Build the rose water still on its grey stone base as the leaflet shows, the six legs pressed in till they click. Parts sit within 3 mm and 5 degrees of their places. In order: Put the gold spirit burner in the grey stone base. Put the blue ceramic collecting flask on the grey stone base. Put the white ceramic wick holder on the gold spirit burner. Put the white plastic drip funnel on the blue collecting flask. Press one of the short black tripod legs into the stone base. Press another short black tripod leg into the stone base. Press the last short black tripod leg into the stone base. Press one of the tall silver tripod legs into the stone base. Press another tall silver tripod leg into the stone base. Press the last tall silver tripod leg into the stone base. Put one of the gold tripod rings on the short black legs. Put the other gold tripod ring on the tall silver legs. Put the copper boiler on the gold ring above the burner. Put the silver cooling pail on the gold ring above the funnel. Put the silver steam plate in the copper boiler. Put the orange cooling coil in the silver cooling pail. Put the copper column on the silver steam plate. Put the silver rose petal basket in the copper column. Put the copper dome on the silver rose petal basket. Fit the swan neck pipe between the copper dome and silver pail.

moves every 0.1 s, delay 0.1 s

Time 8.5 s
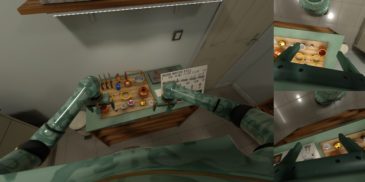C554 R541662329500600500401500485110e596590285 L449642318500600500401500486110e411602259 E491554

hold
B500499502
B499497507
B498494515
B497491523
B497487530
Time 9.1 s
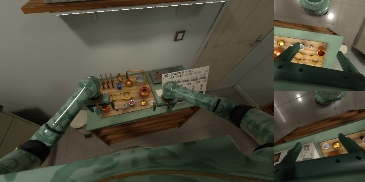C554 R541662329500600500401500485110e597590285 L449642318500600500401500486110e411602259 E491554

B496484537
B495481544
B495479551
B494476557
B494473563
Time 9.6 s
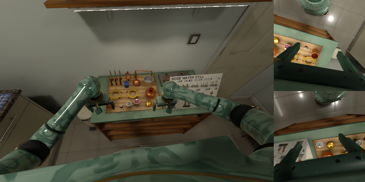C554 R541662330500600500401500485110e596590283 L449641318500600500401500486110e410602261 E491554

B493471568
R501500500 B493469573
B493468576
B493466580
B492465583
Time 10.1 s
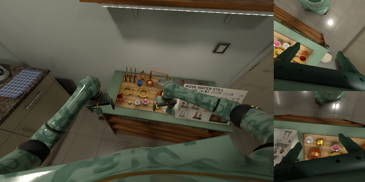C554 R541662330500600500401500485110e596590282 L449642318500600500401500486110e410602262 E491554

B492464585
B492463586
B492463587
B492463586
B492463586
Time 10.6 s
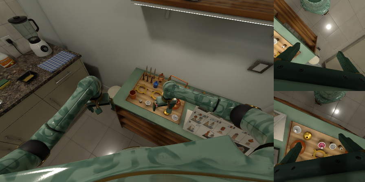C554 R541662330500600500401500485110e596590282 L449642318500600500401500486110e410602262 E491554

B492464585
B493465582
B493466580
B493468576
B493470572
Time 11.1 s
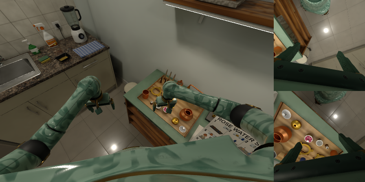C554 R541662330500600500401500485110e596590282 L449642318500600500401500486110e410602262 E491554

B493471568
B494473562
B494476557
B495479551
B495482544
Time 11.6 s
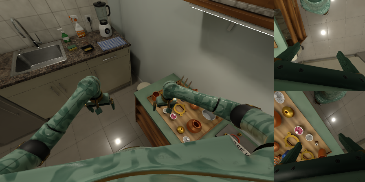C554 R541662329500600500401500485110e596590283 L449642318500600500401500486110e410602261 E491554

B496484537
B497487529
B497491522
B498494514
B499497507
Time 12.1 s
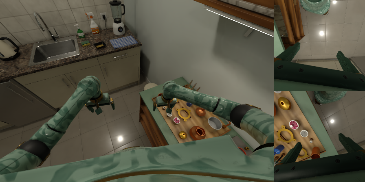C554 R541662329500600500401500485110e596590284 L449642318500600500401500486110e410602259 E491554

hold
hold
hold
hold
E487499
E460496
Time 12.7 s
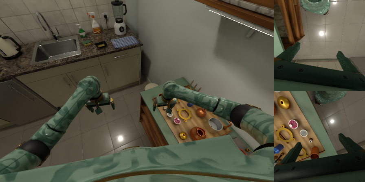C554 R541662330500600500401500485110e596590285 L449642318500600500401500485110e411602259 E491554

E425492
E394489
E375487
E373488
E388489
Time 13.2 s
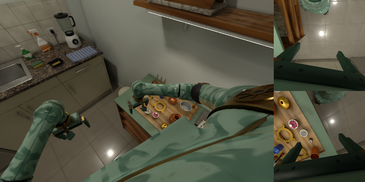C551 R494663338499600500418500443110e563591322 L416643287500600499417500444110e407603217 E465551

E419492
hold
hold
hold
hold
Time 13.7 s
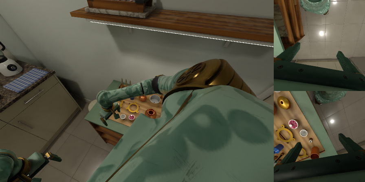C549 R457663329499600500442500418110e528591338 L401643255500600499442500419110e417604187 E445549

hold
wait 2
R507500501500503500460
R516500503500507500460
R530501507500511500460
R541501509500513500500
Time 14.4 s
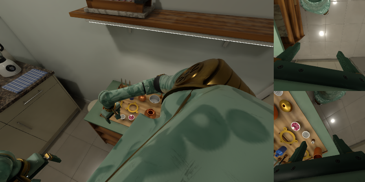C549 R461663330499600500437500422069e530591339 L401643255500600499442500419110e418604187 E445549

R548502509500514500500
R551503509500514500500
R552504508500514499500
R552505507500514499500
R551508505500514500500
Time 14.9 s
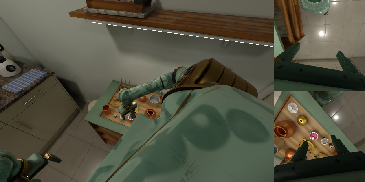C549 R487665335500600500419500441069e551583342 L401643255500600499442500419110e417604186 E445549

R549510504500513500500
R543511503500511500500
R534510502500509500500
R524508501
R514505500500502499500
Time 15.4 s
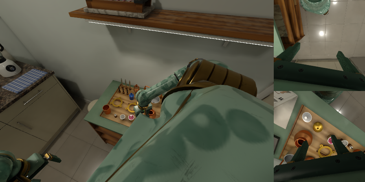C549 R508670336499600500409500458069e566572342 L401643255500600499442500419110e417604186 E445549

R507502500
hold
hold
hold
R500501500 L500501500e496499498
R500507500e501507500 L500507500e487498495
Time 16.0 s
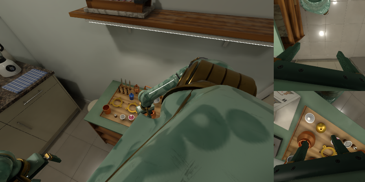C549 R511671337500600500409500459069e567571342 L401643255500600499442500419110e417604186 E445549

R500514499e501515499 L500515500e480501493
R500521499e501522499 L500522499e480505493
R500526500e500526498 L500526499e483508494
R500526500e500526498 L500525500e486510496
R500522500e500523499 L500522500e488512498
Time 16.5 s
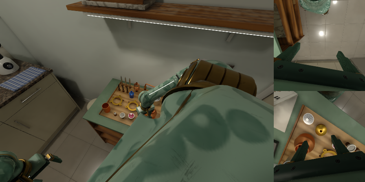C549 R512673336500600500409500459069e568571341 L401645254500600499442499419110e410597184 E445549

R500521500e501522500 L500521500e489513498
R500522500e500522500 L501522500e490513498
R500522500e500522500 L501522499e490512499
R500519500e501520500 L500519499e490511499
R500519500e501520500 L500519500e489511500
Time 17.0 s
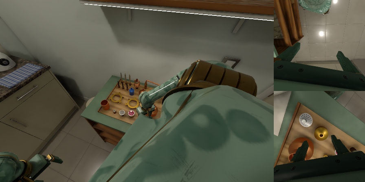C549 R512673336500600500409500459069e569572340 L402645254500600499442499419110e404592182 E445549

R500517500e501518501 L500517500e488509500
R500512500e501514502 L500512500e487505500
Le489498500
hold
hold
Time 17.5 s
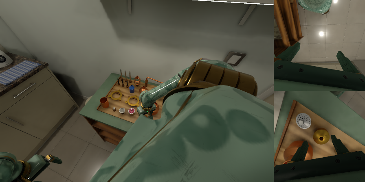C549 R513671335500600500409500459069e570571340 L403643253500600500442500419110e399586182 E445549

hold
hold
hold
Re505506493
R500500499e510513486
Re513516481
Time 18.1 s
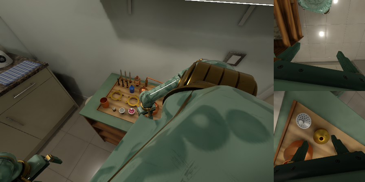C549 R513671335500600500409500459069e571572339 L403643253500600500442500419110e399586182 E445549

Re512518479
R500500500500500500500e512520476
Re511523472
Re509525468
Re506527464
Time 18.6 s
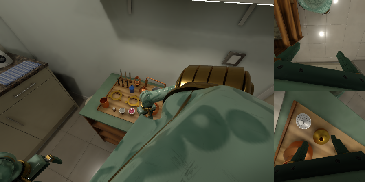C549 R513671335500600500409500459069e577582328 L403643253500600499442500419110e399586182 E445549

Re503528462
Re499529460
Re495527461
Re495517475
R500500500
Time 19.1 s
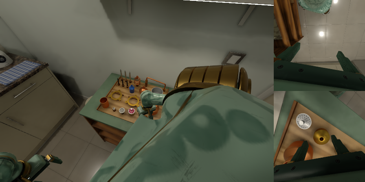C549 R513671335500600500409500459069e577596308 L403643253500600500442500419110e399586182 E445549

hold
hold
hold
R496503498
R494507497
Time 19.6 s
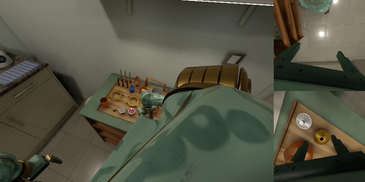C549 R513671335500600500409500459069e577597306 L403643253500600499442500419110e399586182 E445549

R495513498500500501500
R498517499
R500516500
R500511500
hold
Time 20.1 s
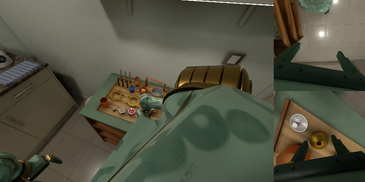C549 R511679335499600500409499459069e573600304 L403643253500600500442500419110e399586182 E445549

hold
hold
R500500500500500500460
R500500500500500500460
R500500499500500500460
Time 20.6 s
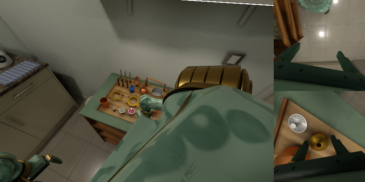C549 R511679335499600500409500459053e573601304 L403643253500600500442500419110e399586182 E445549

R500500500500500500490
R500496500500500500490
R501488500500500500490
R501475502500498500500
R502461504500493500500
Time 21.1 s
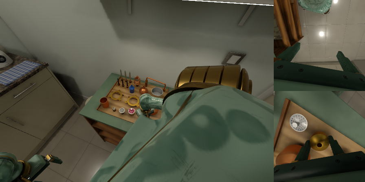C549 R511676335499600500409499459053e574600305 L403643253500600499442500419110e399586182 E445549

R503453511500489500500e514479521
R507452519499485500500e514473527
R511459530499483499500e511471529
R515470540499482499500e507473526
R518482547500482500500
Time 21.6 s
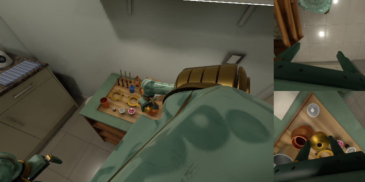C549 R515654345499600500421499438053e581588315 L403643253500600500442500419110e399586182 E445549

R521492550500483500500
R526498548500483500500
R531499545501483500500e502493505
R538499538501482500500e505495499
R546499529501482499500e509495494
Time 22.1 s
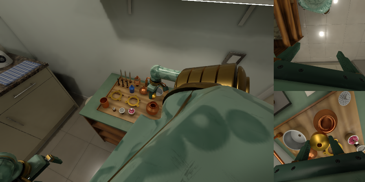C549 R529651369499600499445499417053e582580323 L403643253500600499442500419110e399586182 E445549

R551499520501483499500
R554500513501483499500
R555504508500482499500
R555508505500482499500
R554513503500483499500
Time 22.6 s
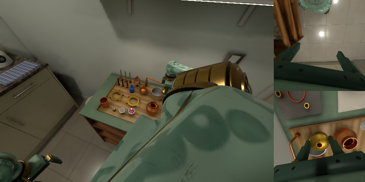C549 R558653378499600499477499403053e589577316 L403643253500600500442500419110e399586182 E445549

R554517501500483499500
R553521499500483499500
R552523498501482499500
R547522498501484499500
R541520498500487499500
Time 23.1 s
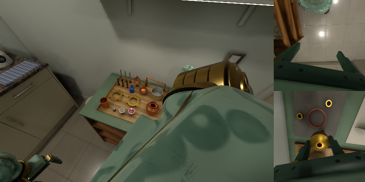C549 R583662378499600499506499400053e590580312 L403643253500600500442500419110e399586182 E445549

R531516498500491499500
R520512498
R511507498
hold
hold
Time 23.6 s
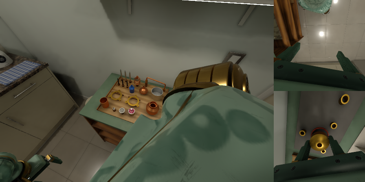C549 R594669378500600499516499401053e587582313 L403643253500600500442500419110e399586182 E445549

R500500499
hold
R500501499
R500503500
R500505500
R500505500501500500500
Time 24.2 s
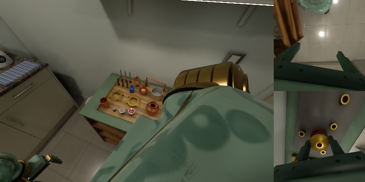C549 R595670378500600499516499401053e587583313 L403643253500600500442500419110e399586182 E445549

R500505499
R500505499501500501500
R500505499
R500505500
R501505500
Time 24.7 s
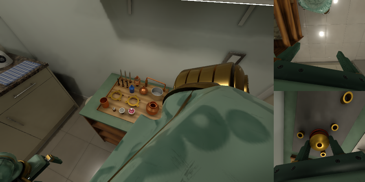C549 R594673377499600501516501401053e585585314 L403643253500600500442500419110e399586182 E445549

R500505500
R500505500
R500505500
hold
hold
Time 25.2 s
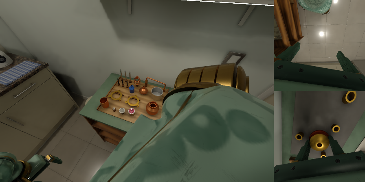C549 R595676378499600500516500401053e583586315 L403643253500600500442500419110e399586182 E445549

hold
R500500500
hold
hold
hold
R500499500
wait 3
R500500500500500500513
hold
hold
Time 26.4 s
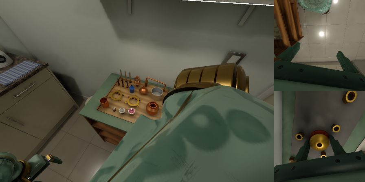C549 R594676378499600501516501401067e584586315 L403643253500600500442500419110e399586182 E445549

hold
R500498499
R500494499
R500488499500499500500
R496477501501495499500
R491467501502490499500
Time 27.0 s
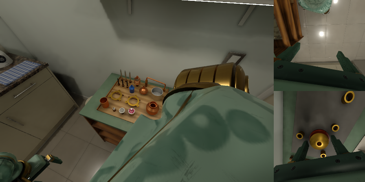C549 R594672378499600501517501401066e587583312 L403643253500600499442500419110e399586182 E445549

R479466502503486498500
R467471503503483498500
R457478504503481498500
R453483505503480498494
R452487506503481498500
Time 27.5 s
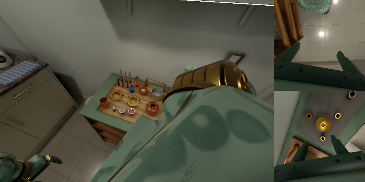C549 R582658379503600506541505409066e593577309 L403643253500600499442500419110e399586182 E445549

R452488506503481498500
R451489507504481498500
R451491507504481498500e490501516
R451493508504481498500e487502519
R451494510504481498500e484501522
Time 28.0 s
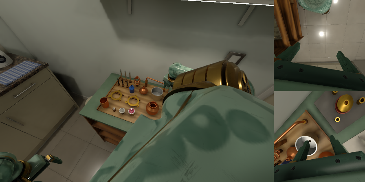C549 R557652383504599514570507429060e590576316 L403643253500600499442500419110e399586182 E445549

R451495511503481498500e481501524
R452496512503481497500e479502524
R452499512504481498500e476505523
R452501513504481498500e473508520
R453503515504481498500e469513516
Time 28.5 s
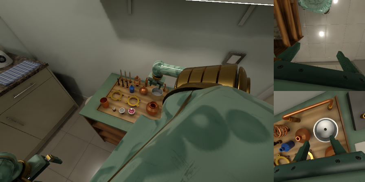C549 R531650388503598522590507458060e580577328 L403643253500600499442500419110e399586182 E445549

R453506516504481498500e465518512
R453509516504481498500e463520509
R454511516504482498500e461520507
R455513517504482498500e459518506
R457513516503481499500e459515505
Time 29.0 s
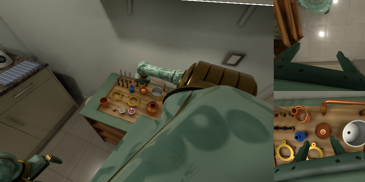C549 R506654397499596529600503491060e561586335 L403643253500600499442500419110e399586182 E445549

R462512514503484499500
R469510511503488499500
R479507507502493500500
R488504504
R494502501
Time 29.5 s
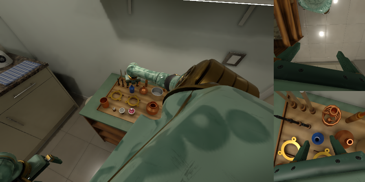C549 R489659404494594532599500516060e543591338 L403643253500600499442500419110e399586182 E445549

hold
hold
hold
R501508501
R501518502501500500500
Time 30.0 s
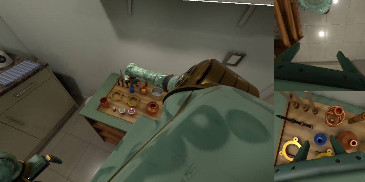C549 R487660405494594533599501517060e541591338 L403643253500600500442500419110e399586182 E445549

R500527501
R500530500
R500525499
R500516499501500500500
R500507499
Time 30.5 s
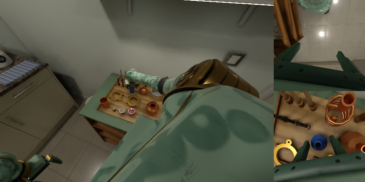C549 R487672405494594533599501516060e535593336 L403643253500600499442500419110e399586182 E445549

R500502500
hold
R501500500500500500460
R501499500500500500460
R501499500500500500460
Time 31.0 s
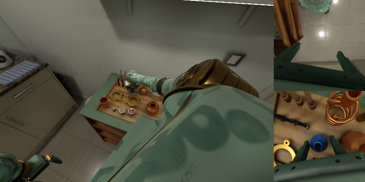C549 R487674405494594534599501517057e534594336 L403643253500600500442500419110e399586182 E445549

R500499500500500500490
R500498500500500500490
R500491499500500500490
R501481499500501500500
R506466497500505500500
R513455494500510500500
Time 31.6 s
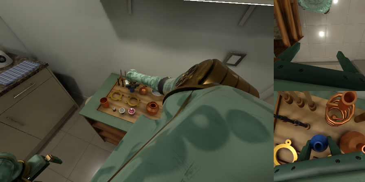C549 R487670405494594534599500516046e536593336 L403643253500600499442500419110e399586182 E445549

R524453488500514500500
R534458483500517500500
R543467479500519500500e545487494
R548476476499519500500e545485492
R551484475499519499500e544482490
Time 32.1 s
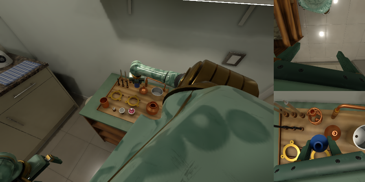C549 R501649398502593535600501490046e558587336 L403643253500600500442500419110e399586182 E445549

R553488475499519499500e542480489
R555491478499520499500e540480485
R556494480499520500500e536483481
R558496483500520499500e533488476
R559498486500519499500e529494473
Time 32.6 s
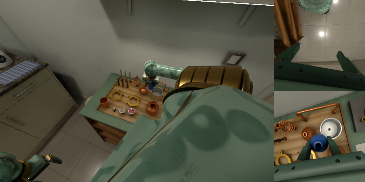C549 R529643386513594532590502457046e580578328 L403643253500600500442500419110e399586182 E445549

R560500490500519499500e524498472
R560501493500520499500e519499473
R561503495500520499500e515500474
R561505497500520500500
R560507496500520500500
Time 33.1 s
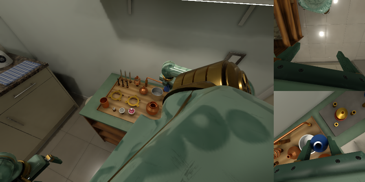C549 R559643381524594525571501429046e592576313 L403643253500600500442500419110e399586182 E445549

R560509494500519499500
R559511492500519499500
R558512490500519499500
R557514487500520500500
R556516485500520500500
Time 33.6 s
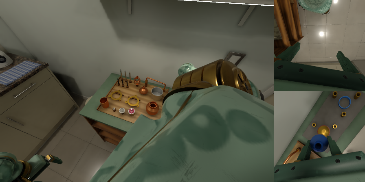C549 R593649378531594514539500408046e596577303 L403643253500600500442500419110e399586182 E445549

R554517483501519499500
R553519481501519499500
R553520480500519499500
R551520480500519500500e495508502
R545518482500516500500e494508504
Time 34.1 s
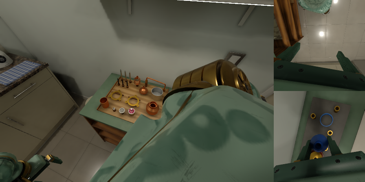C549 R618658369534594503508501400046e596579301 L403643253500600500442500419110e399586182 E445549

R538516484500512499500
R526512489500507499500
R515509494
R507504497
R502501499
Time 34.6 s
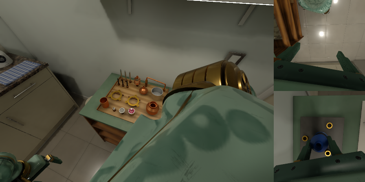C549 R635666363534594497490500401046e593581304 L403643253500600500442500419110e399586182 E445549

hold
hold
R500501500
R500503500
R499505500500500501500
R499505500
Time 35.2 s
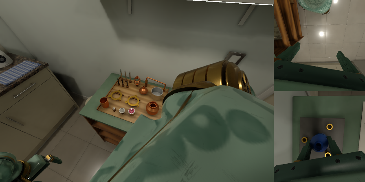C549 R635667362534594497490500401046e592582304 L403643253500600500442500419110e399586182 E445549

R499505500
R500506500
R500506500
R500505499
R500505500
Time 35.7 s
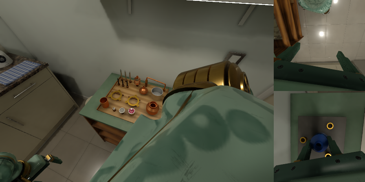C549 R635670362534594497490500401046e590583306 L403643253500600500442500419110e399586182 E445549

hold
R500500500
hold
hold
hold
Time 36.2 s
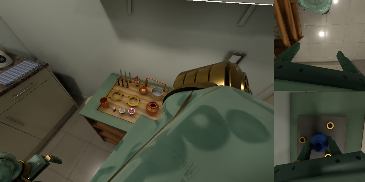C549 R635671362533594497490500401046e590583307 L403643253500600499442500419110e399586182 E445549

hold
hold
R500500500500500500513
hold
hold
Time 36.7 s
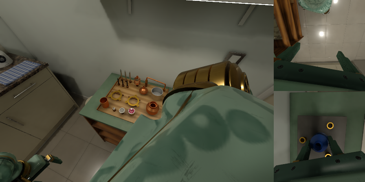C549 R635671362534594497490500401059e590583307 L403643253500600500442500419110e399586182 E445549

hold
hold
R500494499
R500485499
R499472500
R497460500
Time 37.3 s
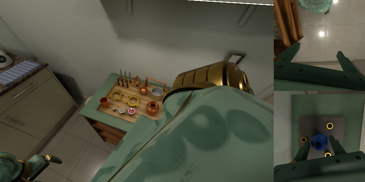C549 R635667362534594497490500401059e592582305 L403643253500600499442500419110e399586182 E445549

R486459503499498501500e514486483
R470467508499496502500e505498488
R457480512499493502500e499505495
R449491515498490502500e496505502
R445498515497489503500
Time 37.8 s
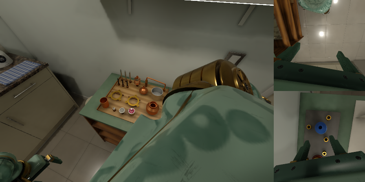C549 R621650366532595499498500400059e597578298 L403643253500600499442500419110e399586182 E445549

R443500515498489503500
R443501515498489504500
R443501516498489504473
R444500517498489503500
R444500518498489503500
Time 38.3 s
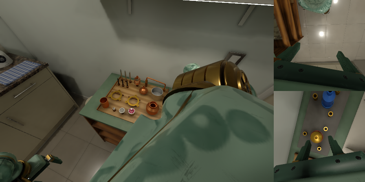C549 R592650374528596501518496402036e593580304 L403643253500600499442500419110e399586182 E445549

R445500518498489503500e483506526
R445500519498490504500e480506527
R446499519498490504500e478504528
R446499520498489503500e476503529
R447500520498489503500e473503528
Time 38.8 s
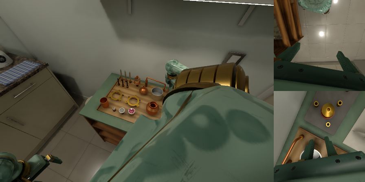C549 R563650384522597503537494407032e584582318 L403643253500600499442500419110e399586182 E445549

R447500521499489504500e470504527
R446499520499489504500e466505525
R446500518498489503500e462508522
R445501515498489503500
R444503510499489504500
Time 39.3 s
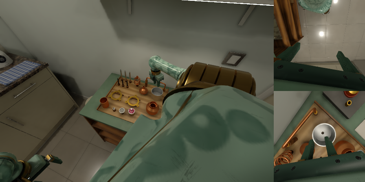C549 R535650395517598503555493417032e567585332 L403643253500600499442500419110e399586182 E445549

R443505503499489504500
R443507496499489503500
R444508489499489503500
R446509483499490503500
R449511477498490503500
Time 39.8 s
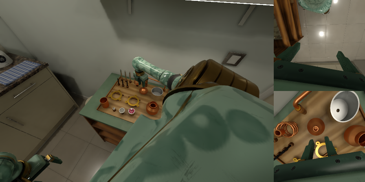C549 R505654394511599503571494430032e547590337 L403643253500600499442500419110e399586182 E445549

R451512472498489504500
R455513468498489504500
R456513465498489503500e480515486
R457513464498489503500
R458513463499489503500
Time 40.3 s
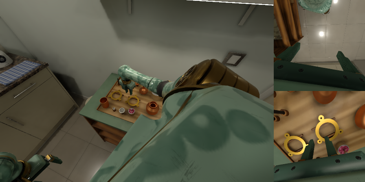C549 R480660378506600501584496445032e535596333 L403643253500600499442500419110e399586182 E445549

R459513463499489503500
R459513462498489503500
R462512466498491503500
R467511470498493502500
R477510479499495501500
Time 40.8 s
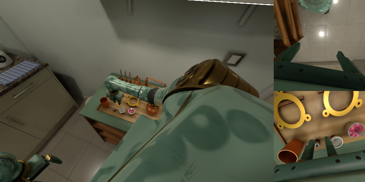C549 R458667359501600499593499463032e521602325 L403643253500600499442500419110e399586182 E445549

R486508487
R494505494
R498501498500500501500
hold
hold
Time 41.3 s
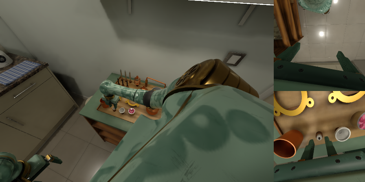C549 R454670355500600499594500465032e518603323 L403643253500600500442500419110e399586182 E445549

R501508500
R501515500501500500500
R500516500
R500512500501500501500
R500507500
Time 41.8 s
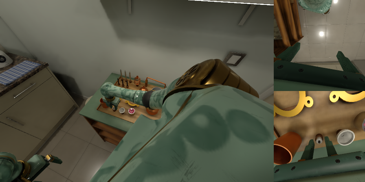C549 R454675355500600500594500465032e517603323 L403643253500600500442500419110e399586182 E445549

hold
R500500500
R500500499500500500468
hold
hold
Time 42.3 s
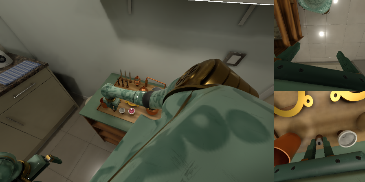C549 R454676355499600500594501465017e517603322 L403643253500600500442500419110e399586182 E445549

hold
R500498500
R500493500
R501487501
R505479504
R511474508
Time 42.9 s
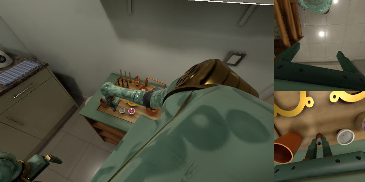C549 R454673355499600500594501465016e518603323 L403643253500600500442500419110e399586182 E445549

R522473518
R532474528e525494512
R538475533
R540476533
R541478533
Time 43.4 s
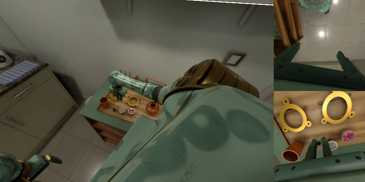C549 R468659368499600500594501465016e529601328 L403643253500600500442500419110e399586182 E445549

R541478532
R543480529
R546482526
R550485521e535487504
R553487516e537487500
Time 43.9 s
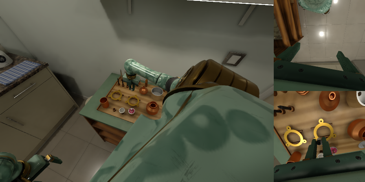C549 R491649383499600500594501465016e545593335 L403643253500600500442500419110e399586182 E445549

R554492509
R555496504
R556501498
R556504493e539492481
R556506491e535496476
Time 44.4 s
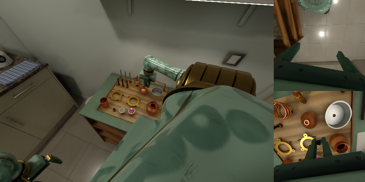C549 R520647385499600500594501465016e567585332 L403643253500600500442500419110e399586182 E445549

R555508490e531498474
R555509491e527498474
R556510492e523499474
R556511493e518500475
R555512494
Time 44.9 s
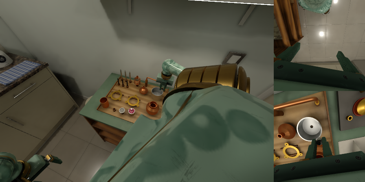C549 R549651381498600500593501464016e582584319 L403643253500600500442500419110e399586182 E445549

R554513495
R554513496501500499500
R555514496
R554514496
R548513497
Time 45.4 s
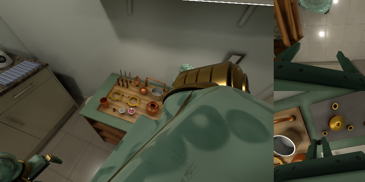C549 R578659378499600500593501464016e588584310 L403643253500600500442500419110e399586182 E445549

R539511498
R527508499
R516505499
R508503499
hold
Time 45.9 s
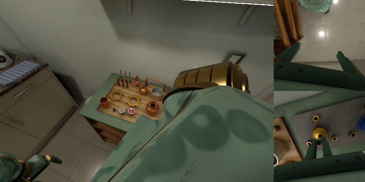C549 R594663377499600501593501464016e588584309 L403643253500600500442500419110e399586182 E445549

R500500500
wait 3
R499501500
R499503501
R499505501
R500505501
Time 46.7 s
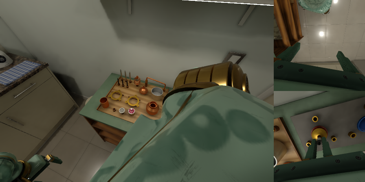C549 R594664378499600501593501464016e588584310 L403643253500600500442500419110e399586182 E445549

R500505500
R500505500
R500506499
R500506499
R500506500
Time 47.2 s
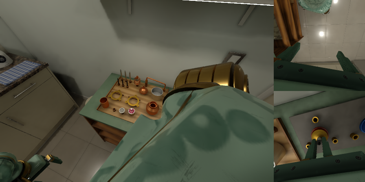C549 R594667378499600501593501464016e586585311 L403643253500600500442500419110e399586182 E445549

R500505500
R500505500
hold
R500501500
hold
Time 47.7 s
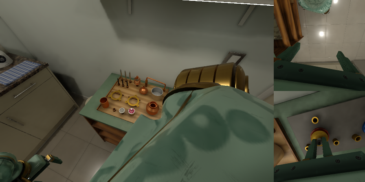C549 R594670378499600501593501464016e585587312 L403643253500600500442500419110e399586182 E445549

hold
R501500500500500500514
hold
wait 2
R499497499
R499490499
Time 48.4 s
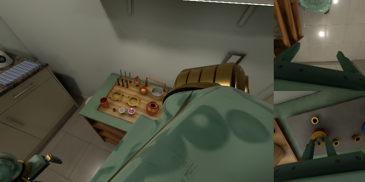C549 R594670378499600501593501464030e585586312 L403643253500600500442500419110e399586182 E445549

R497482500
R487474499501497500500e511495488
R473470498502495500500
R460472496503493501500
R451475496504491501500
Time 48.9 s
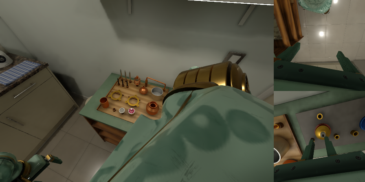C549 R588660378500600503595501468030e590584307 L403643253500600499442500419110e399586182 E445549

R448478495504490501500
R447480494503490500527
R446482493503490500500
R445485491504490501500e496503504
R444490488504490501500e494506504
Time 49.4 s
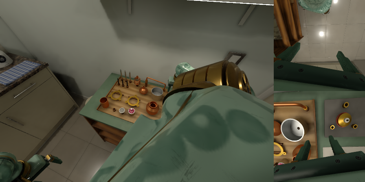C549 R562648375499600510599503484057e592582304 L403643253500600499442500419110e399586182 E445549

R444494485504491501500e492507506
R445499483504491501500e490508508
R446503481504490501500e488510508
R447506480504490501500e485513508
R447507480504490501500e481516508
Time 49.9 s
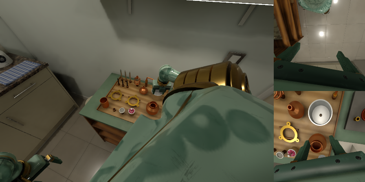C549 R533646367496598517600504502057e588586308 L403643253500600499442500419110e399586182 E445549

R447509481504490501500e477518508
R447510483504490501500e472520508
R447511484504491501500e469522506
R447512485504491501500e465523504
R446513486504490501500e462523503
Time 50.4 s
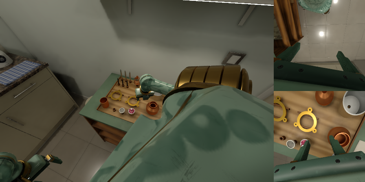C549 R505651358492597524598503519057e574596312 L403643253500600499442500419110e399586182 E445549

R446514487504490501500e460522501
R447516488504491501500e459519499
R451519489504491500500e461516498
R460523491503492500500e468512497
R472525493502494501500
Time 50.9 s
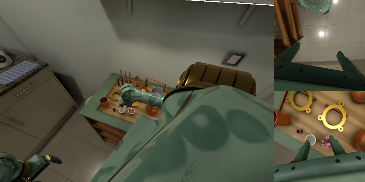C549 R477659352488595529593501536057e553607313 L403643253500600500442500419110e399586182 E445549

R485520496
R495514498501499501500
R500507499
R501503500
hold
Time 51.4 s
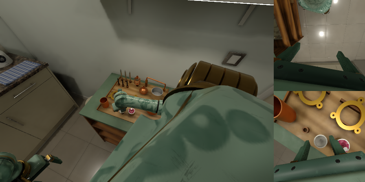C549 R469667350485594531591501541057e547609312 L403643253500600500442500419110e399586182 E445549

hold
R501506500
R501512500
R501513500
R501510500
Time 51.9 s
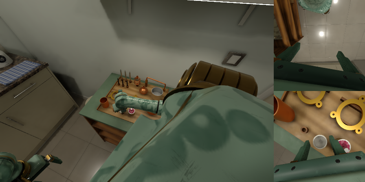C549 R469670350485594531591501541057e547609312 L403643253500600500442500419110e399586182 E445549

R501506499
R500502499
hold
R500499500500500500460
R500499500500500500460
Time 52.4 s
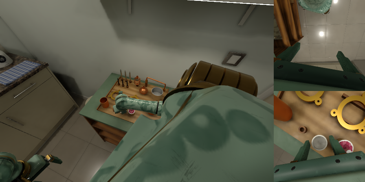C549 R470673350485594531591501541057e546609312 L403643253500600500442500419110e399586182 E445549

R500500500500500500460
R500500500500500500490
R501499500500500500490
R500494500500500500490
R500486500
R501476500500502500500
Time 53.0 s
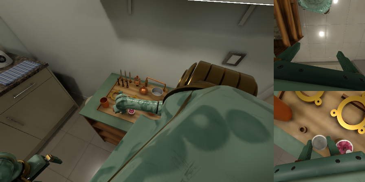C549 R470672350485594531591501541042e547609312 L403643253500600500442500419110e399586182 E445549

R504467502501505500500
R512459505500507500500e507500497
R522455508500509499500e511498497
R533459513500510499500e519495499
R543467517500510499500e527491501
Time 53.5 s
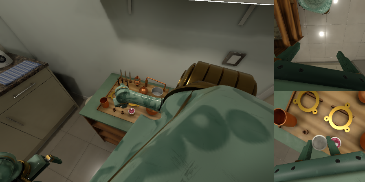C549 R474654352488594532595501533042e550608311 L403643253500600500442500419110e399586182 E445549

R549477519500510499500e533487501
R552485520500510499500e536484499
R554490521500509500500e537483497
R555493521500509500500e536483494
R554493520500510499500e533483492
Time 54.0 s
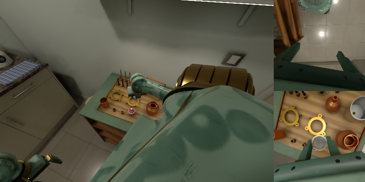C549 R499643361493594534599501516042e568601311 L403643253500600500442500419110e399586182 E445549

R554494519500510499500e529483490
R555494519500510499500e527484487
R555495518500510499500e523486486
R555495517501509500500e520487485
R556495517501509499500e518489485
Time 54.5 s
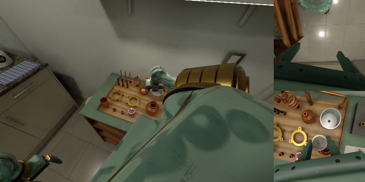C549 R528640371499594534600501498042e583593305 L403643253500600500442500419110e399586182 E445549

R556494516500510499500e515490487
R555495515500510499500e512491488
R556497512500509500500e511492487
R557498509501509499500e510493487
R557499505501510499500e509494486
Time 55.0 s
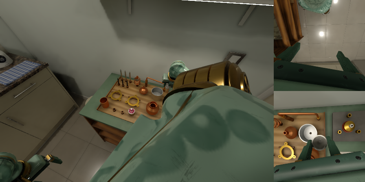C549 R558638379505594533598501481042e590587298 L403643253500600500442500419110e399586182 E445549

R557501502500510499500e507495486
R557504497500509500500e506496485
R557506493500509500500e506497484
R557507489501510499500e505498484
R555508487501510499500e504498485
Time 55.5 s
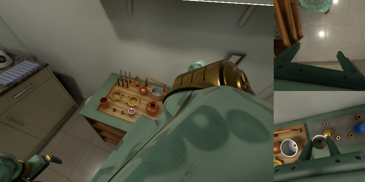C549 R588639379511594532594501465042e594584290 L403643253500600500442500419110e399586182 E445549

R554510484500510499500e503498485
R554511481500509499500e502499487
R553512480500509499500e501499488
R551512480500509500500e501498492
R546510482500508500500e501498496
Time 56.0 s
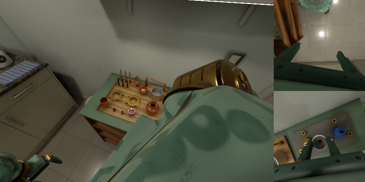C549 R616645371517594530586501449042e596583283 L403643253500600500442500419110e399586182 E445549

R539509484500506499500
R527507489500504499500
R516504494
R507502498
hold
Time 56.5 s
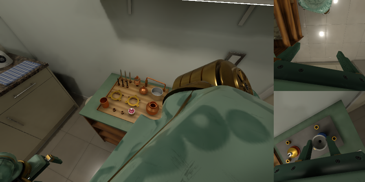C549 R634649364520594528581501441042e596583283 L403643253500600500442500419110e399586182 E445549

hold
hold
R499501499
R499503499
R499505500
R500506500
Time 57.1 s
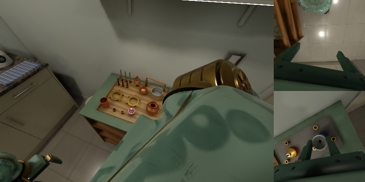C549 R635650363520594528581500441042e596583283 L403643253500600500442500419110e399586182 E445549

R500505500
R500505500
R500505500
R500506500
R500506500
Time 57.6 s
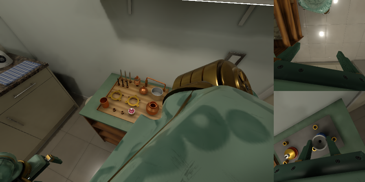C549 R634653363520594528581501441042e595584284 L403643253500600500442500419110e399586182 E445549

R500505500
R500505500
R500504499
hold
hold
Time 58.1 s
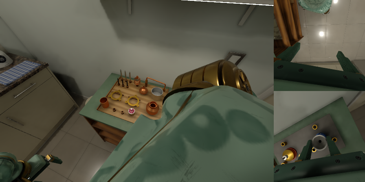C549 R635656364520594528581500441042e595585285 L403643253500600500442500419110e399586182 E445549

R500500500
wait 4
R500500500500500500514
hold
hold
hold
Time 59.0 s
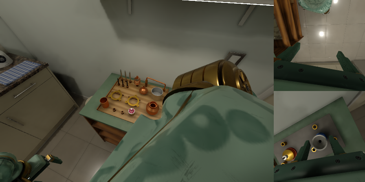C549 R634656363520594528581500441056e595585285 L403643253500600500442500419110e399586182 E445549

R500497500
R500492500
R497485500500500500468
R492479502500499500500
R482477504500498500500
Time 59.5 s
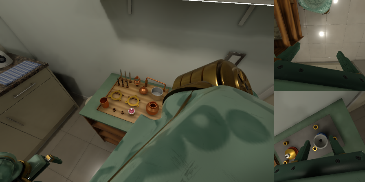C549 R633652364520594528581500442042e596584283 L403643253500600499442500419110e399586182 E445549

R470481508500497500500e501499494
R464488510500496501500e492511498
R466494512500496501500e489515503
R473498511500497500500e492511505
R482500508500498500500
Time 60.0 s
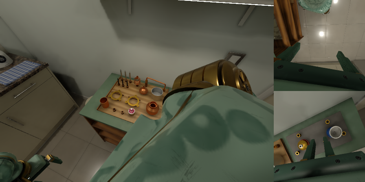C549 R619644368518594530584501446024e594585281 L403643253500600500442500419110e399586182 E445549

R490500505
R495500502500499500500
hold
hold
hold
B502500500
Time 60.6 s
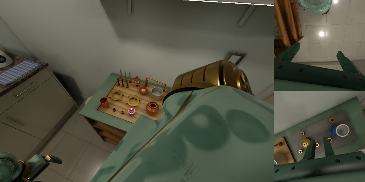C549 R614644370518594530585501448024e593587283 L403643253500600500442500419110e399586182 E445549

B507502500
B514504500
B521506500
B527507500
B531508500
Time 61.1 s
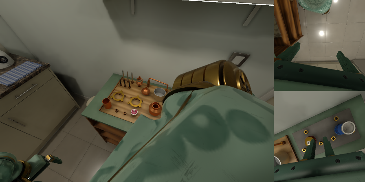C549 R614644370517594530585501448024e595587282 L403643253500600500442500419110e400586181 E445549

B532509500
B532509500
B529508500
B524506500
B517504500
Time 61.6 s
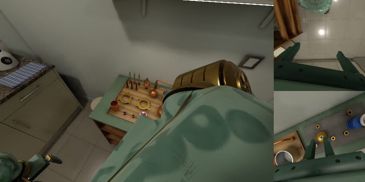C549 R615644370518594530585500448024e595587282 L403643253500600499442500419110e401586181 E445549

B509503500
hold
hold
hold
hold
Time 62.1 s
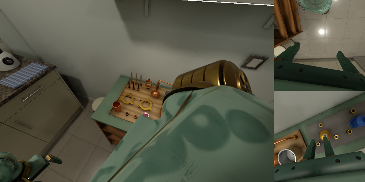C549 R614644370518594530585501448024e593587283 L403643254500600500442500419110e399586182 E445549

hold
hold
hold
hold
hold
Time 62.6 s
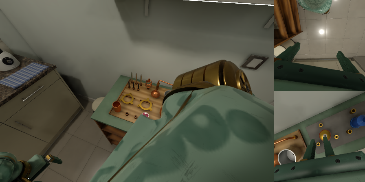C549 R614644370518594530585501448024e593587283 L403643253500600500442500419110e399586182 E445549

R494495502500499500500
R485490505500497500500
R472484511500496500500
R462480515500495500500
R455478518500494500500e500498517
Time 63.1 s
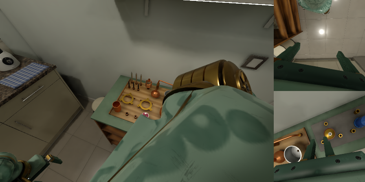C549 R606639374517594531588501452024e594586284 L403643253500600500442500419110e399586182 E445549

R453477519499494500500e499498521
R451478519499495501500
R451481519500495501500
R450485520500494501500
R449488521500494500500e492496534
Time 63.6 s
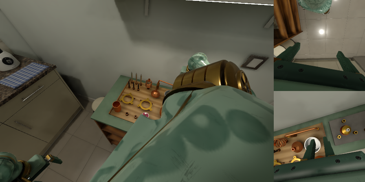C549 R581628384513594532592501461024e594584295 L403643253500600499442500419110e399586182 E445549

R448492521500495500500e488497536
R448496521499495501500e486496536
R448500520499494501500e484495536
R449504520500494500500e481496535
R449510519500495500500
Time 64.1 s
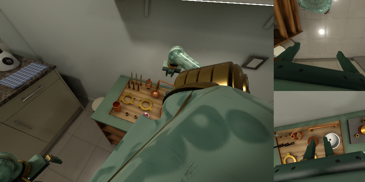C549 R554626395510594532595500470024e588581314 L403643253500600500442500419110e399586182 E445549

R449515517500495501500
R451521515500494501500
R453525513501494501500e469509521
R454528512501494501500e465516515
R454531510500494501500e462520511
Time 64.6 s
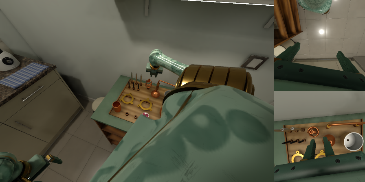C549 R528637403507594533598500479024e574581330 L403643253500600499442500419110e399586182 E445549

R455533509500494501500
R456534508500494501500
R461531507501495501500
R467526506501496501500
R477518504
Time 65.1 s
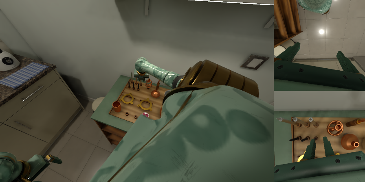C549 R507652408504594533599500488024e553590335 L403643253500600499442500419110e399586182 E445549

R485512501
R493506500
hold
R500500500
hold
R500501499
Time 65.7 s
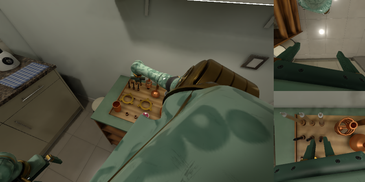C549 R501657410503594534599500490024e545592336 L403643253500600500442500419110e399586182 E445549

R501508499
R501516499
R501524500
R500528500500499501500
R500524499
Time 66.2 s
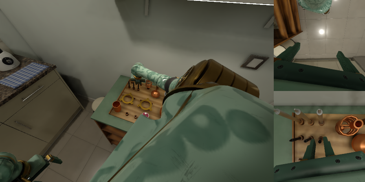C549 R502663410503594534599500490024e543593335 L403643253500600500442500419110e399586182 E445549

R500515499
R501507499
hold
hold
R500499500500500500476
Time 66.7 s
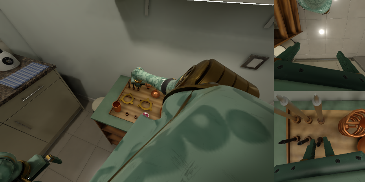C549 R502670409502594534600501490024e540594335 L403643253500600500442500419110e399586182 E445549

hold
hold
hold
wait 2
R500494500
R500488500
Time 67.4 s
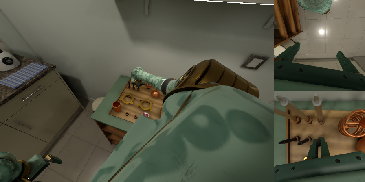C549 R502670409502594534600501490009e540594335 L403643253500600499442500419110e399586182 E445549

R501483499
R504480496500501500500
R513478489500505500500e524500494
R524476480500509500500e534500489
R532478473500514500500
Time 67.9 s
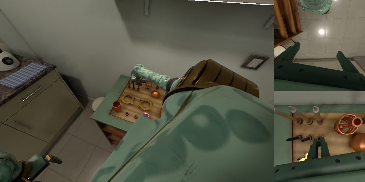C549 R504662407503594534599501488009e547593334 L403643253500600499442500419110e399586182 E445549

R537479470500517499500
R538481468499519499500
R538481468499520500500e534497481
R540482469499520500500e531497478
R542483470499520499500e529497477
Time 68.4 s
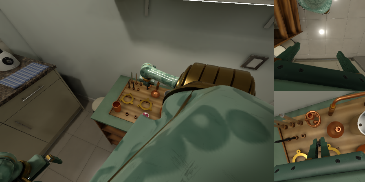C549 R522651392512594532591502459009e568592325 L403643253500600500442500419110e399586182 E445549

R543484472499519499500e527496477
R544487473499519499500e525496475
R546488476499520499500e523496473
R548490478500520499500
R550492480500520499500
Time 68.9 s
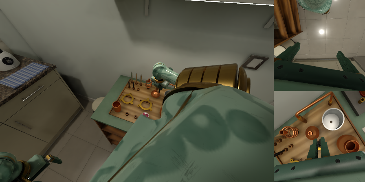C549 R544643378522594525572502431009e582590311 L403643253500600500442500419110e399586182 E445549

R551494481499520499500
R551496483499520500500
R552498485500520500500e511497475
R552501486500520499500e508499477
R552503487500519499500e506499480
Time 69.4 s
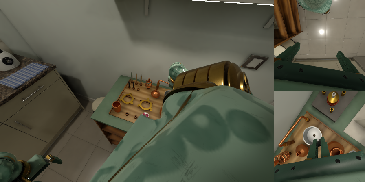C549 R570640368529594516543501410009e591587297 L403643253500600500442500419110e399586182 E445549

R551506488500519499500
R551508489500519499500
R550510490500519499500
R549512490500519500500
R549514491500519500500
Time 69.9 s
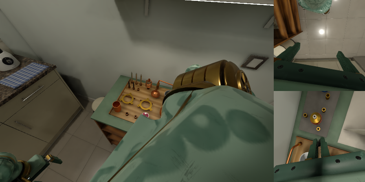C549 R597644362534594504510500400009e593586290 L403643253500600500442500419110e399586182 E445549

R549516492501519499500
R547516493501519499500
R544517494500518499500
R537518495500515499500
R528518496501512499500
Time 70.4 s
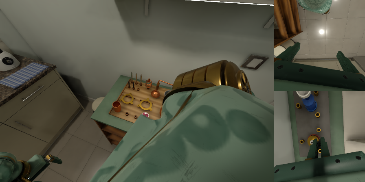C549 R622652358533594492475500403009e593586293 L403643253500600500442500419110e399586182 E445549

R515515497501507499500
R505511499
R501506501
hold
R500500500
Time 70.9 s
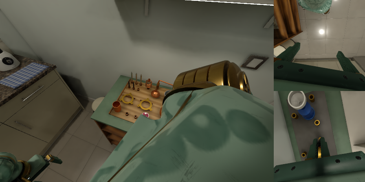C549 R630660357533594488464501407009e591586297 L403643253500600500442500419110e399586182 E445549

hold
R500500499
R500502499500500501500
R500504499
R500505499499500502500
R500506500
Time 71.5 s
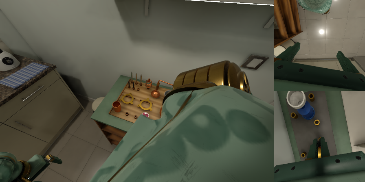C549 R630661357532594488464500407009e591586297 L403643253500600500442500419110e399586182 E445549

R499506500
R499505500
R500505500
R500506499
R500506499
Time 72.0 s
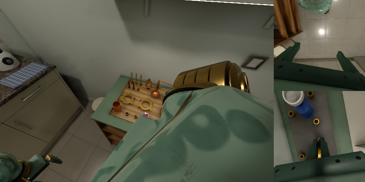C549 R630664357531594488465500406009e590587299 L403643253500600500442500419110e399586182 E445549

R500505499500500500500
R500505500
R500505500
R500505500
R500506499
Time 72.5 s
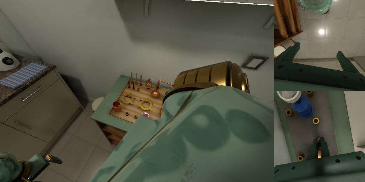C549 R630667357531594488465500406009e589588301 L403643253500600500442500419110e399586182 E445549

R500509499
hold
R500505499
R500503499
R500501499
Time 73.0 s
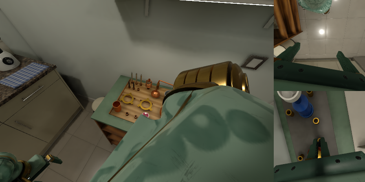C549 R630667357531594488465500406009e589588302 L403643254500600500442500419110e399586182 E445549

hold
hold
R500501499500500501513
hold
hold
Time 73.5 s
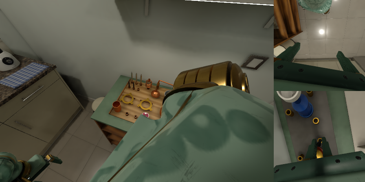C549 R630667356531594488465500406022e589588301 L403643253500600500442500419110e399586182 E445549

hold
R500497500
R500490500
R499480500
R499467500e508495488
R494459502500499499500
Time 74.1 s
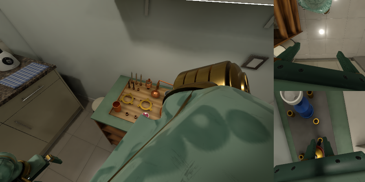C549 R629663357530595488465500406022e590587299 L403643253500600499442500419110e399586182 E445549

R483460507500495499500
R471466513500489499500
R462475518500485499500
R456482521501482498500
R453487522501481498500
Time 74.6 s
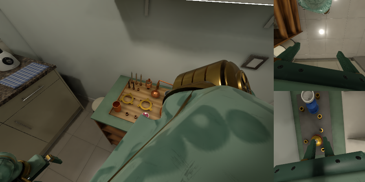C549 R617644363534594495481502402022e594584294 L403643253500600499442500419110e399586182 E445549

R452489521501481498503
R452490521501481499500
R451492521501481499500e493503515
R451494521501481498500e491504517
R450495521501481498500e491502520
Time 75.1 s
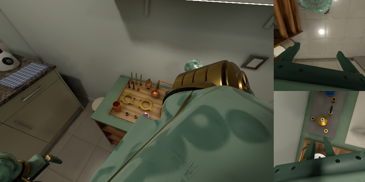C549 R594639373537592508512504401025e592585298 L403643253500600499442500419110e399586182 E445549

R449496520501481498500e491501521
R450498519501481499500e490501522
R450499518501481499500e488501522
R449501518501481499500
R449503518501481498500
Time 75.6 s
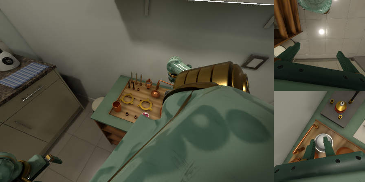C549 R568637384536591523545504411025e587586310 L403643253500600499442500419110e399586182 E445549

R450505518501481498500
R449506518502481499500
R449508518502481499500e478503522
R450510518501481499500e475505520
R451512518501481499500e473506519
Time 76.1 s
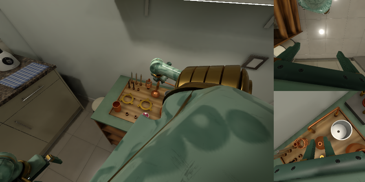C549 R541640393529589536573504432025e577586323 L403643253500600499442500419110e399586182 E445549

R451513519502481499500e471506517
R451515519502481499500e469508514
R452516519501481499500
R452518518501481499500
R452518518502481499500
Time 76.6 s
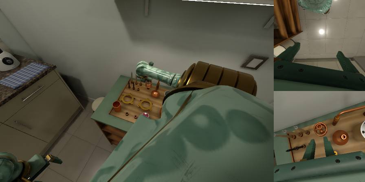C549 R516647403518587546592501460025e561589332 L403643253500600499442500419110e399586182 E445549

R455517517502481499500
R461515515501484499500
R469512511501489500500
R479508507501494500500
R488505503
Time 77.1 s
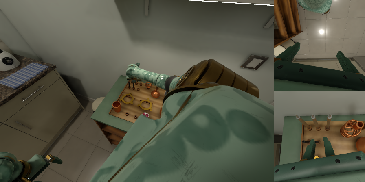C549 R494655412507586551599499488025e543592337 L403643253500600499442500419110e399586182 E445549

hold
R499501500
hold
hold
R501507500
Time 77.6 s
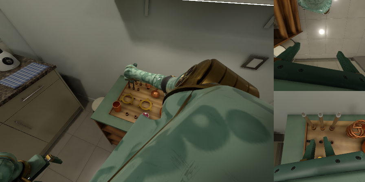C549 R491657413506585552600499490025e540592337 L403643253500600500442500419110e399586182 E445549

R501516501500500501500
R501524501
R500527500501500501500
R500523499
R500514499
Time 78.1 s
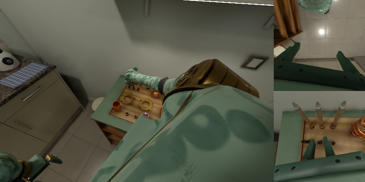C549 R491667414505585552599500490025e536594336 L403643253500600499442500419110e399586182 E445549

R500507499
hold
hold
R500499500500500501475
hold
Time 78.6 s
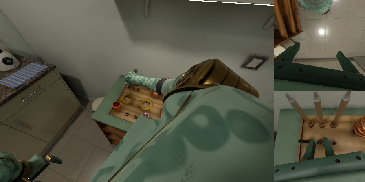C549 R491670414505585552600501490023e533594335 L403643253500600500442500419110e399586182 E445549

hold
hold
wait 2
R501493500
R501486500
R501480499
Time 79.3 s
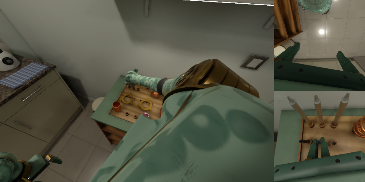C549 R491668414504585552599501490009e534594335 L403643253500600499442500419110e399586182 E445549

R504476498500501499500
R515469493500504499500
R527465487500507500500e537496496
R538468482500511500500e543495493
R545474479500514500500e542492492
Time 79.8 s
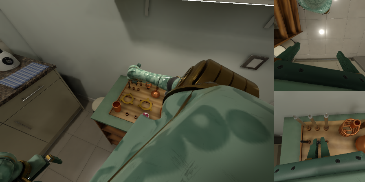C549 R499653410508585552599502483009e547592335 L403643253500600499442500419110e399586182 E445549

R548477478500515499500e542490491
R550478479500515499500e540487490
R551480480499515499500e538486488
R552481481499516499500e535486486
R553484482500516499500e533487484
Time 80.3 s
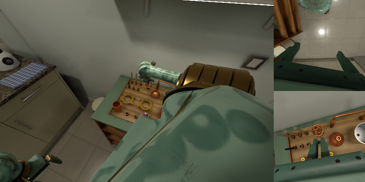C549 R524642399521585548591502458009e569586330 L403643253500600500442500419110e399586182 E445549

R555486485500515499500e531489481
R556488487500515499500
R557490489500516499500
R558492491500516499500
R559495493500516499500
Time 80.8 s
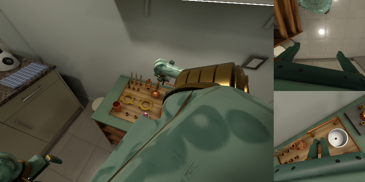C549 R553635391533585541576501436009e585581319 L403643253500600500442500419110e399586182 E445549

R559498494500515499500
R559501494500515499500
R559505493500516500500
R558508493500516500500
R557511493500515499500
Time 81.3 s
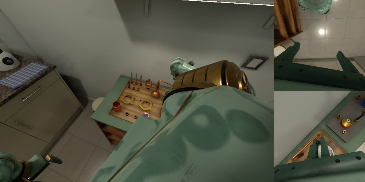C549 R583636388543585530556501417009e592579309 L403643253500600500442500419110e399586182 E445549

R556513492500515499500
R555516492500515499500
R554519492500515499500
R552522492500515499500
R548525493501514500500
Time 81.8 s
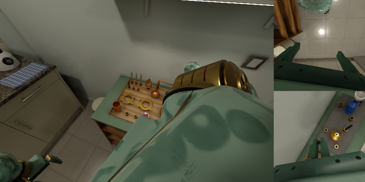C549 R611644384550585517532500405009e594579306 L403643253500600500442500419110e399586182 E445549

R538528494501512500500
R526529495501509500500
R514523498500505499500
R505516499500502499500
hold
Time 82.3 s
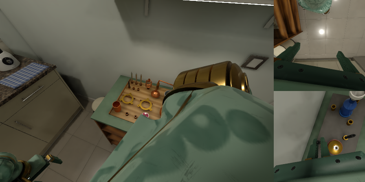C549 R626658382553585508516500401009e589582311 L403643253500600500442500419110e399586182 E445549

R500502499
hold
hold
R500500500
R500502500500500501500
R500504500
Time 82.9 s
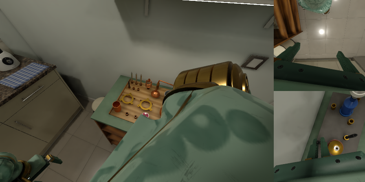C549 R626659382553585509516500401009e588582312 L403643253500600499442500419110e399586182 E445549

R500505500500500502500
R500506500
R500506500
R500505500
R499505500
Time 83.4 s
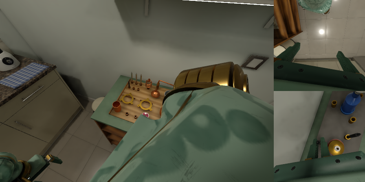C549 R626662382551586509516501401009e587583313 L403643253500600500442500419110e399586182 E445549

R500505500
R500506500
R500505500
R500505500
R500505500
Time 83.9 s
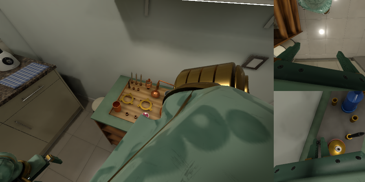C549 R626665382551586508516500401009e585584314 L403643253500600500442500419110e399586182 E445549

R500506500
R500506500
R500509500
hold
R500506500
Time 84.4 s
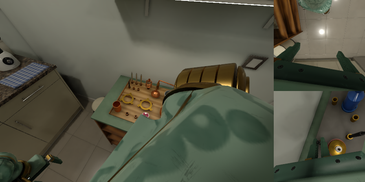C549 R626667383552585509516500401009e584585317 L403643254500600500442500419110e400586182 E445549

R500504500
R500502500
R500501500
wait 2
R500500500500500500500
hold
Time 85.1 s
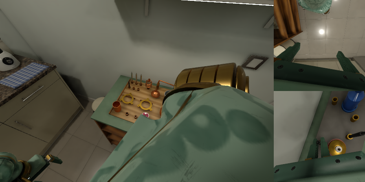C549 R626666382552585508516500401009e584585315 L403643254500600500442500419110e399586182 E445549

hold
hold
R500500500500500500513
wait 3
R500499500
R500494500500500501500
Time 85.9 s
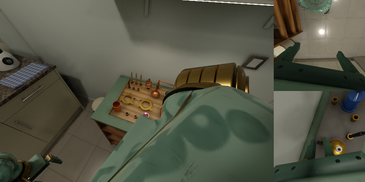C549 R626667382552585508516500401022e584585315 L403643253500600500442500419110e399586182 E445549

R500487500
R499475499
R497464500
R487462501500496500500
R473467503500491500500
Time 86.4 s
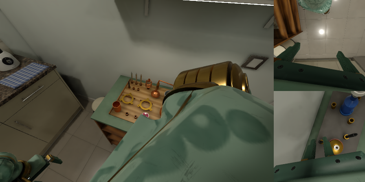C549 R625657382551586509516501401022e589581311 L403643253500600499442500419110e399586182 E445549

R461477504499486500500
R453485505499483500500
R449490505500482500500
R448492506500481500503
R447493506499481500500
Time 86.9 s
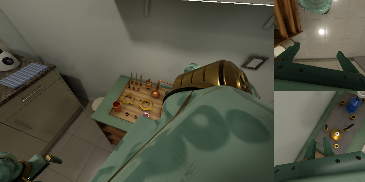C549 R605645385548585521540501408022e594578305 L403643253500600499442500419110e399586182 E445549

R446494507499481500500
R446496507500480501500
R446497507500480501500e494503509
R446498508500481500500
R446499509500481500500
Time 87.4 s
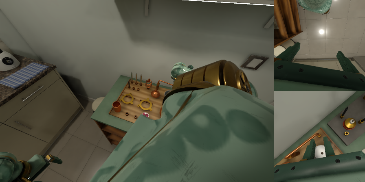C549 R575642389536585537571500430025e592579309 L403643253500600499442500419110e399586182 E445549

R446500510500480501500
R446501509499481501500
R447501510499481500500
R447502511500481501500
R447505512500481501500e481503521
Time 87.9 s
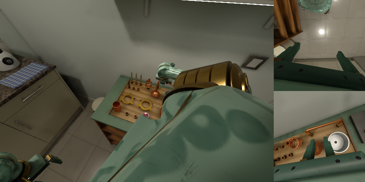C549 R549642394524585546589500455025e587578319 L403643253500600499442500419110e399586182 E445549

R447506513500481501500e478506520
R448507514500481501500e476506520
R449508515500480501500e474507518
R450509517500480501500e471510516
R450511517500481501500e468513513
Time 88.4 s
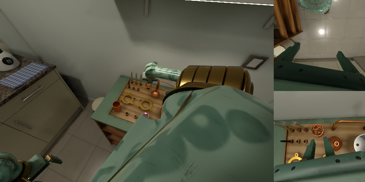C549 R522645401506585552599500488025e575581330 L403643253500600499442500419110e399586182 E445549

R450513518500481501500e465514512
R451513519500481501500e463513511
R452514519500480501500e461511510
R453514518500481501500e458509509
R459512516500483501500
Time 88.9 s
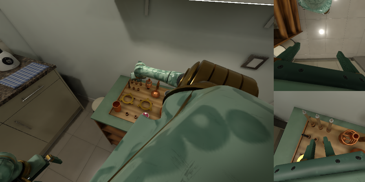C549 R496652411488586550597500523025e556587336 L403643253500600499442500419110e399586182 E445549

R465510513501487501500
R476507509501492501500
R485504505
R494502502
R498501500
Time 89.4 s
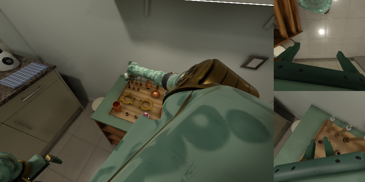C549 R480656417478585548591500541025e540589339 L403643253500600499442500419110e399586182 E445549

hold
hold
R501507500
R501515500
R501523500
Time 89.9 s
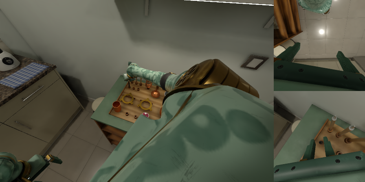C549 R480659417478585548591501541025e538589339 L403643253500600500442500419110e399586182 E445549

R500527499
R501523499
R500514500501500500500
R501507500
R500502499
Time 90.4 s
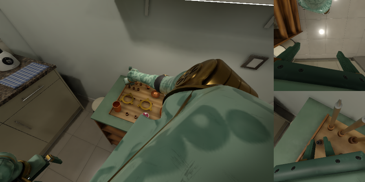C549 R480669418478585548591500541025e531591338 L403643253500600500442500419110e399586182 E445549

hold
R500499500500501500475
hold
R500499500500500500500
hold
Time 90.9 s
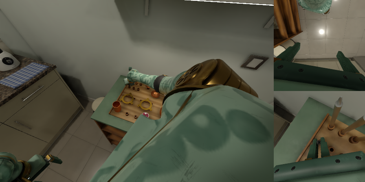C549 R480670417478585548591500541009e530592338 L403643253500600500442500419110e399586182 E445549

hold
hold
R500494500
R500487500
R501479499
R501473499
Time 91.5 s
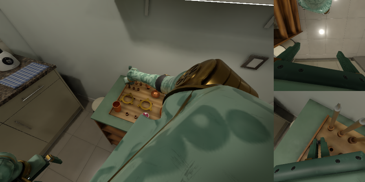C549 R480666417478585548591500541009e532591338 L403643253500600499442500419110e399586182 E445549

R502461499500504500500
R504451497500510500500
R506446493500514500500e520493502
R509446490500517500500
R514448485500519500500
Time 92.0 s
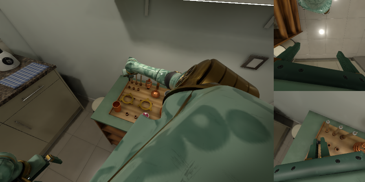C549 R482644415485585551596500527009e544588340 L403643253500600499442500419110e399586182 E445549

R518451479500520500500
R523457473500519500500
R526463467499519500500e518500495
R530472462499520499500e518503491
R533480458499520499500e518505488
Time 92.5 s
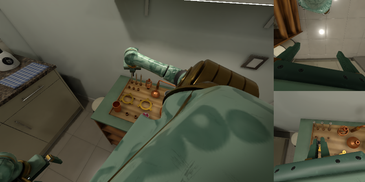C549 R493620402502584554600502493009e554585339 L403643253500600499442500419110e399586182 E445549

R536486457499520499500e520505485
R538491457499520499500e521506483
R541494459500520499500e524503483
R543498461500519499500e534485491
R546502463499520499500e542464500
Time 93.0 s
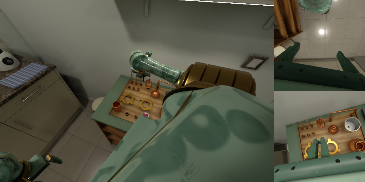C549 R512615380520584550592502460009e566587331 L403643253500600500442500419110e399586182 E445549

R548506465499520499500e541456500
R549511468499520499500e535475485
R549514471499520499500e529500468
R551517476499520499500e525513457
R553520481499520499500
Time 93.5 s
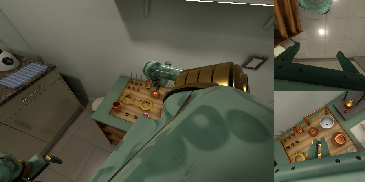C549 R537619363536585539573501431009e585576323 L403643253500600500442500419110e399586182 E445549

R554522487500520499500
R554524491500519499500
R553525495500519500500
R553525499500519500500
R552526504500519500500
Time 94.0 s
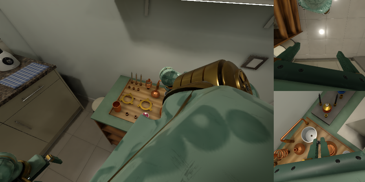C549 R564632358547585524545501411009e594581301 L403643253500600500442500419110e399586182 E445549

R551526507500519500500
R550527509501520500500
R549527510501519499500
R548526510501519499500
R546526510501518500500
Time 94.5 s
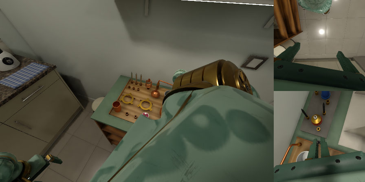C549 R590646362553584507512500401009e595582296 L403643253500600500442500419110e399586182 E445549

R540525509501516501500
R532523507500512500500
R519519504500507500500
R508514502
R502508500
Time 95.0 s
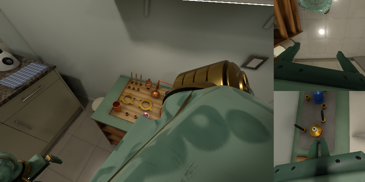C549 R606658366553585495490500401009e591585303 L403643253500600500442500419110e399586182 E445549

hold
hold
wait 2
R500502499
R500504499500500501500
R501505499
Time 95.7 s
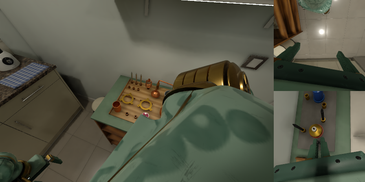C549 R606659366553585495490501400009e590585303 L403643253500600500442500419110e399586182 E445549

R501506499500500501500
R500506500
R499505500
R499505500
R500505500
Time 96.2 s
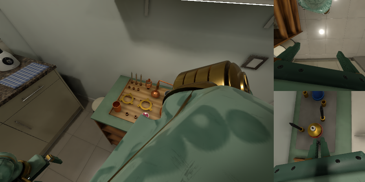C549 R607662366552585495490500400009e590586303 L403643253500600500442500419110e399586182 E445549

R500505500
R500505500
R500506500
R500506500
R500505499
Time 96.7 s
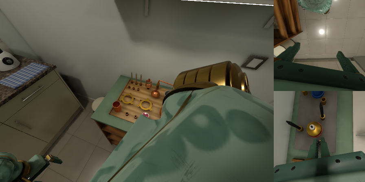C549 R606666366552585495490500401009e588587304 L403643253500600500442500419110e399586182 E445549

R500506499
R501508499
hold
R501505499
R501503499
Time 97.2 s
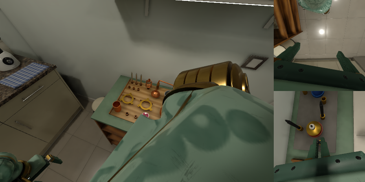C549 R607666366553585495490500400009e588587305 L403643254500600500442500419110e400587182 E445549

R501501499
hold
hold
R500500500500500500500
hold
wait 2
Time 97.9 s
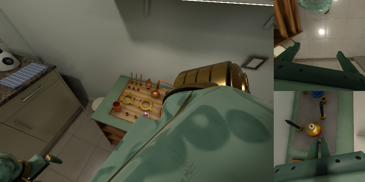C549 R606666366552585495490500400009e588587305 L403643253500600500442500419110e399586182 E445549

R500500500500500500513
hold
hold
R501496499
R501490499
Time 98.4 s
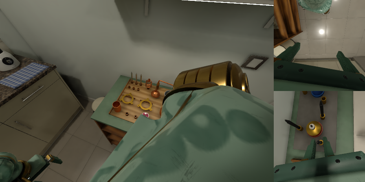C549 R606666366552585495490500400022e588587304 L403643253500600500442500419110e399586182 E445549

R500480499
R499468500500500501500
R493462502500497501500
R484462504500493500500
R472469508499488500500
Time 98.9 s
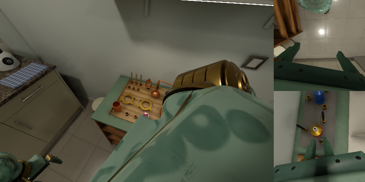C549 R605652366552586497493501400022e593583301 L403643253500600499442500419110e399586182 E445549

R462477511499484500504
R456484513499482499500
R453489514500481499500
R452492514500481500500
R452494514500481501500
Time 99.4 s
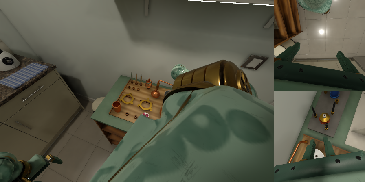C549 R584642372551585513524500403026e593580305 L403643253500600499442500419110e399586182 E445549

R452495515500481501500
R451496516500481500500e488502521
R452497516500481500500e486502522
R452497517500481501500e485500523
R452498518499481501500e483499524
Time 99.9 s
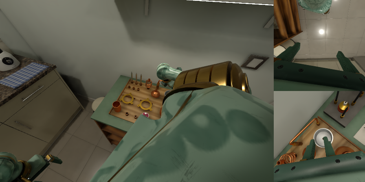C549 R558640381544585529555500417026e588580315 L403643253500600499442500419110e399586182 E445549

R453500519499481501500
R454501523500481501500
R456501526500480501500
R459502530500480501500
R462503533500481501500
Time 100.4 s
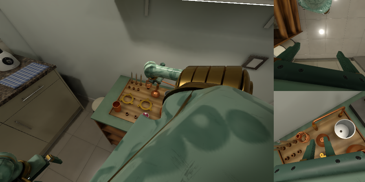C549 R534640393531585542581499441026e577580329 L403643253500600499442500419110e399586182 E445549

R464504537500481501500e474506515
R467505539501480501500
R470506540501480501500
R472505540500481501500
R475505536500483501500
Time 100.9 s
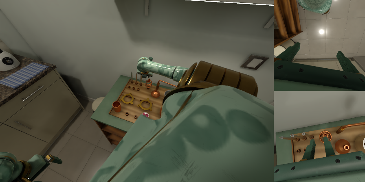C549 R517642413515585550596499472026e563582337 L403643253500600499442500419110e399586182 E445549

R479504530501485501500
R484503522501490501500
R490502513
R495501507
hold
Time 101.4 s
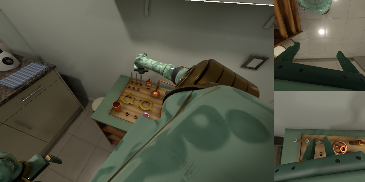C549 R508644425506585552599500489026e551582342 L403643253500600499442500419110e399586182 E445549

R500500500500499500500
hold
hold
R500501500
R500509500
R500518500
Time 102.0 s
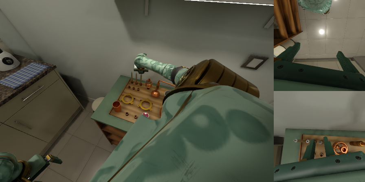C549 R508644426505585552600500490026e550583342 L403643253500600500442500419110e399586182 E445549

R500527500501501501500
R500532500
R500527499
R500517499
R500507499
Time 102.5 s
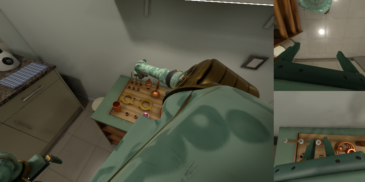C549 R508657426505585552599501489026e544587340 L403643253500600499442500419110e399586182 E445549

R501502499
hold
R501499500500500500474
hold
hold
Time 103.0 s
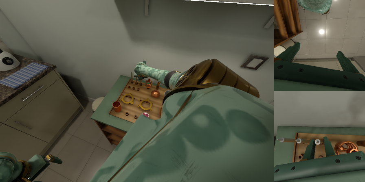C549 R508660426505585553599501490024e543587340 L403643253500600500442500419110e399586182 E445549

R500500500
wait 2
R500493500
R500486500
R501478500
R501472499
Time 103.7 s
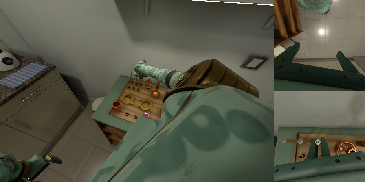C549 R508657426505585553599501490011e545587341 L403643253500600499442500419110e399586182 E445549

R503461497500502500500
R507451495500505500500e522486503
R514447490500508500500
R521449486500510500500
R530458480500511500500
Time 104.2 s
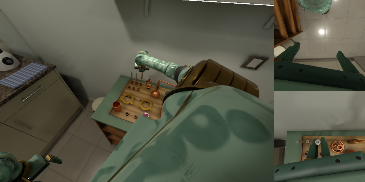C549 R511636423508585553599501483011e556580342 L403643253500600499442500419110e399586182 E445549

R538466474499511500500e541470495
R542477469499510499500e542472489
R544486467499510499500e538485481
R546493467499511499500e534503471
R550497467499512500500
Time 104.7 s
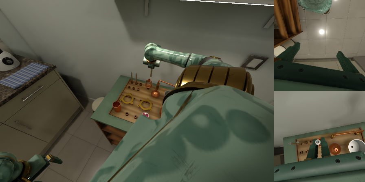C549 R530620410517584551594501466011e577568337 L403643253500600500442500419110e399586182 E445549

R552499469500512499500
R554499471500511499500
R555498473500511499500
R556499475500511499500
R556499477500511499500
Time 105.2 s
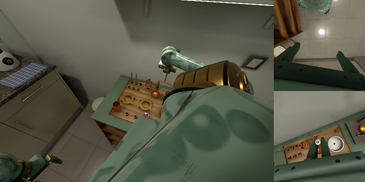C549 R556619394526585546586502448011e591575316 L403643253500600500442500419110e399586182 E445549

R556499479500511499500e510512461
R558499480500512500500e504516462
R558499482500512500500e502513467
R558499483500511499500e497514471
R558499483500511499500e497511475
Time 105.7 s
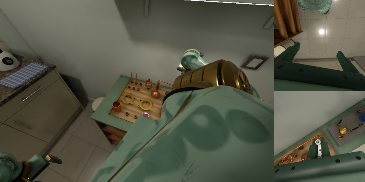C549 R585618383534585540574502433011e596580296 L403643253500600500442500419110e399586182 E445549

R557500482499511499500e501504478
R556499481500511499500e503500481
R556499479500510500500e497507483
R555499477500510500500e496507484
R553500475500511499500e500501485
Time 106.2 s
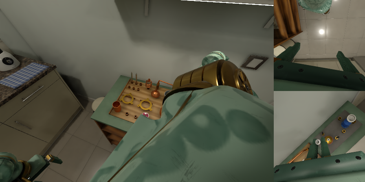C549 R615618374542585532560501420011e595584285 L403643253500600500442500419110e399586182 E445549

R552500474500511499500e504495486
R552500473500511499500e500500489
R551501471500510500500e497505492
R549504470500510500500e498503493
R549508469500511499500
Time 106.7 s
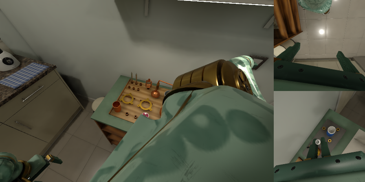C549 R642619360547585524544501410011e595584279 L403643253500600500442500419110e399587182 E445549

R546517471500511499500
R542527473500510499500
R534537478500510499500
R525545483500510499500
R515546490501509500500e493510515
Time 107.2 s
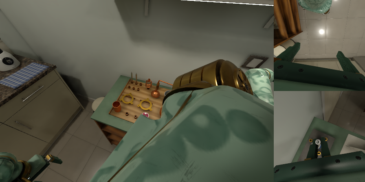C549 R665630345551585514526501403011e596583278 L403643253500600500442500419110e399586182 E445549

R507540495501507500500e492511516
R502530498
R500519500500501499500
R499508501
hold
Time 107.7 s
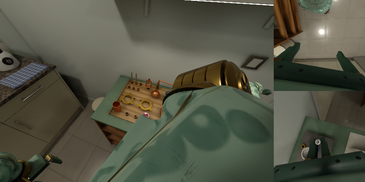C549 R670648342552585509516501401011e593586284 L403643253500600500442500419110e399586182 E445549

hold
hold
R500501500
R500503500
R500504500499500501500
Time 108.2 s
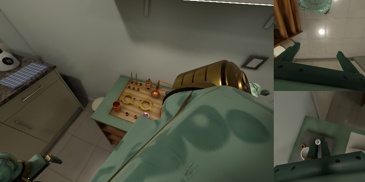C549 R670649342553585509516501401011e593587285 L403643253500600500442500419110e399586182 E445549

R500505500
R500505500500500501500
R500506500
R500506500
R500505500
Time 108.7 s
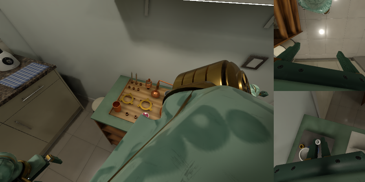C549 R670652342551585509516501401011e593587287 L403643253500600500442500419110e399586182 E445549

R500505500
R500505500
R500506500
R500506500
R500505500
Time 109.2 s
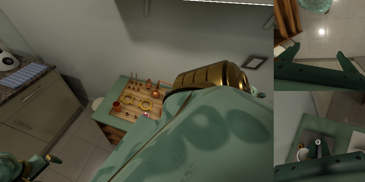C549 R670656342551585509516501401011e593587289 L403643253500600500442500419110e399586182 E445549

R500505500
R500507500
R500509500
hold
R500507500
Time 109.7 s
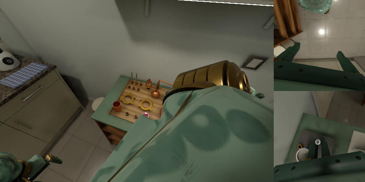C549 R670656343552585509516500401011e593587290 L403643254500600500442500419110e400586182 E445549

R500504500
R500502500
hold
hold
R500500500500500500500
hold
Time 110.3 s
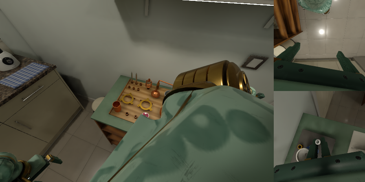C549 R670656342552585509516500401011e593587289 L403643254500600500442500419110e399586182 E445549

hold
hold
hold
R500500500500500500513
hold
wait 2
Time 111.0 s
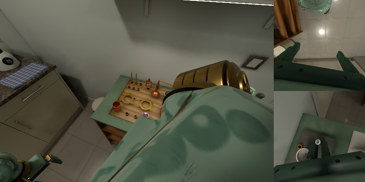C549 R670656342552585509516500401011e593587289 L403643253500600500442500419110e399586182 E445549

hold
hold
R500495500500500501500
R500488500
R499475500
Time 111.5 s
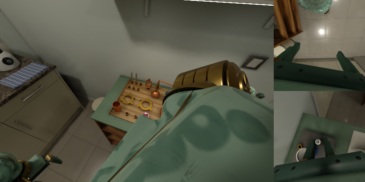C549 R669656342552585509516500401024e593587288 L403643253500600500442500419110e399586182 E445549

R498461500
R491455505500499500500
R478458513500495500500
R465465521501492500500e496506488
R457473526501489499500e493510492
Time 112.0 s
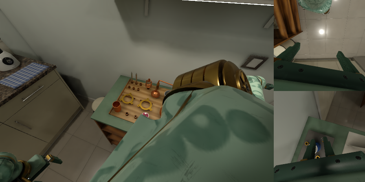C549 R663635346551585512521501402024e594586279 L403643253500600500442500419110e399586182 E445549

R454477529501487499500e493509496
R452479529501487499500
R452480529502487500500
R452481529502487500500
R451481529501486500503e496504509
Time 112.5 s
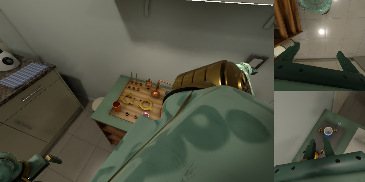C549 R642624359550583524540502408024e592589278 L403643253500600499442500419110e399586182 E445549

R450482530501486499500
R449484530502487499500
R449486530502487499500
R449487530502486500500e496503521
R449488530501486500500e495503523
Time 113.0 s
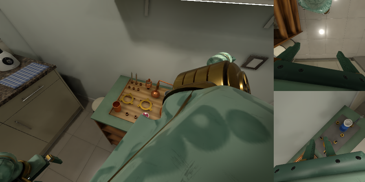C549 R613615376543581539563504422027e590591287 L403643253500600499442500419110e399587182 E445549

R448490530501487499500
R448491530502487499500
R449493529502487500500
R448495528502486499500e492499527
R447497528501486499500e490499528
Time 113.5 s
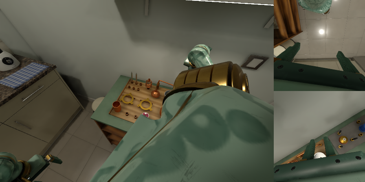C549 R589610391535580549578505438027e588590298 L403643253500600499442500419110e399586182 E445549

R447499528501487499500
R447502527502487500500
R447505525502486500500
R447507524502486500500
R446510523502486500500e485496526
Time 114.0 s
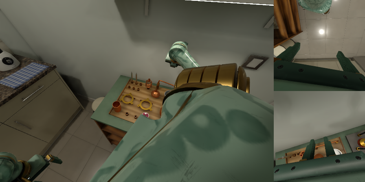C549 R561611405524578559591504458027e583588313 L403643253500600499442500419110e399586182 E445549

R446512523502487499500e482497526
R446514521502487499500e481496525
R446516520502486500500e480496523
R447519519502486500500e477498522
R448520518501486500500e474500520
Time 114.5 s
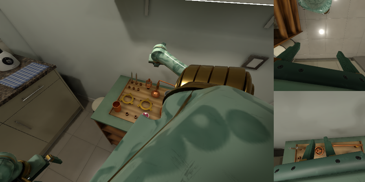C549 R533617417511575565598503481027e573586327 L403643253500600499442500419110e399586182 E445549

R448521518501486500500e470503518
R449525517502486500500
R451530515502486500500
R460534512502487500500
R471536509502489500500
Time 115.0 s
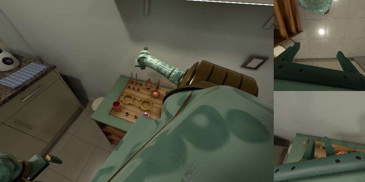C549 R506630427496574567600501505027e557587336 L403643253500600499442500419110e399586182 E445549

R482532505501493500500
R491523501
R497513499
R500506499
hold
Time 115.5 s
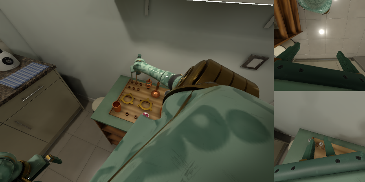C549 R497643430489573568599500516027e548590337 L403643253500600500442500419110e399586182 E445549

hold
hold
R500508499
R501518499
R501528499501499500500
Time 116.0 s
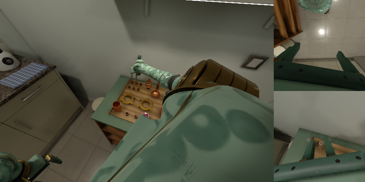C549 R497646429489573568599500516027e548590337 L403643253500600500442500419110e399586182 E445549

R500532500
R500526499501500501500
R500516499
R500507499
R501502500
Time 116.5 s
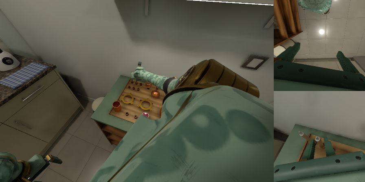C549 R497659429488572569599501516027e541593335 L403643253500600500442500419110e399586182 E445549

hold
R500500500500500500473
hold
hold
hold
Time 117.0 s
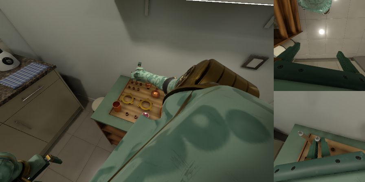C549 R497659430488572569599501516011e541593335 L403643253500600500442500419110e399586182 E445549

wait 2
R500493499
R500485499
R501477500e511498499
R502471500
R510461499500503500500
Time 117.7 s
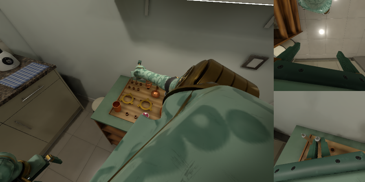C549 R497654429488572569599501516011e544593335 L403643253500600499442500419110e399586182 E445549

R518453499500506500500
R530453498500509500500
R541460496500511500500e532488497
R550468495500512500500e534488493
R555475495500512500500e534488491
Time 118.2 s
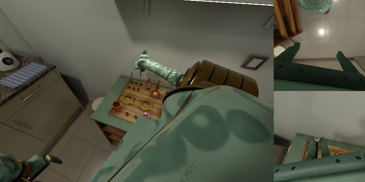C549 R509632428496572570600501505011e559587335 L403643253500600500442500419110e399586182 E445549

R558482495500512500500e532489489
R560487493500512499500e530492485
R560489491500513499500e527495482
R559490488500513499500e525498479
R558491484500513500500e523501476
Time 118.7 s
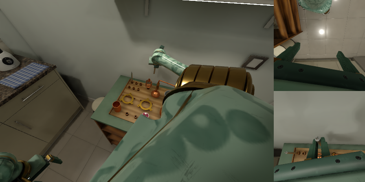C549 R539623424510572569599501484011e576582328 L403643253500600500442500419110e399586182 E445549

R558491481500512500500e521503473
R558492477500512499500
R557493474500513499500
R554494471500513500500
R553494469500513500500
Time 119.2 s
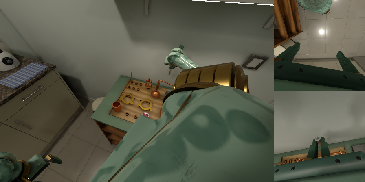C549 R568619414525572565593501463011e587583313 L403643253500600500442500419110e399586182 E445549

R553496467500513499500
R552498466500513499500e510504466
R552501466500513500500e508504466
R553503467500512500500e507502468
R553507469500512499500
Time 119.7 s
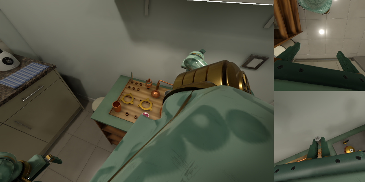C549 R595617397538572558583501444011e593585296 L403643253500600500442500419110e399586182 E445549

R553510471500512499500
R553514474500512500500
R553517476500512500500
R553520478500512499500
R552522480500512499500e498502496
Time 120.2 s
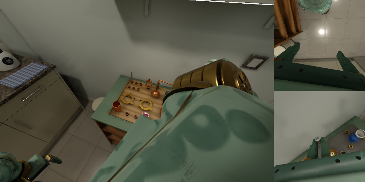C549 R623623382550572548569501427011e596584283 L403643253500600500442500419110e399586182 E445549

R551524481500512500500e497503501
R551526482500512500500e498502506
R551526483500512500500
R549526484500512500500
R543524486500510499500
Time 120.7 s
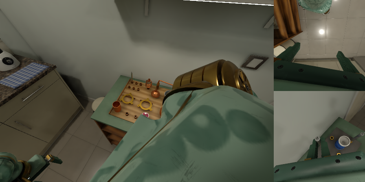C549 R650637372559572536551501414011e595584285 L403643253500600500442500419110e399586182 E445549

R535523489500508499500
R521519493
R509514497
R502507499
hold
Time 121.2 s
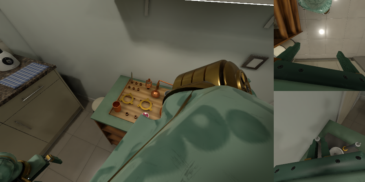C549 R666648367563572529541501409011e594583294 L403643253500600500442500419110e399586182 E445549

hold
hold
R499501500
R499503501
R499505501
R499505501
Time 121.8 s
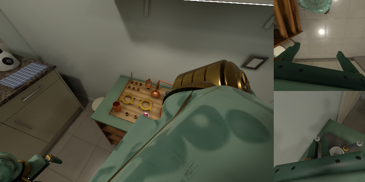C549 R665649367563572529541501409011e594584294 L403643253500600500442500419110e399586182 E445549

R500505500
R500505500
R500505500
R500506500
R500506500
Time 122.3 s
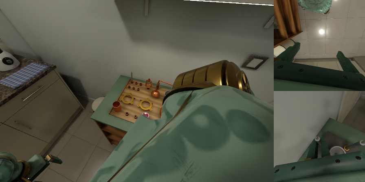C549 R665652367563572529541500409011e593584296 L403643253500600500442500419110e399586182 E445549

R500505500
R500505500
R500506500
R500506500
R499505500
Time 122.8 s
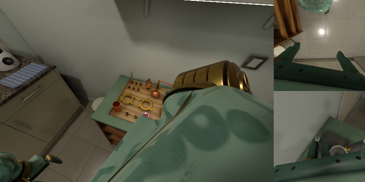C549 R665655367563572529541500409011e592585298 L403643253500600500442500419110e399586182 E445549

R500507500
R500509500
R500508499
R500504499
R500502499
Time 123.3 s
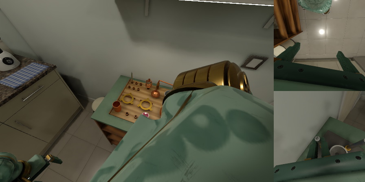C549 R665656368564571529541500409011e592585300 L403643254500600500442500419110e399586182 E445549

R500501500
hold
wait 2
R500500500500500500500
hold
hold
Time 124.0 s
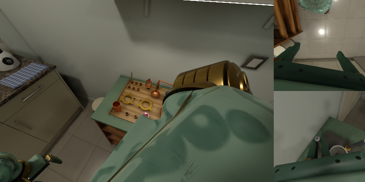C549 R665656367564571529541500409011e592585299 L403643253500600500442500419110e399586182 E445549

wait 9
R500500500500500500513
hold
hold
hold
hold
R500494500
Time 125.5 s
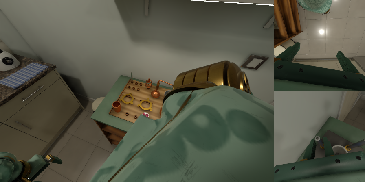C549 R665656367564571529541500409024e592585299 L403643253500600500442500419110e399586182 E445549

R500487500500500501500
R499475500
R498462500
R489458504500499500500
R476465511500496500500
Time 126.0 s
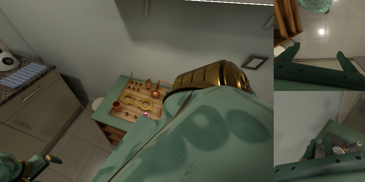C549 R665646367563572529541501409024e595582293 L403643253500600499442500419110e399586182 E445549

R463475519500492500500e500502488
R453483523500490500500
R449487525500489500500
R448489525500488500500
R447490526500488501500
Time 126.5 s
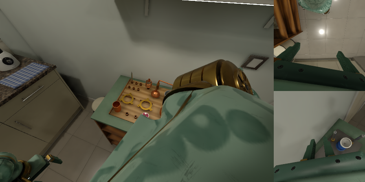C549 R646633377559572537553500415024e596582287 L403643253500600499442500419110e399586182 E445549

R447491526500488501503e495506508
R446491525500488501500e494507510
R446492524500488500500e494505512
R446493524500488500500e494504515
R446495523500488500500e494504517
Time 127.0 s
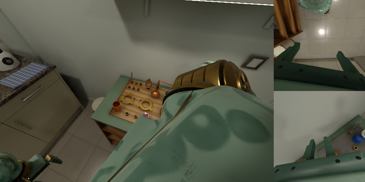C549 R618628390549572549570501429027e594585291 L403643253500600499442500419110e399586182 E445549

R446497523500488501500e493504518
R445498522500488501500e491504520
R445499521499488500500
R445500521500488500500
R445501521500488501500
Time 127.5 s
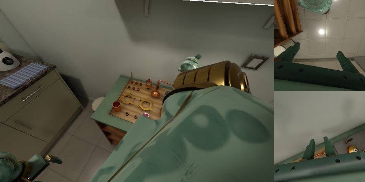C549 R589626402538572558584500445027e590587301 L403643253500600499442500419110e399586182 E445549

R445503520500488501500
R445504519500488500500e484503524
R445505518500488500500e482503524
R445506518500488501500e482501525
R445507517500488501500e481500525
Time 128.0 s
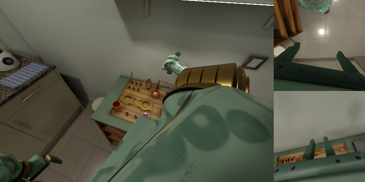C549 R560628413525572565593500464027e582588314 L403643253500600499442500419110e399586182 E445549

R445509517500488501500e478501525
R445509516500488500500e475501524
R445511515500488501500e473502522
R444512515500487501500e470503520
R445513515499487501500e467505519
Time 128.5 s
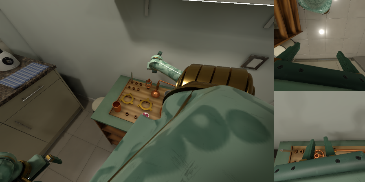C549 R531632422510572569599500485027e570589327 L403643253500600499442500419110e399586182 E445549

R445513514499488501500
R445514513500488501500
R445514513500488501500
R449514512500489501500
R455512510500491501500
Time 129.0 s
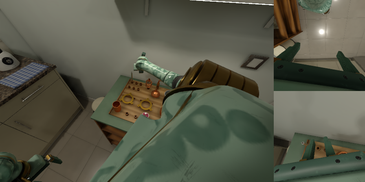C549 R502639430495573569600500507027e550590336 L403643253500600499442500419110e399586182 E445549

R466509507500494500500
R478506504
R488504502500499501500
hold
R499500499
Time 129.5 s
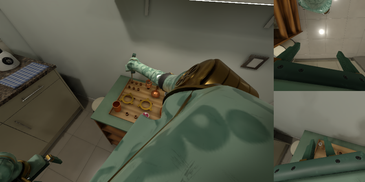C549 R487643434489572568599500516027e536590339 L403643253500600499442500419110e399586182 E445549

hold
hold
hold
R501508499
R501518499
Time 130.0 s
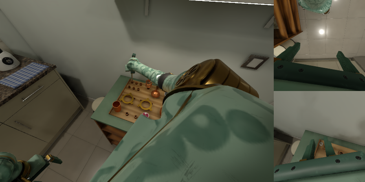C549 R486644434488572568599501516027e536590339 L403643253500600500442500419110e399586182 E445549

R501528499501500500500
R501532499
R501527499
R500517500
R500508499
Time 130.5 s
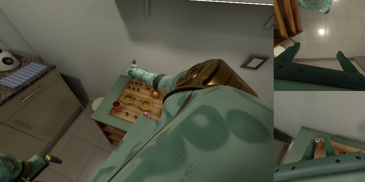C549 R487657434489572569599501516027e529591338 L403643253500600499442500419110e399586182 E445549

hold
hold
R501499500500499500473
hold
hold
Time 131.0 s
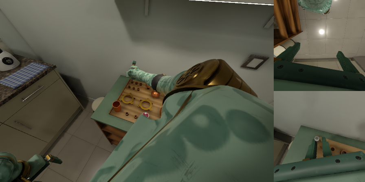C549 R487659434488572569599501516011e528591338 L403643253500600500442500419110e399586182 E445549

hold
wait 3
Re500496503
Re502494505
R500499500e503492507
Re503492507
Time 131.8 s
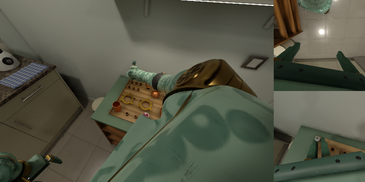C549 R486659434488572569599501517011e529589340 L403643253500600500442500419110e399586182 E445549

Re502492507
hold
hold
hold
R500493500
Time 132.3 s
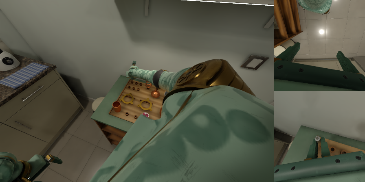C549 R486659434488572568599501517011e529587342 L403643253500600499442500419110e399586182 E445549

R500486500
R501478499
R504474495500501500500
R514470484500505500500
R525469472500509500500
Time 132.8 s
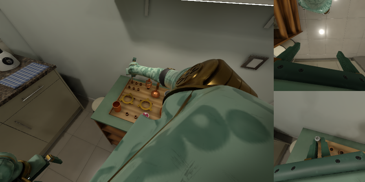C549 R488649432489572569599501515011e537585343 L403643253500600499442500419110e399586182 E445549

R533473463501514500500
R537480458500517500500
R539485456500519499500
R540487457500520499500
R542487458500520499500
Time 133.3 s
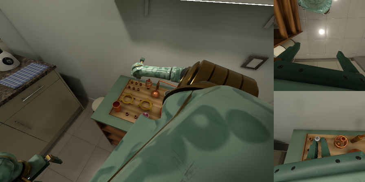C549 R506638411508571570599501488011e561581339 L403643253500600500442500419110e399586182 E445549

R544487459500520500500
R547487461500520499500
R549487464499520499500
R552488468499520499500
R555488472500520499500
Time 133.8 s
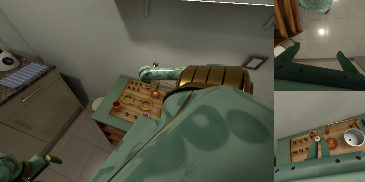C549 R529631391530572563589501455011e577573334 L403643253500600500442500419110e399587182 E445549

R557489476500520499500
R558490480500520499500
R560490484500521499500
R561490487500521499500e520513460
R562491488500520499500e514520457
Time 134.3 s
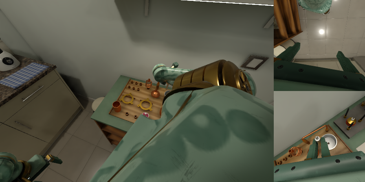C549 R558626380550572548569501427011e591570320 L403643253500600500442500419110e399586182 E445549

R562492488500520499500e508524457
R562494486500520499500e506517463
R561495485500520499500e503514468
R561497483500520499500e500514471
R560499481500520499500e501508476
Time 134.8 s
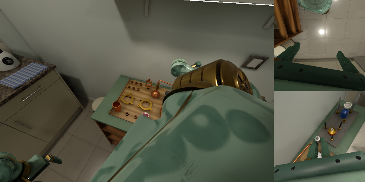C549 R590622374563572528540501408011e596579300 L403643253500600500442500419110e399586182 E445549

R560500480500519499500e499509479
R559501479500519499500e497510482
R557505477500520499500e499506486
R556507476500520499500e502499490
R555511475500520500500
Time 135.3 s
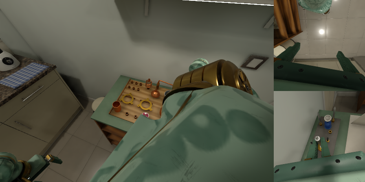C549 R619623363569572505506500400011e596583290 L403643253500600500442500419110e399586182 E445549

R552518476500519500500
R547528478500519500500
R540536481500519499500
R527540486500516499500
R515539491501512500500
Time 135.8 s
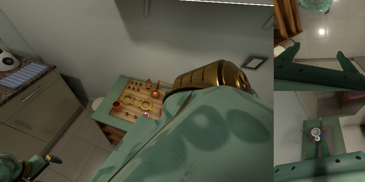C549 R643637352567572480472500404011e596582292 L403643253500600500442500419110e399587182 E445549

R506530495501507500500
R502519497
R501509499
R500503499
hold
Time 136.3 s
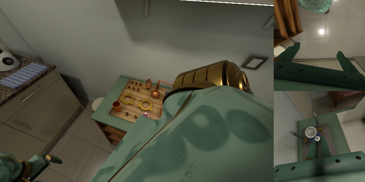C549 R646648351565572475464501407011e592585298 L403643253500600500442500419110e399587182 E445549

hold
hold
R501502499
R501505499500500501500
R500506500
R499506500
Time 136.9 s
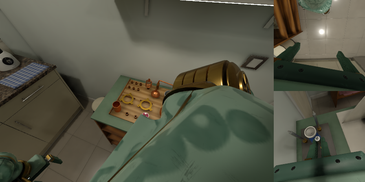C549 R646650350565572475464500407011e592585299 L403643253500600500442500419110e399587182 E445549

R500505500
R500506500
R500506500
R500505499
R500505500
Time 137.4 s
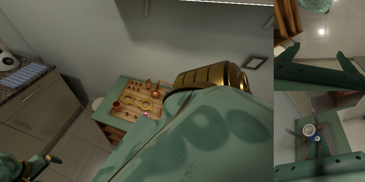C549 R646653350564572475464500407011e591585300 L403643253500600500442500419110e399587182 E445549

R500506500
R500505500
R500505500
R500506500
R500507499
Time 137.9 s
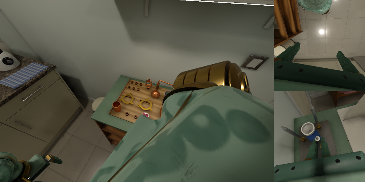C549 R646656351565572475464500407011e590586301 L403643253500600500442500419110e399587182 E445549

R500509499500500501500
hold
R500506499
R501504499
R501502499
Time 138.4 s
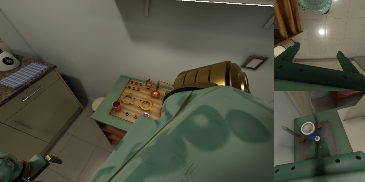C549 R646656351565571475464500407011e590586303 L403643254500600500442500419110e400587182 E445549

R500501499
hold
hold
R500501499500500501513
hold
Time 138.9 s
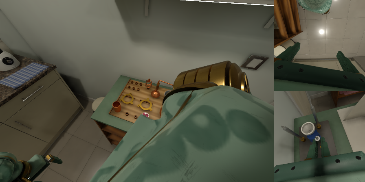C549 R646656351565572475464500407011e590586302 L403643253500600500442500419110e399587182 E445549

hold
hold
R500497500
R500490500
R500479500
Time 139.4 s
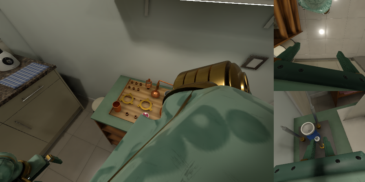C549 R646655350564572475464499407024e590586301 L403643253500600500442500419110e399587182 E445549

R499464500
R494455501500499501500
R480457505499496502500
R465466509498493504500
R453477512497490506500
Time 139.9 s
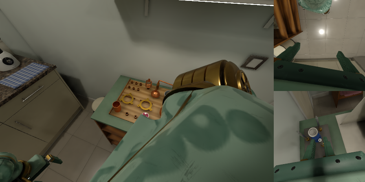C549 R640636352564574478469499405024e594584295 L403643254500600500442500419110e399587182 E445549

R447486514496487507500
R445491515495486507500
R443494515495486507540
R443495514496486508540
R442497514496486508540e483515511
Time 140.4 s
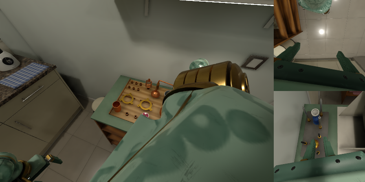C549 R612630360559580488493490401024e589590294 L403643253500600499442500419110e399587182 E445549

R442498514496486508540e491505515
R441499514496486508540e504489519
R441501512496486508540e514475524
R441503510496486508540e515468530
R440504509496485509516e510467535
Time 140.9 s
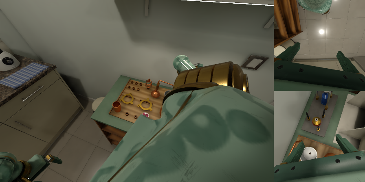C549 R582629367550587497520485403105e587589303 L403643253500600500442500419110e399586182 E445549

R439506508496485509500e503469537
R440508507496486509500e492481535
R441511507496486509500e482496530
R441514508496486509500e476508524
R442516508496486509500e472514520
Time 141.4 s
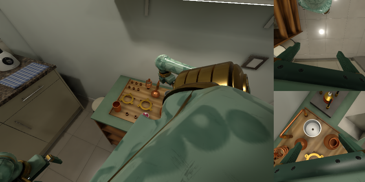C549 R551633371538593502547483413110e586577321 L403643253500600499442500419110e399586182 E445549

R443519507497486509500e469520515
R445522507497485509500e466524510
R446526507497485509500e463528505
R447528507497485509500e460528502
R447531507497486509500e459526500
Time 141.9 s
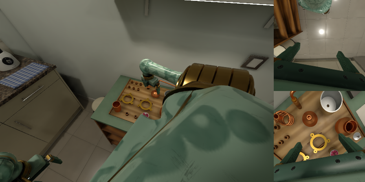C549 R523644375523597504569486429110e570587328 L403643253500600499442500419110e399586182 E445549

R449532507497486508500e458522499
R450534506497485508500
R451534506498485509500
R452534506498485509500
R453533506498486508500
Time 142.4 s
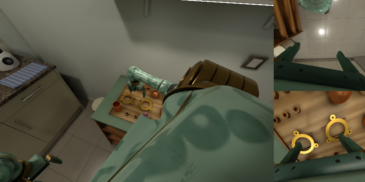C549 R497662379509600501587493450110e548598329 L403643253500600500442500419110e399586182 E445549

R458530506498488507500
R466524505499491505500
R477517503
R486510502
hold
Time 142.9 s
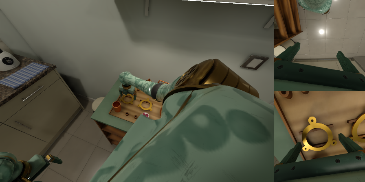C549 R479675381501600498594499465110e527598331 L403643253500600499442500419110e399586182 E445549

R498501500501500501500
hold
hold
R500505501
R501510501
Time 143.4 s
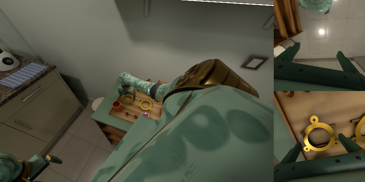C549 R478675381500600499594500465110e526598331 L403643253500600500442500419110e399587182 E445549

R500511501501500501500
R500508501
R500505500
hold
hold
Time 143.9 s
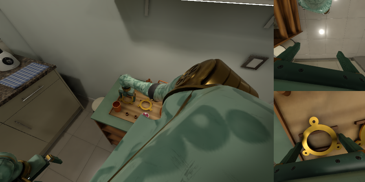C549 R478680381499600500594501465110e523598331 L403643253500600500442500419110e399587182 E445549

R500499500500500500460
R501499500500500500460
R500499500500500501460
R500499500500500500490
R500498500500500500490
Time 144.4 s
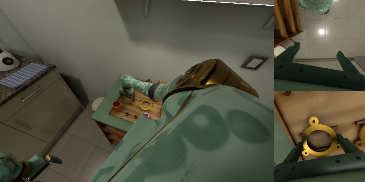C549 R478680381499600500594501465099e524598331 L403643253500600500442500419110e399586182 E445549

R501491500500500500490
R504482500
R513469501
R525461501
R537460502
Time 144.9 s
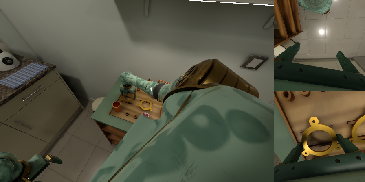C549 R482671382499600501594501465099e530599331 L403643253500600499442500419110e399586182 E445549

R545464503
R548468503e547489500
R550470503e545486499
R551472502e545483498
R552474501
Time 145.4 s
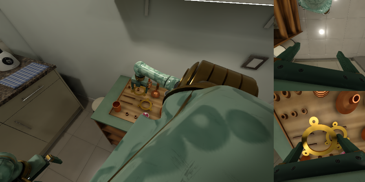C549 R506653383499600501594502465099e555594331 L403643253500600499442500419110e399586182 E445549

R553477499
R554478498
R554481497e536484483
R555484495e531490478
R557487493e528493475
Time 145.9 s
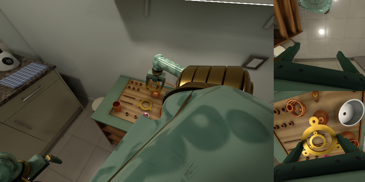C549 R533642382498600500594502465099e577584325 L403643253500600500442500419110e399587182 E445549

R557490492
R557494490
R558497490
R558500490
R558503490e510503475
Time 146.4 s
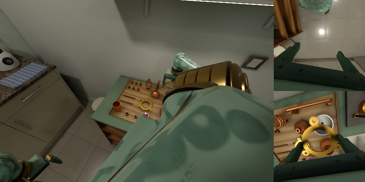C549 R563639378498600500594502465099e589581311 L403643253500600500442500419110e399587182 E445549

R558507490
R557510490
R556513491
R556516491
R555518491
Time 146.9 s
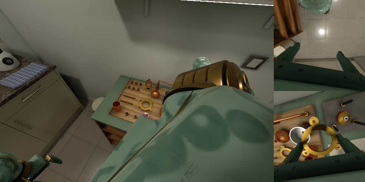C549 R592644373498600500594502465099e593583301 L403643253500600500442500419110e399587182 E445549

R554518491
R548516492
R541514494
R529510495
R518506497
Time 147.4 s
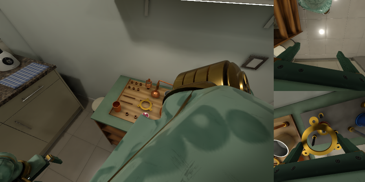C549 R617653369498600500593501464099e592582303 L403643253500600500442500419110e399587182 E445549

R509502498
R503500499
hold
hold
R500501499
R500503499
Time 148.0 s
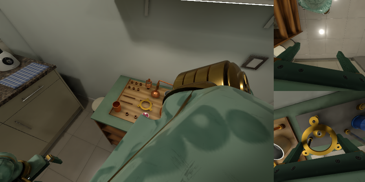C549 R619654368499600500593501464099e592582304 L403643253500600499442500419110e399587182 E445549

R501505500
R501505500500499499500
R500505500
R500505500
R500504500
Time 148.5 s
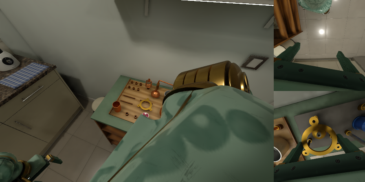C549 R620657368500600500594500465099e591583305 L403643253500600500442500419110e399587182 E445549

R500504499
R500505499
R500505500
R500504500
R500502500
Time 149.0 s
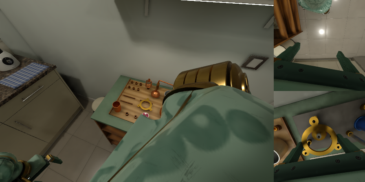C549 R620660368500600500594500465099e590584306 L403643253500600500442500419110e399587182 E445549

hold
hold
R500499500500500500500
hold
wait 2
R500500500500500500510
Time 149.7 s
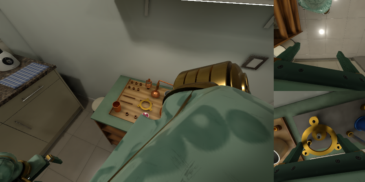C549 R620660368500600500594501465099e590584306 L403643253500600499442500419110e399587182 E445549

hold
hold
hold
hold
R500494499
R498486499
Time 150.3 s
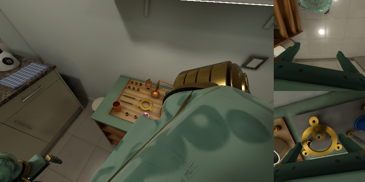C549 R620660369500600500594501465109e590584306 L403643253500600500442500419110e399587182 E445549

R486479498501497500500
R472474496502493500500
R458478494504489501500
R449485494504486502500
R445491494504485502500
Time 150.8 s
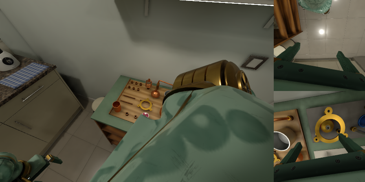C549 R606650367499600505597502476109e594583296 L403643253500600499442500419110e399587182 E445549

R444494494505485502500
R442498493505485502500e493512484
R442500493505484502500e491513488
R442503494505484502500e490513491
R443505494505484502500e489513494
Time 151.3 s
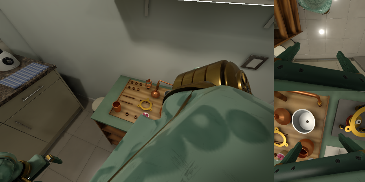C549 R577647364495599513600504504109e592588286 L403643254500600500442500419110e399587182 E445549

R443508495505484502500e487515497
R444510496505485502500e485516500
R444513499505485502500e482517504
R444515501505485502500e480517507
R446518504505485501500e478518510
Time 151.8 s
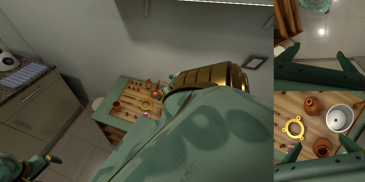C549 R547653363488597520595505532109e585596285 L403643253500600500442500419110e399587182 E445549

R447520506505484501500e477517512
R450524507505484502500e476516512
R453528507505485502500
R463531505505487501500e485507514
R473531504504489501500e495499518
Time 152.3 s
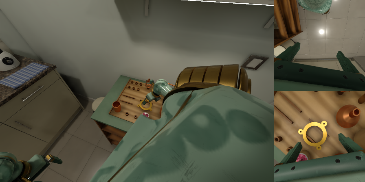C549 R521665366480595524582502557109e572605292 L403643253500600500442500419110e399586182 E445549

R486526502503494501500e501495515
R495518501e502496510
R500509500
hold
R501500499
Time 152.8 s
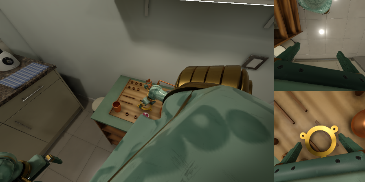C549 R515675367478594526577501563109e571604298 L403643253500600500442500419110e399587182 E445549

hold
R501500500
hold
R500502500
R500506501e501498505
R501509501e502497507
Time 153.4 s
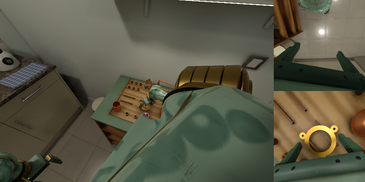C549 R515676367478594526577501563109e571604298 L403643253500600500442500419110e399587182 E445549

R501509501e502497507
R500507500e501498505
hold
hold
R501500500500500500460
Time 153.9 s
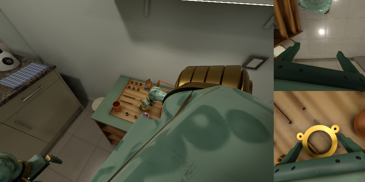C549 R515680367478594526577501563109e572603301 L403643253500600500442500419110e399586182 E445549

R501500500500500500460
R501500500500500500460
R500500500500500500490
R500499500500500500490
R500494500500500500490e506495504
R501486500e512488509
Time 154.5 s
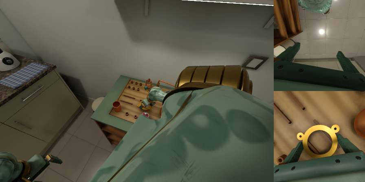C549 R515679367478594526578501563099e572603301 L403643253500600500442500419110e399586182 E445549

R504473501500504500500e517485507
R509461502500509501500e518486500
R518456503500514500500e519488494
R526457505500517500500e519488492
R534462507500519500500e518488490
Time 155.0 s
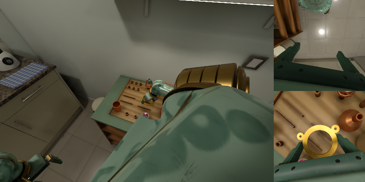C549 R521663368482594529586501551099e580596302 L403643253500600499442500419110e399586182 E445549

R541467508500520500500
R546473508500521500500
R549477509500521500500e511493484
R550480508500521499500e507497482
R551482506500521499500e508495484
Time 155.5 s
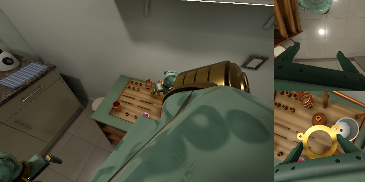C549 R543648372492594533599502517099e588590295 L403643253500600500442500419110e399587182 E445549

R552483503501521499500e510492485
R553483500501520499500e510491485
R553483498500520499500e510491486
R552483495500520500500e509491486
R551484493500521500500e508491486
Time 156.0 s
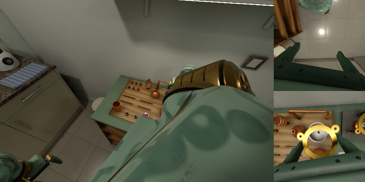C549 R570639373506594534598501480099e593586287 L403643253500600500442500419110e399586182 E445549

R551484491500521499500e504495485
R551486489500520499500e501499485
R551487487500520499500e495507486
R551490486500520500500e495508489
R551493486500520500500e499502492
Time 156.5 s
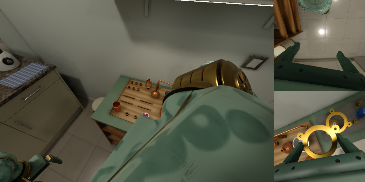C549 R597632367517594529584501446099e594585280 L403644253500600500442500419110e399587182 E445549

R552496487500520499500e503496496
R552498488500520499500e504495499
R552502489500520499500e503496502
R552505489500521499500e502497506
R551509490500520499500
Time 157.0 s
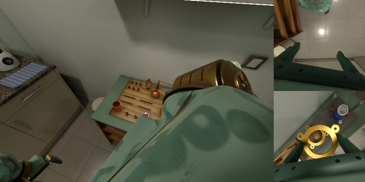C549 R624632361527594521559501419099e595584278 L403643253500600500442500419110e399587182 E445549

R550511490501520500500
R550513491501520499500
R549513491500520499500
R543512492500517499500
R535510494500514499500
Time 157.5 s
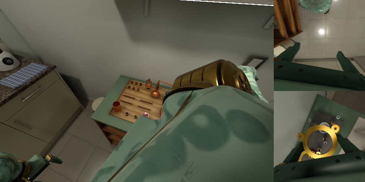C549 R651639355532594510526501403099e597582286 L403643253500600500442500419110e399587182 E445549

R525507496500508499500
R516503497500503499500
R508501499
hold
R500499500
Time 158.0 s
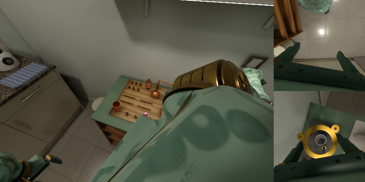C549 R661642354533594506516501401099e598578294 L403643253500600500442500419110e399587182 E445549

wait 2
R500501499
R500503499
R500505499499500500500
R500505500
R500505500
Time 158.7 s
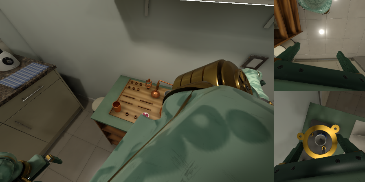C549 R661644353534594506516500401099e597578295 L403643253500600500442500419110e399587182 E445549

R500505500
R499504500
R499504500
R500505500
R500505500
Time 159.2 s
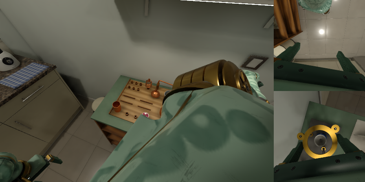C549 R661646353534594506516500401099e597579296 L403643253500600500442500419110e399587182 E445549

R500503500
hold
hold
R500500500500500500500
hold
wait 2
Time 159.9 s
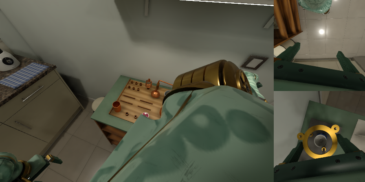C549 R661648354534594506516500401099e596579297 L403643253500600500442500419110e399587182 E445549

R500499500
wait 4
R500500500500500500511
hold
hold
hold
R500496499
R499489499
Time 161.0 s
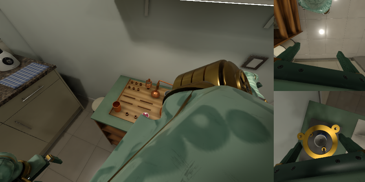C549 R661648354534594506516500401110e596579297 L403643253500600500442500419110e399587182 E445549

R490482501500500501500
R474476505499499502500
R460474508499498503500
R451476509499497504500
R446480510498496505463
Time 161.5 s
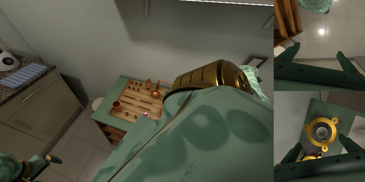C549 R651638355532595506517500402110e597580290 L403643253500600499442500419110e399587182 E445549

R444484510498496506500
R443489510498496506500e495507501
R443495510498496506500
R442500511498496506500
R441506510497496506500
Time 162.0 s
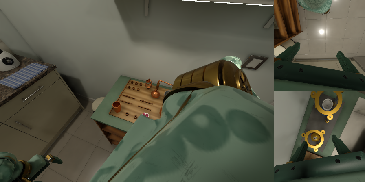C549 R622630361523597506524500403073e595584287 L403643253500600500442500419110e399587182 E445549

R441511508497496506500
R442516504498496506500e490512506
R444519499498496506500e488515502
R446523493498496507500e488516498
R448525487498496506500e487516493
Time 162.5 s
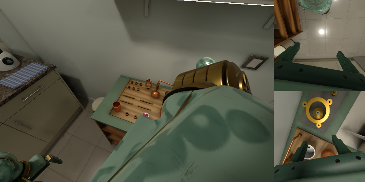C549 R593636364514599503531499405073e591588290 L403643253500600499442500419110e399587182 E445549

R450528482499497506500e485518488
R453529479499497506500e484518485
R455530476498496506500e483518483
R459528476498496505500e483516483
R464525478499497504500e484514484
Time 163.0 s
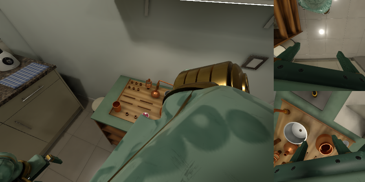C549 R565652353503600501538500408073e582599282 L403643253500600499442500419110e399587182 E445549

R472520482499498503500e487511487
R481513488e490508491
R489507494
R495503497
R499501499
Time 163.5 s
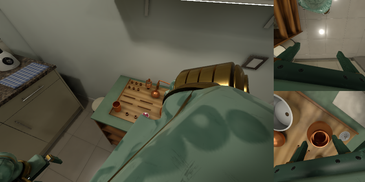C549 R554660347500600500541500409073e577602278 L403643253500600500442500419110e399586182 E445549

hold
hold
hold
R501507500
R501514499500500501500
R500516499
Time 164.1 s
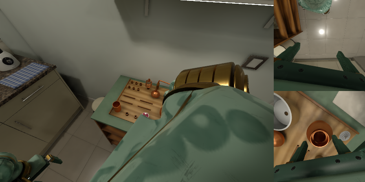C549 R553661347500600500541500409073e577603278 L403643253500600500442500419110e399587182 E445549

R500512500
R500507500
hold
hold
R500499500500499500460
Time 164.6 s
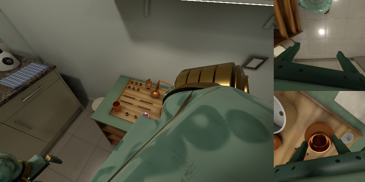C549 R553667347499600500541500409073e575604278 L403643253500600500442500419110e399586182 E445549

R500499500500500500460
R500500500500500500460
R500500500501500500490
R500499500500500500490
R500493500500500500490
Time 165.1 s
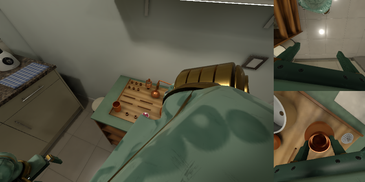C549 R553667347499600500541501409058e576604278 L403643253500600500442500419110e399587182 E445549

R501483501
R504469503500496500500e511492504
R508457507500492500500e517487510
R515455515500489500500
R523459522500487500500
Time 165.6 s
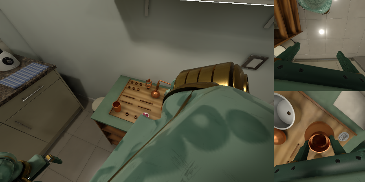C549 R556653349499600500548501412058e583598282 L403643253500600500442500419110e399587182 E445549

R530467527500485500500
R536472530500485500500e514482524
R540476528500485500500e510486520
R543478523500485500500e508487516
R547482517500485499500
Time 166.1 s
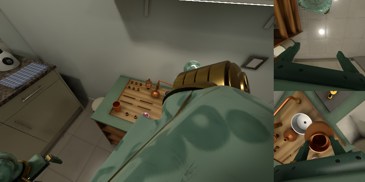C549 R571639361498600499567501426058e590590291 L403643253500600500442500419110e399587182 E445549

R550484513501485499500
R552491509501486499500
R552497506500486499500
R552504503500485499500
R551509502500485499500
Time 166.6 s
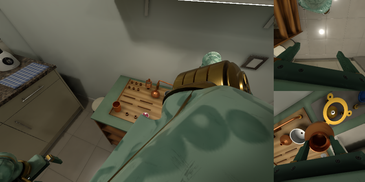C549 R597633368498600499585501447058e592585296 L403643253500600500442500419110e399587182 E445549

R545513501500488499500
R536512500500491499500
R524510499501495499500
R514507499
R506504499500500499500
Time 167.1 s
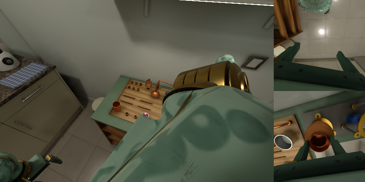C549 R619639368498600500594501465058e592583302 L403643253500600500442500419110e399587182 E445549

hold
hold
hold
R500500499
R500502500
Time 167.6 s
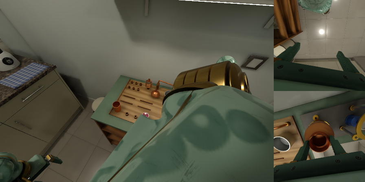C549 R620640368499600499594501465058e592583302 L403643253500600499442500419110e399587182 E445549

R500504500501500500500
R500505500
R500505500
R500504500
R500504500e496504502
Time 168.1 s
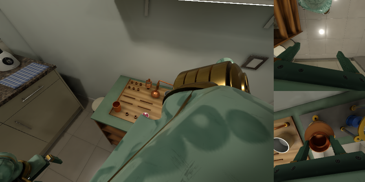C549 R620643368499600500594501465058e591584302 L403643253500600500442500419110e399587182 E445549

R500504500
R500503499
hold
hold
hold
R500501500500500500512
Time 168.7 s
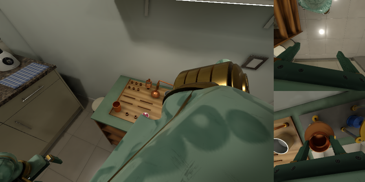C549 R620645368499600500594501465058e590585303 L403643253500600500442500419110e399587182 E445549

hold
hold
hold
R500495500
R500487500
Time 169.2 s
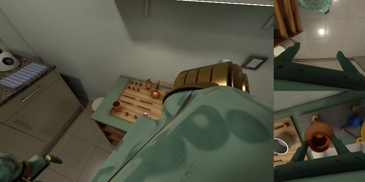C549 R620645368499600500594501465070e590585303 L403643253500600500442500419110e399587182 E445549

R494479501502501499500
R484473501505502497500
R470473503509503495539
R458477504512505493500
R449485505514505493500e489521474
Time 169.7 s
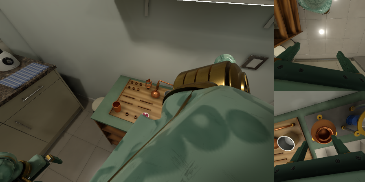C549 R613634369504600507593499462072e591586296 L403643253500600499442500419110e399587182 E445549

R446494506515505493500e482525479
R447504508515506493500e477526483
R448512510515506493500e473526486
R451521511515505493500e470526489
R455527513515505492500
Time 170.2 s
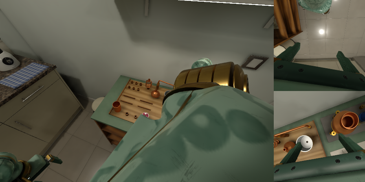C549 R587632373520593532588497452109e582598286 L403643253500600499442500419110e399587182 E445549

R461533514516505492500
R468539513516505493500
R477542510514504493500
R486541506512503494500
R493534503508502496500
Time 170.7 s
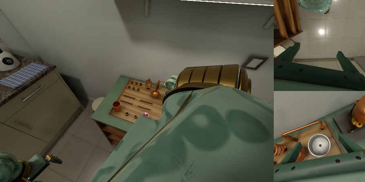C549 R568650380536577552582499443109e568608282 L403643253500600500442500419110e399587182 E445549

R498523500504501498500
R501513499
R501506499
hold
hold
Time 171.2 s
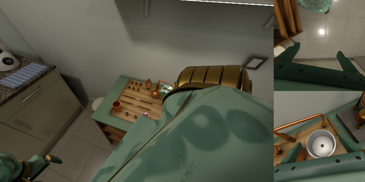C549 R566661381540572557581500442109e565609282 L403643253500600500442500419110e399587182 E445549

R501508500
R502517500
R501518500499501501500
R500515500
R500508499
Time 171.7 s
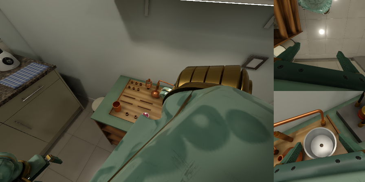C549 R566666381540572556581500441109e565610283 L403643253500600500442500419110e399587182 E445549

hold
hold
R500500500500500500460
R500500500500500500460
R500500500500500500460
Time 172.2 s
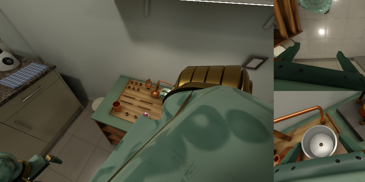C549 R566669381540573556581500441108e564610283 L403643253500600500442500419110e399587182 E445549

R500499500500500500490
R500498500500500500490
R500491500501500500490
R501481500
R503465499500501500500e503499493
R507452498e503499493
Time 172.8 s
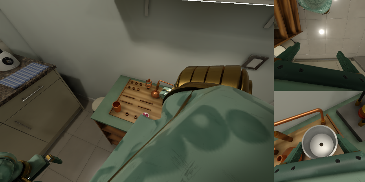C549 R566665381540572556581501441095e565610282 L403643253500600499442500419110e399586182 E445549

R512446497500502500500
R518446497501504500500
R525447496501504500500
R530450495500504499500
R535453494500504499500
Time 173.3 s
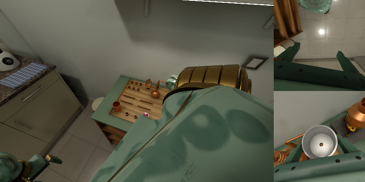C549 R574639379542573554578501438095e568608280 L403643253500600499442500419110e399586182 E445549

R539457493500504500500
R543461491500503500500
R546464489500504499500e517488497
R549469487501504499500e517487494
R551475485501504499500e518486490
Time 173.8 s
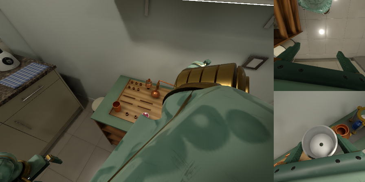C549 R594618375545573551574501433095e577603279 L403643253500600499442500419110e399587182 E445549

R553483483500504499500e519485487
R554490482500504499500e517484485
R555499481500504500500e514485483
R554505481500504500500e511487484
R552513482500503499500e508490486
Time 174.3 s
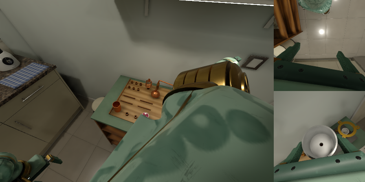C549 R622611366549573548569501428095e585595273 L403643253500600500442500419110e399587182 E445549

R551519483500503499500e505493490
R549525483500504499500
R546528484500504499500
R541527486500503499500
R534523488500502500500
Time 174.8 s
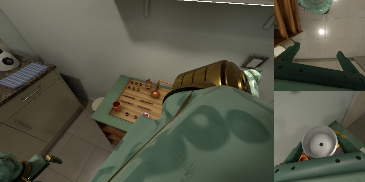C549 R649622358552573545565501424095e589591268 L403643253500600500442500419110e399587182 E445549

R524517491500502500500e502499504
R514510495
R505505498
hold
hold
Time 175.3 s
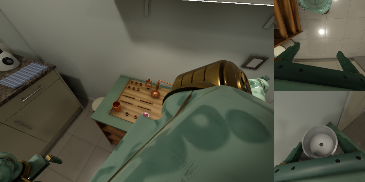C549 R660629354553573544563500422095e591589270 L403643253500600499442500419110e399586182 E445549

hold
hold
R500502500
R500504501
R499505501
R499505500
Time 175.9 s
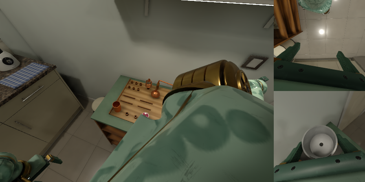C549 R660631354553573544563501422095e590589270 L403643253500600500442500419110e399587182 E445549

R500505499
R500505499
R500505500
R500505500
hold
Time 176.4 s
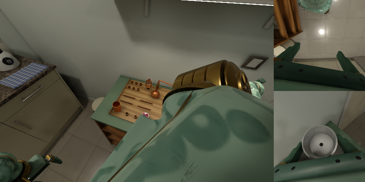C549 R660634354553573544563500422095e590590271 L403643253500600500442500419110e399587182 E445549

hold
hold
R500502500500500500512
hold
hold
hold
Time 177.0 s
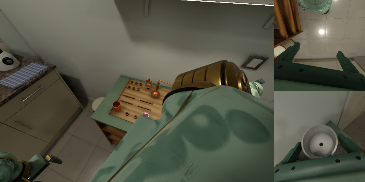C549 R660635354554572543563500422107e590591271 L403643253500600500442500419110e399587182 E445549

R500496499
R500488499
R499476500e504495496
R497460500500500501500e507491495
R492449499500501501500e509487494
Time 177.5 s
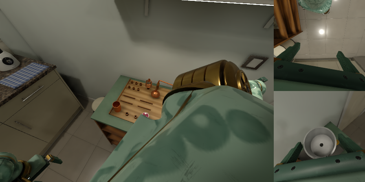C549 R660630354554572544563500422107e591589270 L403643253500600500442500419110e399586182 E445549

R484445499499502501500e509486495
R476449499499502502500e503496501
R467454499499502502500e499503504
R458461499499503502500e499503503
R452469499499503502500e500500502
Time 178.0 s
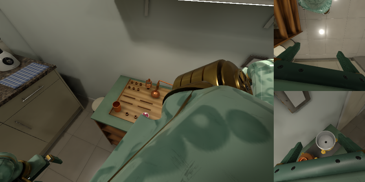C549 R650604353553574542561501421107e593586268 L403643253500600500442500419110e399587182 E445549

R448477500498502502460e501500505
R444484504498502502460e501501510
R443491509499503502460e501501516
R443498514499503503460e501502522
R444505517498502503465e501502528
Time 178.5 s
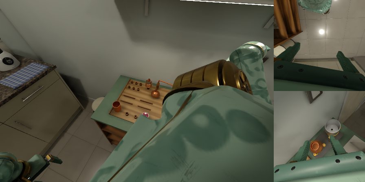C549 R623592355553576538557501418060e593587272 L403643253500600500442500419110e399587182 E445549

R445510520498502502500e500502532
R446514520499502502500e497502534
R447518519499502502500
R448523514499502502500e503491528
R451529503498502503500e504489520
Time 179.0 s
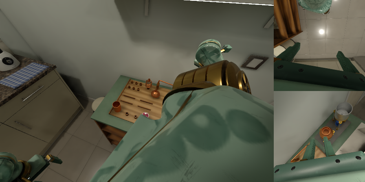C549 R594597364552578534553501415025e592588287 L403643253500600499442500419110e399586182 E445549

R455534491498502503500
R460537481499502503500
R466539473499502502500
R472540466499503503500
R477539461
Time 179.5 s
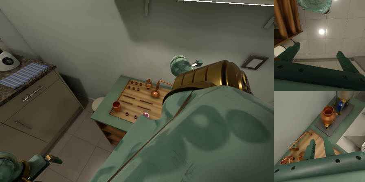C549 R572615359551580531550501413025e591588291 L403643253500600499442500419110e399587182 E445549

R481538458498502502500e493512467
R484538457498502502500e495507468
R485538458498503503500
R486539458
R487542460499502502500
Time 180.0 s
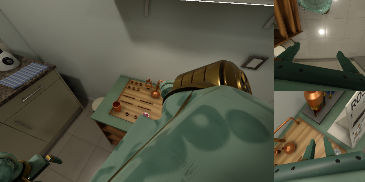C549 R561635338550582527546501411025e589592276 L403643253500600500442500419110e399587182 E445549

R488545463499502502500
R490548468498503502500
R492548474498502502500
R494545482499502502500
R496538489
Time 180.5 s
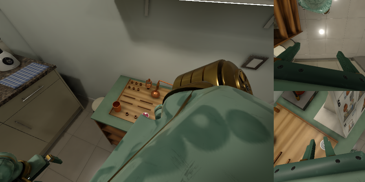C549 R555662319549584523542500409025e587593272 L403643253500600500442500419110e399587182 E445549

R498527495
R500516498
hold
hold
hold
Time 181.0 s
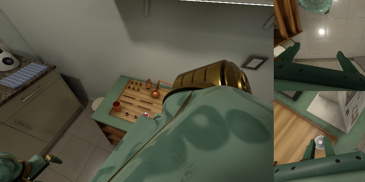C549 R554672317548585522541501409025e586595273 L403643253500600500442500419110e399587182 E445549

hold
R500506499499500501500
R500512499
R500513500
R500511500
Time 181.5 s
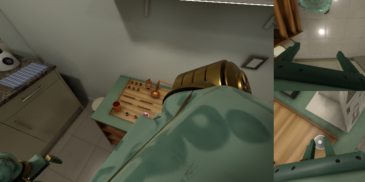C549 R554675317548585522541500409025e585595274 L403643253500600500442500419110e399587182 E445549

R500506500
hold
R500500500
R500500500500500501475
hold
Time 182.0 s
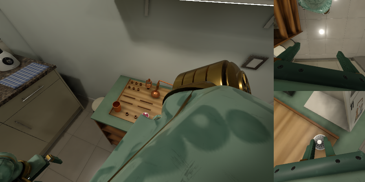C549 R554678317547585522541500409025e585596275 L403643253500600500442500419110e399587182 E445549

hold
hold
R500495500e502498502
R501488501
R503477507
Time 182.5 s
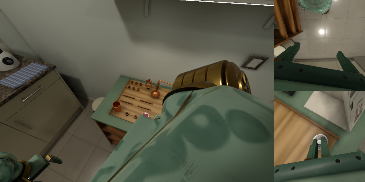C549 R554676317547586522541501409011e585596276 L403643253500600500442500419110e399587182 E445549

R507465516
R510457524
R512455528
R513455531
R514455531
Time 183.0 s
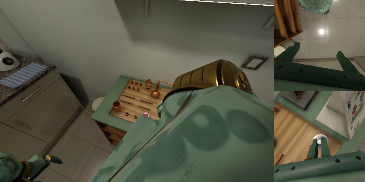C549 R559657327546586521541501409011e591590276 L403643253500600500442500419110e399587182 E445549

R515456531
R518457531
R521457531
R525459530
R530463529
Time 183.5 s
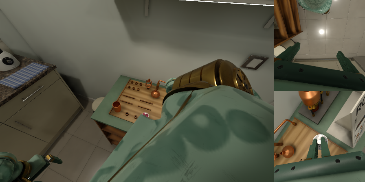C549 R568634343546586521541501409011e594586281 L403643253500600500442500419110e399587182 E445549

R535467528e503495503
R540473526e498503497
R545480524e494509495
R549490523e495507496
R550501522e492511497
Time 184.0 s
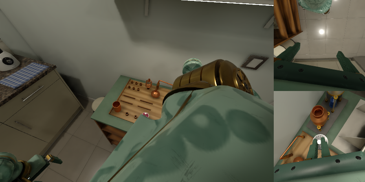C549 R589620357546586521541500409011e596583282 L403643253500600500442500419110e399587182 E445549

R550512519e494508499
R548520516
R544522514
R539520512
R530517509
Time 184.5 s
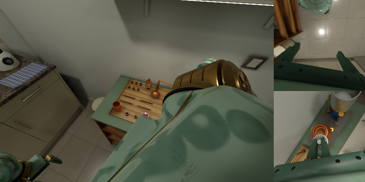C549 R613628367546586521541500409011e595585283 L403643253500600500442500419110e399587182 E445549

R519512506
R510507503
hold
hold
hold
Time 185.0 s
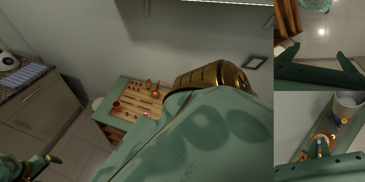C549 R621633369547586522541501409011e595584285 L403643253500600500442500419110e399587182 E445549

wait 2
R500502499500500499500
R500504499
R500505500
R499506500
R500506500
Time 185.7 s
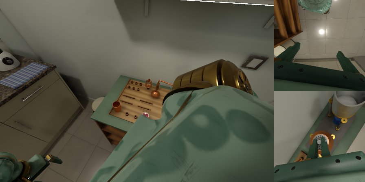C549 R621634369548585522541500409011e595584284 L403643253500600500442500419110e399587182 E445549

R500505499
R500505499
R500505500
R500506500
R500506500
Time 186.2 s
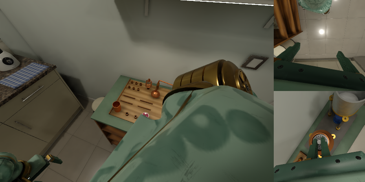C549 R621638369548585522541500409011e594585285 L403643253500600500442500419110e399587182 E445549

R500505500
R500505500
R500504500
hold
hold
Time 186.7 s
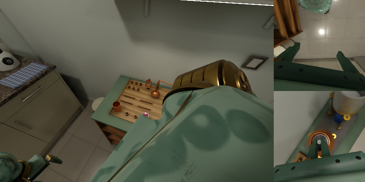C549 R621640369548585522541500409011e594586285 L403643253500600500442500419110e399587182 E445549

R500500500
hold
hold
hold
R500500500500500500510
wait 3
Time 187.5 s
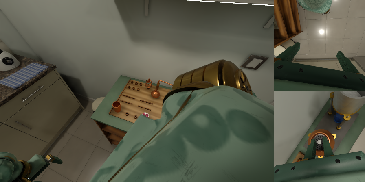C549 R621640369548585522541500409021e594586285 L403643253500600500442500419110e399587182 E445549

R500497500
R500491499
R496483502500498500500
R487476508500494500500
R476474515499489500500
R465480522499485500500
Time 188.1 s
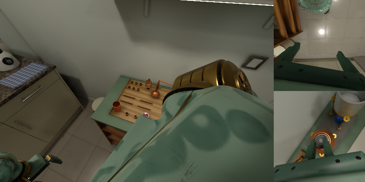C549 R618634370547585524545500411021e595584285 L403643253500600500442500419110e399587182 E445549

R456487527500482500512
R452494528500481500500e496501519
R452498528500481500500e495502520
R451501527500480500500e495501521
R451504525500480501500e494500521
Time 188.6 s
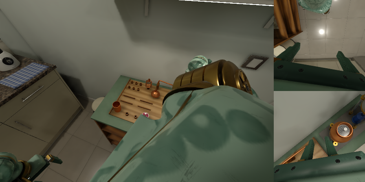C549 R594628385537585538572499431033e595582296 L403643253500600499442500419110e399587182 E445549

R451508524500480501500e493501521
R451511523500481501500
R450514521500481501500
R451515520500480501500
R451517519501480500500
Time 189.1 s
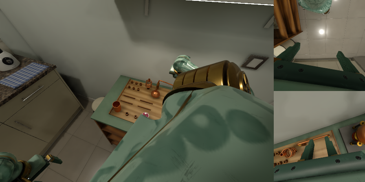C549 R570632396523585547590500457033e591582306 L403643253500600499442500419110e399586182 E445549

R451517519501480500500e484503523
R451517519500481501500e482503524
R451517518500481501500e481502525
R451518518500480501500e479502524
R454517516500481501500
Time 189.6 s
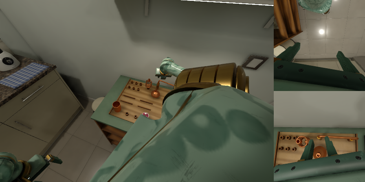C549 R544641407505585552600499491033e583583319 L403643253500600499442500419110e399586182 E445549

R460515514500484501500
R469512510500489501500
R479508507
R488504504
R495502501
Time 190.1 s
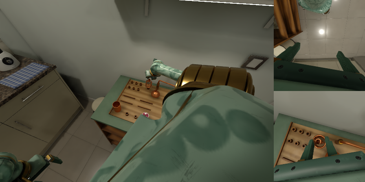C549 R526649414492585552599500515033e572585328 L403643253500600499442500419110e399587182 E445549

hold
hold
hold
R501507500500499500500
R502515500501499500500
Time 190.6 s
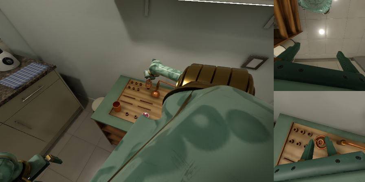C549 R524649414492585552599500515033e571585329 L403643253500600500442500419110e399587182 E445549

R502517500
R500513500
R500507499
R500502499
hold
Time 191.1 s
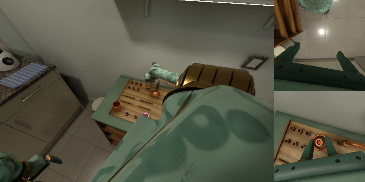C549 R525656414491585552599500516033e569588328 L403643253500600499442500419110e399587182 E445549

R500499500500500500467
hold
hold
hold
R501499500
R501493500e502500498
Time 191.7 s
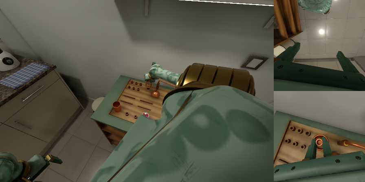C549 R525656414491585552599500516018e569588328 L403643253500600499442500419110e399587182 E445549

R500486500
R501478499500503500500
R502471499500507500500
R506459497500511500500
R511450494500514500500e513489499
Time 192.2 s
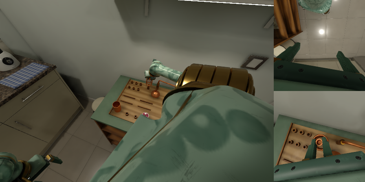C549 R525646414495585553600500510018e573584328 L403643253500600499442500419110e399587182 E445549

R521450488500515500500e517491493
R530456482500516500500
R539466477500516500500
R545477473500516499500
R549486471500515499500
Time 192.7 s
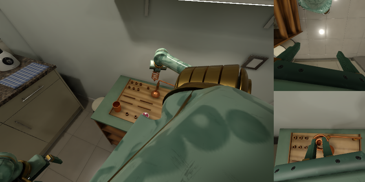C549 R538625406507585553599501485017e582581323 L403643253500600500442500419110e399587182 E445549

R551491470500516499500e518508463
R552491470500516499500e515508463
R552490472500516500500
R553487474500516500500
R553485475500516499500
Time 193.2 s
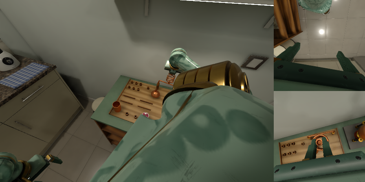C549 R564618391521585549591501459017e591584304 L403643253500600500442500419110e399587182 E445549

R553482476500515499500
R553480478500515499500
R553478479500516500500e506497482
R552478481500516500500e498507487
R553480480499516500500e497506489
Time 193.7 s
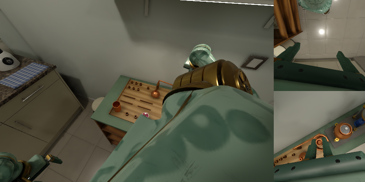C549 R591609379534584542576501436017e596581291 L403643253500600500442500419110e399587182 E445549

R553481480499516499500e502498490
R554483480500516499500e506493491
R555484480500516499500e501500495
R555487479500515500500e497505499
R555490480500515500500
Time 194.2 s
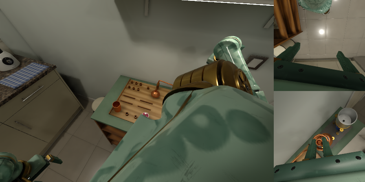C549 R619600369544585530556501417017e597582287 L403643253500600500442500419110e399587182 E445549

R556493480500516499500
R556494480500516499500
R555498479500515499500e505491501
R553503480501515499500e501497506
R543516484500513499500e495506508
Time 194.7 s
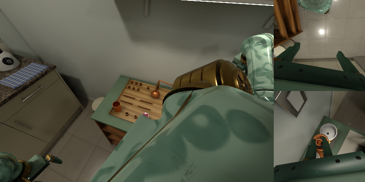C549 R647597359550585517531501405017e599578287 L403643253500600500442500419110e399587182 E445549

R529529489500510499500e495508505
R515537494e494510498
R506538497500502499500
R501529498
R499519499
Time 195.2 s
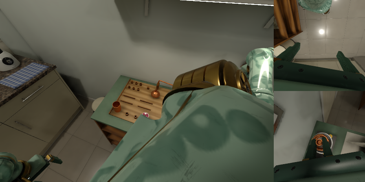C549 R661611353553584509516500401017e596582288 L403643253500600500442500419110e399587182 E445549

R499509500
R499503500
hold
hold
hold
R500502500500500501500
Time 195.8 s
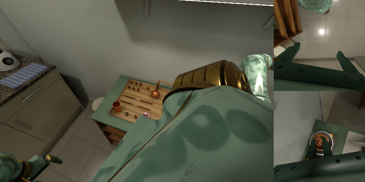C549 R661616353553584509516500401017e595583287 L403643253500600500442500419110e399587182 E445549

R500504500
R499505500500500501500
R499505500
R500505500
R500505500
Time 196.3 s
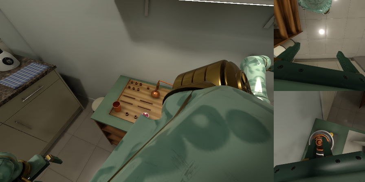C549 R661619353552585509516501401017e595584288 L403643253500600500442500419110e399587182 E445549

R500505500
R500505499
R500505499
R500505500
R500505500
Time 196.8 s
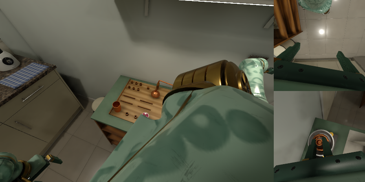C549 R661622353552585509516501401017e595584288 L403643253500600500442500419110e399587182 E445549

R500505500
hold
hold
R500501500
hold
R500500500
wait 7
R500499500500500500513
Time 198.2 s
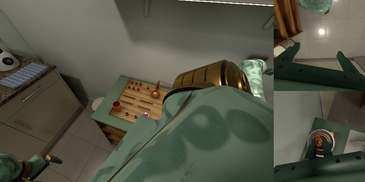C549 R661623354552585509516500401017e595585288 L403643253500600500442500419110e399587182 E445549

R500500500
hold
R500495500
R500487500
R496474501500499501500
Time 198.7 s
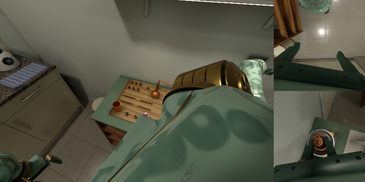C549 R661622354552585509516501401030e595584288 L403643253500600500442500419110e399587182 E445549

R489461502499498502500
R476462504498498503500
R461474506498497504500
R450491509498496504500e488516507
R445505510497496504500
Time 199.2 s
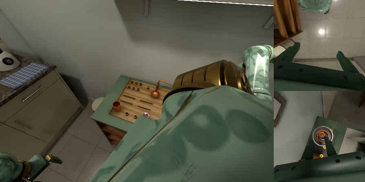C549 R651607355548587510520500402030e595583289 L403643253500600500442500419110e399587182 E445549

R445515510497496505500
R446520510498496505500
R446522509498496505500
R445523508497496505540e478520506
R445523507497496505540
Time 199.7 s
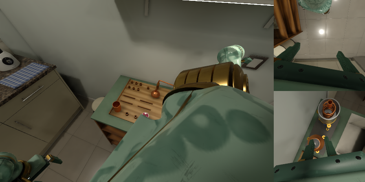C549 R620615361541591510528498404030e584595291 L403643253500600499442500419110e399586182 E445549

R445523507498496505532
R445522505498496505500
R444522503498496505500
R444522501498496505500e475516503
R444522501498496505500e473516503
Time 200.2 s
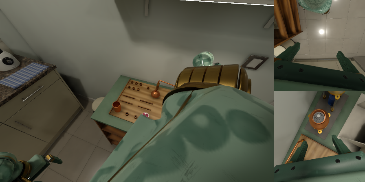C549 R594625364534594510534497406073e576602292 L403643253500600499442500419110e399587182 E445549

R444521500498496505500
R445521498498496505500
R445520497497496505500
R445520496497496505500
R445519495498496504500
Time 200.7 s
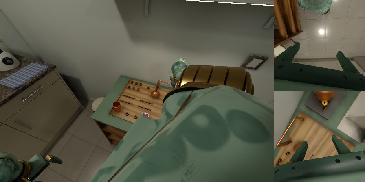C549 R565636364526596508541497409073e562610293 L403643253500600499442500419110e399587182 E445549

R445518495498496504500
R444517495498496505500
R444516495498496505500e473507501
R444515495498496505500e473506502
R443514495498496505500e475504504
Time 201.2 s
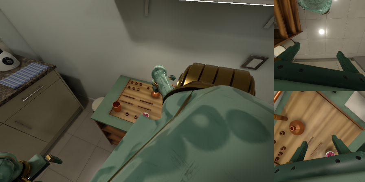C549 R536645362518598506548497412073e549614294 L403643253500600499442500419110e399587182 E445549

R444512496498496504500e476503505
R443511496499496505500e475502506
R443510496499496505500e474501507
R443509496498496505500e474499509
R443507496498496505500
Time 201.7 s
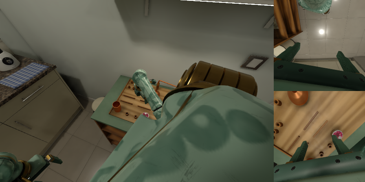C549 R505652360510599504554498416073e536615297 L403643253500600499442500419110e399587182 E445549

R442507496498496505500
R442506496498496505500
R443506496498496504500
R448507496499496504500
R454508497499497504500
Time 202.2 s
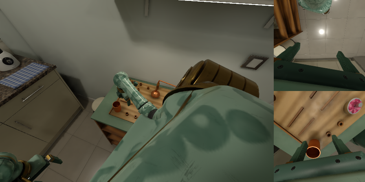C549 R475655358503600501561499420073e520613303 L403643253500600499442500419110e399587182 E445549

R467509498500498503500
R482509499500499502500
R493507500
hold
R501501500
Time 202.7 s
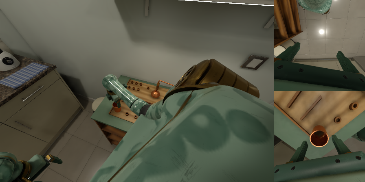C549 R460660357500600500563500423073e513610308 L403643253500600500442500419110e399587182 E445549

hold
hold
R500505500
R500514500
R500519499
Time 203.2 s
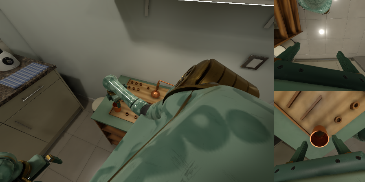C549 R460661357499600500563500423073e514610308 L403643253500600500442500419110e399587182 E445549

R501518499
R501511500
R500504500
hold
R500499500501500500460
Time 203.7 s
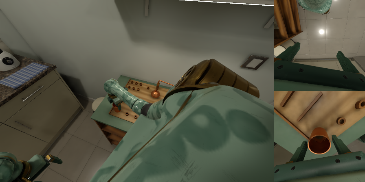C549 R460668357499600500563500423073e515610309 L403643253500600500442500419110e399587182 E445549

R500500500500500500460
R500500499500500500460
R501500500500500500490
R501500500500500500490
R501495500500500500490
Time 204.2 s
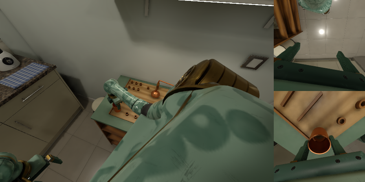C549 R460668357499600500563501423058e515610309 L403643253500600500442500419110e399587182 E445549

R501487500
R509476500
R522468501
R537472503
R549482504
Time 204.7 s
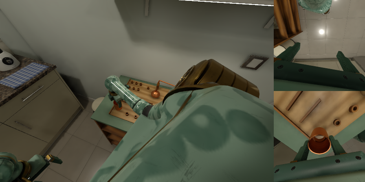C549 R466658357499600501563502423058e519612305 L403643253500600500442500419110e399587182 E445549

R555493505
R557499505
R558500505
R558498503e535502490
R557495502e533500489
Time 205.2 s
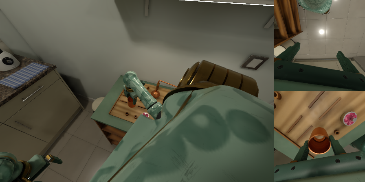C549 R492655359499600500563501423058e535614301 L403643253500600500442500419110e399587182 E445549

R556492500e533498489
R555488499e532496490
R554484498e531495490
R554481496e535492492
R553479495e549483496
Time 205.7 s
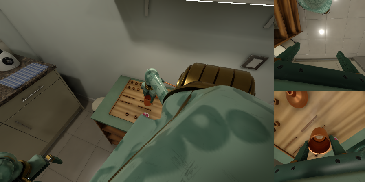C549 R521650359499600501563501422058e552613295 L403643253500600500442500419110e399587182 E445549

R551476495e560473499
R550474495e556469498
R550474495e550467495
R550474496
R551475499
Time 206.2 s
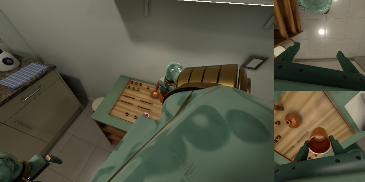C549 R548638357499600500563501422058e578600292 L403643253500600500442500419110e399587182 E445549

R551477501
R552478503e518483495
R552478505e514485498
R552480507e512486502
R552481510e510487506
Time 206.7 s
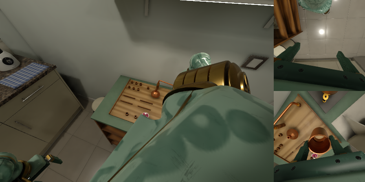C549 R575626357499600500563501422058e590590289 L403643253500600500442500419110e399587182 E445549

R553483512e507488511
R553483514e507487514
R552487514500500499500e508483516
R553490515e505485520
R548499514
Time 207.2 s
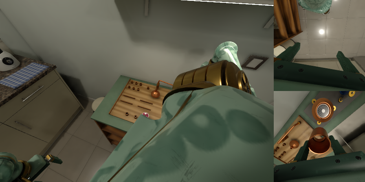C549 R603618363498600500563501422058e595582295 L403643253500600500442500419110e399587182 E445549

R537512511
R523519507
R511517502
R503510500
R500505499
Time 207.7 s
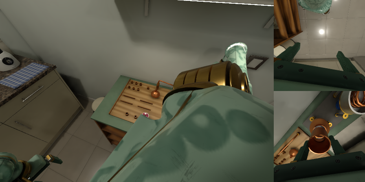C549 R620623368499600500563501422058e592582303 L403643253500600499442500419110e399587181 E445549

hold
hold
hold
R500501500
R500503500
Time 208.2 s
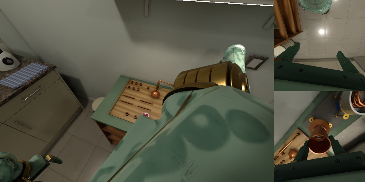C549 R620624368499600500563500422058e592583303 L403643253500600499442500419110e399587182 E445549

R501504500
R501505500
R500505500
R500505500
R500505500
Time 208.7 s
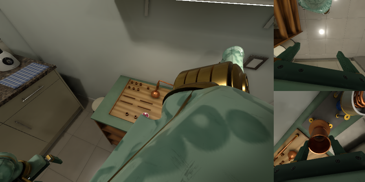C549 R620627368499600500563500422058e591584304 L403643253500600500442500419110e399587182 E445549

R500505500
R500504499
R500502499
hold
hold
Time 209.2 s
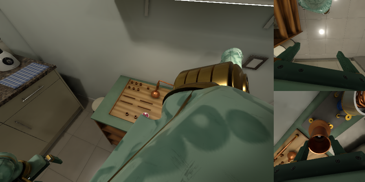C549 R620629369499600500563501422058e591585304 L403644253500600500442500419110e399587182 E445549

R500501500500500500513
hold
hold
hold
R500497499
R500490499
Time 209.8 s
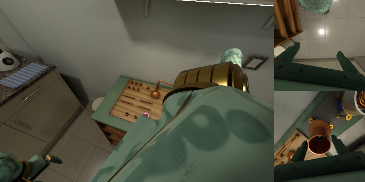C549 R620629368499600500563501422071e590585303 L403643253500600499442500419110e399587182 E445549

R498481500
R492471500
R482469499
R465477499e507494491
R452488498e506497489
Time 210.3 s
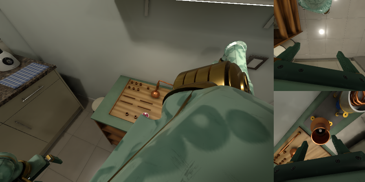C549 R615617368500600501563501422071e594581301 L403643253500600499442500419110e399587182 E445549

R446496497e505498490
R445501496499500501460e503498493
R444504495499500501460e501499497
R445506494500500501465
R445508493
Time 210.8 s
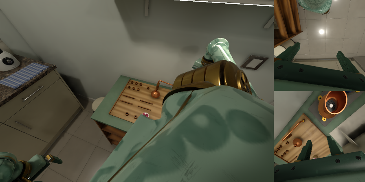C549 R587616367501600500563500422025e596580297 L403644253500600500442500419110e399587182 E445549

R445510492
R446512491
R447515490e492508509
R449519488e489512508
R451522486e487515506
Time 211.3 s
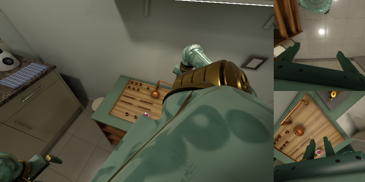C549 R559623362501600501563500422025e593583301 L403643253500600499442500419110e399587182 E445549

R454526483e485517503
R457530482e483521500
R460532481e481523496
R462534480e478525492
R465536479e477526488
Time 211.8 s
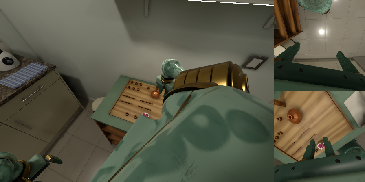C549 R538636355500600500563500422025e586591301 L403643253500600499442500419110e399587182 E445549

R467538479500500501500e476526485
R467538478e475524484
R469536479e476520484
R474532482e479516486
R479526486
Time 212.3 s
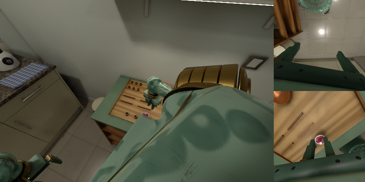C549 R520655344500600500563500422025e573603294 L403643253500600499442500419110e399587182 E445549

R486517490
R492509494
hold
R500501500
hold
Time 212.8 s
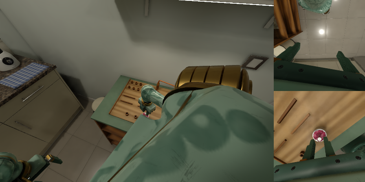C549 R513664339499600500563501422025e568607291 L403643253500600500442500419110e399587182 E445549

hold
R500506499
R501512499499500500500
R500513499
R500510500
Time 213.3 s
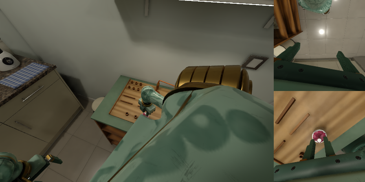C549 R513667339499600500563500422025e568607291 L403643253500600500442500419110e399587182 E445549

R500506500
hold
hold
R500499500500500500474
hold
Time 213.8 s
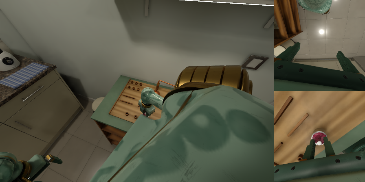C549 R513670339499600499563500422025e567608291 L403643253500600500442500419110e399587182 E445549

hold
hold
R501498500
R501492500
R503484502e503498499
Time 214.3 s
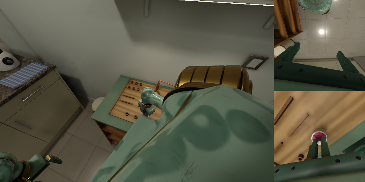C549 R513669339499600499563500422011e568607291 L403643253500600500442500419110e399587182 E445549

R512473506500501500500e510494502
R522464512500502500500e518489506
R530461516500502500500e523484510
R534462519500503500500e524481512
R535463520500503500500e525478513
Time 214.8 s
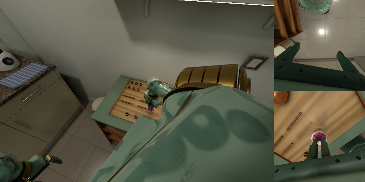C549 R523653345499600500561501421011e574603293 L403643253500600500442500419110e399587182 E445549

R536463520499503499500e525476513
R536463520499503499500e524475512
R537464520500503500500e522475510
R538465520500503500500e521475508
R539466519500503499500e519475507
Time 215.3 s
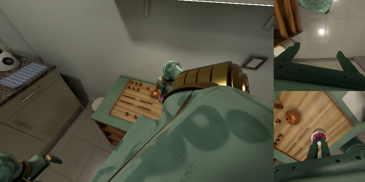C549 R543634355498600500556501417011e587591299 L403643253500600500442500419110e399587182 E445549

R539467519500504499500e516476507
R540468519500504500500e514478506
R541470519500503500500e512479505
R542471519500503499500e510481505
R545473517500503499500
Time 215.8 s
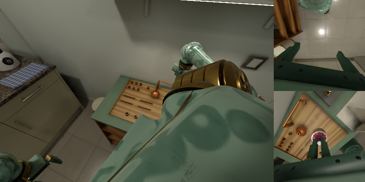C549 R564617365498600500551501414011e595579302 L403643253500600500442500419110e399587182 E445549

R547476514500503499500
R549478510500503499500
R551481507500503499500
R553485503501503499500
R554489499501504499500e502499497
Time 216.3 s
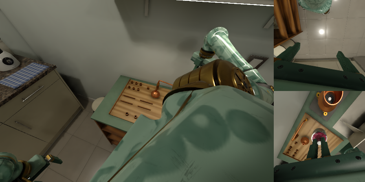C549 R589605371499600499546500411011e599571303 L403643253500600500442500419110e399587182 E445549

R554493496500504499500e500501498
R553496494500503499500e499502501
R547502495500503499500
R538508495
R523512497
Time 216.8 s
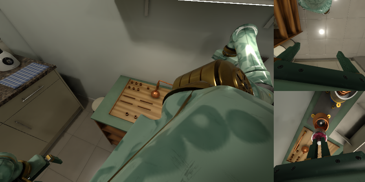C549 R616603369498600500541501409011e599571302 L403643253500600500442500419110e399587182 E445549

R510512498
R503508499
hold
hold
hold
R500501500
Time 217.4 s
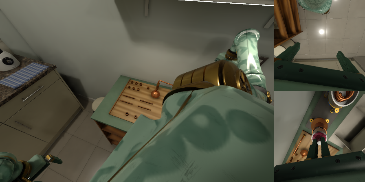C549 R620607368499600500541500409011e597574304 L403643253500600500442500419110e399587182 E445549

R500503500
R500505499
R500506499
R500505500
R500505500
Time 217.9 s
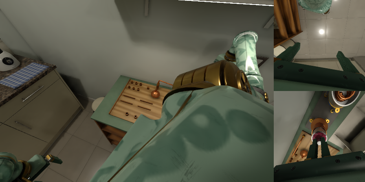C549 R620610368499600500541500409011e597575304 L403643253500600500442500419110e399587182 E445549

R500505500
R500506499
R500506499e500501498
R500505500e501499498
R501505500e501500499
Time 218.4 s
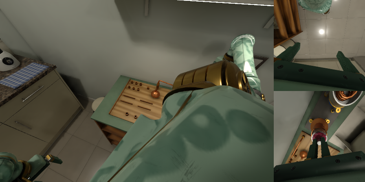C549 R620613368499600500541500409011e596577303 L403643253500600500442500419110e399587182 E445549

R500505500
R500505500
R500505500
R500505499
R500505499
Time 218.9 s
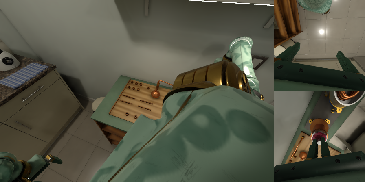C549 R620616368499600500541500409011e595578303 L403643253500600500442500419110e399587182 E445549

R500505500
R500506500
R500506500
R500506499
R500505499
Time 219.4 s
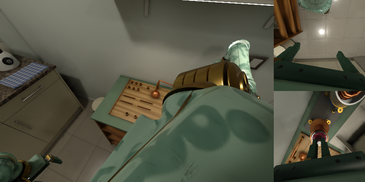C549 R620619368499600500541500409011e594580303 L403643253500600500442500419110e399587182 E445549

R500505499
R500505500
R501505500
R500505500
R500505500
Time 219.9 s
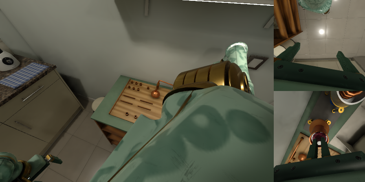C549 R620622368499600500541500409011e593581303 L403643253500600500442500419110e399587182 E445549

R500505500
R500505500
R500504500
hold
hold
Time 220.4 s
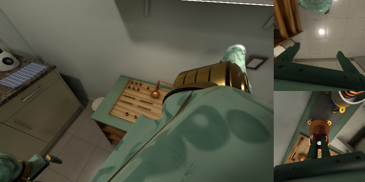C549 R620624368499600500541500409011e593582303 L403643254500600500442500419110e399587182 E445549

R500501499500501500510
hold
R500501500500500500500
R500494500
R499485500
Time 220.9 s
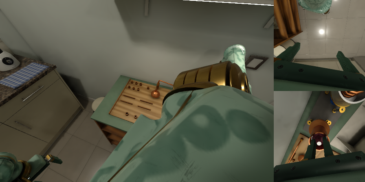C549 R620624368499600500541500409021e592582303 L403643253500600499442500419110e399587182 E445549

R490477502
R476474506
R461479510
R450487513500500500512e502493505
R445495514e499496509
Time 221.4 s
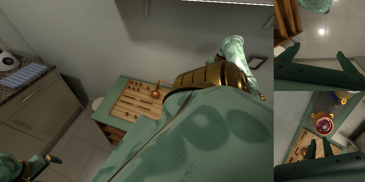C549 R605614372500600500541500409031e596577303 L403643253500600499442500419110e399587182 E445549

R444501515e496498512
R444509514e493501515
R444514514e490504517
R446520513e486509517
R449525513e483512517
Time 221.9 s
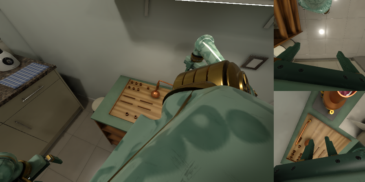C549 R580618379500600500541500409033e593578309 L403643253500600499442500419110e399587182 E445549

R453532513e479516516
R457537513e476519515
R460540512e474520513
R462543512e472520512
R464545511e470520511
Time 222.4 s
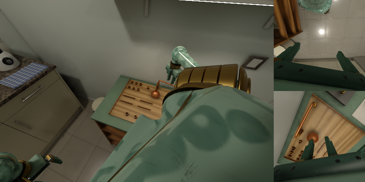C549 R557636386500600499541499409033e582585317 L403643253500600499442500419110e399587182 E445549

R466546511e468519510
R470543510e469517509
R473538509
R480529507
R487518505
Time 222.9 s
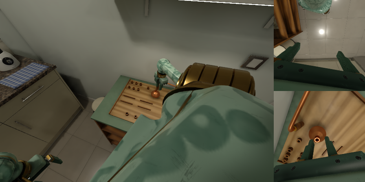C549 R541658391500600499541499409033e567594323 L403643253500600499442500419110e399587182 E445549

R493509502
hold
hold
hold
R501508500
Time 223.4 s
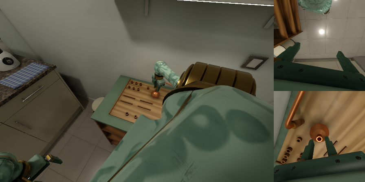C549 R538661392500600500541500409033e562595324 L403643253500600500442500419110e399587182 E445549

R501515501
R500516500
R500512500500500501500
R500507499
hold
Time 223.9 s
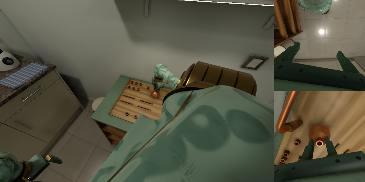C549 R538668392499600500541500409033e560596325 L403643253500600500442500419110e399587182 E445549

R500500500
R500499500500500500467
hold
hold
R501500500
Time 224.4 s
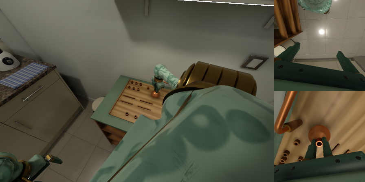C549 R538668392499600500541500409018e560596325 L403643253500600499442500419110e399587182 E445549

R501498500
R501492500
R502482499
R509469495
R517458491
R524453488e530489489
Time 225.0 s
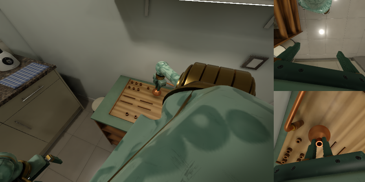C549 R541659391499600500541501409018e565595323 L403643253500600499442500419110e399587182 E445549

R528453486
R529454486
R530454487
R531454488
R533455488
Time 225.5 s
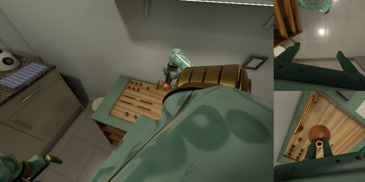C549 R556634384498600501541501409018e581587317 L403643253500600499442500419110e399587182 E445549

R535456490e522479491
R536457492
R538459495
R540461497
R544464497
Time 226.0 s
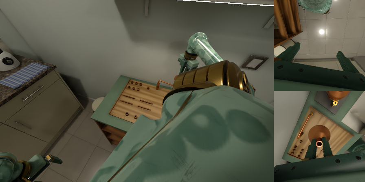C549 R577610380498600500541501409018e594573312 L403643253500600500442500419110e399587182 E445549

R546467496
R549475494
R552484491500500499500e506496491
R553496486e502506489
R552506482e499513488
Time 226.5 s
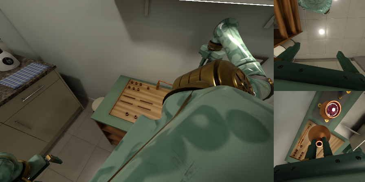C549 R600599377499600500541501409018e598567309 L403643253500600500442500419110e399586182 E445549

R546512481e499512489
R537513484e501507490
R526509489e501503493
R516506493
R508503496
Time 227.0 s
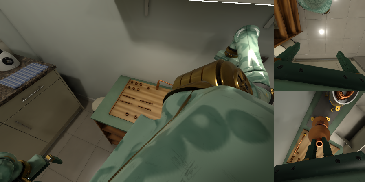C549 R619605369499600500541500409018e598572304 L403643253500600500442500419110e399587182 E445549

hold
hold
hold
R500501499
R500503499
R500505499
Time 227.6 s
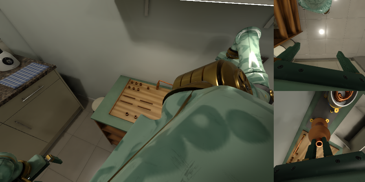C549 R620606368499600500541500409018e598572303 L403643253500600499442500419110e399587182 E445549

R501505499
R500505499
R500505500
R500505500
R500505500
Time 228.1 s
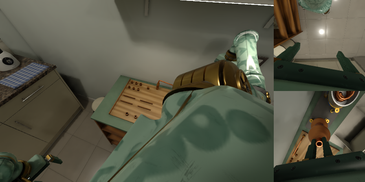C549 R620609368499600500541500409018e597575303 L403643253500600500442500419110e399587182 E445549

R500505499
hold
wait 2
R500500500
hold
hold
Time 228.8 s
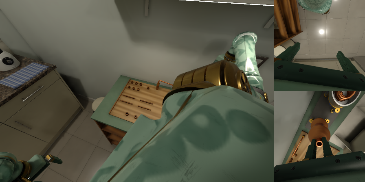C549 R620610368499600500541500409018e596576304 L403643253500600500442500419110e399587182 E445549

hold
hold
R500499500
hold
hold
hold
R500500500500500500513
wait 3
R500497499
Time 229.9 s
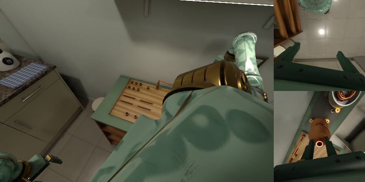C549 R620610368499600500541500409031e596576304 L403643253500600500442500419110e399587182 E445549

R500492499
R498485501501501500500
R492479504504504500500
R482477509507508500500
R468484516510511501500
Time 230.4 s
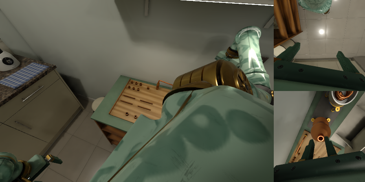C549 R616602370500600505535505407031e599572302 L403643253500600499442500419110e399587182 E445549

R457494520512513501494e493515497
R453506521513514501500e486526498
R454515519513515501500e482532497
R457523516513515501500
R460528515514514501500
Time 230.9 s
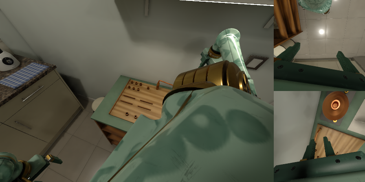C549 R596605379503597525513525404025e595580300 L403643253500600499442500419110e399586182 E445549

R463532515514514501500
R466535516513514500500
R470538517513514500500
R473540519514514500500
R476541519514514501500e465526490
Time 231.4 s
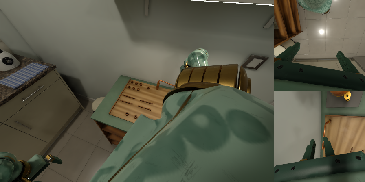C549 R576625390513587548486549414025e576602296 L403643253500600499442500419110e399586182 E445549

R479542519513514500500
R482543518513514500500
R485543515513513500500
R489540510511511500500
R494533506508508500500
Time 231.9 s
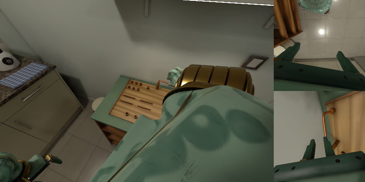C549 R567645398524576560468565431025e563609293 L403643253500600499442500419110e399586182 E445549

R498523502504505500500
R501514500
R502507499
hold
hold
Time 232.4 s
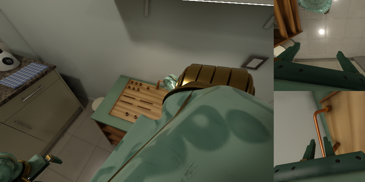C549 R566653399528573563464569437025e557612293 L403643253500600500442500419110e399587182 E445549

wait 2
R502503503
R503508507
R504512510
R505513511
R505511510
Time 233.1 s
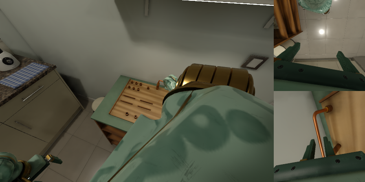C549 R567656402528573563464569437025e558611295 L403643253500600500442500419110e399587182 E445549

R504507507
hold
hold
hold
R500500500500501500475
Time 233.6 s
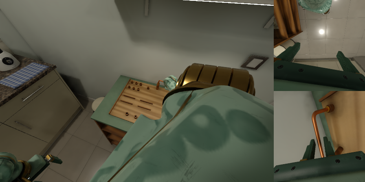C549 R569660405528573563464569437025e558610299 L403643253500600500442500419110e399587182 E445549

hold
hold
hold
R500499499
R500494499
R500487500
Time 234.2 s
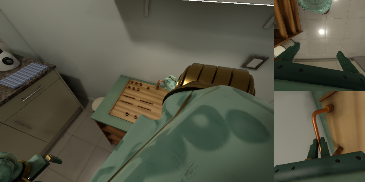C549 R568660405529573562464569437009e558610299 L403643253500600500442500419110e399587182 E445549

R501478500
R502470500
R506460499
R512451499
R517448498
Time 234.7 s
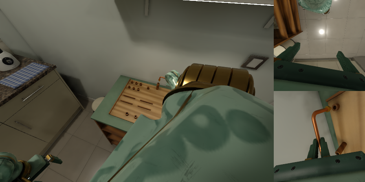C549 R570647405529573562464568437009e559610298 L403643253500600499442500419110e399587182 E445549

R521449497
R523450496
R525450497
R527452496500500500500
R529452495
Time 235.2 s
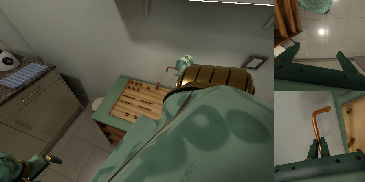C549 R580621403528573563464569437009e566606301 L403643253500600500442500419110e399587182 E445549

R530453494
R532454493
R535458491500500500500
R537461488
R540469483e513488503
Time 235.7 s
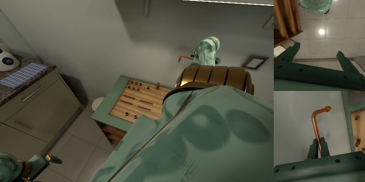C549 R597597399528573563464568437009e574599307 L403643253500600500442500419110e399587182 E445549

R544477479e512491497
R546487474e513494490
R545495470500500499500e512497484
R543503466e509501480
R540506464e507503478
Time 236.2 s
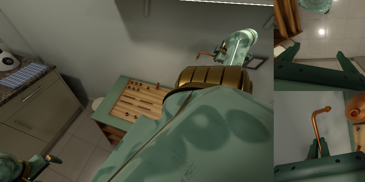C549 R619587387528573563464568436009e581595304 L403643253500600500442500419110e399587182 E445549

R537511462e504505476
R534514461500500500500e502505476
R529513464
R524512470
R516508480
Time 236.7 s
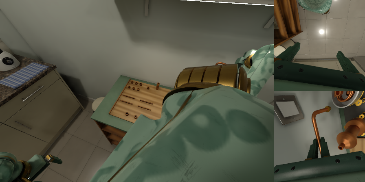C549 R638593368527573563465569437009e583596292 L403643253500600500442500419110e399587182 E445549

R510506487
R504502494
hold
hold
hold
R500501500
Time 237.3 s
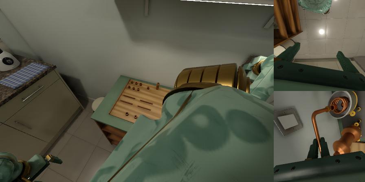C549 R643596362528573563464569437009e583597288 L403643253500600500442500419110e399587182 E445549

R500503500
R501505500499499500500
R500506500
R500505500
R500505500
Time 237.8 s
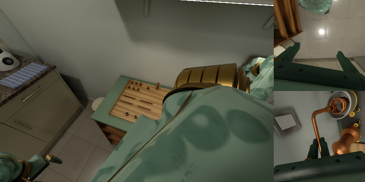C549 R643598362527573562465568436009e583597288 L403643253500600500442500419110e399587182 E445549

R500505500
R500506499
R500506499e495504502
R500505500
R500504500
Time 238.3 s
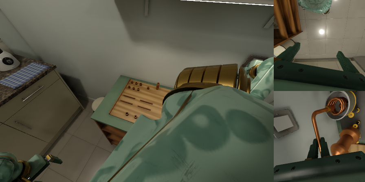C549 R643601362527573563465568436009e582599288 L403643253500600500442500419110e399587182 E445549

hold
R500501499
hold
hold
R500501500500500500516
hold
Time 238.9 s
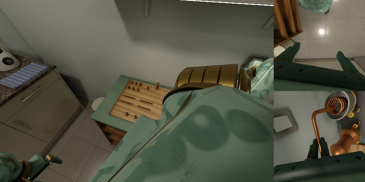C549 R643602362527573563465568436009e581599288 L403643253500600500442500419110e399587182 E445549

hold
hold
R500498498
R498493494
R496487489
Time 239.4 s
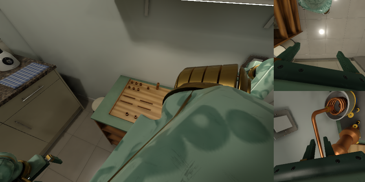C549 R643602361527573563465568436025e581599288 L403643253500600499442500419110e399587182 E445549

R495478481
R498470475
R506464470e517485484
R512466467e519482483
R512477465e513487479
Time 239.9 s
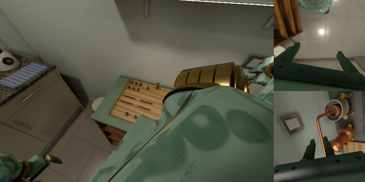C549 R643588349528573563465569436025e585596281 L403643253500600500442500419110e399587182 E445549

R508492463e503495476
R502507466e492506479
R497516472e485512484
R496517482
R497511490
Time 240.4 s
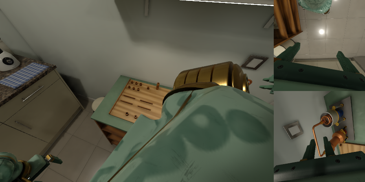C549 R645589332527573563465569436025e583597270 L403643254500600500442500419110e399587182 E445549

R499505495
hold
hold
hold
hold
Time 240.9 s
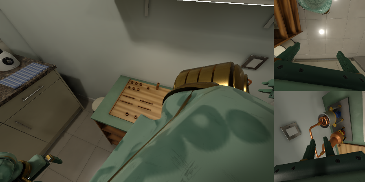C549 R644590331527573563465568436025e582597269 L403643253500600500442500419110e399587182 E445549

R500500500
hold
hold
hold
hold
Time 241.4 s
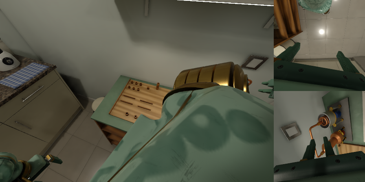C549 R644590331527573563465568436025e582597269 L403643253500600500442500419110e399587182 E445549

done
